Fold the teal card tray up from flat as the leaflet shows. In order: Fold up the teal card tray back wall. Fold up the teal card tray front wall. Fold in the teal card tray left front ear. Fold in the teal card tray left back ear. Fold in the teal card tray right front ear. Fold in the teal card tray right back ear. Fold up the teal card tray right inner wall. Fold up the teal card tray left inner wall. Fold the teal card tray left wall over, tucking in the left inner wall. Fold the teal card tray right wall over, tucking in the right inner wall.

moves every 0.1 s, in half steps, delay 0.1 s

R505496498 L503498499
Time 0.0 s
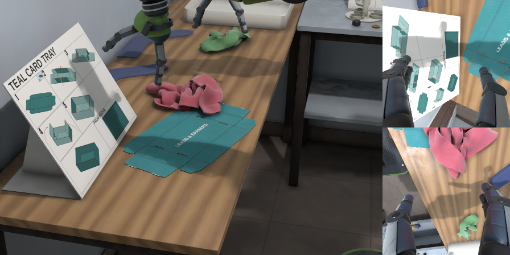C527 R520644697500600500408500539126t500425646i512574647m488574647e580558677 L463639611456588518581548466126t500575645i512426647m488426647e554577573

R505490498e495484502 L503492499
R505478498e495474502 L503480499e495476502
R508466497e497464501 L503466499e495464502
R508462497e497458501 L503464499e495458502
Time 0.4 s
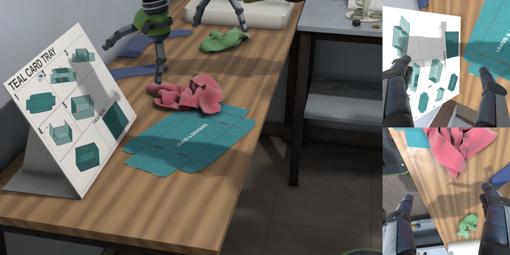C527 R519643697500600500408500539126t500425646i512574647m488574647e580557677 L463638611456588518581548466126t500575645i512426647m488426647e554576573

R508470497e495464502 L503472499e495466502
Re495476502 Le494480504
L503494499
hold
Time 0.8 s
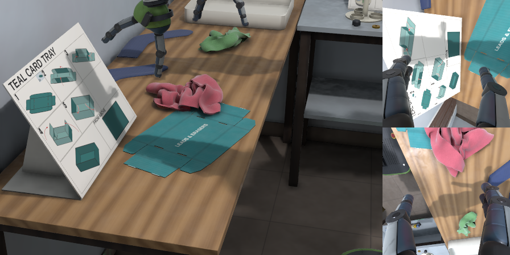C527 R520639697500600500408500539126t500425646i512574647m488574647e580552677 L463634611456588518581548466126t500575645i512426647m488426647e554571573

hold
hold
hold
R506528487512524512500 L513506486505468507500t500494500i500506500m500506500
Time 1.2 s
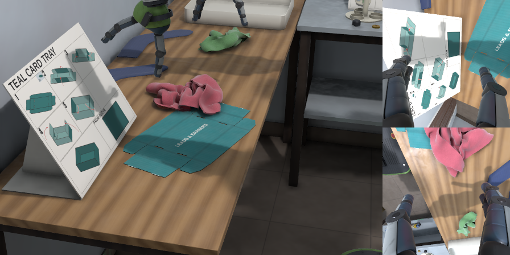C527 R519639697500600500408500539126t500425646i512574647m488574647e580552677 L463634611456588518581548466126t500575645i512426647m488426647e554571573

R509556478523546522500 L524516474512438512500t500488500i500512500m500512500
R514572467526566528500 L535524464517412515500t500488500i500512500m500512500
R516564463525574532500 L542520460520404514500t500489500i500511500m500511500
R525554459516580530500 L551522458522402509500t500489500i500511500m500511500
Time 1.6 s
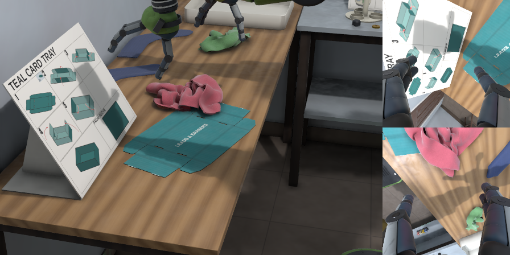C527 R520647694491599512421485560126t500425646i512574647m488574647e589566672 L466636607446584507584554498108t500563646i512438647m488438647e560577570

R537546451511582528500 L562524459525402503500t500489500i500511500m500511500
R557540443504584524500 L579530461526400497500t500489500i500511500m500511500
R577536433497584521500 L597536460529400492500t500489500i500511500m500511500
R603534421488586516500 L623546462529402485500t500489500i500511500m500511500
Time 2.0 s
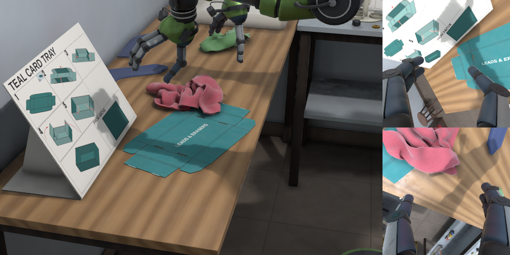C527 R526655686485596525460471587126t500425646i512574647m488574647e607581665 L476641600447584487569552550082t500550646i512451647m488451647e572585565

R627530408481584511500 L643552462528402478500t500489500i500512500m500512500
R651526395475584506500 L667558463528404469500t500489500i500512500m500512500
R670520387470582499500 L685562467528404465500t500488500i500512500m500512500
R682508381465580494500 L699560470526406459500t500488500i500512500m500512500
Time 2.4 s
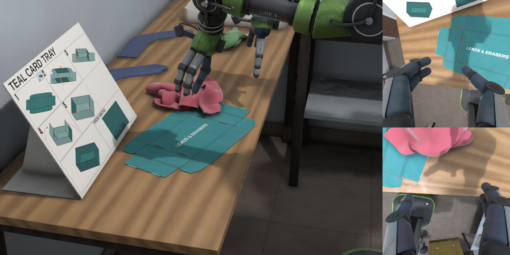C527 R547660671491597521508480598126t500425646i512574647m488574647e633593656 L501650593469592477535534588055t500537646i512465647m488465647e589593558

R680498385462574491500 L696552475525414459500t500487500i500513500m500513500
R631494417471552491500 L643532485517440468500t500488500i500512500m500512500
R573496455 L578516491509468482500t500491497i500507498m500507498
R523498484 L525506499503488493500t500496500i500503500m500503500
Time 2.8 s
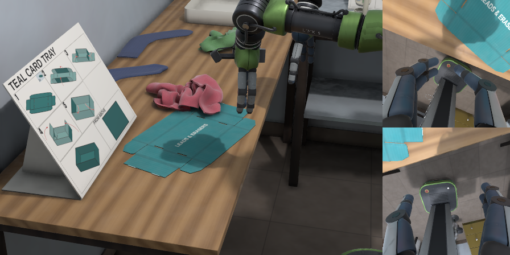C527 R574660654500600504544496590126t500425646i512574647m488574647e663595648 L531658590498598482498518598026t500522646i512479647m488479647e610596549

R504500497498502499500 Lt500492497i500506498m500506498
Lt500484494i500513496m500513496
Lt500498500i500502500m500502500
Lt500506503i500497502m500497502
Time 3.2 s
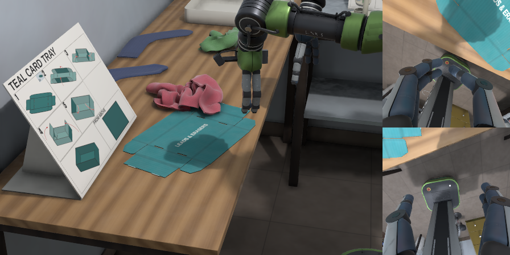C527 R575661653501600503546497589126t500425646i512574647m488574647e666595648 L531659590501599483495517598005t500510642i512488644m488488644e612596549

Lt500510504
L504498497
R503500499 L504498497
R503500499 L504498497
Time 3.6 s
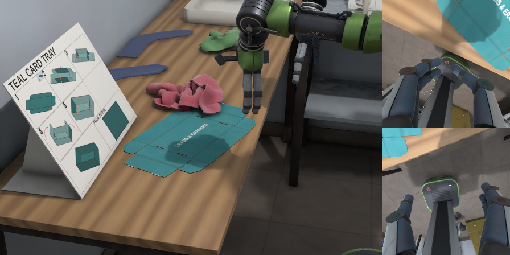C527 R575660653501600503546497589126t500425646i512574647m488574647e666595648 L532658590501599483495517598019t500519645i512483647m488483647e612596548

hold
hold
hold
B503504499
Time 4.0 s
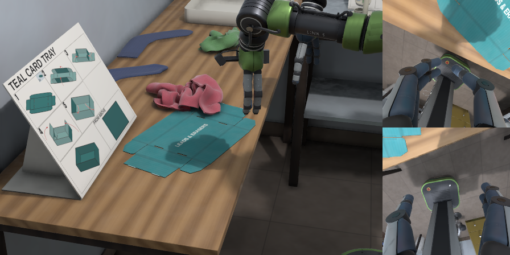C527 R575660653501600503546497589126t500425646i512574647m488574647e667595648 L532658590501599483495517598019t500519645i512483647m488483647e612596548

B508511498
B515521495
B522530493
B528538492
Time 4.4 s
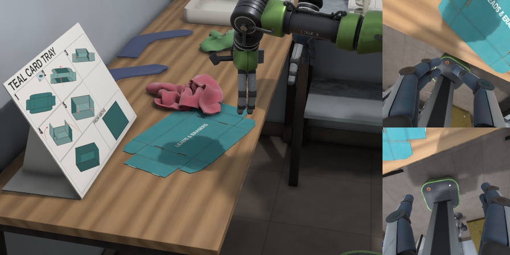C527 R571660650501600502547497588126t500425646i512574647m488574647e662595645 L527658588500598482496518598019t500519645i512483647m488483647e607596546

B532544491
B536549489
B538553488
L502498501 B539554488
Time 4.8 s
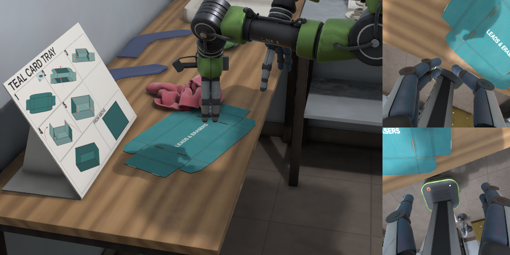C527 R551660640501600503549497587126t500425646i512574647m488574647e644595633 L505658578500599483499517598019t500519645i512483647m488483647e587596535

B539553489
B538551489
B535548490
B530542491
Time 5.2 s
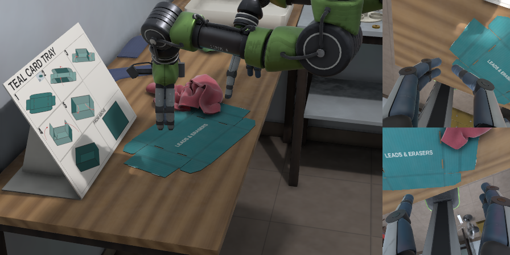C527 R528661629502600503552497585126t500425646i512574647m488574647e621595619 L480658569499599483502517598019t500519645i512483647m488483647e560596523

B525535492
B520527494
B513518496
B506508498
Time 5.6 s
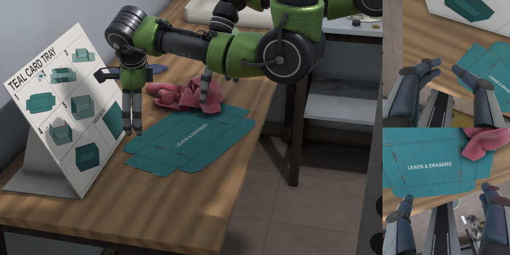C527 R514660622502600503554497584126t500425646i512574647m488574647e606595609 L465658563499599483504517598019t500519645i512483647m488483647e543596515

hold
hold
hold
hold
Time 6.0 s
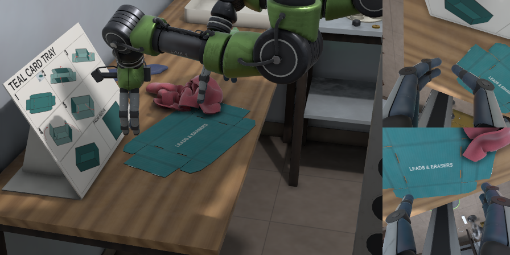C527 R514660622501600503554497584126t500425646i512574647m488574647e604595608 L465658564499598483505517598019t500519645i512483647m488483647e540596514

hold
hold
hold
hold
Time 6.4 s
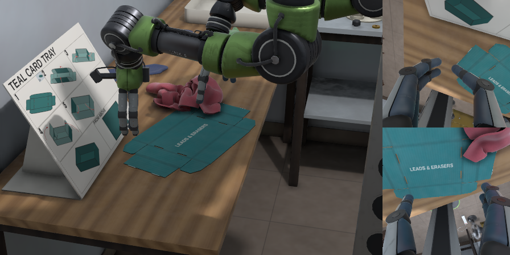C527 R513661622502600503554497584126t500425646i512574647m488574647e603595608 L464658563499599483505517598019t500519645i512483647m488483647e540596515

hold
hold
hold
hold
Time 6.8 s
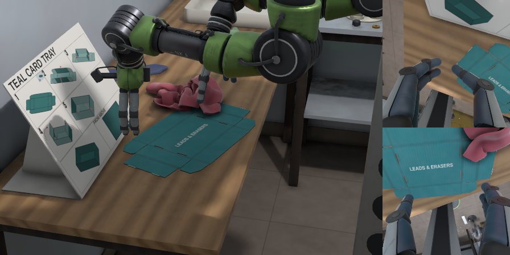C527 R514660622501600503554497584126t500425646i512574647m488574647e604595608 L465658564499598483505517598019t500519645i512483647m488483647e540596515

R496546498 L496510500
R495592497 L491518500
R495624497 L493516501
R496624498
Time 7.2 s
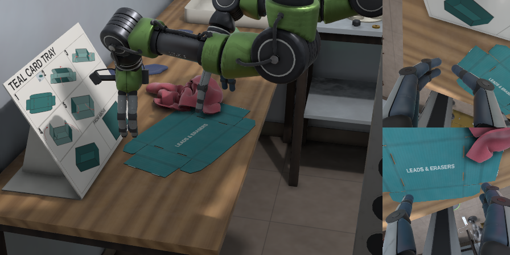C527 R513669622502600503554497584126t500425646i512574647m488574647e602595609 L463660564499598483505517598019t500519645i512483647m488483647e539596515

R498604499 L500502500
R501582498
R501560498
R503546499
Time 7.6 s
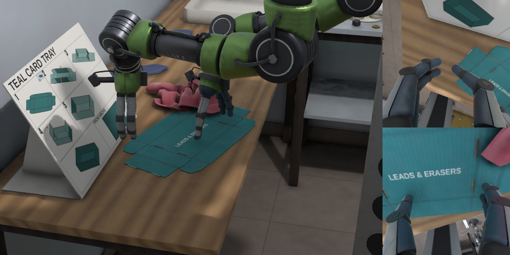C527 R512687622502600503554497584126t500425646i512574647m488574647e596596611 L463661564499599483505517598019t500519645i512483647m488483647e539596515

R502528501
hold
hold
hold
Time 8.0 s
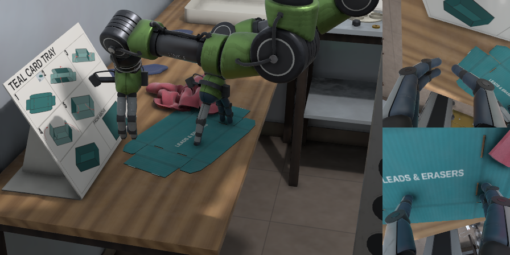C527 R512690622500600501554499584126t500424645i512574647m488574647e594596611 L463661564499599483505517598019t500519645i512483647m488483647e539596515

hold
Rt500501501
L497500501
Rt500502501
L497500501
hold
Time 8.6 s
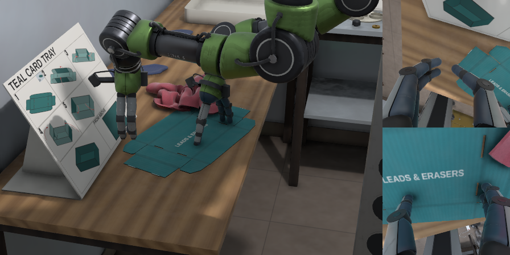C527 R512690622500600501554499584126t500424646i512574647m488574647e594596611 L463661564499599483505517598019t500519645i512483647m488483647e538596516

hold
hold
R502512492
R500514482
R497516461
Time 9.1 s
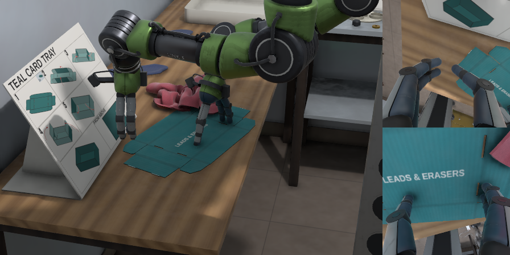C527 R512690622500600501554499584126t500425646i512575646m488575646e594596611 L463661564499599483505517598019t500519645i512483647m488483647e538596516

R493516441m500498501
R493514428i500498501
R492514420
R492516420i500497501m500497501
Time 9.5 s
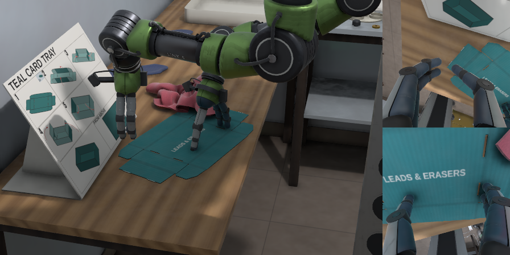C527 R509690613499600501554500584126t500426646i512576646m488576646e595596611 L463661564499598483505517598019t500519645i512483647m488483647e538596516

R492516420t500499499m500496501
R494516421i500497501
R494514420m500496502
R494514421i500496502
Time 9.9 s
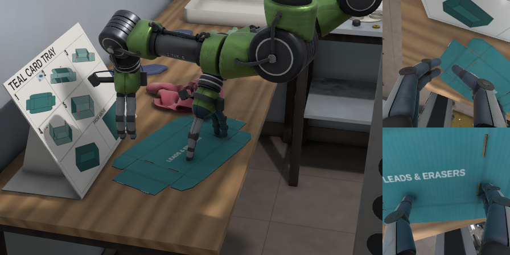C527 R507690601499600501555499584126t500425645i512575646m488575646e594596612 L463661564499598483505517598019t500519645i512483647m488483647e538596516

R492514420m500496502
R492514420
R493514423m500495502
R497514438t500499501
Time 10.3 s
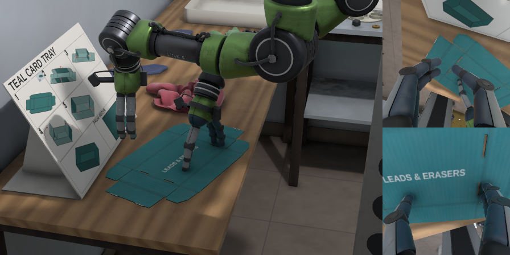C527 R504690589500600502555499584126t500425645i512575646m488575646e591596612 L463661564499598483505517598019t500519645i512483647m488483647e538596516

R499514455
R502514472i500496502m500495502
Ri500496501
hold
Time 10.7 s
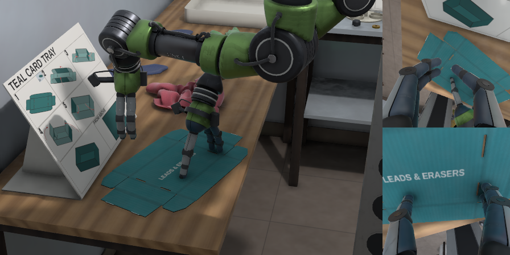C527 R503690582499600501555499584126t500425646i512574647m488574647e589596611 L463661564499598483505517598019t500519645i512483647m488483647e538596516

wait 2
R500516496t500500499i500497501
R491516491
R476516486
R460514483
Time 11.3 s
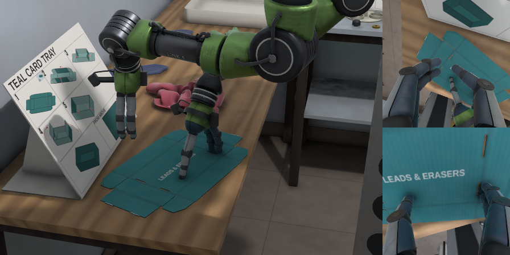C527 R503690581500600501554499584126t500425646i512574646m488575646e588596611 L463661564499598483505517598019t500519645i512483647m488483647e538596516

R449514482
R445514480
R452514484i500496502
R466514488
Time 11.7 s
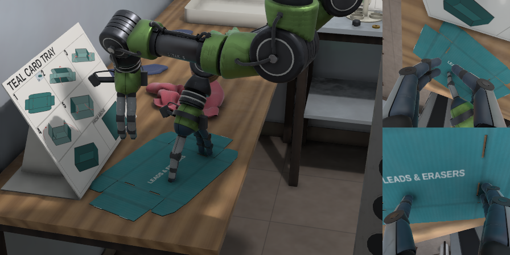C527 R495690578500600501554499584126t500425645i512574646m488575647e579595609 L463661564499599483505517598019t500519645i512483647m488483647e538596516

R481514493m500494502
R490514497
Rt500501501
hold
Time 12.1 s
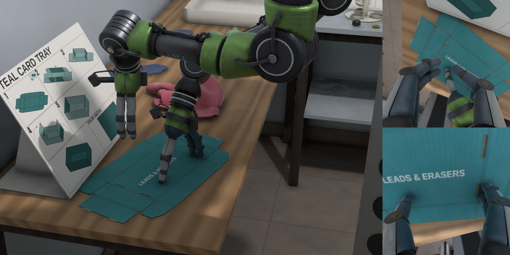C527 R491690577501600501554499584126t500425645i512574647m488574647e574594608 L463661564499599483505517598019t500519645i512483647m488483647e538596516

R500514500504502497500
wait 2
R492514503
R482514505
R463514507
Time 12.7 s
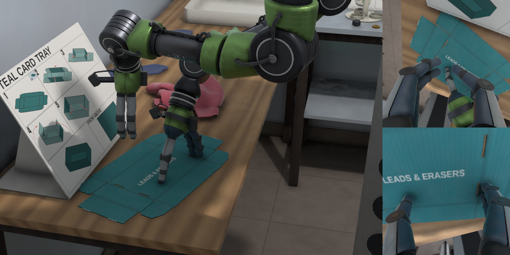C527 R490690577500600501554499584126t500424645i512574647m488574647e574594608 L463661564499599483505517598019t500519645i512483647m488483647e538596516

R449514509
R438514512
R435514515m500495501
R432514516
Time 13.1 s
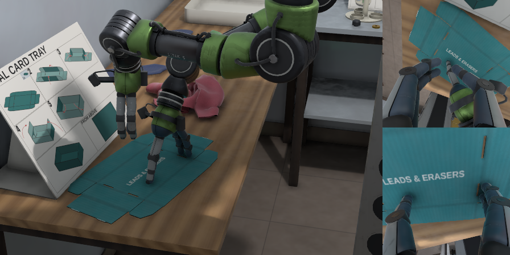C527 R483690577501600501554499584126t500424645i512574647m488573647e566592607 L463661564499599483505517598019t500519645i512483647m488483647e538596516

R430514515
R442514514t500504502m500496502 L497502501
R456514512
Rt500505502
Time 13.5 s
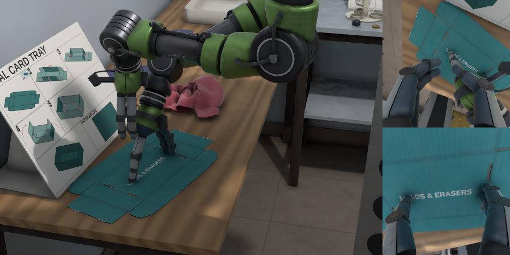C527 R473690579501600500553499585126t500423645i512575646m488574646e553587605 L463661564498599483505517598019t500519645i512483647m488483647e538596516

R482512509i500494502
Rt500505502i500493502
L502502501499502497500
Ri500492503m500493503
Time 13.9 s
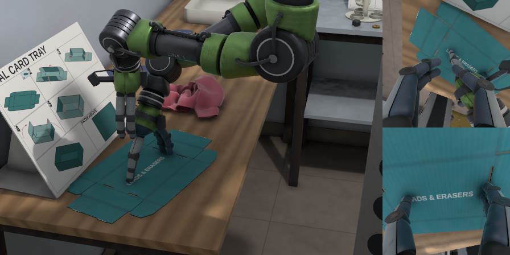C527 R472690579500600501553499585126t500424645i512576646m488575646e551586605 L462660564498599483504517598020t500519645i512483647m488483647e538596516

Rt500505503
Rt500506503
R496512505i500492503m500492503
R508514502
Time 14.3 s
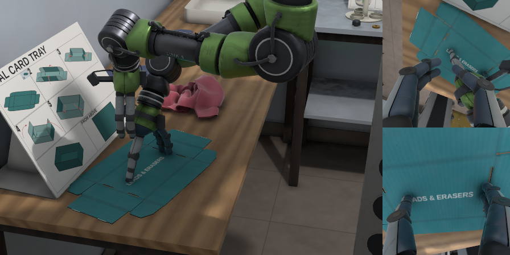C527 R472690579499600501553500585126t500424645i512575646m488576646e552586605 L462660564499598483504517598020t500519645i512483647m488483647e538596516

R525514503i500492503m500492503
R544514510t500507502m500492503
R562514514m500492503
R576514517t500509503
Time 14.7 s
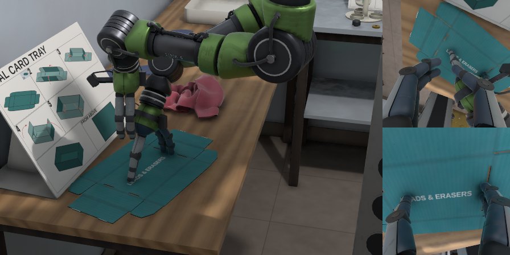C527 R474690580500600502553498584126t500422644i512572647m488573647e555588606 L462661564500598483505517598019t500519645i512483647m488483647e538596516

R583514518t500510504 L504498500
R583514518t500511505i500496502m500495502
R572514517t500512505i500497501m500496502
R557514514
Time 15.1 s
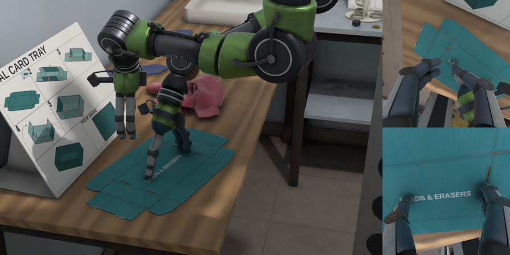C527 R485690582500600502554498584126t500422644i512571648m488572648e568593608 L463661564499598483505517598019t500519645i512483647m488483647e538596516

R539516510t500513505i500498501m500497501
R528516507t500513505i500498501m500497501
Rt500514506i500498501
Ri500499500m500498501
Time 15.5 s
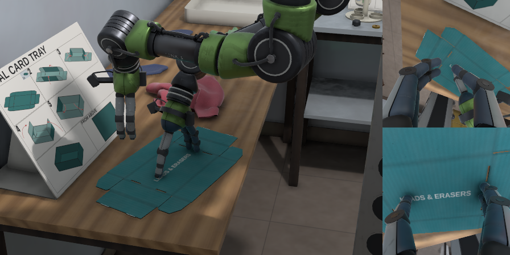C527 R489690583500600502555498584126t500423645i512572648m488572648e574594609 L462661564499598483505517598019t500519645i512483647m488483647e538596516

Rt500514505m500499500
Ri500500499
R516516503m500499500
Ri500501500
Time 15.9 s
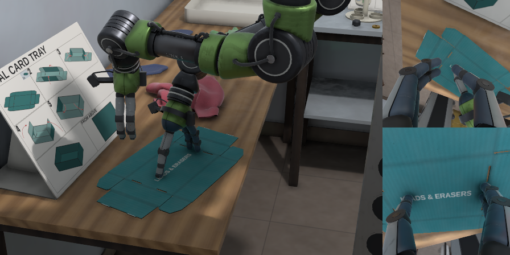C527 R489690583500600501555499584126t500424645i512572647m488573647e575594609 L463661564499598483505517598019t500519645i512483647m488483647e538596516

R516512503t500514505m500499501 L498504508500496500500
R517492506 L487526540504476502500
R520470514 L475554579508452502500
R532462540 L468576602508440502500
R540466564t500503501m500501500 L470586603504442500500
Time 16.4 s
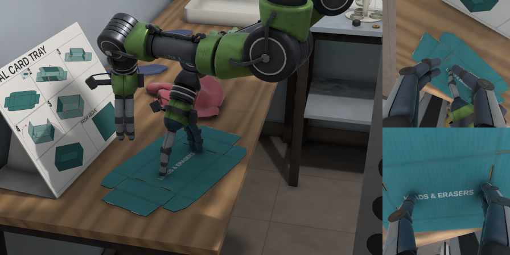C527 R491689584501600501554498584123t500433649i512574647m488573647e577595610 L461665569501599484494516599020t500519645i512482647m488482647e535596518

R540494564t500491497i500501500m500502499 L481592584496460500500
R532524549t500489496 L494590559487478498500
R518540527t500490496 L502566532
R508542511 L503536512494496499500
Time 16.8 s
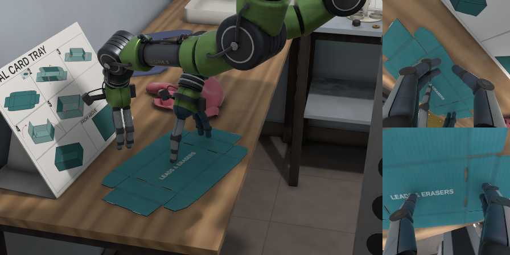C527 R497687594502600502554497584126t500430648i512574647m488574647e585596612 L456680584506598483469518593020t500519645i512482647m488482647e524594527

R504528502
R503518499 L503502499500500500500
Ri500499500
Rm500499500
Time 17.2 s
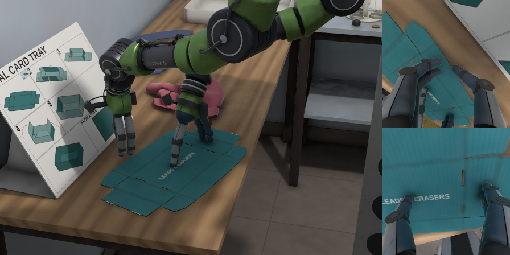C527 R497690595500600501554499584126t500425645i512575647m488575647e584595612 L457684585507598480467521592020t500519645i512482647m488482647e521592530

hold
Ri500498500
R505518498 L501508498
R505524498 L506520496
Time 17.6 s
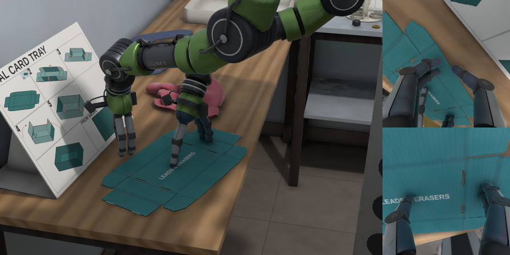C527 R497690595500600501554499584126t500425645i512575646m488575646e583595612 L457684586507598480468521592020t500519645i512482647m488482647e521592530

R505526498m500498501 L507530495
Rt500500501i500497502 L504530495
R504526500 L502522496
Ri500496502m500496502 L501512498
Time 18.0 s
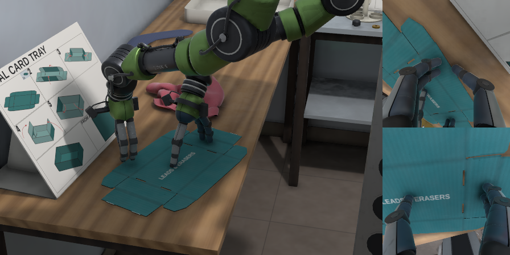C527 R497690595500600500554500584126t500425645i512576645m488576646e583595612 L458688585507598480468521592020t500519645i512482647m488482647e520592531

L506504496
Ri500495502 L517504488
Rm500496502 L521504484
Ri500495502 L521504484
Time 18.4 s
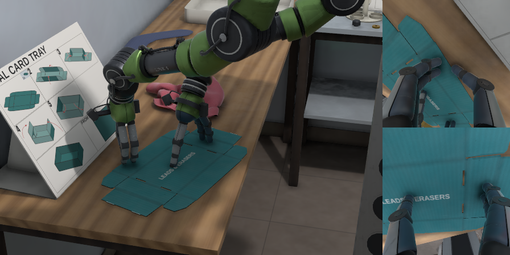C527 R497690595500600500554500584126t500425646i512575646m488575646e583595612 L459689585507598481467520592019t500519645i512482647m488482647e520592530

Rt500500499m500495502 L518500486
Ri500494502 L516494490
L515488492
Ri500494503m500494502 L512484493t500494499
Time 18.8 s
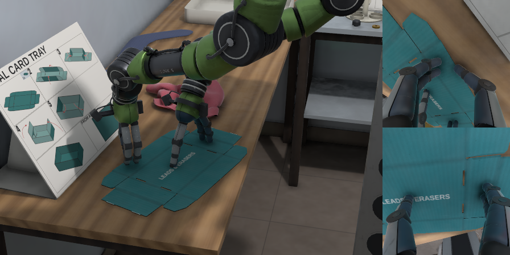C527 R497690595500600500554500584126t500425645i512576646m488576646e583595612 L461688583506598481467520592025t500524647i512482647m488482647e524593528

Ri500493503 L512482493t500492498
L512480493t500490498
Rm500494503 L515480492t500488497
Rt500501501m500493503 L516480490t500487497
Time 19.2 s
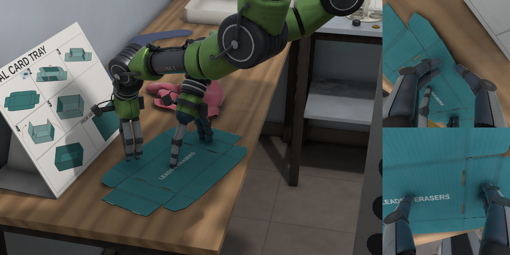C527 R497690595500600501554499584126t500424645i512575646m488575646e583595612 L461685583506598481467520592026t500526647i512482647m488482647e526594526

R504526500504500497500i500493503 L517480488t500487497
L520482487t500486496
Ri500493503 L518488486
Rt500502501 L515496487t500487496
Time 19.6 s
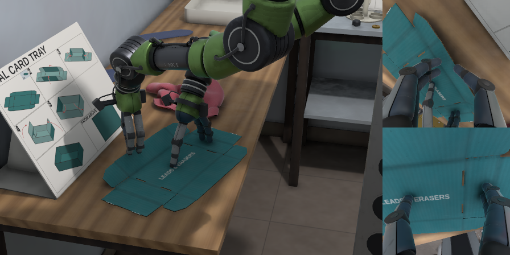C527 R497690595500600501554499584126t500424645i512575647m488575646e583595612 L463681582506598482467519592023t500522647i512482647m488482647e528595524

Ri500493502 Lt500488496
hold
Lt500498499
R505526498t500503502i500492503m500493503 Lt500507502
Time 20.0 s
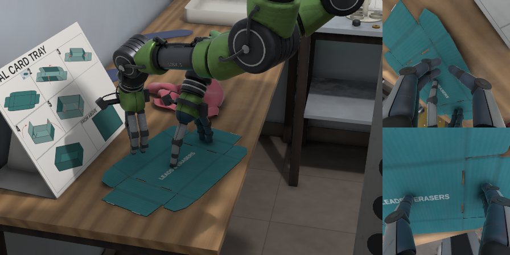C527 R497690595500600501554499584126t500424645i512574646m488575646e583595612 L465680581507598481467520592011t500511643i512482647m488482647e530595523

Lt500508503
Lt500506502
L496502500t500503501
Rm500492502
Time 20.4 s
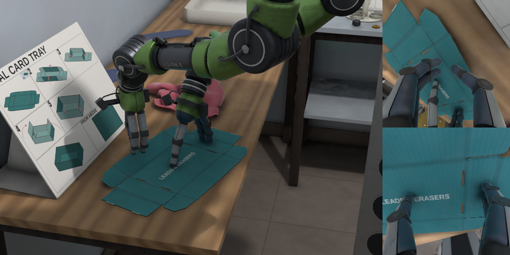C527 R497690595500600501554499584126t500424646i512574646m488575647e583595612 L465680581507598481468521592018t500517645i512482647m488482647e530595523

L496502500
Lt500501500
hold
Rt500503501m500492503
hold
Lt500504500i500496500m500496500
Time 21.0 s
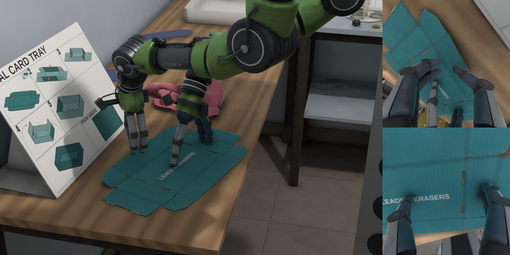C527 R497690595500600501554499584126t500424645i512574646m488574646e583595612 L464680581507598480468521592020t500519645i512482647m488482647e529595524

R505524498 L493500497t500510500i500490500m500490500
R505522498 L485500495i500490500m500490500
R505520498t500504501i500491503 L472512502
Rm500492504 L464528514
Rt500504502 L468544516
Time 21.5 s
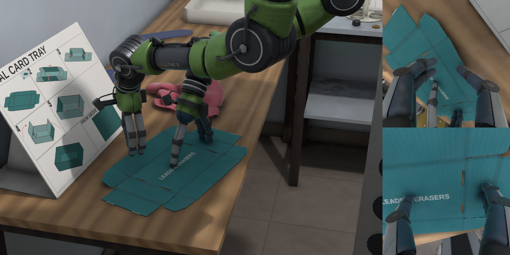C527 R497690595500600501554499584126t500424645i512574646m488574646e583595612 L462680580507598480468521592038t500528645i512473647m488473647e528595524

L481550511
L504540495
L523522484
L529498481
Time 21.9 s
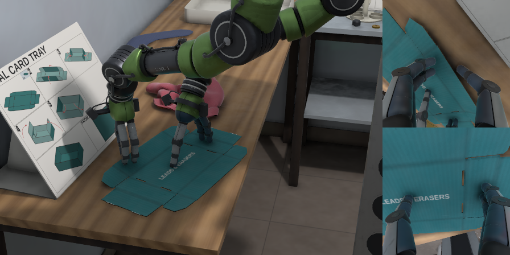C527 R497690595500600501554499584126t500424645i512573647m488574647e583595612 L459688582507598480468521592040t500529645i512472647m488472647e522593529

Rm500492502 L527482480
Ri500493503 L524472483
L524468483
Rt500505502 L527468482t500497500
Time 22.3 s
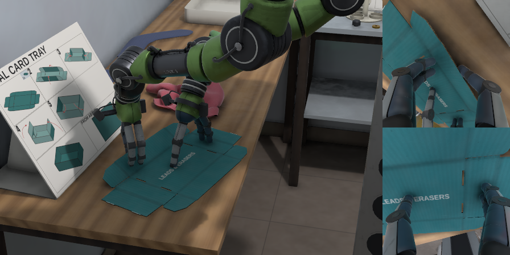C527 R497690595500600501554499584126t500424645i512573647m488574647e583595612 L463686580507598481467520592042t500531646i512472647m488472647e527594525

L530470479
L535476479
L535482477t500496500
Ri500493502 L535488473
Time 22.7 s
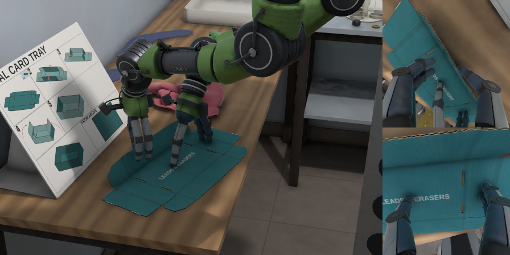C527 R497690595500600501554499584126t500425645i512574647m488574647e583595612 L468681577507598481467521592042t500531646i512472647m488472647e533595520

L535496468t500495499
L531504464
L527514462
L520520468t500495499
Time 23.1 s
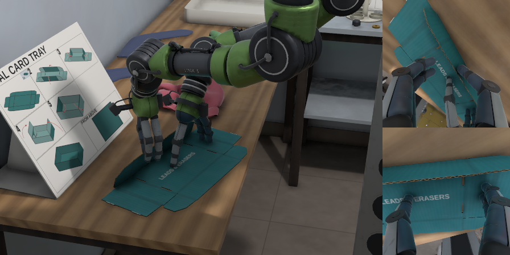C527 R497690595500600501554499584126t500425645i512574647m488574647e583595612 L473680572507598481467520592041t500530646i512472647m488472647e539596515

L513520477
L497506492t500496499
L479484506500500500500
Rt500505502 L462462515508500502500
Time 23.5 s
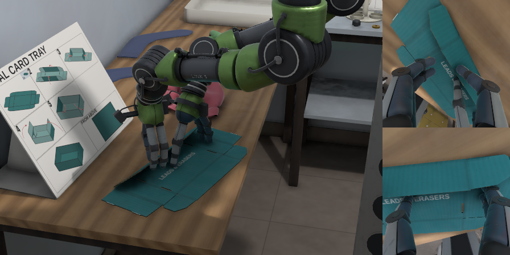C527 R497690595500600501554499584126t500425645i512574647m488574647e583595612 L476682568507598481467520592039t500528645i512472647m488472647e542596513

L455448516515506505500
Rm500493503 L473456500513532504500t500499500
Ri500494503 L498470481505562504500
L517484468495586502500t500502501
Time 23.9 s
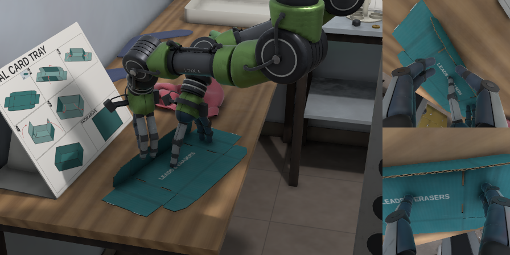C527 R497690595500600501554499584126t500425645i512574647m488574646e583595612 L470675570504599486472514595037t500526645i512472647m488472647e541596514

L526490464491598500500t500503501
L533492465491600500500
Ri500493502 L539496466494602499500
L551498469497600496500
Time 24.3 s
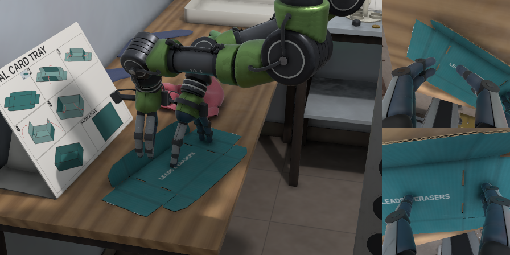C527 R497690595500600501554499584126t500425645i512574647m488574647e583595612 L474673565495598483522518596039t500528646i512472647m488472647e544596512

L560502473498600495500
L569504476502600492500
L577506479503600490500
Rm500492502 L584506483503600488500
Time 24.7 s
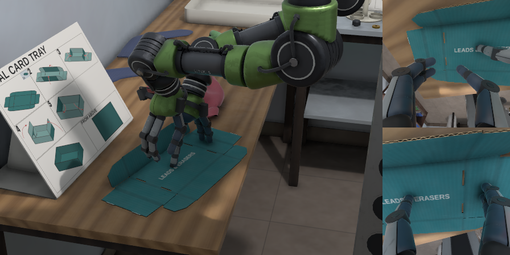C527 R497690595500600501554499584126t500425645i512574647m488574647e583595612 L483672560487598487571518568040t500529646i512472647m488472647e548595510

L587510482503600490500
L590524479503592499500
Rm500492503 L587536476501578507500
L562532481501552507500
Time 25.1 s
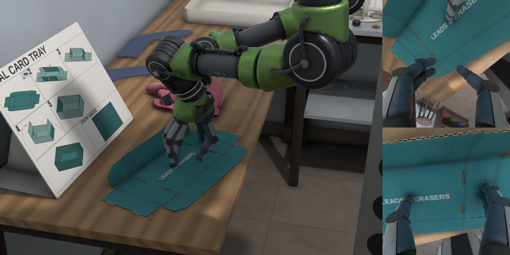C527 R497690595500600501554499584126t500425645i512574647m488574646e583595612 L497674557487599497597514518040t500529646i512472647m488472647e553594505

Ri500494502 L532518489502528505500
hold
hold
hold
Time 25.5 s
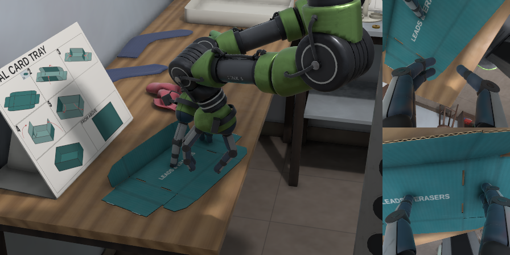C527 R497690595500600501554499584126t500425645i512574647m488574646e583595612 L505678555483598501598517496040t500529646i512472647m488472647e557593499

hold
R504524500 L501524498t500494500i500506500m500506500
R504526500 L504544497
L504556497t500494500i500506500m500506500
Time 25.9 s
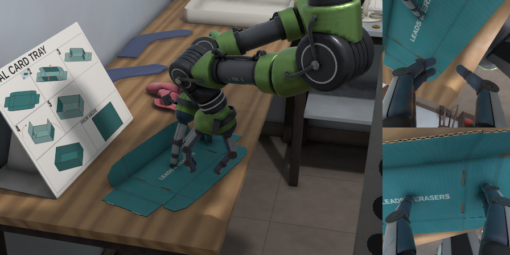C527 R497690595500600501554499584126t500425645i512574646m488574646e583595612 L506680555483598501598517496035t500526646i512474647m488474647e557593499

L500554500t500494500i500506500m500506500
L497542501t500495499i500504499m500504499
Rt500505503 L497532501t500486495i500511497m500511497
L497518501t500495499i500504499m500504499
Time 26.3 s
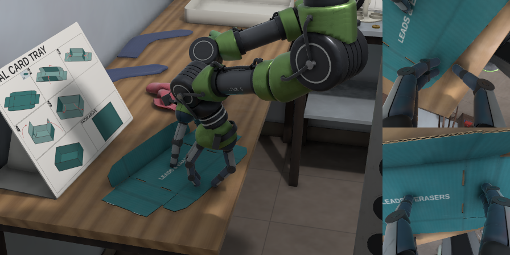C527 R497690595500600501554499584126t500425645i512574646m488574646e583595612 L506688555483598501598518496021t500519645i512481646m488481646e555594501

L495510502t500502501i500500501m500500501
Rt500505502 L485504508t500507502
L476502513t500506502
Rm500492504 L474502516t500505502
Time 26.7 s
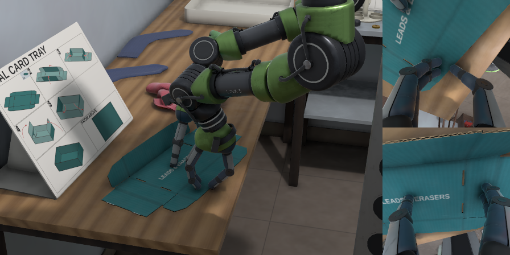C527 R497690595500600501554500584126t500425646i512574646m488574646e583595612 L505689555483599501598517495016t500516644i512483647m488483647e554594502

L474502516t500504502
L479498516
Rt500504501i500493503m500491503 L481492515
Rm500490503 L483486516t500497500
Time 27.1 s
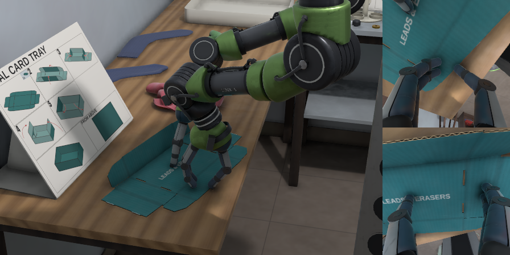C527 R497690595499600501554500584126t500426646i512574646m488575647e583595612 L503689555484599500599516495024t500524646i512483647m488483647e552594504

Rt500503501 L486482515t500494499
L488478512t500491498
L488476512t500489498
L485474513t500487497
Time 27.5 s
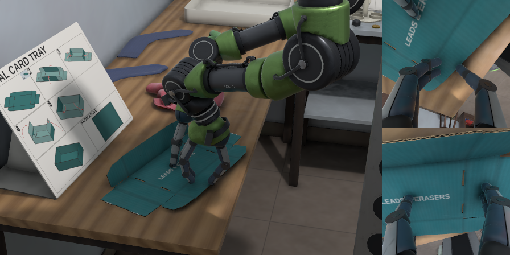C527 R497690595500600501554499584126t500425645i512574647m488574647e583595612 L502686556484599500598516495028t500528648i512483647m488483647e552594504

L482474514t500486496
Ri500494502 L480476515t500485496
L479478516501496503500t500484495
Lt500484495
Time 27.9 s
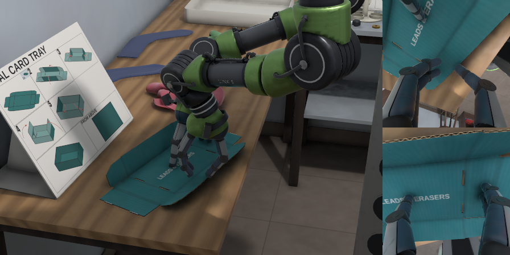C527 R497690595500600501555499584126t500425645i512573647m488574647e583595612 L501682557484599500599516495025t500525647i512483647m488483647e552594504

Ri500495502 L483492512t500484495
Lt500485495
Rt500505502m500491502 Lt500485496
Lt500486496
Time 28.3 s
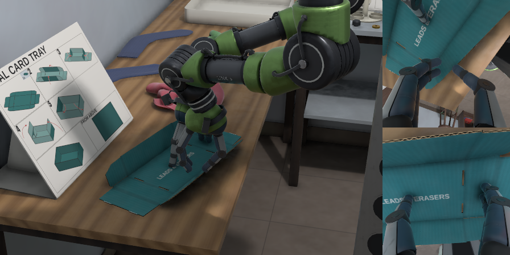C527 R497690595500600502555499583126t500424645i512573647m488574647e583595612 L501680558484599500599516496020t500520645i512483647m488483647e552594504

hold
Ri500496502m500492503
hold
Ri500496501 L493514497501500503500t500498498i500491500m500491500
R510522498 L500526482501504503500t500502499i500489500m500489500
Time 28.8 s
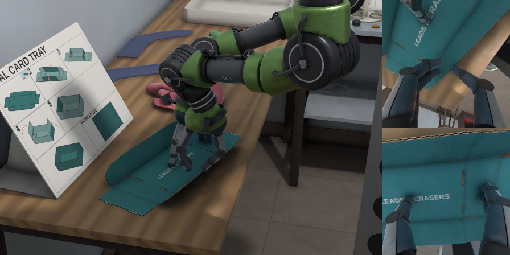C527 R497690595500600502555499583126t500425645i512573647m488573646e583595612 L501680558484599500599516496018t500518645i512483647m488483647e552594504

L506542474t500503499
Rm500493503 L506552478501504503500t500502499
L500548491t500507501
Ri500496502 L484530510t500508502
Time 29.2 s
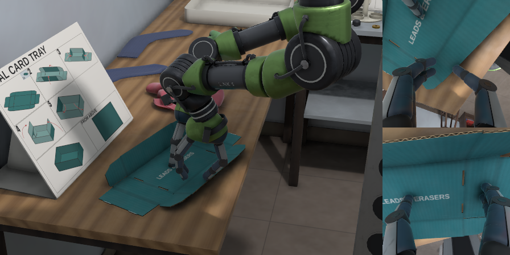C527 R497690595500600501555499583126t500425645i512573647m488574646e583595612 L501685555483599501598517494032t500521644i512472647m488472647e553594503

Rt500505503 L473508518t500508502
L471488519t500506502
L474478516t500505501
R510522498t500505502i500497501 L477468516500498500500
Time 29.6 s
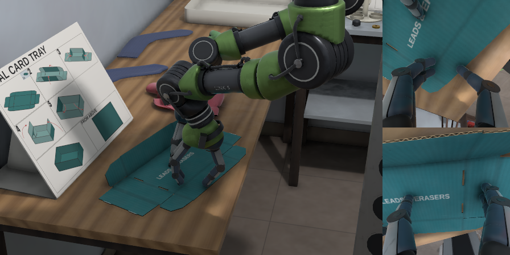C527 R497690595500600501555499583126t500425646i512574647m488574647e583595612 L498688557483599501598517493041t500529646i512472647m488472647e550595506

L475466515499496502500t500501500
L472468516501492503500t500498500
L470474516501490503500
Rt500505501 L468478520501490503500
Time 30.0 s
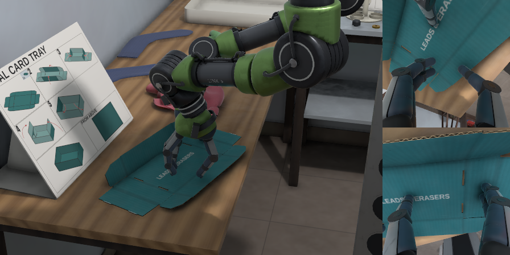C527 R497690595500600501555499583126t500425646i512574647m488574647e583595612 L494683559482598501598518495043t500531646i512472647m488472647e548595508

L464486520499488502500
Rm500493502 L460492518499488502500
Ri500497501 L457502515499488502500
L457510510500488504500
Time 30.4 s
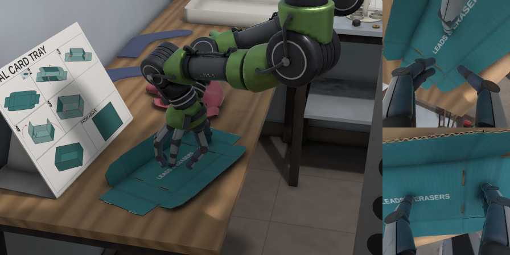C527 R497690595500600501555499583126t500425645i512574647m488574647e583595612 L489680563481598500598519502041t500530646i512472647m488472647e545596510

Rm500493503 L461516508
L469520505
Rt500505503 L485510499
L507492490500502500500
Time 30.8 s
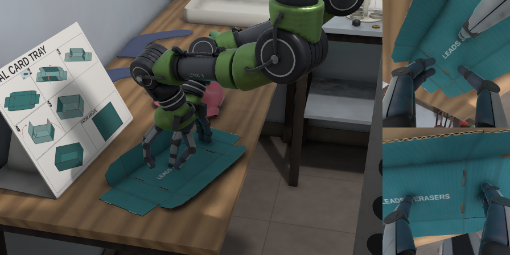C527 R497690595500600501555499583126t500425645i512574647m488574647e583595612 L482682564479598498598521507041t500530646i512472647m488472647e541596514

L525468481501506494500
L536450471502512483500
L529450450500508482500
Rm500494502 L513466422499498493500
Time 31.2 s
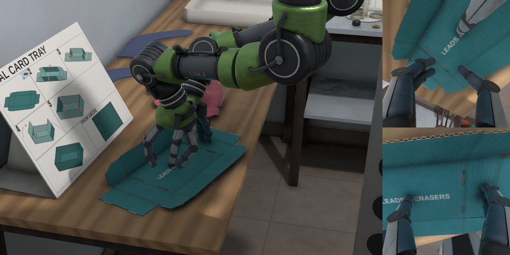C527 R497690595500600501555499583126t500425646i512574647m488574647e583595612 L485678562482598499598518504041t500530646i512472647m488472647e543596512

L502486399498490504500
L499498393500490509500
Ri500498501 L499502393499494511500
L500506395497498510500
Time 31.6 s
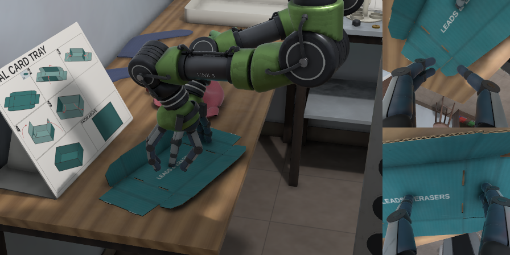C527 R497690595500600501555499583126t500425646i512574647m488574647e583595612 L486674547484599499599516506041t500530646i512472647m488472647e552595509

L501506416
Rt500505501 L501504447497500505500
hold
hold
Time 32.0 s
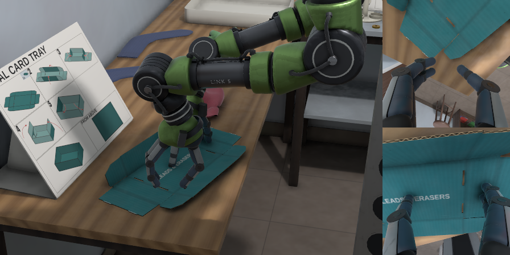C527 R497690595500600501555499583126t500425646i512574647m488574647e583595612 L486675533480598499598520507041t500530646i512472647m488472647e560594509

Rt500504502
hold
L501500507t500495500i500505500m500505500
R510524498 L513496537501506494500t500494500i500506500m500506500
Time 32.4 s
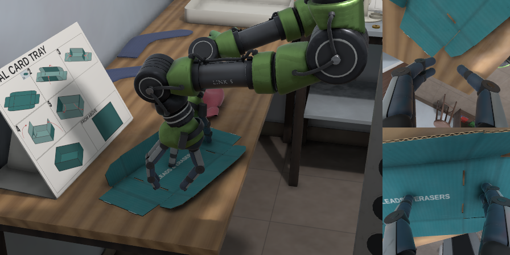C527 R497690595500600501555499583126t500425645i512574647m488574647e583595612 L486675532479598498598521507041t500530646i512472647m488472647e560593509

R510526498i500497501 L525492572500514487500t500494500
L539490599500520482500t500494500i500506500m500506500
L549494606501520485500t500498499i500501499m500501499
L569506591502516492500t500491497i500507498m500507498
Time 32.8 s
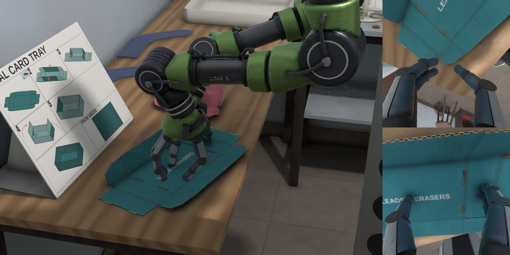C527 R497690595500600501555499583126t500425645i512574646m488574646e583595612 L490674541484599499599516501028t500523646i512478647m488478647e557594507

L584524570503510499500t500497500i500503500m500503500
Rt500504502i500497502 L573550538502506505500t500491497i500507498m500507498
Rm500493503 L548570515503502508500t500484493i500513496m500513496
L521566502t500502501i500499501m500499501
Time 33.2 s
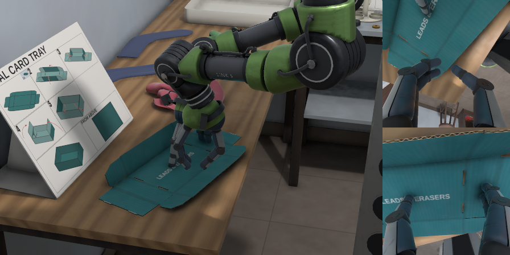C527 R496690595500600501555499583126t500425645i512574646m488574646e583595612 L502677554486599500599514494017t500517645i512483646m488483646e555594502

L505550498503500504500
Ri500496501 L498532499
L497524501
hold
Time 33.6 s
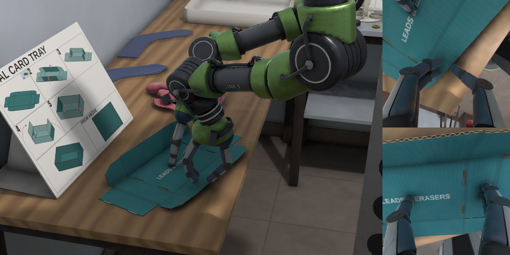C527 R496690595500600501555499583126t500425646i512574647m488574647e583595612 L504686554483599501598517494017t500517645i512483647m488483647e554594502

L496508503t500501500
L488502507
L478502514
Rm500492502 L474500516
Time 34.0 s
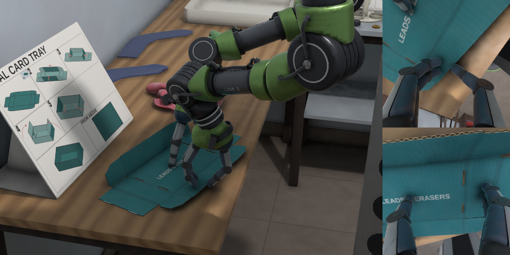C527 R496690595500600501555499583126t500425646i512574647m488574647e583595612 L504688555483599501598517494020t500519646i512482647m488482647e553594502

L477500516
Rt500503501 L481494515t500496499
Rm500492503 L484486515t500494499
L484480515t500492498
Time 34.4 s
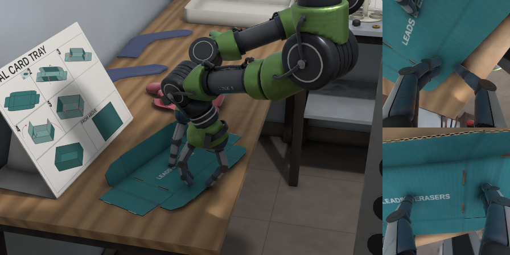C527 R496690595499600501555500583126t500425646i512574646m488574646e583595612 L502688556484599500598516493026t500525647i512482647m488482647e551595505

L483476516t500490498
Ri500495502 L483476516t500488497
L482476518t500487497
Rt500503502 L480478519t500486496
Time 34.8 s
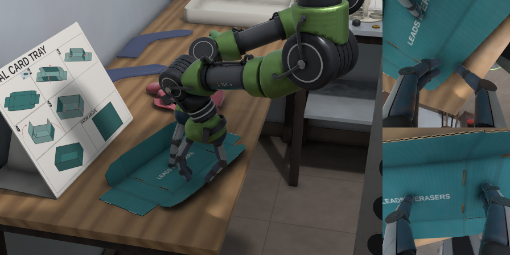C527 R496690595499600501555499583126t500425645i512574646m488575646e583595612 L501684556484599500598516493027t500526647i512482647m488482647e551595504

Rm500491504 L478480518503496504500t500485496
Rt500503502 L479488516t500485496
L482496514
Lt500487496
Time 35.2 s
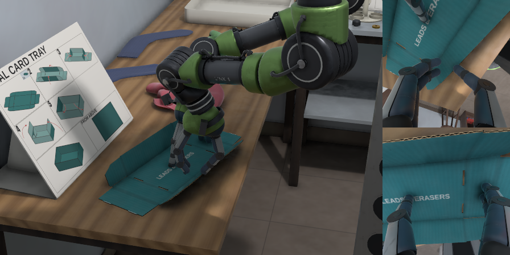C527 R497690595499600501555499583126t500425646i512574647m488574647e583595612 L499680557484599500598516493022t500521646i512482647m488482647e551595505

R510528498t500503501 Lt500487496
hold
hold
L486506506
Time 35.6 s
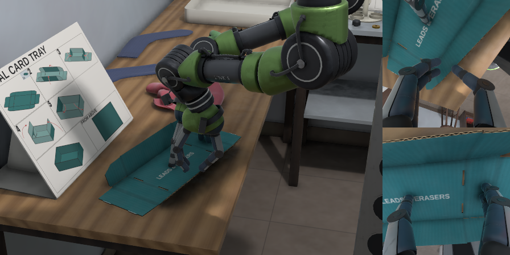C527 R497690595500600501555499583126t500425646i512574647m488574647e582595612 L499680558484599500599516494019t500518645i512482647m488482647e551595505

Rm500492502 Lt500490498
hold
Lt500491499
Ri500497501 Lt500492499
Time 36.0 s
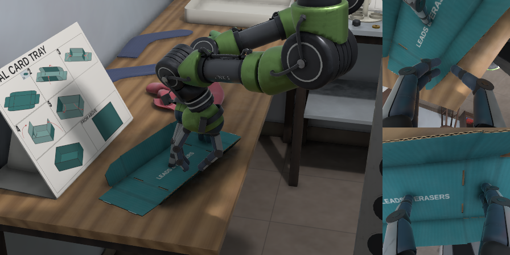C527 R497690595500600501555499583126t500424645i512574647m488574646e582595612 L499679558484599500599516494018t500517645i512482647m488482647e551595505

R510526498m500493503 L486508502t500501500i500492500m500492500
R510522498t500504501 L486506498501500503500t500506500i500490500m500490500
L494512490t500507500
L511520483t500505500
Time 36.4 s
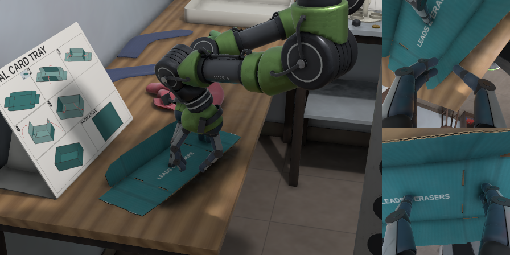C527 R497690595500600501555499583126t500425645i512574647m488574647e583595612 L498680558484599501598516494031t500523646i512475647m488475647e551595505

Rt500504502 L521534479501500503500t500503499
L519548483
L505548494t500502500
L485534508
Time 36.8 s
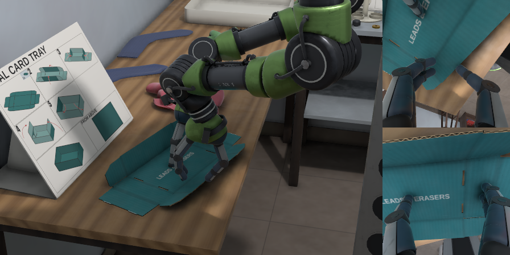C527 R497690595500600501555499583126t500425645i512574647m488574647e583595612 L501685555483599501598517494038t500528645i512472647m488472647e553594503

L472510517
L470488521
L469472523
L470466525504496502500t500493499
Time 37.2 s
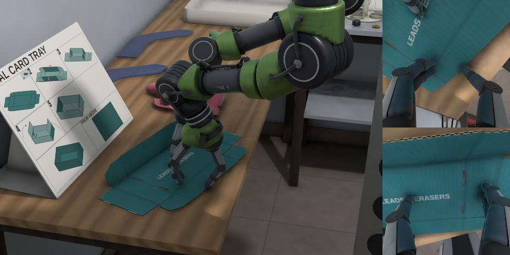C527 R496690595500600501555499583126t500425645i512574647m488574647e583595612 L499687556484599500598516493047t500536646i512472647m488472647e550595506

L465464530503492504500t500490499
L462468533505490504500t500486498
L457474535504488506500t500484498
R512522497 L452482535505486507500t500481498
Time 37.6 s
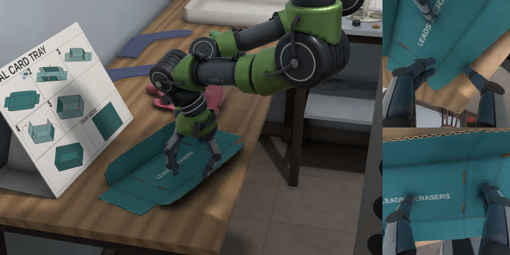C527 R496690595499600501555499583126t500425646i512574646m488574647e583595612 L495681558484599499599516494048t500537646i512472647m488472647e549595507

L462492524502486505500t500494499
L463492517503486504500t500503501
L461500512501488503500
Rt500504502 L458508509501488503500t500504501
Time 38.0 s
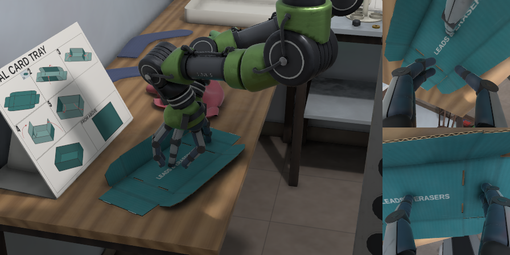C527 R496690595500600501555499583126t500425645i512574647m488574647e583595612 L487680563481598500598519502037t500526645i512472647m488472647e545596511

L462516506499490502500t500502500
L469520505499494502500
Rm500493502 L485510499
L507492490500504500500
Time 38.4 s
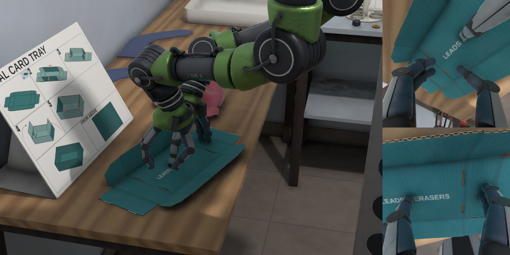C527 R496690595500600501555499583126t500425645i512574647m488574647e583595612 L481682564480598498598520507039t500529646i512472647m488472647e541596514

Ri500498501 L526468479501508494500
L535450470501512485500
L528450442501508485500
L511466399500496496500
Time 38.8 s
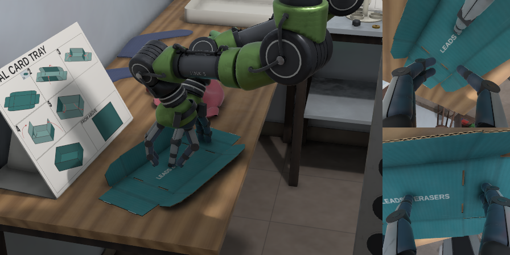C527 R496690595500600501555499584126t500424645i512574647m488574646e583595612 L485677561484599500599516503040t500529646i512472647m488472647e543596512

L499488364499490506500
Rt500505502 L494502348498490513500
Rm500494503 L495506373498494513500
L499504420
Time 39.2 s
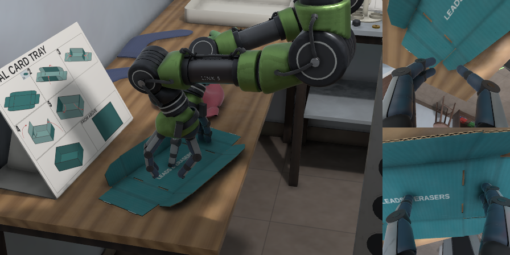C527 R496690595500600501555499584126t500425646i512574647m488574646e583595612 L485674540482598500598518507040t500529646i512472647m488472647e554595509

hold
L498502490
hold
Rt500504502
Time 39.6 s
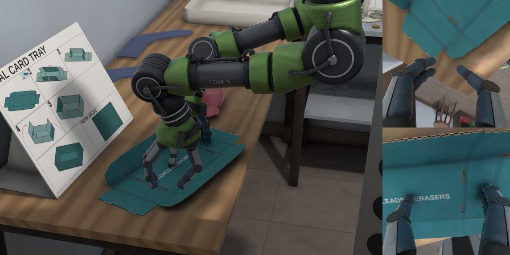C527 R496690595500600501555499584126t500425646i512574647m488574647e583595612 L485675533479598499598521508040t500529646i512472647m488472647e559594509

L502500505498502499500
L517496535499508493500
L533492569499514488500
L550490595499520484500
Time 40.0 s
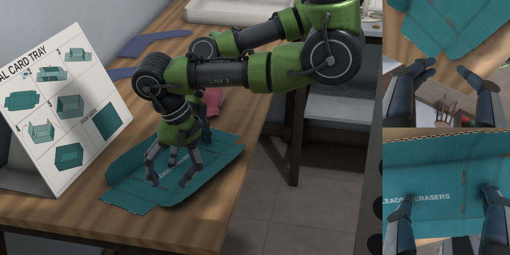C527 R496690595500600501555499584126t500425646i512574647m488574647e583595612 L486674536481598499598519505040t500529646i512472647m488472647e559594509

L560492600499520484500
L575506588500516491500
Rt500504501 L585522568503510499500
Rm500494501 L563548539504506506500
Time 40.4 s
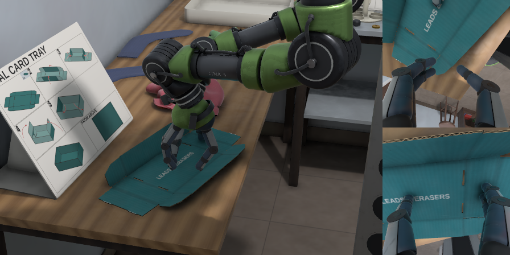C527 R496690595500600501555499584126t500425646i512574647m488574647e583595612 L497674551487599499599512495040t500529646i512472647m488472647e554594506

L528568516502502510500
L504576502503500508500
L496570498
L486548506
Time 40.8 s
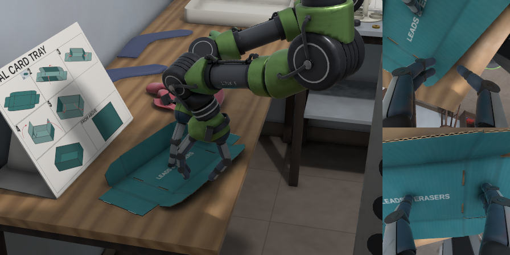C527 R496690595500600501555499584126t500425645i512574647m488574646e583595612 L502685554483599500598517494040t500529646i512472647m488472647e554594502

L474524516
Rm500494503 L471496519
Rt500504502 L473480518
L474470516
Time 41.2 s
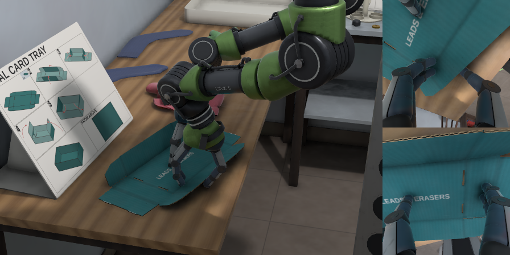C527 R496690595500600501555499584126t500425645i512574647m488574646e583595612 L499688556483599501598517494041t500530646i512472647m488472647e551595506

L474464516499498502500
Rt500504502 L472466517499494502500
L470468521501492503500t500497500
L467474522501490503500
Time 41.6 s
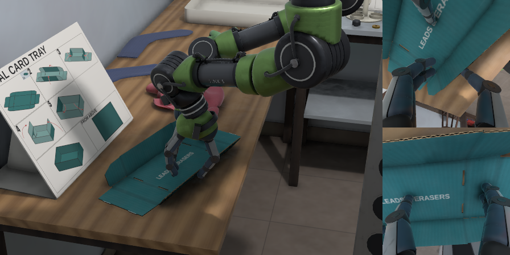C527 R496690595500600501555499584126t500425645i512574647m488574647e583595612 L495683559482598500598518495042t500531646i512472647m488472647e549595507

L465480523501488503500
L462488519501488503500t500496499
L458494518501488503500t500495499
L455504514501488503500
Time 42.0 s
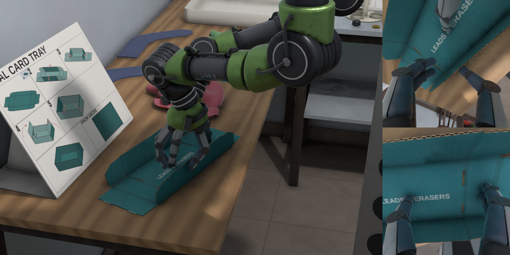C527 R496690595500600501555499584126t500425645i512574647m488574647e583595612 L489680562481598499598519501042t500531646i512472647m488472647e546595510

L455512510498488504500t500494499
L462518506
Rt500505502 L472518502499496502500t500495499
L494502495500500500500t500496499
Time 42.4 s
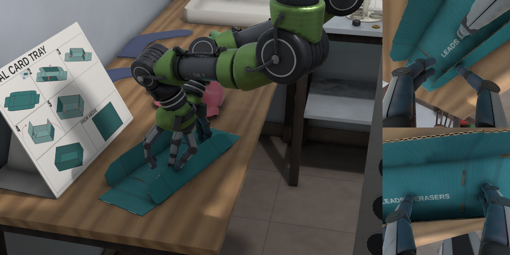C527 R496690595500600501555499584126t500425645i512574647m488574647e583595612 L483682564480598497598521507040t500529646i512472647m488472647e541596514

L513482486501504498500
L527460475501508489500t500495499
L534448461502510483500t500497499
L519458425501502489500
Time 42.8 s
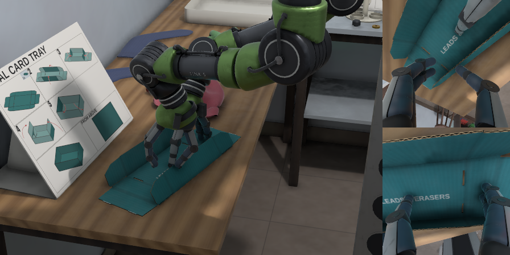C527 R496690595500600501555499584126t500425645i512574647m488574647e583595612 L485678561483599498598517504037t500526645i512472647m488472647e543596513

L499476386499494502500t500500499
L483494361499490511500t500503501
Ri500497501 L477504364498492514500t500504501
L483506403
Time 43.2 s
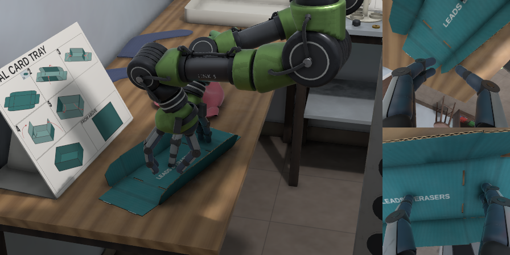C527 R496690595500600501555499584126t500425645i512574647m488574647e583595612 L485674544483599499598517507037t500527645i512472647m488472647e551595509

L490504446
hold
hold
L500500500
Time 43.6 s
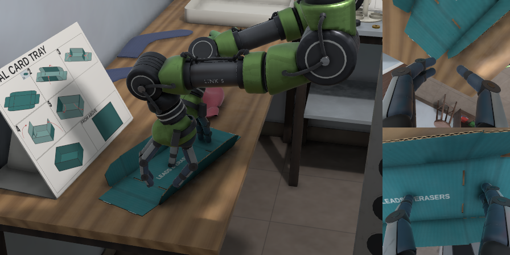C527 R496690595500600501555499584126t500425645i512574646m488574647e583595612 L483675534480598498598521508040t500529645i512472647m488472647e556594510

Rt500504502
Rm500495502
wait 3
L498524504
L495550506
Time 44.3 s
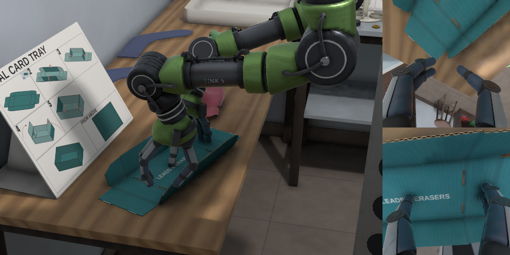C527 R496690595500600501555499584126t500425646i512574647m488574647e583595612 L483675534479598498598521507040t500529645i512472647m488472647e557594510

Ri500497502 L494570508
L488570510
L469544518
Ri500497501 L448512528
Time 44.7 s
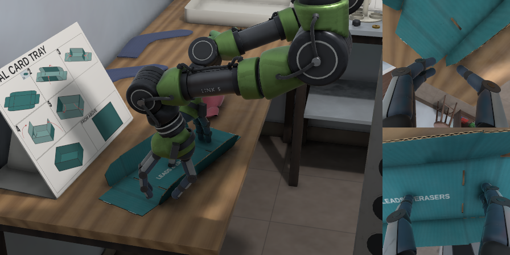C527 R496690595500600501555499584126t500425646i512574647m488574647e583595612 L482684535479598497598521507040t500529645i512472647m488472647e552595511

L441490538502488496500
L451484545502476492500
L470482548502464486500
L488478548504456482500
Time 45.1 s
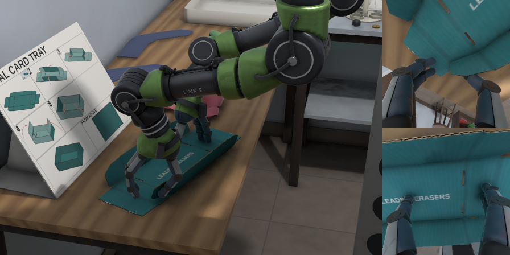C527 R496690595500600501555499584126t500425646i512574647m488574647e583595612 L474685541481598497597519513040t500529645i512472647m488472647e543596514

L510478543507452481500
L526482539509450482500
Ri500497501 L534488530509452482500
L538494523508454484500t500500501
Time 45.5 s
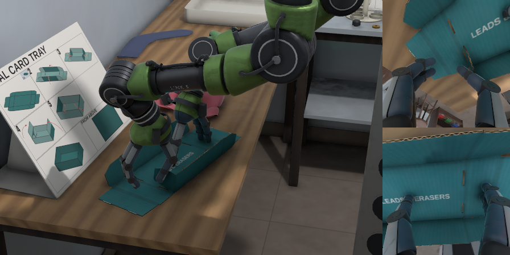C527 R496690595500600501555499584126t500425646i512574647m488574647e583595612 L474682548492600496592509538040t500529645i512472647m488472647e538596515

L534500517507466490500
L527504509504474495500
L492502489502470501500
L454502467498458504500t500501500
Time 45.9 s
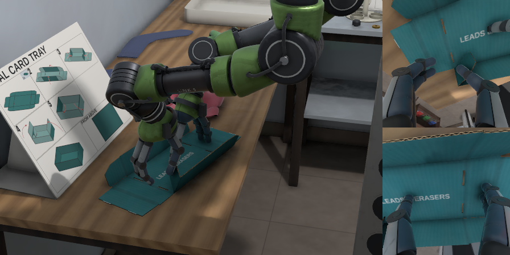C527 R496690595500600501555499584126t500425646i512574647m488574647e583595612 L480681552499600499582501558039t500529646i512472647m488472647e542596514

L416502448495444506500
L396506443492434507500
L385508453489428508500
L382512469488424507500
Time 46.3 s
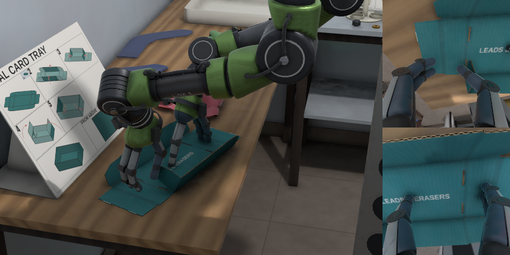C527 R496690595500600501555499584126t500425646i512574647m488574647e583595612 L469682545498600496562504578040t500529646i512472647m488472647e538596515

Rt500504501 L385514495486424506500
L393516519486422506500
L411516541487424505500
Ri500497501 L433516556488426503500
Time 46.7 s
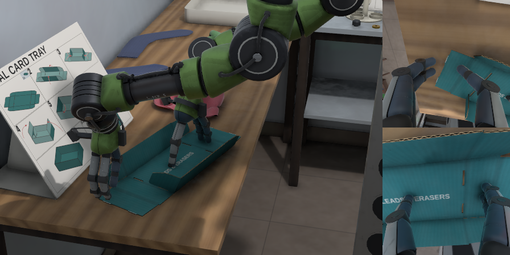C527 R496690595500600501555499584126t500425645i512574647m488574647e583595612 L450684542498599488523512597040t500530646i512472647m488472647e526595517

L473514569488426503500
Rt500504502 L510512571488430501500
L539510561493450501500
L552506539
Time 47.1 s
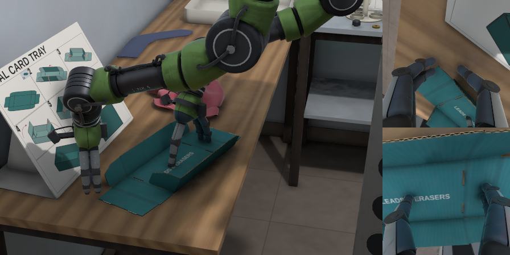C527 R496690595500600501555499584126t500425645i512574646m488574647e583595612 L443687552505598480481521596040t500530646i512472647m488472647e519593522

L561496503
L564486473502500501500
L565482462504512502500
L561482470508524502500
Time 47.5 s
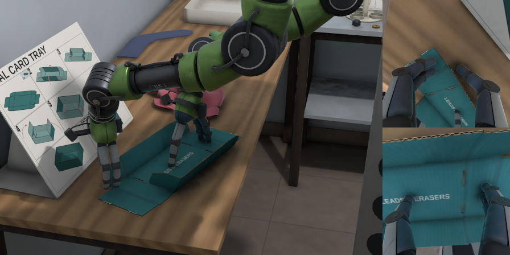C527 R496690595500600501555499584126t500425645i512574647m488574647e583595612 L452686555507598480470521593040t500530646i512472647m488472647e527595520

L556482489514536502500
L548480507519544502500t500499499
Rt500505502 L536480526520548501500
L526482537520550501500
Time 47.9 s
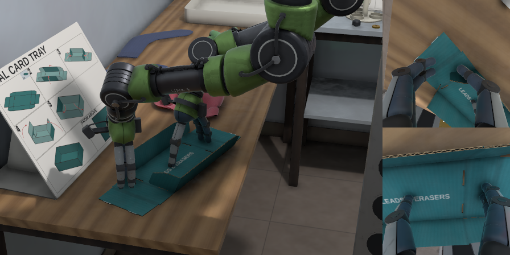C527 R496690595500600501555499584126t500425645i512574647m488574647e583595612 L462683552502599485486515598040t500530646i512472647m488472647e539596515

Rt500505503 L517488544519550498500
L508494544519546498500
L501500538512534497500
R513518500 L502500528508524497500
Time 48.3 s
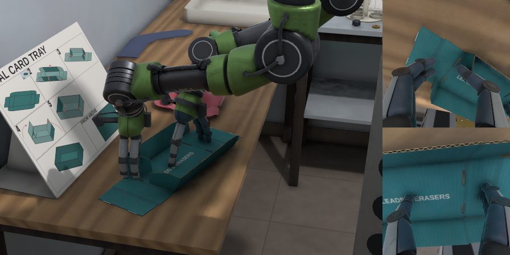C527 R496690595500600501555499584126t500425646i512574647m488574647e583595612 L465681559499600496514504599039t500528645i512472647m488472647e539596515

R518504504504500495500 L502482496503524499500
R523484511i500497501 L507460468501532498500
R527448518t500505502 L523446471500540500500
R523418522504500497500i500501500m500499501 L539446492500542500500
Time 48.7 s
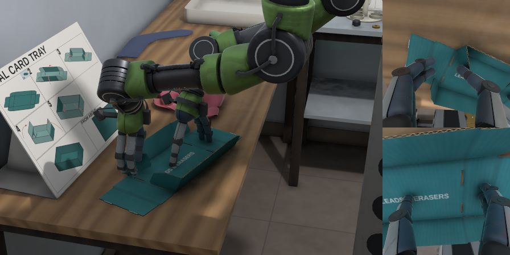C527 R498690596501600501555499583126t500425646i512572647m488571648e585596612 L465679560500600499530501596039t500529645i512472647m488472647e537596516

R515426516t500499499m500503499 L539462508498532499500
R509458509t500497498i500502499m500504498
Rt500496498
hold
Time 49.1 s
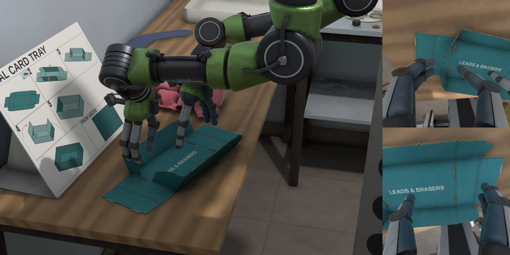C527 R501679599501600503555497583126t500428647i512573647m488572648e591596612 L470671559500600499547501588039t500529645i512472647m488472647e541596514

hold
hold
hold
R504498500 L504498500
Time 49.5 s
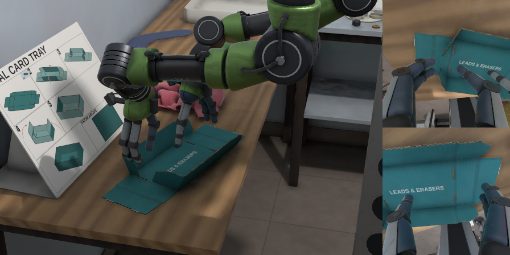C527 R500679599502600503555497583126t500425646i512574646m488574647e591596612 L470672559500600499548501588039t500529645i512472647m488472647e540596515

L504498500
L504498500
hold
hold
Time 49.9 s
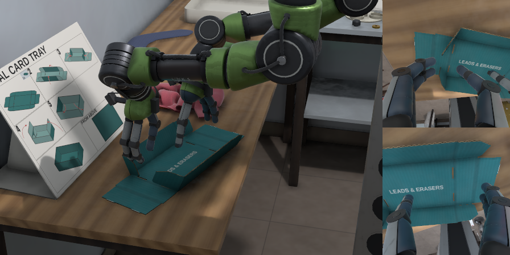C527 R501678599502600503555497583126t500425646i512574646m488574646e592596612 L471671559500600499548501588039t500529645i512472647m488472647e541596514

R519478516t500504500i500495500m500495500 L514502507499504502500t500505501i500496500m500496500
R539456530500494500500t500512500i500488500m500488500 L525502512499508502500t500513501i500487500m500487500
R559452535503476499500i500488500m500488500 L533504518499510502500t500520500i500480500m500480500
R570462530507458499500t500510500i500489500m500489500 L537506520497510501500t500525500i500474500m500474500
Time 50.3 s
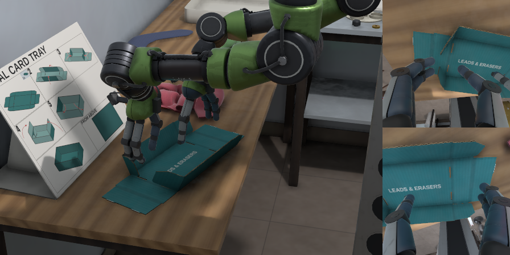C527 R503676601502600503555497584121t500430646i512568647m488568647e595596612 L472672560500600499550501587048t500533646i512468647m488468647e542596514

R576478521511440496500t500510500i500489500m500489500 L535516519496510503500t500527499i500473499m500473499
R578490513513432495500t500511500i500488500m500489500 L532532517496510503500t500527500i500477500m500477500
R574498507513428495500t500510500i500489500m500489500 L521564512t500517500
R571502501513430495500t500510500i500488500m500489500 L513588506500504500500t500510499i500489499m500489499
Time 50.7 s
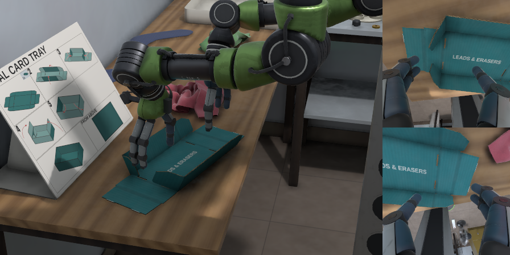C527 R515671605501600508528492596093t500444646i512553647m488554647e603595611 L478674563498600497555504584111t500565646i512437647m488437647e543596513

R564508496512436497500t500510500i500488500m500488500 L505586503
R556514489512444499500t500510500i500488500m500488500 L504568500
R552520485512448499500t500511500i500488500m500488500 L503550499
R546520482511454501500t500511500i500489500m500488500 L503540499i500499500m500499500
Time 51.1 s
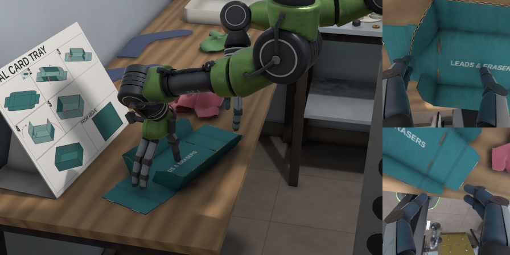C527 R525672605498599516491484598067t500456646i512539647m488540647e609594612 L479688564498600496556504583126t500575645i512427646m488427646e540596515

R533514487509468500500t500512500i500495500m500495500 L503526499
R517508493t500505500i500495500m500495500 L504522497t500499501
Ri500499500m500499500
Rt500507498i500493499m500493499
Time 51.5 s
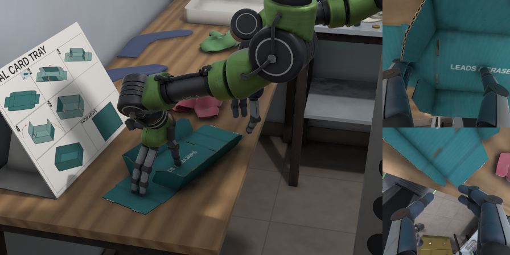C527 R531674603494598520470479593045t500468646i512530647m488531647e612594613 L479690564499600499556501583126t500576645i512425646m488425646e538596516

Rt500502500i500499500m500499500 Lt500498501m500501501
Rt500508498i500494499m500494499 Li500501501
Rt500499500i500501500m500501500 Lt500498501
Rt500499500 Lt500498501
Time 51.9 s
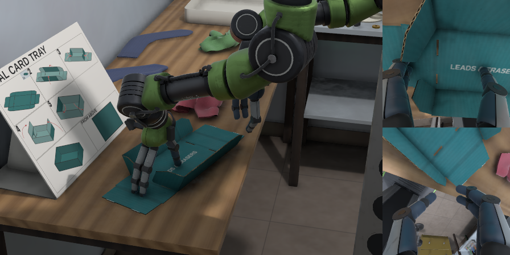C527 R531675603494598520470479593035t500473645i512526646m488526646e612594613 L479690565499600499556501583126t500576645i512425646m488425646e538596516

R495500502 Lm500502501
R494500504 Li500502501
Lt500497502
hold
hold
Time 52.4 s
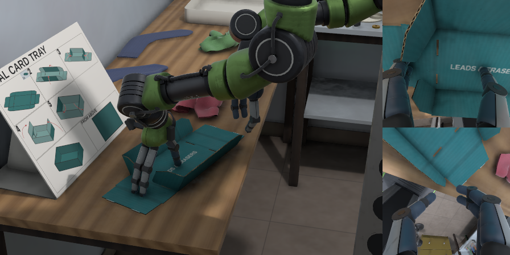C527 R531675603494598520470479593039t500471645i512527646m488528646e612594613 L479690565499600499556501583126t500576645i512425647m488425647e538596516

R495524502
R489550504 Lt500497501
R487570505 Lm500502500
R481570507
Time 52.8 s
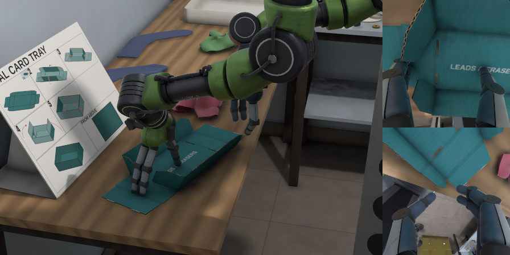C527 R530678604494598520470479593039t500471645i512527646m488528646e610594613 L479690565499600500556501583126t500576646i512425647m488425647e538596516

R469544523 Li500502500
R450512538 Lt500496501i500503500m500503501
R440490542496512500500
R440482531492524498500 Li500503501
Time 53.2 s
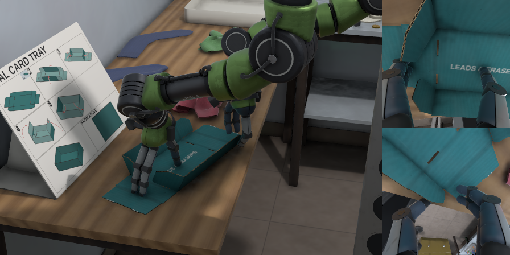C527 R526686606494598520470479593039t500471645i512527646m488528646e603595612 L479690564499600500556501583126t500576645i512425646m488426646e538596516

R446480511486536498500 Lt500496502
R452478494481544498500 Lm500503502
R460478476479548498500 Li500503502
R471480464480550499500
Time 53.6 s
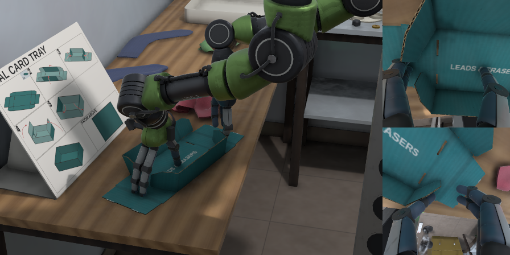C527 R517683609498599514486486598040t500471645i512527646m488528646e596596612 L479690565499600499556501583126t500576645i512426646m488425646e538596516

R485488457480548499500 Lt500495503
R494496457481546502500 Lm500504501
R499500462488534503500
R499502475495526502500 Lt500495502
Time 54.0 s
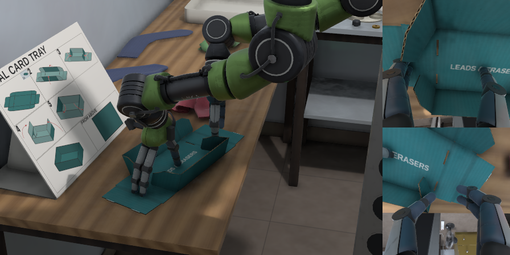C527 R513681603501600503514497599039t500471645i512527646m488528646e596596612 L479690565499600499556501583126t500576646i512426647m488426647e538596516

R504502515500528500500
R510504558505538498500
R515506598508550497500 Lm500504502
R511506619511558496500 Li500504501
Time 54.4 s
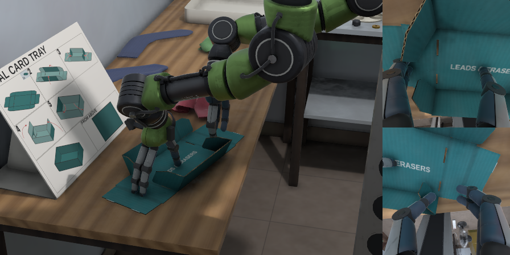C527 R514681603501600501532499595039t500471645i512527646m488528646e599596611 L479690564499600500556501583126t500576645i512426647m488426646e538596516

R499510626512564494500 Lt500494502
R480512624511566492500
R457516612511568492500
R439516599512570490500 Li500504502
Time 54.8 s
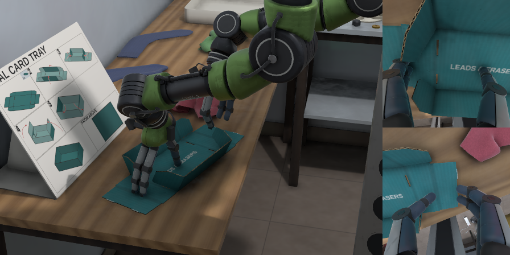C527 R514682623505600505562493578039t500471645i512527646m488528646e599596610 L479690565499600499556501583126t500575645i512426646m488426646e538596516

R427518573510568489500
R421518548510566489500
R426516506508566488500
R437512470507562490500
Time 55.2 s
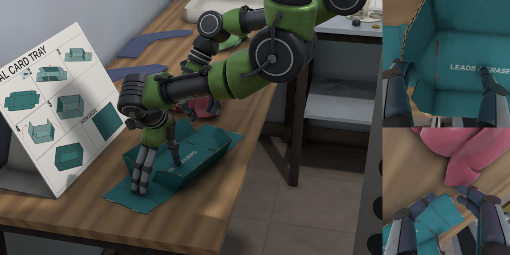C527 R504685637514599507587485548039t500471645i512527646m488528646e586596614 L479690565499600499556501583126t500575645i512426646m488425646e538596516

R458508444503544493500 Lm500505502
R481504438501524498500
R519496443
R551486449 Lt500494503
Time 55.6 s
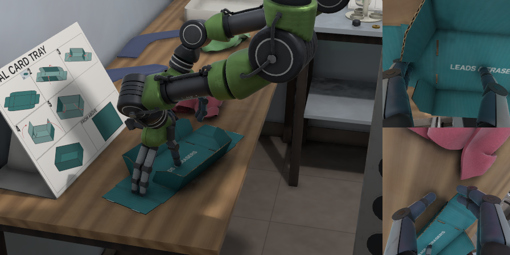C527 R496687630521598504595479521039t500471645i512527646m488528646e578595615 L479690565499600499556501583126t500576645i512426646m488426646e538596516

R561482452500492504500
R551480454498482508500
R530480452496472513500 Lt500493503
R507478452494466517500
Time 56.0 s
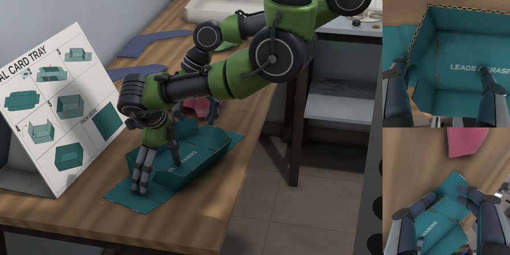C527 R504685622518598505595481524039t500471645i512527646m488528646e590596612 L479690565499600499556501583126t500576645i512426647m488426647e538596516

R489480455491464518500 Lm500505502
R474482458491462518500 Li500505502
R465490467489462517500
R461496475490466515500
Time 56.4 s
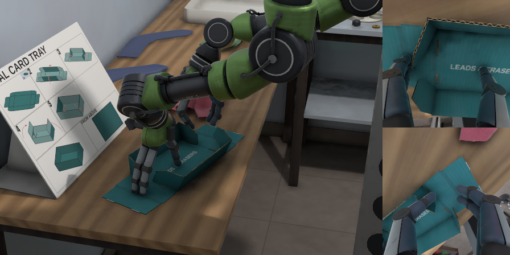C527 R504681614508600504590492543039t500471645i512527646m488528646e596596612 L479690565499600499556501583126t500575645i512426647m488426647e538596516

R464502483493474510500
R476500490495482506500
R512484508496478505500
R550470529495470506500
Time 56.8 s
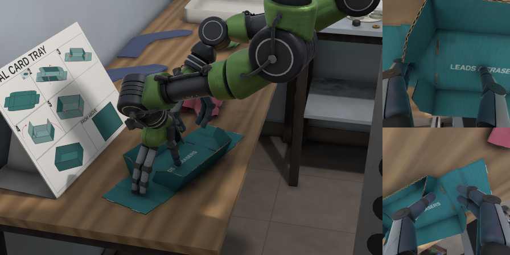C527 R498681610500600500582500558039t500471645i512527646m488528646e592596612 L479690565499600499556501583126t500576645i512426647m488426647e538596516

R580480550489462513500 Lt500493503
R591504564483458516500
R586532562478458518500
R573546551478464518500
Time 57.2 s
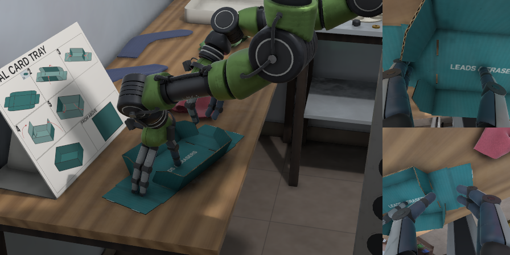C527 R508678617495600494569507572039t500471645i512527646m488528646e601595609 L479690565499600499556501583126t500575646i512426647m488426647e538596516

R548538530485476513500
R524522514492488507500 Lt500492502
hold
Lm500506502
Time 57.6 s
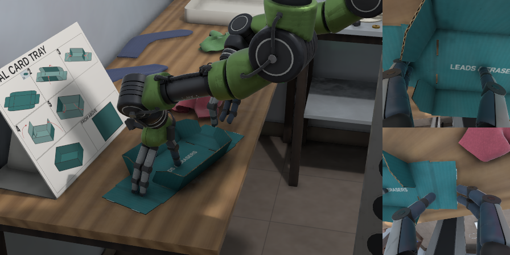C527 R517684623488598483555521581039t500471645i512527646m488528646e600595607 L479690565499600499556501583126t500575646i512426647m488426647e538596516

hold
R497500501
Lt500492504
hold
hold
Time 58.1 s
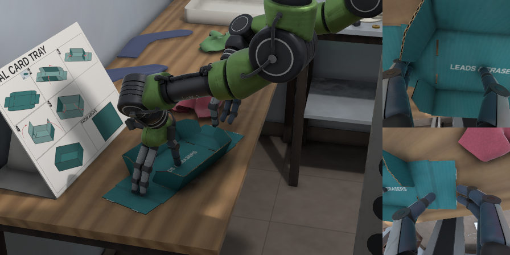C527 R518684623488598483555521581039t500471645i512527646m488528646e600595607 L479690565499600499556501583126t500575645i512426647m488426646e538596516

hold
R503516508t500504500i500496500m500496500
R508528515t500510500m500490500
R508532515t500505500i500496500m500495500
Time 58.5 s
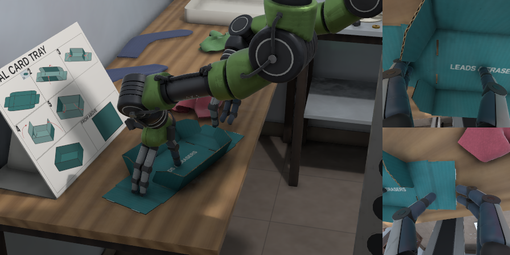C527 R518685624488598483555521581036t500473645i512526646m488526646e600595607 L479690565499600499556501583126t500575645i512426647m488426646e538596516

R505528509t500505500i500496500m500495500
R499518502t500503500i500496500m500497500
R495508496i500496500
R490502484t500503500i500498500
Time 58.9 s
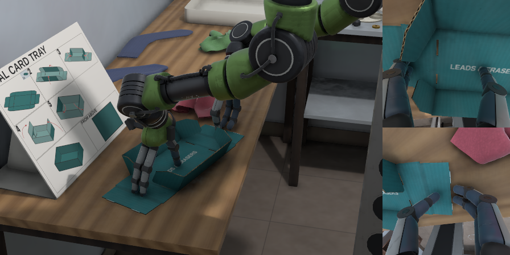C527 R519689625488598483555521581023t500480645i512521646m488519646e598596608 L479690565499600499556501583126t500575645i512426647m488426646e538596516

R484500477t500510497i500493498m500492498
R484496479t500517493i500488496m500487496
R489488486t500498501i500499501m500499501
R492482489t500492503m500497500
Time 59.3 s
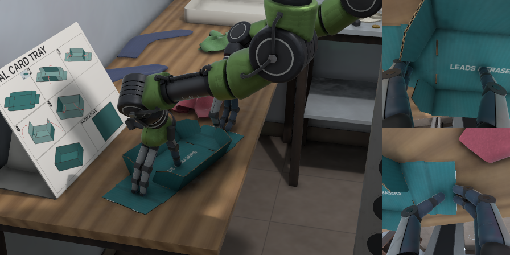C527 R517689623489598484555520581012t500492641i512521647m488521647e598596609 L479690565499600500556501583126t500575646i512426647m488426646e538596516

R492476489i500496499 Li500506501
R493474492i500493498m500493498
R492472489i500491497m500491497 Lt500493503i500506502
R490472488i500489497m500489497
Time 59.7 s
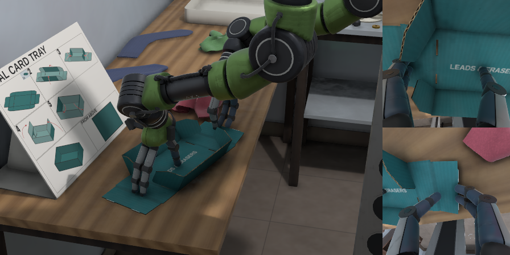C527 R516685622489598483555520581026t500481646i512524648m488525648e600595608 L479690565500600500556501583126t500575646i512426646m488426646e538596516

R488474483i500488497m500488496
R485478480i500488497m500488496
R484482479i500487497m500487496
R492496489i500487497m500486496
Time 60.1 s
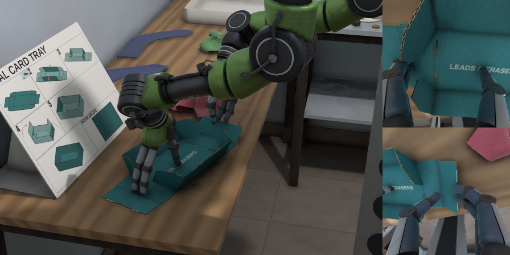C527 R515680620489598484555520581024t500481646i512522647m488523647e601595607 L479690565499600500556501583126t500575646i512426646m488426646e538596516

R499512502i500487497
R507528512m500489497
R510538516 Lt500494502
R514542522i500495500m500495500
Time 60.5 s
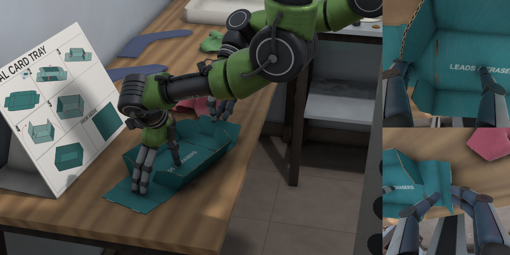C527 R516680621488598484555520581016t500481646i512514645m488514645e602595607 L479690565499600500556501583126t500575646i512426646m488426646e538596516

R516542523i500496500m500495500
R511538519m500495500
R507532512i500497500m500497499
R504522506i500499500m500499500
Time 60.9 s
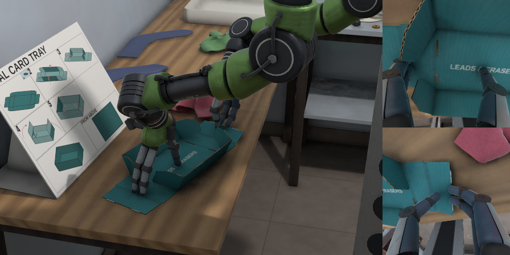C527 R518687624488598483555521581014t500481646i512512645m488512646e599596608 L479690565499600499556501583126t500575645i512427647m488426647e538596516

Ri500502500m500501500 Lt500493503i500504502
Ri500503501m500504501
R499502502i500505501m500506501
Ri500505501
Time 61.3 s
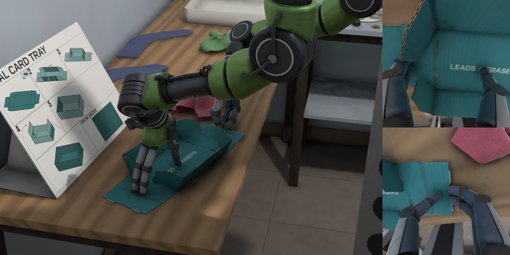C527 R519689625488598483555521581015t500481646i512514646m488514646e598596608 L479690565499600499556501583126t500575645i512427647m488426647e538596516

hold
Li500503501
hold
R500502500
hold
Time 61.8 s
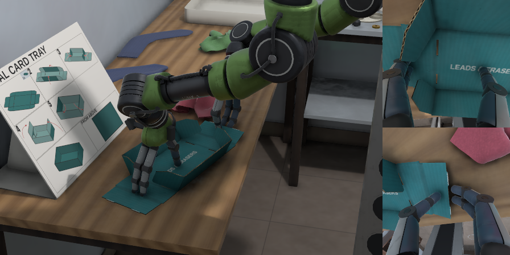C527 R519689625488598483555521581019t500481646i512518647m488518646e598596608 L479690565499600499556501583126t500575645i512427647m488426647e538596516

hold
R488500483t500491500i500508500m500508500 Lm500505502
R478500467t500487499i500510500m500510500
R473498460t500490500i500511500m500510500 Li500502501
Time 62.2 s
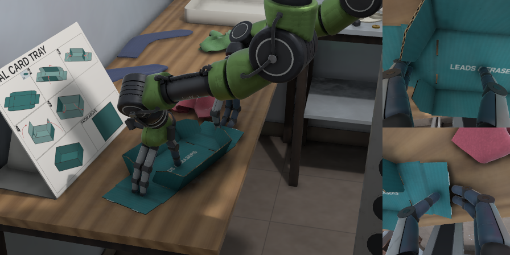C527 R518689624488598483555521581027t500477646i512521646m488521646e598596608 L479690565499600499556501583126t500575645i512427647m488426647e538596516

R474496463t500496500i500508500m500508500 Lt500493503
R475484465i500506500 Lm500505502
R475470465t500501500
R475454464i500499500m500499500
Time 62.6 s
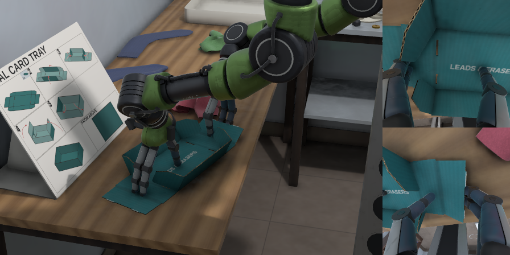C527 R514687618488598483555520581043t500470646i512531646m488530646e598596609 L479690565499600499556501583126t500575645i512426647m488426647e538596516

R475448464i500497500m500498500 Lt500493503
R473452460m500497500
R468464456i500497500m500497500
R466480450i500497500m500497500 Lm500505502
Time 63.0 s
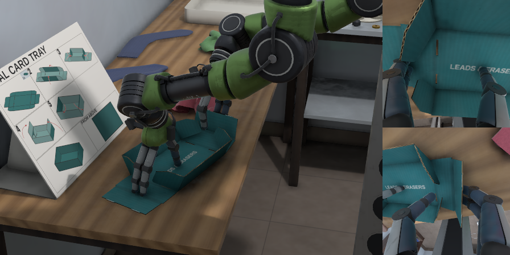C527 R510679611488598483555520581042t500471646i512530646m488530646e601595609 L479690565499600500556501583126t500575646i512426647m488426647e538596516

R464492449m500496500
R467502453i500497500
R474504463i500496500
R492510489m500493500
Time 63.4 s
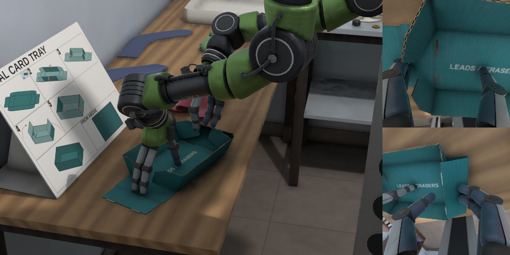C527 R505677604489598484555520581045t500471646i512533647m488533647e599595610 L479690565499600500556501583126t500575646i512426647m488426647e538596516

R512518517i500491500m500490500
R527528540i500490499m500489499
R535530552i500490499m500490499 L504518497
R537514556m500492499 L504504497t500494502
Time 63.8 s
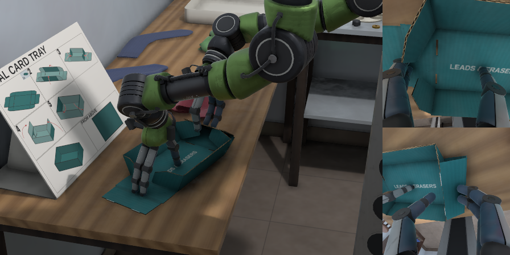C527 R507679607489598484555520581040t500471646i512527647m488528647e599596610 L479690565499600500556501583126t500575646i512426647m488426647e538596516

R537488556 L504486497
R530450543i500500499m500499500 L502454496
R521416530503500499500i500504500m500504500 L500424496t500496502i500501500m500502501
R508404506510500494500i500505500m500505500 L496406489t500502500i500499499m500497499
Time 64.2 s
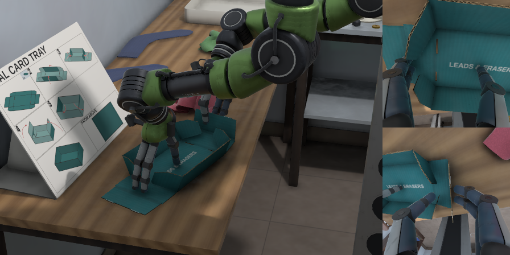C527 R512676615488598482555521581035t500471646i512523646m488522646e602595608 L479686565499600498556502583124t500570647i512428648m488430648e539596515

R497414488514500489500i500504501m500505500 L494410484t500505498i500498499m500496498
R493442483513500491500 L495436487
Lt500503498m500498499
hold
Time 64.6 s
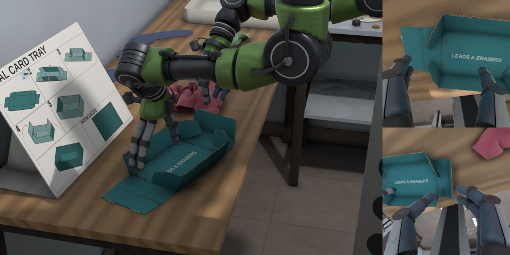C527 R512663615492599489556513582040t500471646i512527647m488528646e606595607 L478673563498600497556504583126t500574646i512427647m488427647e544596513

L501498498
hold
hold
hold
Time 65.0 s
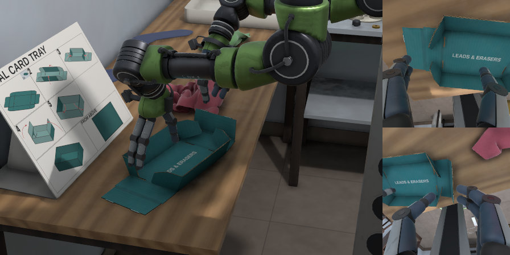C527 R511662614493599490556512582040t500471646i512528647m488528646e606595607 L478672563498600497556504583126t500575645i512427647m488426647e544596513

hold
R503500499 L500502500
R505500498
hold
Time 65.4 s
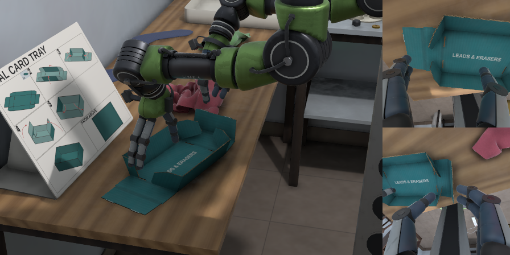C527 R512662614493599490556513582040t500471646i512528647m488528646e606595607 L478672562498600497556504583126t500575645i512427647m488426647e544596513

L501500498
hold
hold
R500500500
R485502480507500495500t500492500i500509500m500509500 L494498488t500491500i500508500m500509500
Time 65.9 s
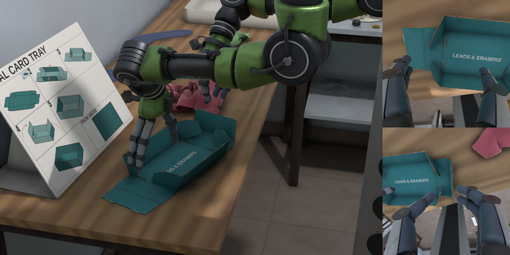C527 R512662614493599490556513582040t500471646i512528647m488528646e607595607 L478673562498600497556504583126t500575645i512427647m488426647e544596513

R460506441517500488500t500483500i500517500m500517500 L480496468t500487500i500512500m500512500
R437510405523500484500t500476500i500524500m500524500 L467494449t500488500i500511500m500511500
R424516386520500487500t500473500i500527500m500527500 L459494438503500499500t500489500i500510500m500511500
R423526383512500493500t500474499i500528499m500523500 L458496435506500496500t500488500i500511500m500511500
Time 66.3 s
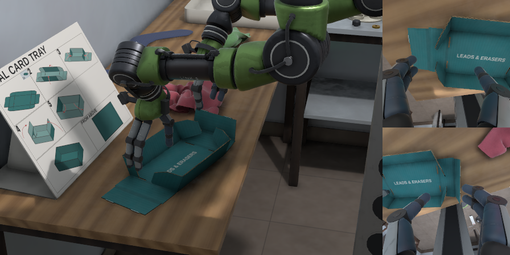C527 R507663607498600497556503583069t500456646i512542647m488542647e602595610 L475672558498600497556504583109t500563646i512438647m488437647e543596513

R426542386t500480500i500522500m500522500 L459500438512500493500t500488500i500511500m500511500
R442566410t500488500i500514499m500515499 L461504439518500486500t500489500i500511500m500511500
R465598443t500493500 L463510442524500483500t500488500i500511500m500511500
R485612475i500502500m500503500 L467520449524500483500t500488500i500511500m500511500
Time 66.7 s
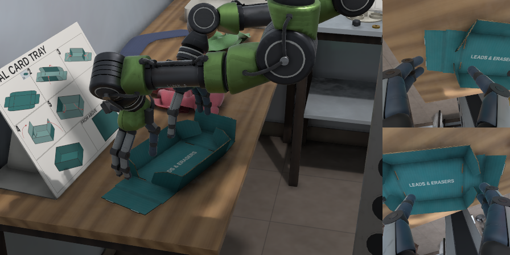C527 R495670589502600503556496583126t500428646i512572647m488571647e587596611 L468672548502600503556496583083t500550646i512450647m488450647e539596515

R499604493i500501500 L475536459520500485500t500488500i500511500m500511500
R502582501 L483548472513500491500t500488500i500512500m500512500
R504562502 L491558482t500494500i500512500m500512500
R504544502 L495550491t500495500i500505500m500505500
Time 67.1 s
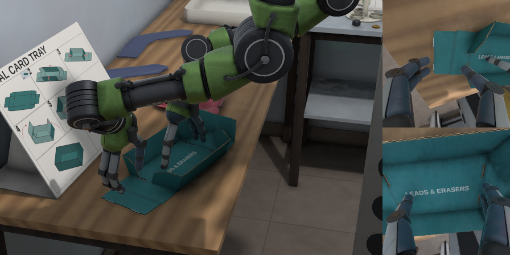C527 R492687586502600503556496583126t500425646i512574647m488575647e579595610 L463677541511598516555481581055t500536646i512463647m488463647e528595515

L500532496t500496500i500505500m500505500
Lt500491498i500506498m500506498
Lt500498500i500503500m500503500
Rm500499500 L499500502i500501500m500501500
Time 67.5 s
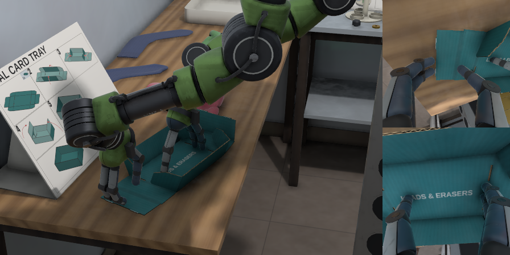C527 R492690586500600501556499583126t500424645i512574647m488575647e578595610 L463684540512598517555480581041t500529645i512471647m488471647e523594515

hold
hold
hold
Rm500498500
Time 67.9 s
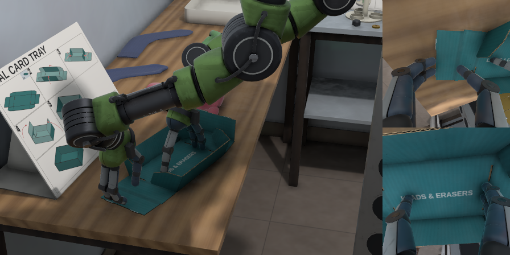C527 R492690585500600501556499583126t500424645i512574646m488575646e578595610 L463684540511598517555480581040t500529646i512472647m488472647e523594515

Rt500502501 L497498501
Rm500498501
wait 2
Ri500499501 L492514489t500495500i500504500m500504500
L486526482i500505500m500505500
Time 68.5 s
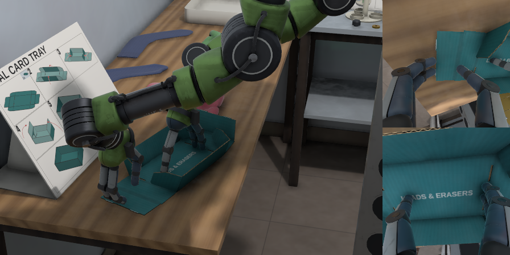C527 R492690585500600501556499583126t500424645i512575646m488575646e578595610 L462684540511598517555480581040t500529646i512472647m488472647e523594515

Ri500498501m500497502 L485532481t500494500i500505500m500505500
Ri500498500 L492526489t500494500i500505500m500505500
Rt500502501 L499516497t500495500i500505500m500505500
L505508504t500497499i500502499m500502499
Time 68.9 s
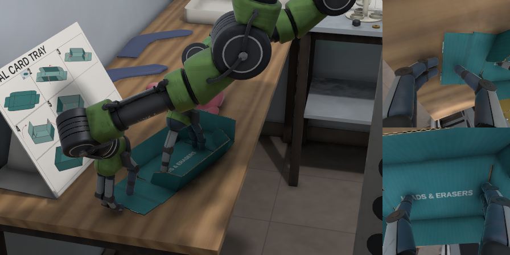C527 R492690585500600501556499583126t500424645i512574647m488575647e578595610 L460688537512598517555480581028t500523646i512477647m488478647e518593515

L512502517t500488495i500509497m500509497
Rm500496501 L517500524t500480492i500515495m500515495
Rt500503501i500498501 L516494521t500481492i500515495m500515495
L509486513t500509504i500496503m500496503
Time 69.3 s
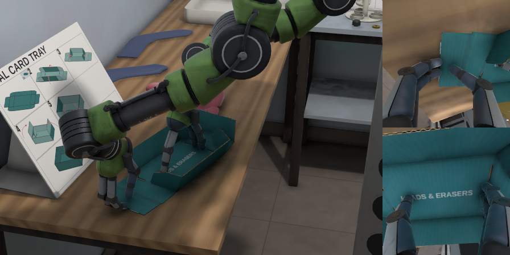C527 R492690586500600501556499583126t500424645i512574646m488575647e578595610 L462689539511598516555480581007t500510642i512486644m488486644e519593515

L504480506i500490504m500490504
Rm500496501 L501476503
L505474504
L504472506
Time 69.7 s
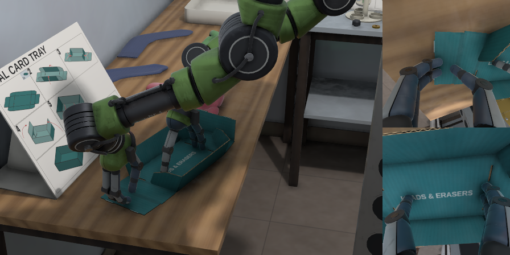C527 R492690585500600501556499583126t500424645i512574646m488575646e578595610 L463686541511598516555480581017t500517645i512484646m488484646e522594515

L506472510
Ri500498502 L510472512
Rt500504502m500496502 L513476515
L510480516
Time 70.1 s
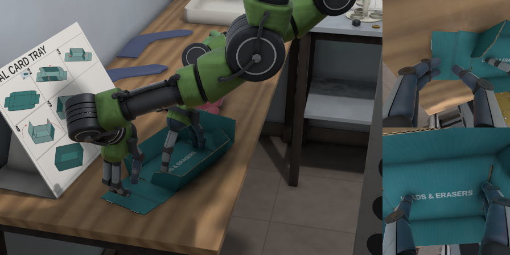C527 R492690586500600501556499583126t500424645i512574646m488574646e578595610 L464682542511598516555480581020t500519646i512482646m488482646e526595515

Ri500497501 L504494506
L495508493
Rm500495502 L488522483
L484528477
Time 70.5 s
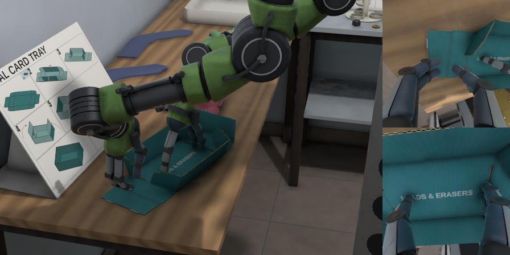C527 R492690585500600501556499583126t500424645i512574647m488574646e578595610 L465680544511598516555480581020t500519646i512482646m488482646e527595515

L482530473
Rt500504502 L479530470
L484530474
L488528483
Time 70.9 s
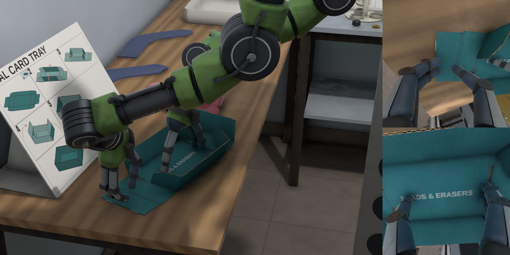C527 R492690586500600501556499583126t500424645i512574647m488574646e578595610 L462685539512598517555480581020t500519646i512482646m488482646e522594515

Ri500497500 L495520491
hold
hold
Rt500505502i500497501
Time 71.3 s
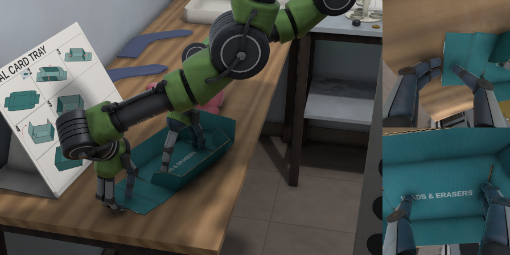C527 R492690586500600501556499583126t500424645i512574646m488574646e578595610 L460689537512598517555480581020t500519646i512482646m488482646e518593514

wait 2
Ri500497502 L500490500
L498482499
L500486500
L502500501
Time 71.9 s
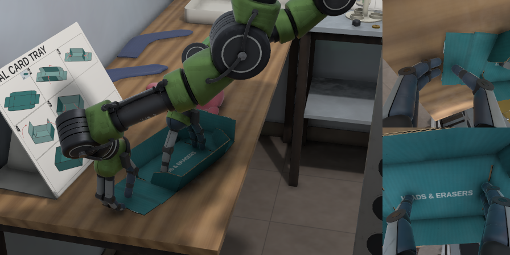C527 R492690585500600501556499583126t500425646i512574646m488574646e578595610 L460688537511598517555480581020t500519646i512482646m488482646e519593514

L502512501
L501516503
L501512503
Rm500494503 L504506506
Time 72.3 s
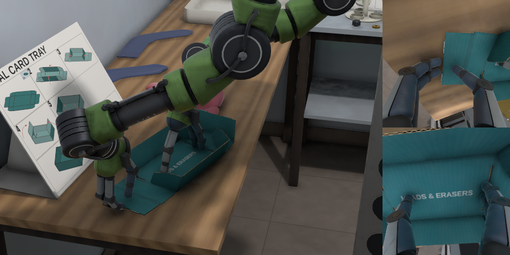C527 R492690585500600501556499583126t500425646i512574646m488574646e578595610 L460688537512598517555480581020t500519646i512482646m488482646e518593514

Ri500496502 L511502514
L517500524
Rm500494502 L516494521
L511488514
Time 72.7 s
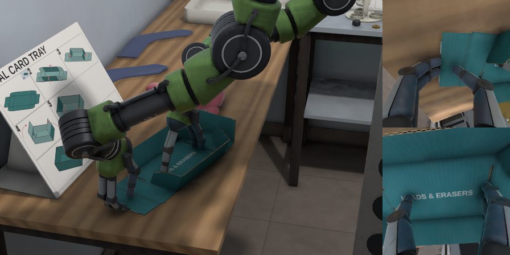C527 R492690585500600501556499583126t500425646i512574647m488574647e578595610 L461689539511598516555480581020t500519646i512482646m488482646e519593515

Ri500496501 L507482508i500502500
L504476506i500504499m500504499
L505472507i500506499m500506499
L507472508
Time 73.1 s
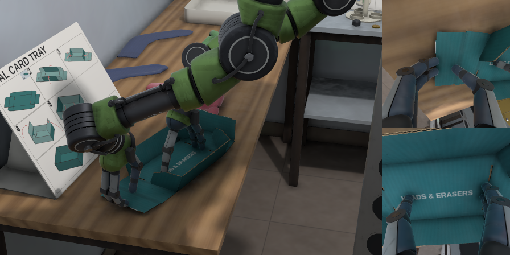C527 R492690585500600501556499583126t500425646i512574647m488574647e578595610 L462686541511598516555480581024t500519646i512478648m488478648e522594515

L510472512i500507498m500507498
L513474515i500508498m500508498
L513476520i500508498m500508498
L515482520i500508498m500508498
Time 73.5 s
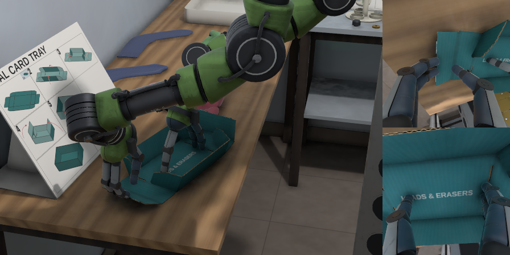C527 R492690585500600501556499583126t500425646i512574646m488574647e578595610 L463682542511598516555481581023t500519646i512479647m488479647e526595515

L508496511i500509498m500509498
L499512497
Rt500505501m500493501 L493526488i500508498m500508498
L488534483
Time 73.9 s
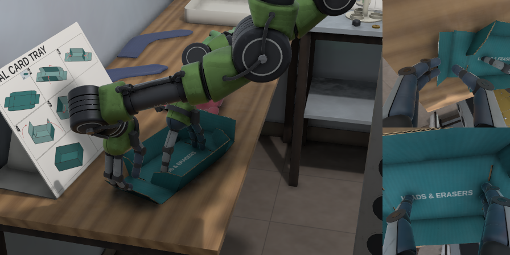C527 R492690585500600501556499583126t500425646i512574646m488574647e578595610 L464679543511598516555481581020t500519646i512482647m488482647e528595515

L486536478
Rm500494502 L482534473
Ri500495502 L484532477
Rt500505503m500494503 L490528484i500501499m500501499
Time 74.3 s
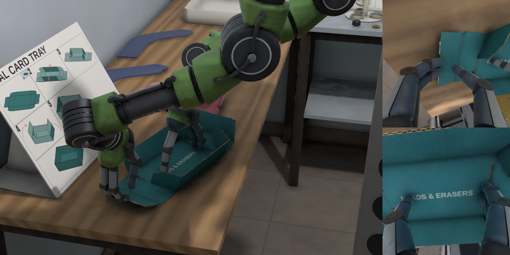C527 R492690585500600501556499583126t500425645i512574646m488573646e578595610 L462685539511598516555480581016t500519646i512486646m488486646e522594515

L495520491i500496501m500496501
Rm500495503 Li500495502m500494502
Li500495502
Li500497501
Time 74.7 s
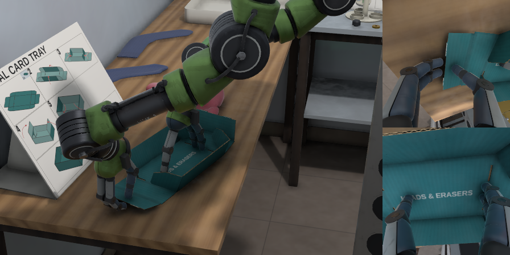C527 R492690586500600501556499583126t500425645i512574647m488573647e578595610 L460689537512598517555480581017t500519646i512485646m488485646e518593515

Lm500499500
hold
Rm500496502 L508500511t500507500i500492500m500492500
L518500527t500510500i500490500m500490500
Rm500496501 L526500537
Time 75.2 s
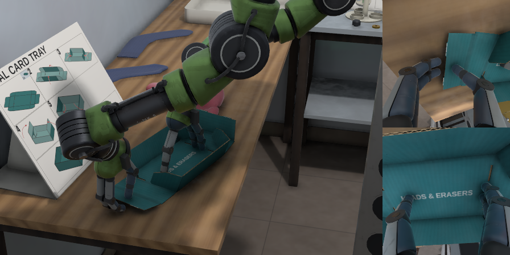C527 R492690585500600501556499583126t500425645i512574647m488573647e577595610 L460689538511598517555480581023t500521646i512481647m488481647e518593515

L528498538i500494500m500494500
L526490537i500496500
L525476536
L523460535i500499500
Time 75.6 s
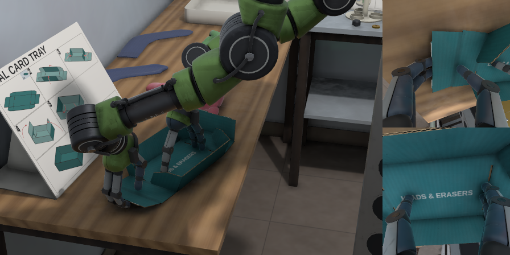C527 R492690585500600501556499583126t500425645i512574647m488573647e577595610 L464688543511598516555480581040t500529646i512472647m488472647e523594516

L525450535i500501500m500501500
L526450537
Rm500496501 L531458542
L533472547i500502500
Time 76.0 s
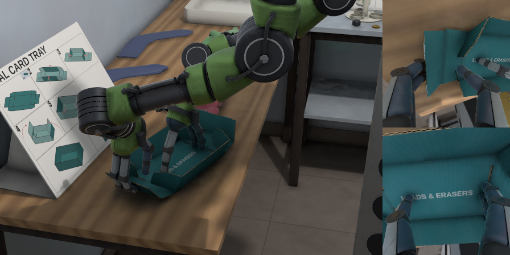C527 R492690585500600501556499583126t500425645i512574647m488573647e578595610 L468681549511598516555480581042t500529646i512470647m488471647e530595516

Ri500496502m500497502 L535486552m500502500
Rm500497502 L534498550i500503500m500503500
L532502544i500503499m500503499
Ri500496501 L517506524m500503499
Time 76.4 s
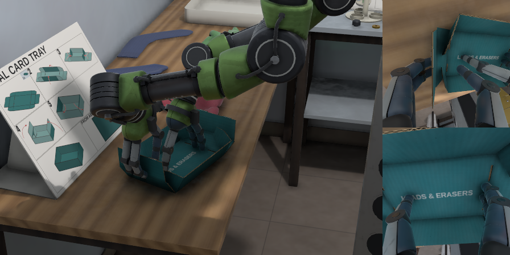C527 R492690585500600501556499583126t500425646i512574647m488574647e578595610 L474677557511598516555480581041t500529646i512471647m488471647e536596516

L495506491
Rm500497501 L475510464
L464518447i500501500
R506494501 L461514443i500500501m500500501
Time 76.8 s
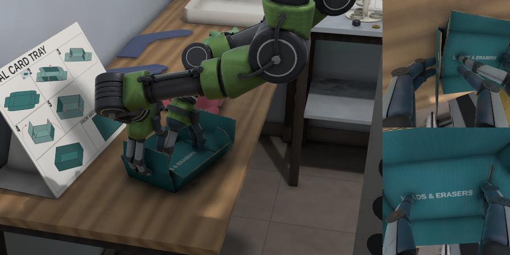C527 R492690585500600501556499583126t500425645i512574647m488574647e577595610 L474679558511598516555480581039t500529646i512473646m488473646e536596516

R504452500 L461498443
R503418499502488496500 L460466445500492500500i500499500m500499500
R502400501500464500500t500501501i500502500m500501500 L458424449503474499500
R508416506500440500500t500497499i500503499m500502499 L452420439506460496500
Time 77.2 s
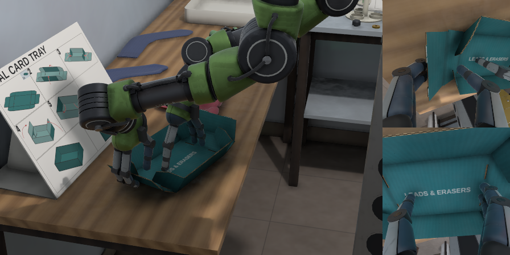C527 R492685585501600502555498584125t500429647i512571648m488571648e580595610 L467679549512598517554479582039t500529646i512473647m488473647e531596516

R509442509497422501500t500496498 L441454420512454494500
R508468511497412501500m500502499 L437508414520460492500
R506486512496408500500 L444558426528472489500
R506496512498406499500 L463570449528484489500
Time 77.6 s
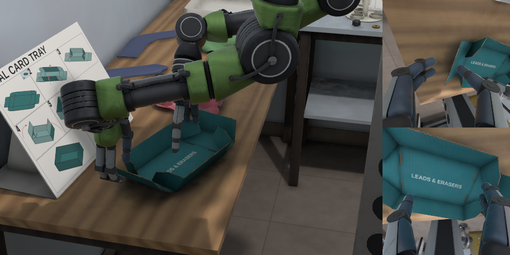C527 R493673587500600501519499598126t500426646i512573647m488573647e580595611 L458670537509596526533473590040t500529646i512472646m488472646e529595514

R506502510499406497500 L483548472
R508506511499406497500 L496520489
R511508510499406497500
R510508512498406499500
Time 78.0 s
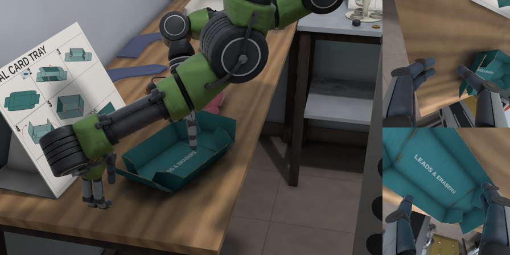C527 R494674588500600500465499594126t500425645i512574647m488574647e571593610 L453679531512592538525460588040t500529646i512472646m488472646e516593510

R508508511500406500500
R505508507500422500500
R505504504501452498500
hold
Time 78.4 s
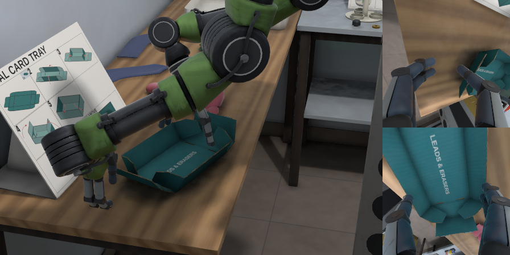C527 R495675590499600500423500564126t500425645i512574647m488574647e563591609 L453679531512592538526460588040t500529646i512472646m488472646e516593510

hold
hold
hold
hold
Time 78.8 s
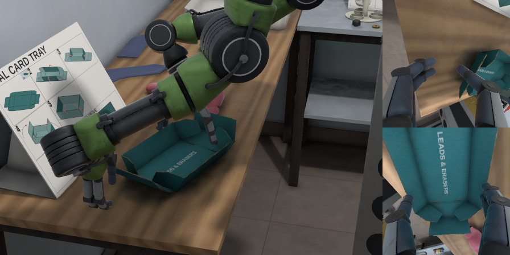C527 R495675590500600500417500556126t500425645i512574647m488574647e562591609 L453679531512592538526460588040t500529646i512472646m488472646e516593510

hold
hold
R499500502
hold
R501498503
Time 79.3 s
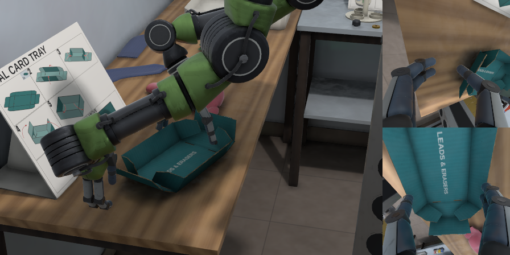C527 R495675590500600500417500556126t500425645i512574647m488574647e561591609 L453679531512592538526460588040t500529646i512472646m488472646e516593510

hold
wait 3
Rt500495498i500505498m500505498
Rt500486492i500515492m500514492
Rt500478486i500523486m500523486
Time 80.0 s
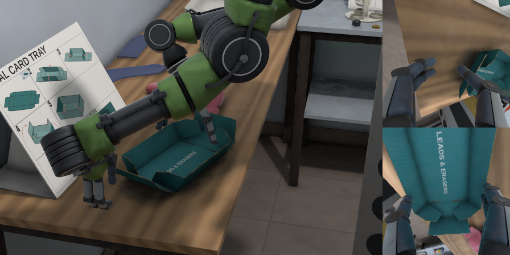C527 R495675590500600500417500556126t500423644i512576646m488576646e561591609 L453679531512592538526460588040t500529646i512472646m488472646e516593510

Rt500477484i500523484m500523484
Rt500484488i500516488m500517488
hold
hold
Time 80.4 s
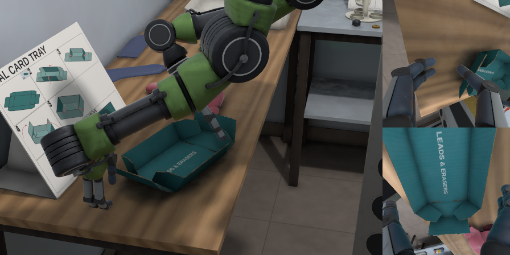C527 R495675590500600500417500556126t500398628i512600630m488601630e561591609 L453679531512592538526460588040t500529646i512472646m488472646e516593510

hold
R506514501 L515512505510500498500
R509530500 L530526512518500495500
R509540500 L541536516526500493500
R506540501 L541536516526500493500
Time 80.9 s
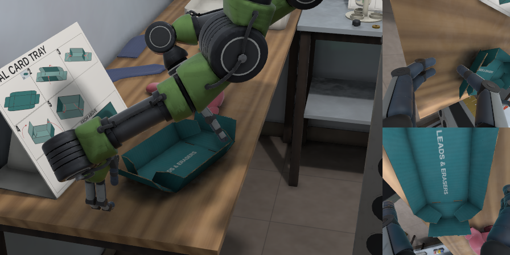C527 R495677590500600500417500556126t500397627i512600630m488603628e561590609 L455681532513590542525456586040t500529646i512472646m488472646e515592509

R504538500 L531524513518500495500
R504534500 L518512509510500498500
R504522500
hold
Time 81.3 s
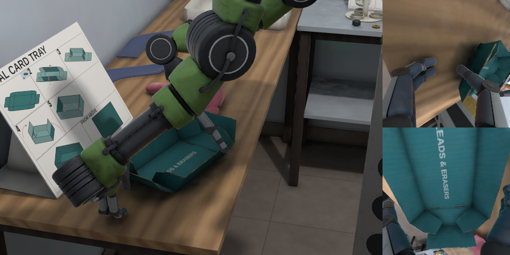C527 R496684590501600500417500556126t500397627i512600630m488603628e558589608 L460686534516584552524446581040t500529646i512472646m488472646e510591507

hold
hold
hold
R502500501
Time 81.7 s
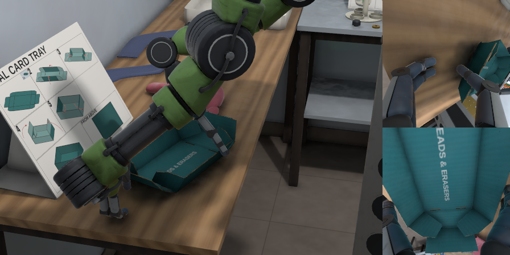C527 R496685590500600500417500556126t500397627i512601630m488603628e557589608 L461686534516584552524445580040t500529646i512472646m488472646e510590507

hold
L503498499
L504496500
hold
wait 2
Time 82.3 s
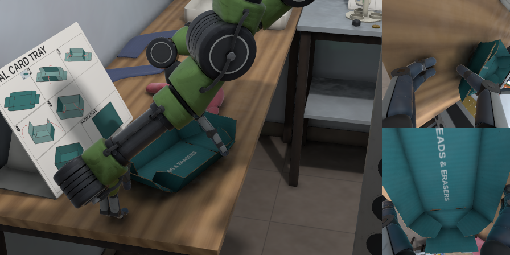C527 R496685590500600500417500556126t500397627i512601630m488603628e557589608 L461686534515584552524445580040t500529646i512472646m488472646e510591507

Rt500513511i500495505m500494505
Rt500523516i500486511m500483513
Rt500528518i500483512m500480514
Rt500531517i500479513m500479513
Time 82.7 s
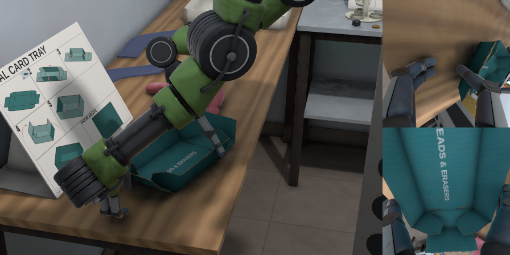C527 R496685590500600500417500556126t500407636i512596634m488596634e557589608 L461686534515584552524445580040t500529646i512472646m488472646e510591507

Rt500532513i500478511m500478511
Rt500533511i500478510m500478510
Rt500525506i500478508m500477508
Rt500517505m500478508
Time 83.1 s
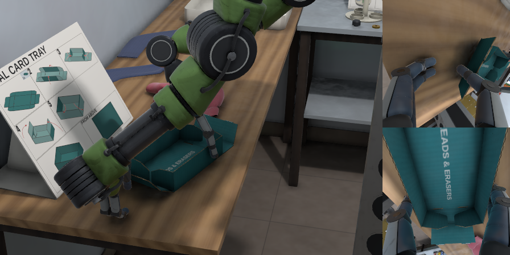C527 R496684590500600500417500556126t500426646i512581643m488582643e557589608 L461686534515584552524445580040t500529646i512472646m488472646e510591507

Rt500510503
hold
hold
hold
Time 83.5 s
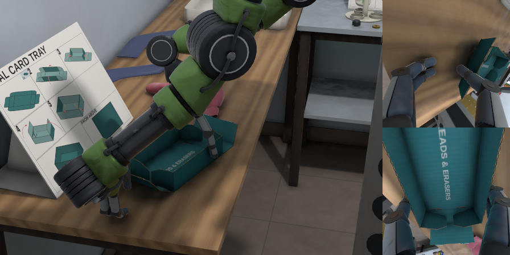C527 R495684590499600500417499556126t500423644i512577645m488577645e558589608 L461686534516584552524445580040t500529646i512472646m488472646e510591507

hold
L505498536512500494500
L506498570521500488500
L515496583522500486500
Rt500494497i500504499m500504499 L522496573513500486500
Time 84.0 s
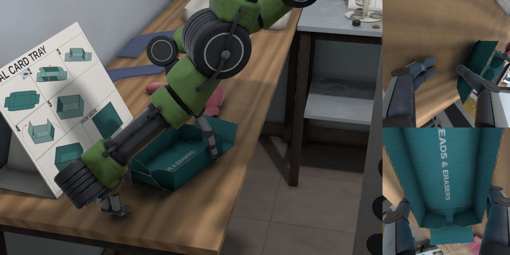C527 R495684590499600501417499556126t500423644i512577645m488577645e558589608 L461686539518581557522441577040t500529646i512472646m488472646e506589507

Rt500491496i500503500 L529496554505500489500
Ri500501501m500503500 L526498542498500490500
Rt500496499i500499502 L521494530495498491500
Rt500502502i500496503m500497502 L515488525495498493500
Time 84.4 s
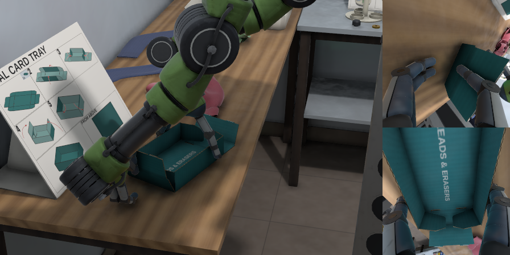C527 R496685590500600500417499556126t500415641i512582643m488582643e558589608 L465685549523576561518435574040t500529646i512472646m488472646e505589510

Rt500506504i500492504m500493503 L515482520495498493500
L513478520496500494500
Rm500497501 L517476524498500495500
Rm500498500 L521474530502500496500
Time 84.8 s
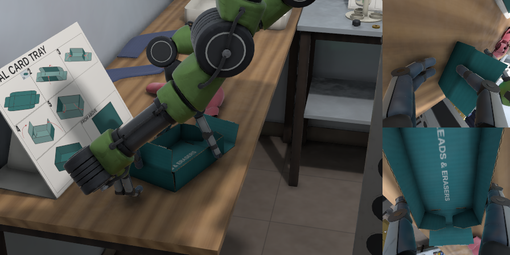C527 R496685590500600500417500556126t500414641i512582644m488581644e558589608 L467683553526577558514437576039t500528645i512472646m488472646e512591512

Ri500494503 L527480535t500502500
Rm500497500 L528486538
L527492531t500508501
Rm500497501 L521498521t500511502
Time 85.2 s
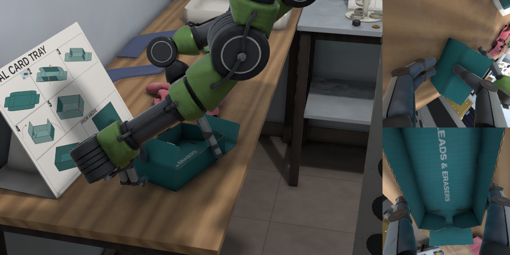C527 R496685591500600500417500556126t500414641i512582644m488579644e558589608 L470680558527576559513437576033t500522644i512472646m488472646e519593514

Lt500508502
Lt500505501
hold
Lt500501500
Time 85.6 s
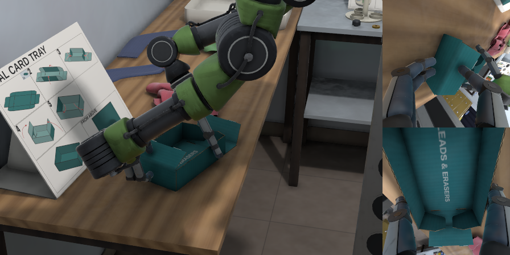C527 R496685591500600500417500556126t500414641i512582644m488578644e558589608 L472679560528576559513436576043t500532646i512472646m488472646e521594515

L504500502t500494500i500505500m500505500
L512502503500502500500t500488500
L514508509500506500500
L505514513497516501500t500494499i500505500m500504500
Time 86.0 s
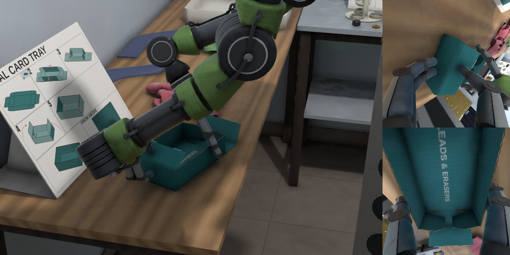C527 R496685591500600500417500556126t500414641i512582644m488578644e558589608 L472680560528576559513436576037t500530646i512475646m488475646e521594515

L495520520490526502500t500497499i500501500m500501500
L487522523481532507500t500495498i500503499m500503499
L486522524470534512500t500494498i500503499m500504499
L486520524459534520500t500495499
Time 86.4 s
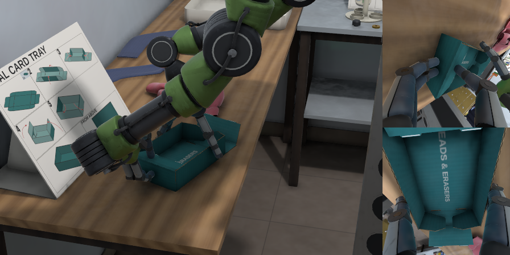C527 R496685591500600500417500556126t500415641i512582644m488578644e557589608 L472682563534578552523439576028t500523645i512478646m488478646e514592516

L488516525449534527500
L492510525446534534500t500496500i500503500m500503500
L496506522442530537500t500495499i500503500m500503500
L502504519443522539500t500494498i500504499m500504499
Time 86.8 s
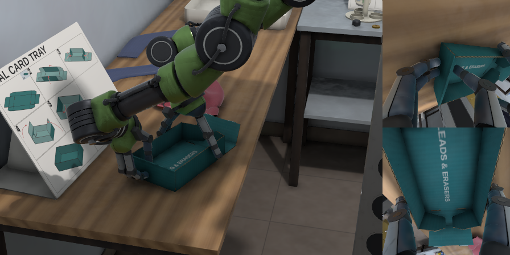C527 R496685591500600500417500556126t500415641i512582644m488578644e558589608 L470686566530593523545465582022t500520644i512481646m488481646e515592521

L503504512449514536500t500494498i500506498m500506498
L503502508468508525500t500494498m500507498
L503500504485502513500t500497500
L501498503t500501501i500504499m500504499
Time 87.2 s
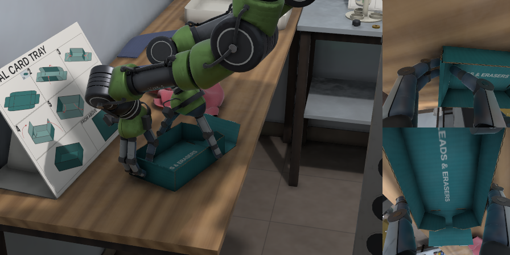C527 R496685591500600500418500557126t500415641i512582644m488578644e557589608 L470687568512599492558500582014t500514642i512482645m488482646e522594523

Lt500503502i500502500m500502500
L502498501500500500500t500504502i500501500m500501500
Lt500504501m500501500
Lt500503501i500501500m500501500
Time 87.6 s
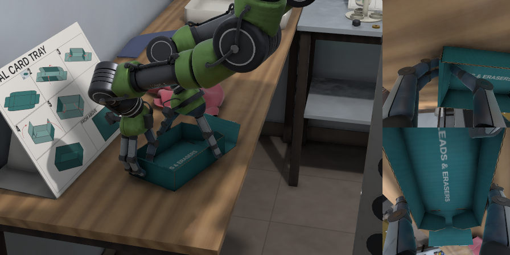C527 R496685591500600500418500557126t500415641i512582644m488578644e558589608 L470687568510599490558503582017t500516644i512482646m488482646e523594523

hold
Li500501500m500501500
Rt500504502i500494503m500501500
Rt500502501i500498501 L498502499506498496500t500494498i500506498m500506498
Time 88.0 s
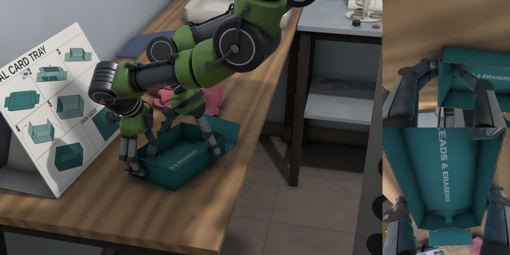C527 R496685591500600500418500557126t500415641i512582644m488578644e557589608 L470687568510599490558503582020t500519645i512482646m488482647e523594523

Rt500499500i500501500 L492506498513498491500t500486495i500512496m500512496
Rt500498499i500502499m500501499 L488504497516498490500t500482492i500515494m500515494
R503500499t500497498i500502499m500502498 L490502497513498491500i500514494m500514494
R505488503500500500500t500496497i500501498m500504497 Lt500484493i500514495m500515495
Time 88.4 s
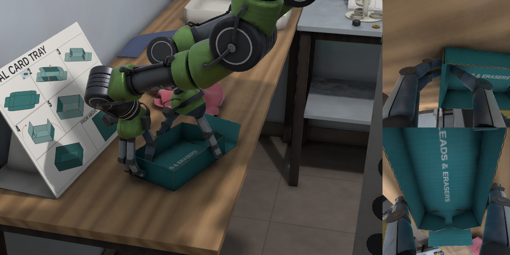C527 R496685591500600500418500557126t500413640i512587642m488580643e557589608 L469687568514599495557496582011t500514643i512486645m488485645e521593524

R507470508500502500500t500495496i500503497m500508495 L500500500500500500500t500484493i500514495m500515495
R505446507500508500500t500499498i500501497m500505497 L502500501490502506500t500484493m500514495
R502430501500516500500t500502501i500499499m500501500 L504502502482504514500t500483492i500513495m500514494
R503440499500514500500t500504502 L504502502482502514500t500487494i500510496m500511496
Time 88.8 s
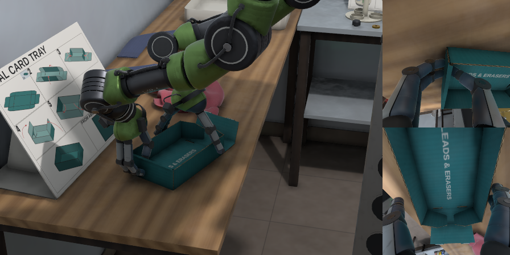C527 R496681591500600500418500558126t500409637i512588639m488586639e561590609 L468688567515599496557494582001t500509642i512491643m488491644e519593524

R501462498i500498501 Li500511496
R502486501500504500500t500502501 Lt500488495
R500496500t500501500 Lm500512495
Rt500501500 Lt500485493i500514494m500514494
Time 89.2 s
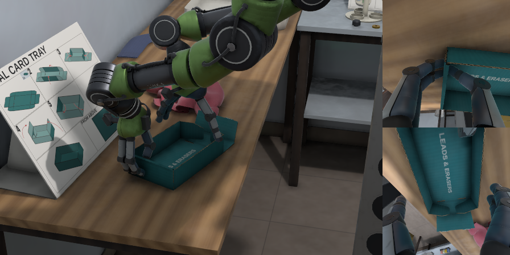C527 R496674591500600500422500563126t500413639i512586640m488585640e565592609 L468688567509599489558504582001t500509642i512491644m488491644e521593524

Ri500499500 Lt500482491i500516493m500516493
Lt500480489i500517492m500517492
R500496496496508500500t500507505i500493505m500492505 L503502499499502502500t500479489i500518492m500518492
R496486485487530498500t500512506i500489506m500487506 L504504500496502503500i500518491m500518491
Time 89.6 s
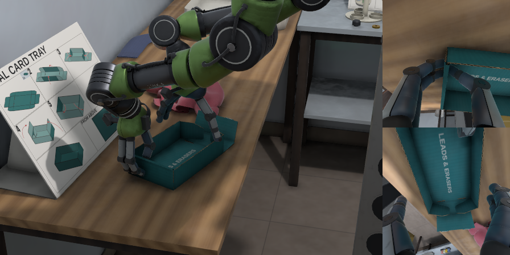C527 R496674591500600500423500563126t500414639i512584640m488585641e565592610 L468688567509599488558504582000t500509642i512491644m488491644e522594524

R493478474478554496500t500513506i500488506m500487506 L504508500494502504500
R491474469471568495500t500513503i500487503m500488503 L504510500494502504500
R491472464469572496500t500512501i500490501m500489501 L503512499494500504500
R489472463466574497500t500512500i500487500m500488500 L503514499496500503500
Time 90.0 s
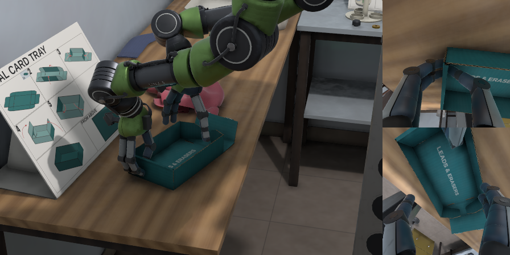C527 R495670587501599488444510582122t500430646i512570647m488569647e567592611 L468688568507599485559508581000t500508642i512491644m488491644e522593524

R490474462466574497500t500511500i500488500m500489500 L503516499
R486478460467576495500t500511500i500488500m500489500 Lt500478488i500518492
R485484457467574495500t500511500i500488500m500489500
R482488454467574495500t500511500i500488500m500489500
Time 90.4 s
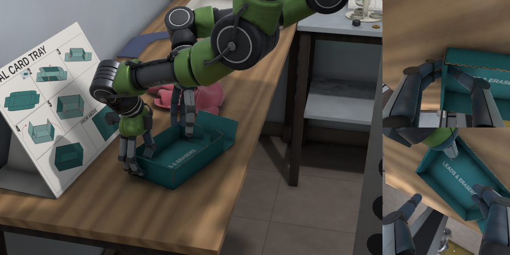C527 R493666580494595471484528595094t500444646i512555647m488555647e575594612 L468688568506599484558509581000t500508642i512491644m488491644e522593525

R481492451468574498500t500511500i500488500m500489500
R479498447468574498500t500511500i500488500m500489500
R480502446469574496500t500511500i500488500m500488500
R478504445469572496500t500511500i500488500m500488500
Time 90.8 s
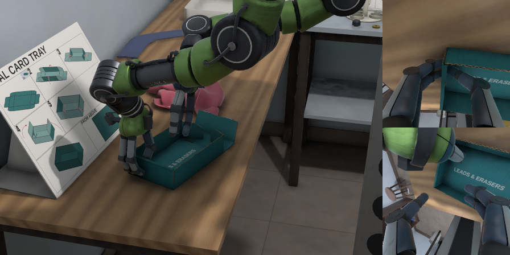C527 R489665571482589459524545586067t500458646i512541647m488542647e584595612 L468688568506599484558509581000t500508641i512491644m488491644e522593525

R478506445470568497500t500512500i500488500m500488500
R479508447476560499500t500512500i500488500m500488500
R481514453480548499500t500513500i500488500m500487500
R480518459487532498500t500513500i500488500m500487500
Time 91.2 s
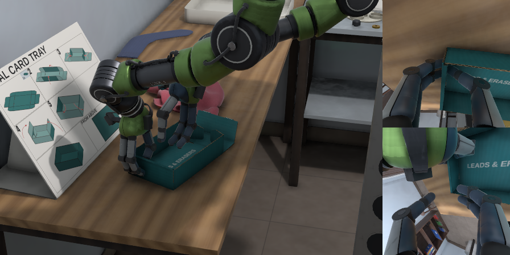C527 R485666562467583454554556563039t500472646i512527647m488528647e591596612 L468688568506599484558509581000t500508641i512491644m488491644e522593525

R479522465494518499500t500507499i500495500m500494499
R478524467t500512496i500491498m500491497
R480522473t500504500i500495500m500495500
R487514480t500509497i500493498m500493498
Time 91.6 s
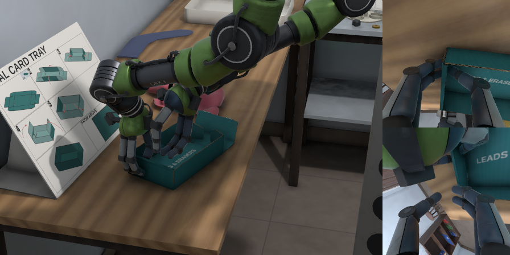C527 R482669556463581455561558554015t500485644i512517646m488517645e588596611 L468688568506599484558509581000t500508641i512491644m488491644e522593525

R494508490t500498502i500500501m500501501
R497514496t500504499i500496499m500497499
R498518499t500512495i500490497m500491497
R498522499t500498501i500501501m500500501
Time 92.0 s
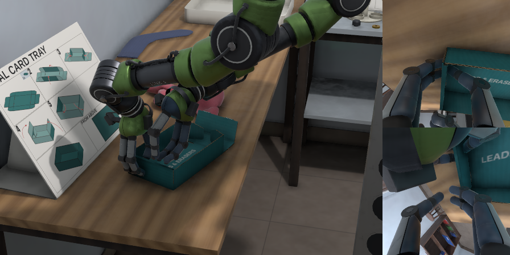C527 R480672554463581455561558554008t500488644i512513646m488513645e585596610 L468688568506599484558509581000t500508641i512491644m488491644e522593525

R500520500
R502520501i500506502
R505520503
R507522503
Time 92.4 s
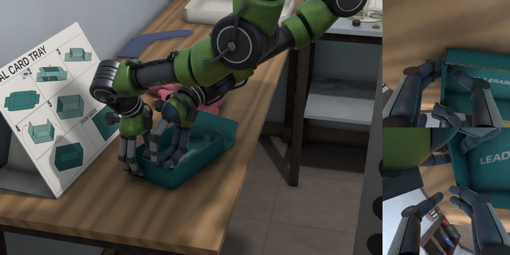C527 R481675554463581455560558554011t500486645i512514646m488514646e583595609 L468688568506599484558509581000t500508641i512491644m488491644e522593525

R509524504t500499500
R511528505i500504502
R511528505i500508503m500505502
Ri500512504m500508503
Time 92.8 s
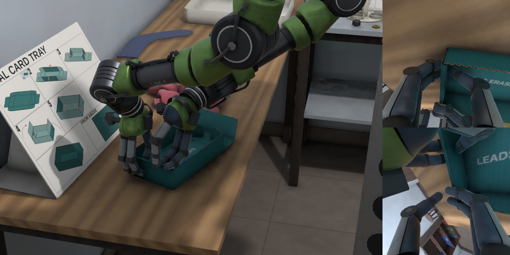C527 R481677554462581455560559554004t500484645i512505643m488507644e582595609 L468688568506599484558510581000t500508641i512491644m488491644e522593525

R506516501i500515506m500512504
R501502498i500519507m500515505
R495488497i500521508m500517506
R493478497i500522507m500517506
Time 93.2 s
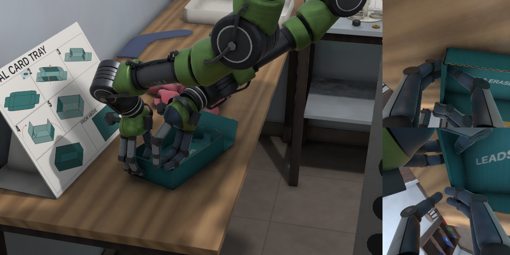C527 R481677555462581455560558555006t500484645i512506643m488508644e582595609 L468688568506599484558510581000t500508642i512491644m488491644e522593525

R496470500i500520506m500515505 L504512497
R502462505i500516504 L502510496502500496500
R506462510m500501500 L502508496504500497500
R505470507i500499499m500493498
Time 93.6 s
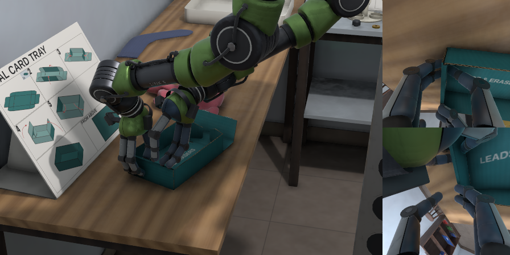C527 R481672555463581455560558555023t500484645i512526650m488524650e585596610 L468688568506599485558509581000t500508642i512491644m488491644e522594525

Ri500490497m500491497 L504508497
Ri500488497
hold
Ri500495499
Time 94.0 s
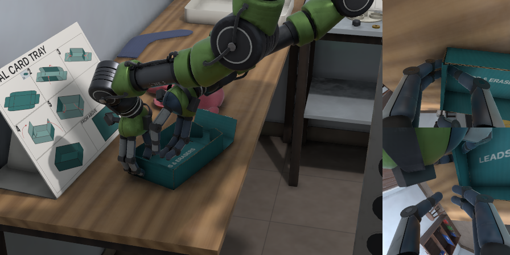C527 R481669555463581455560558555015t500484645i512518648m488516647e587596611 L468688568507599486558508581000t500508642i512491644m488491644e522594525

Rt500497500i500500499m500502500 Lt500482489i500515493m500515493
R506490510t500489500i500510499m500511500 L504502497501498498500t500492497i500507498m500507498
R514476522500498500500t500487500i500513500m500513500 L504494497504498497500t500501500i500499500m500499500
R528472553510490494500m500510500 L504476497507496495500t500502500i500498500m500498500
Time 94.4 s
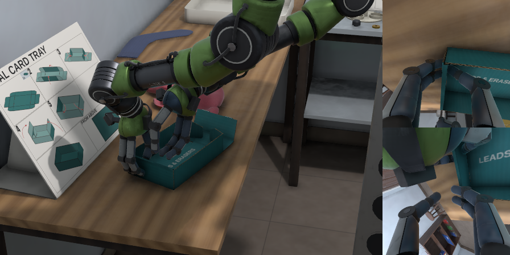C527 R482668556463581455560558554025t500478646i512520647m488520647e588596611 L468688568507599486558507581001t500509642i512491644m488491644e522594525

R544478588524480487500 L504456497511498492500t500502500i500497500m500497500
R557488616536474482500i500502500 L501430498511498492500t500503500i500496500m500496500
R566496630542472478500 L503414499511498492500t500513501i500488501m500488501
R570500636539476479500 L512424508505498498500t500516502i500486502m500486502
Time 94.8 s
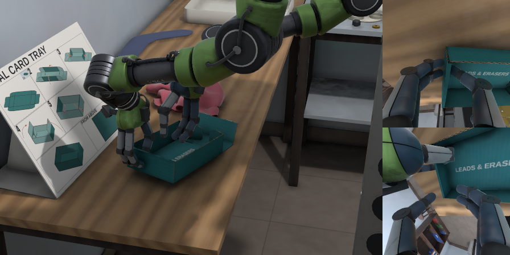C527 R488665570472588462557547568039t500471645i512528647m488528647e594596612 L468680567511599491557501582009t500513643i512487644m488487644e524594523

R571502639531482482500 L525448521497500505500t500513502i500488502m500488502
R575502643523490484500 L552480534491502518500t500507502i500493501m500493501
R579502645517494488500 L575502543488502530500t500503501
R583504645512498493500 L584530538489502532500i500498500m500498500
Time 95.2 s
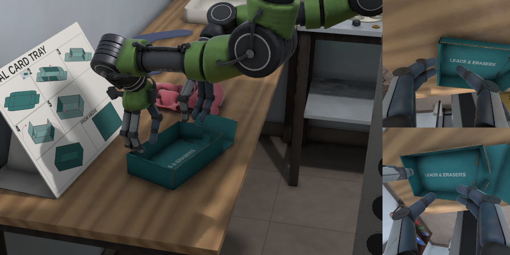C527 R500665594484596476554529579040t500471645i512528647m488528647e601595611 L473672571507599490557504582037t500528645i512474646m488474646e530595520

R583506645509500495500 L572554530492502530500t500501500
R581514639508502497500 L547570518497502521500
R574524631506502496500 L523576507
R565542609 L508568502
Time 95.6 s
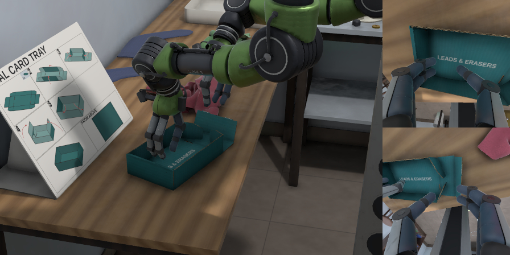C527 R513666618486597480554524580040t500471645i512528647m488528647e605595606 L483681576491598485556518581039t500529645i512472646m488472646e539596515

R552560585501502498500 L502558501
R542576565500500500500 L500538500500500500500
R534584550499500502500
R525568532499500502500 Lt500504502
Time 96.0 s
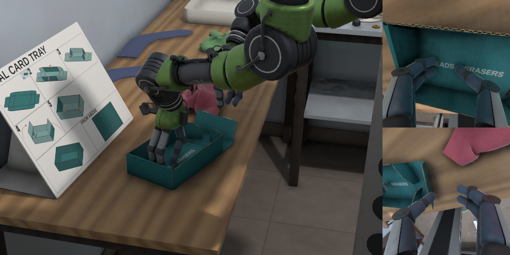C527 R522676633487597481555523580040t500471645i512528647m488528647e601595605 L483689577491599486556517581036t500526644i512472646m488472646e537596517

hold
R502516505500500500500 Lt500506503
Lt500507503
R498500499 Lt500508503
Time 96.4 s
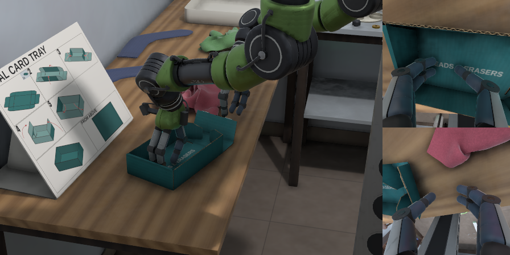C527 R524683636486597480555525580040t500471645i512528647m488528647e597596607 L484689577491599486556516581035t500525644i512472646m488472646e537596517

Lt500509503
Lt500510503
hold
R498500499 Lt500511503
R496500498 Lt500512504
hold
Lt500513504
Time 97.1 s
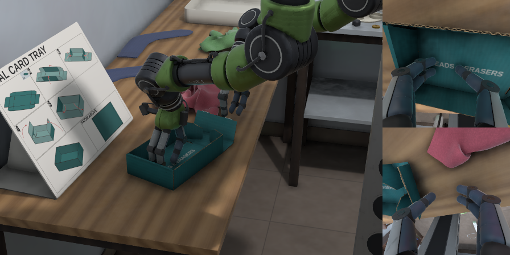C527 R524683636486597480555524580040t500471645i512528647m488528647e597596607 L483689577491599487556516581036t500526644i512472646m488472646e537596517

hold
Lt500514503
hold
R497502496494502504500 Lt500515503
R494508486480506515500
R488514474467510526500 Lt500516502
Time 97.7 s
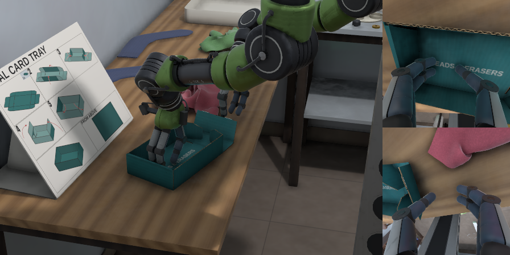C527 R524683635486597479555525580040t500471645i512528647m488528647e597596607 L483688577491599487556516581037t500526645i512472646m488472646e537596517

R485516466457514533500
R476514457457514535500 Lt500517502
R458506444457510533500
R447500434466506528500 Lt500517503
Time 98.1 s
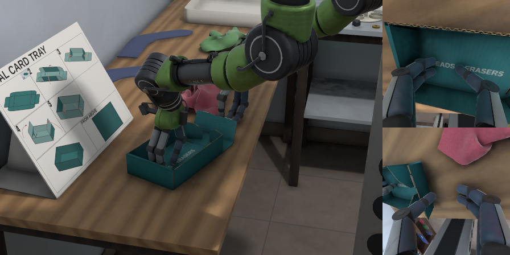C527 R521685630469587461554550568040t500471645i512528647m488528647e594596610 L483688576491599487556516581038t500527645i512472646m488472646e537596517

R448498437477502520500 Lt500518503
R458498444
R468500456494500504500
R477498465 Lt500519503
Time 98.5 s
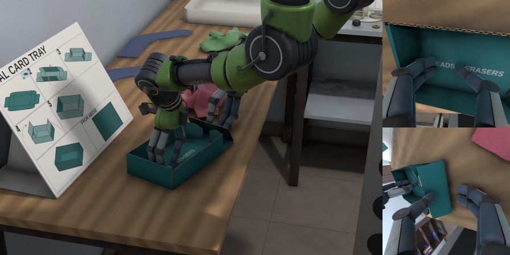C527 R513685619458575449548566558039t500472645i512528647m488528647e590596614 L483688576491599487556516581038t500527645i512472646m488472646e537596517

R484492474
R485486480
R486482482 Lt500520502
R485480480499500502500t500498501
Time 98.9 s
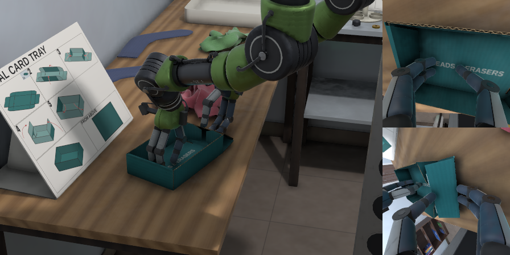C527 R510684614458575449548567557040t500472645i512529647m488530647e591596613 L483688576491599487556516581038t500527645i512472646m488472646e537596517

R480478473496500503500m500496500
R476480466 Lt500521502
R473484465i500498500m500496500 Lt500521503
R476490466i500499500
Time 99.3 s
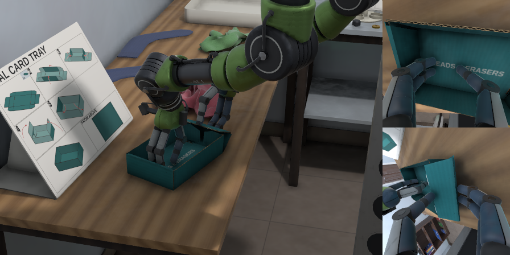C527 R507680610457574448547567557042t500470646i512529647m488529647e593596612 L483688576491599487556516581039t500528645i512472646m488472646e537596517

R484496479499500502500t500501499m500496499 Lt500521503
hold
Rt500502499
hold
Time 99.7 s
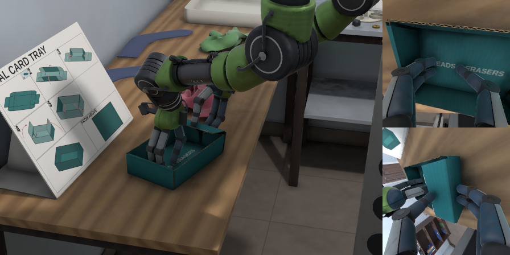C527 R504679606457573448547568557040t500470646i512528647m488527646e593596611 L483688576491599487556516581039t500528645i512472646m488472646e537596517

Rm500499500 Lt500522502
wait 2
Rm500499500
R499502502m500500501
hold
Lt500523502
hold
Rm500500499
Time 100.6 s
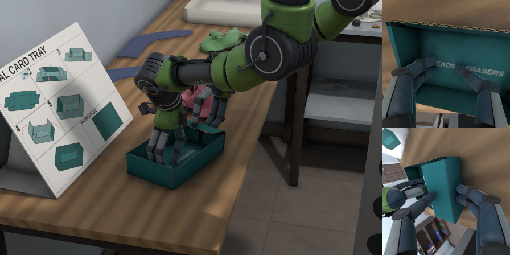C527 R504679606457573448547568556040t500471645i512528647m488527647e593596611 L483688576491599487556516581039t500528645i512472646m488472646e537596517

Rt500501501
Rt500503501i500497500m500499500
R500502500t500505500i500494500m500500501
R499504502t500501500
R492512503503498499500t500502500i500499500m500499500 Lt500524502
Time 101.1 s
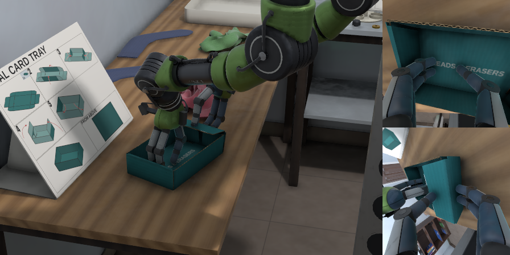C527 R504679606456573448547568556037t500473646i512526647m488528647e593596611 L483688576491599487556516581039t500528645i512472646m488472646e537596517

R481518507504494495500t500507498i500496498m500495498
R474522507514492489500
R471524508523492480500i500496499m500495499
R472522507535492473500i500496500
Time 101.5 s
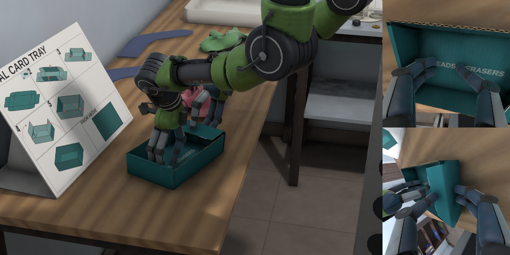C527 R502682607459576449547566559029t500477645i512523646m488525646e590596613 L483688576491599487556516581039t500529645i512472646m488472646e537596517

R471520506543492465500
R471516504551494463500t500503500
R470512503557494461500t500504500m500498500 Lt500524502
R476506499559496460500t500505499i500497499m500497499
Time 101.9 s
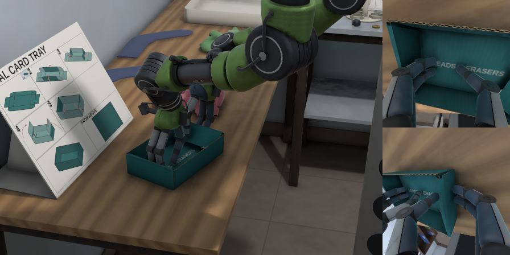C527 R498686608477591466553541574025t500479644i512520646m488522646e588596614 L483688576491599487556516581039t500529645i512472646m488472646e537596517

R482504496559498462500t500505499i500496499m500496500
R490502497543500470500t500505499i500494499m500496500
R494500499526502484500t500505499i500493498m500495499
Rt500505499i500491498m500494499 Lt500525502
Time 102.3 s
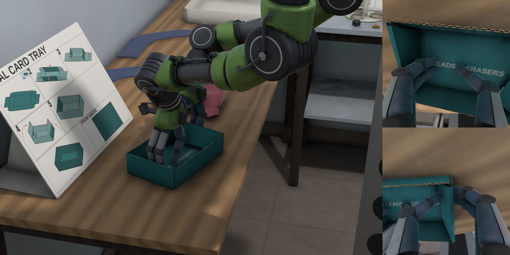C527 R496687608498600497556503583019t500483644i512519646m488520646e584595613 L483688576491599487556516581039t500529645i512472646m488472646e537596517

Rt500506498i500492498m500494498
Rt500504499
Rt500501500i500495499m500496499
Rt500498501i500497499m500498499
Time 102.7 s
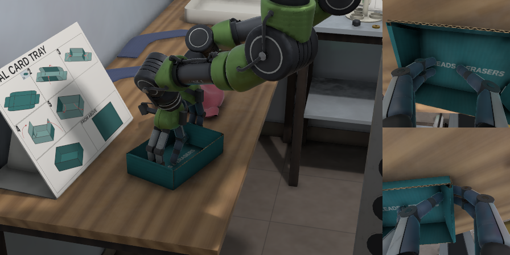C527 R495687608501600502557498582013t500487643i512517646m488518646e583595613 L483688576491599487556516581039t500529645i512472646m488472646e537596517

Rt500497502m500499500
Rt500497501i500498499m500499500
R498500504496498503500t500501500i500493498m500495499
R496504509489500508500t500512495i500485495m500487496
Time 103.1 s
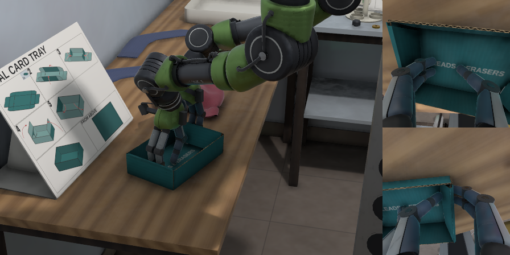C527 R495687608501600502557498582017t500484644i512518646m488519646e583595613 L483688576491599487556516581039t500529646i512472646m488472646e537596517

R498506514483500512500t500513494i500484494m500487495
R499504515484500510500t500513495i500484494m500486495
R500502513i500484494m500487495
Rm500488496
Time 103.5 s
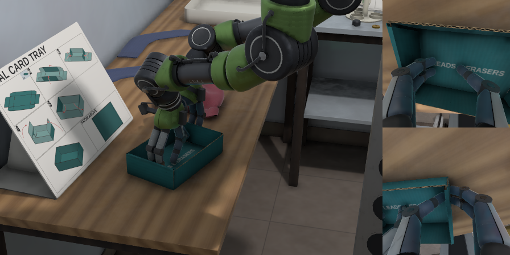C527 R496687610497600496557506582003t500493641i512512644m488513644e584595614 L483688576491599487556516581040t500529646i512472646m488472646e537596517

R498500504503500499500t500509496i500487495m500489496 Lt500523501
R497502501512500493500t500511495i500487495m500489496 Lt500522501
R496504498517500488500t500512495i500486495m500488496 Lt500520501
R496504498514498489500t500513494i500486494m500487495 Lt500519501
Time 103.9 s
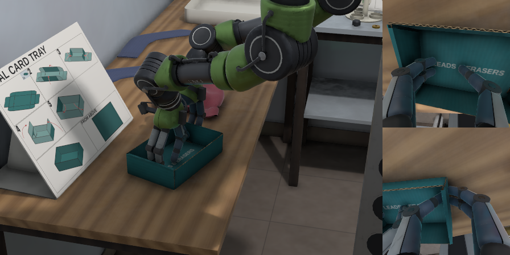C527 R496687610497600496557504582001t500492642i512510644m488510644e583595614 L483688576491599487556516581044t500533646i512472646m488472646e537596517

R497504501t500514494i500484493m500486494 Lt500517501
Lt500516501
R499504502500500500500t500515493i500483492m500485493 Lt500515501
Lt500514502
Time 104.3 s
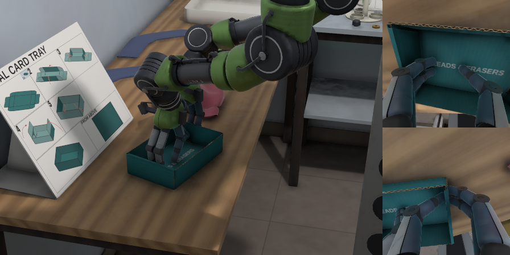C527 R495687610502600503557496582000t500493642i512510645m488510644e582595613 L483688577491599487556516581044t500534646i512472646m488472646e537596517

Rt500516491i500481491m500483492 Lt500513502
Lt500511501i500501500m500501500
R499506502501498498500t500518490i500480490m500482491 L507492495495500502500t500493501i500510500m500509500
R497508501504496495500 L508456497497500501500t500489500i500512500m500511500
R497510501506496496500t500519490i500479490m500481491 L522426509512496494500t500487499i500511500m500511500
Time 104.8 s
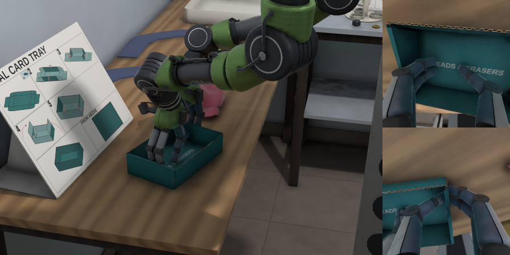C527 R495688610502600503557496582000t500493642i512510645m488510644e582595613 L483688577491599487556516581042t500533646i512474647m488474646e537596517

R503514499506496496500 L541412526534492485500t500486499i500505500m500505500
R505516498504498497500i500478489m500480490 L566428539552488474500t500494499i500503500m500504500
R504518500 L580444550567486468500t500495500
L585456559575486465500t500497499i500504499m500503499
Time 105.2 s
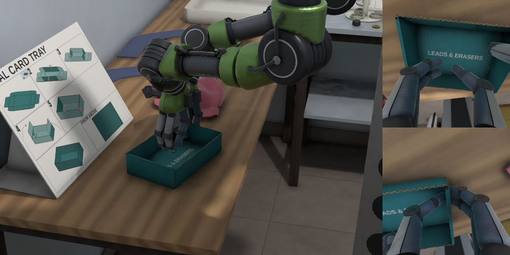C527 R495688611504600507555492583000t500493642i512510645m488510644e580595613 L489676580498600501554500584017t500518645i512484647m488484646e544596511

Rt500521488i500480491m500482492 L585464563576484466500t500499500i500501500m500501500
L579474562568486469500t500496499i500503499m500503499
L572484562557486474500t500500501i500499501m500499501
L563500562540492482500
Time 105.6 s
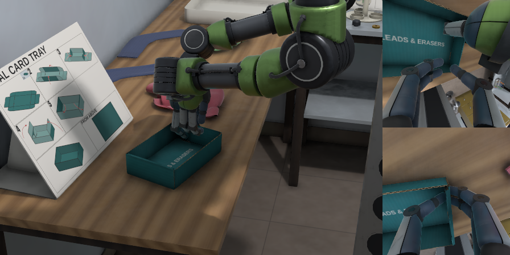C527 R495688611504600508555491583000t500494641i512510645m488511644e580595613 L503670591514590541543457580012t500516645i512487646m488486646e552595506

L553514561523494489500m500499501
L536522549i500499500
L521526530
L509524513
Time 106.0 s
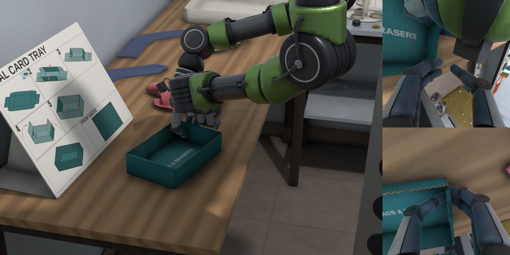C527 R494688611504600508555491583000t500494641i512510645m488511644e580595613 L513671601519580556536441572013t500516646i512486647m488486647e550595505

L503524504
L500522500
L499520497
L498520495m500499500
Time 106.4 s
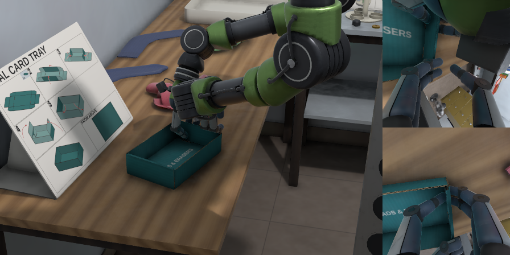C527 R494688611504600508555491583000t500494641i512510645m488511644e580595613 L514674603519580557535440572013t500516646i512485647m488486647e548595506

L500526491
L501530489m500494502
L499534488i500494502m500491503
L501530489i500490504m500486505
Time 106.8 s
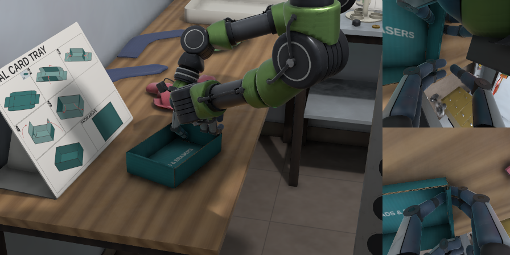C527 R495688611504600508555491583000t500494641i512510645m488511644e579595613 L514676602519580557536440572005t500516646i512493644m488495643e548595507

Li500486506m500482507
L504512500i500482507m500477509
L505498507i500479508m500474510
L505486509i500478507m500472509
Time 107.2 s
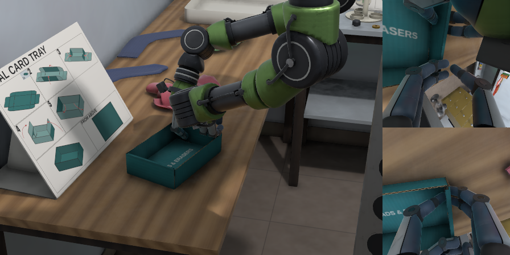C527 R495688611504600508555491583000t500493642i512510644m488510644e579595613 L513677601519580557536440572002t500516646i512496642m488498641e548595507

L503478508i500479506m500473508
R506512501 L499470502i500482504m500476505
R506510501496500500500 L494462495i500486503m500480504
R506508501 L495468493i500493501m500486501
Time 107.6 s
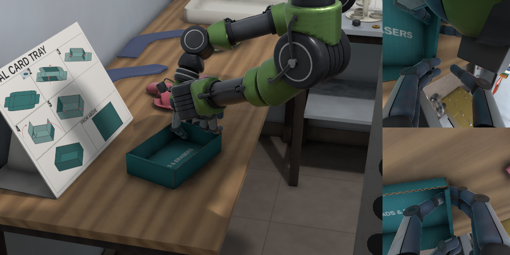C527 R495688611504600508555491583000t500493642i512510644m488510644e580595613 L514674603519580557536441572020t500516646i512479649m488480649e549595506

L496478494i500508498m500499500
Li500513497m500514497
Li500512497m500517496
hold
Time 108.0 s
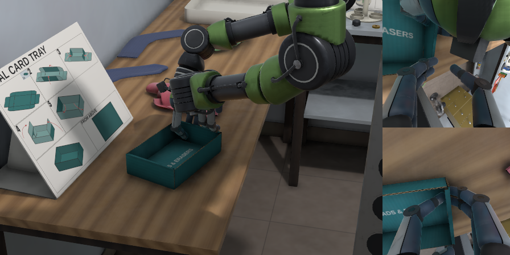C527 R495688611504600507555492583000t500493642i512510644m488510644e580595613 L513669601519580557535440572024t500516646i512479648m488472650e551595504

Lm500507498
hold
hold
L500502500
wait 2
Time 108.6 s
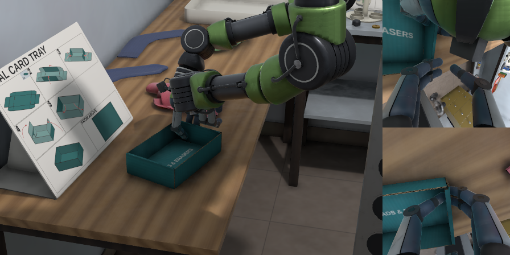C527 R495688611504600507556492583000t500493642i512510644m488510644e580595613 L513669601519580557535440572014t500516646i512485647m488485646e551595504

hold
R505502498497498501500t500515492i500487495m500488495 L490486493502500501500t500505500i500495500m500494500
R505492498494496504500t500504498i500497499m500497499 L477470484499500502500t500513500i500487500m500487500
R506474501490496506500t500499500i500501500m500501500 L451466463486504502500m500487500
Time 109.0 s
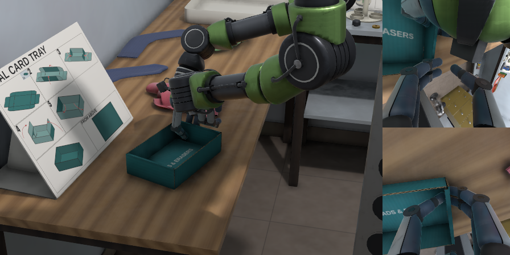C527 R495688611504600506555493583001t500492642i512510645m488510644e580595613 L512668601519580557536440572018t500518646i512483647m488483646e551595504

R506450501488498507500t500498500i500502500m500502500 L432470443469510505500
R504426500488500507500t500498500i500503500m500503500 L417476429456514508500m500496500
R505412503488500507500t500495500i500506500m500506500 L411480422449514509500
R514404518494500504500t500483501i500515501m500515501 L409482418446514510500
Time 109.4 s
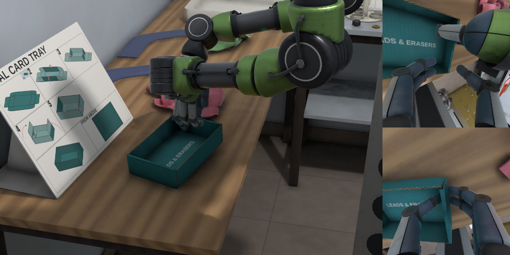C527 R495679611500600500554500584007t500489643i512512645m488513644e585596613 L501664592519588543541453578039t500529646i512472647m488472646e551595507

R528404534t500483502m500513502 L406482419445516509500
R545414544504500497500i500510502 L406482419446516507500
R556430545504500495500i500505501m500505501 L412482424448516506500
R545456531 L438486444462510506500
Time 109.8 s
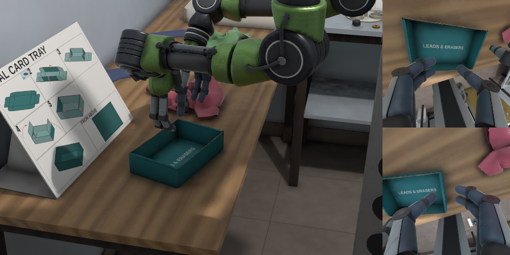C527 R499664616499600499554502584037t500472645i512526646m488526646e592596612 L486661578518597514550479584040t500529646i512472647m488472646e543596513

R525476517
R511492505
hold
hold
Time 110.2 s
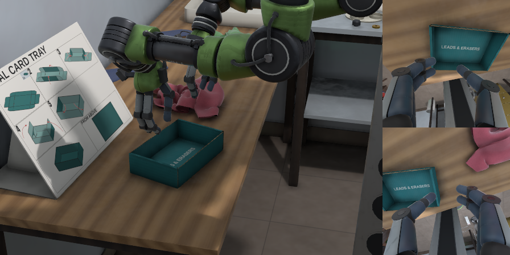C527 R504660619500600500554500584039t500471645i512527647m488528646e596596611 L480660572516599500553491585040t500529646i512472647m488472646e537596516

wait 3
R503498499
R504498497
hold
hold
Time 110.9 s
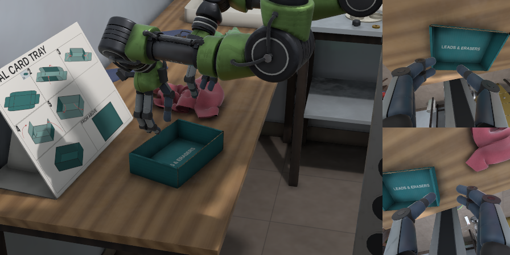C527 R504660619500600500554500584039t500471645i512527647m488528646e596596611 L480660572516599500553491584040t500529646i512472647m488472646e537596516

hold
hold
hold
hold
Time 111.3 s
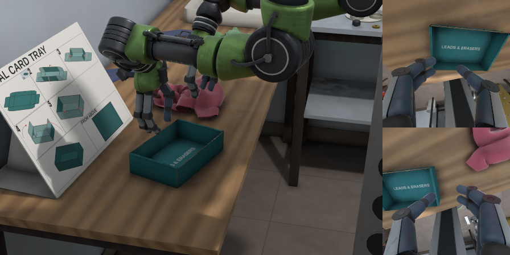C527 R504660619500600500554500584039t500471645i512527647m488528646e596596611 L480660572516599500553491584040t500529646i512472647m488472646e537596516

hold
hold
hold
hold
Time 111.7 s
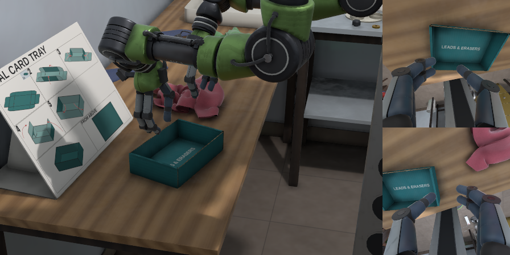C527 R504660619500600500554500584039t500471645i512527647m488528646e596596611 L480660572516599500553491584040t500529646i512472647m488472646e537596516

done
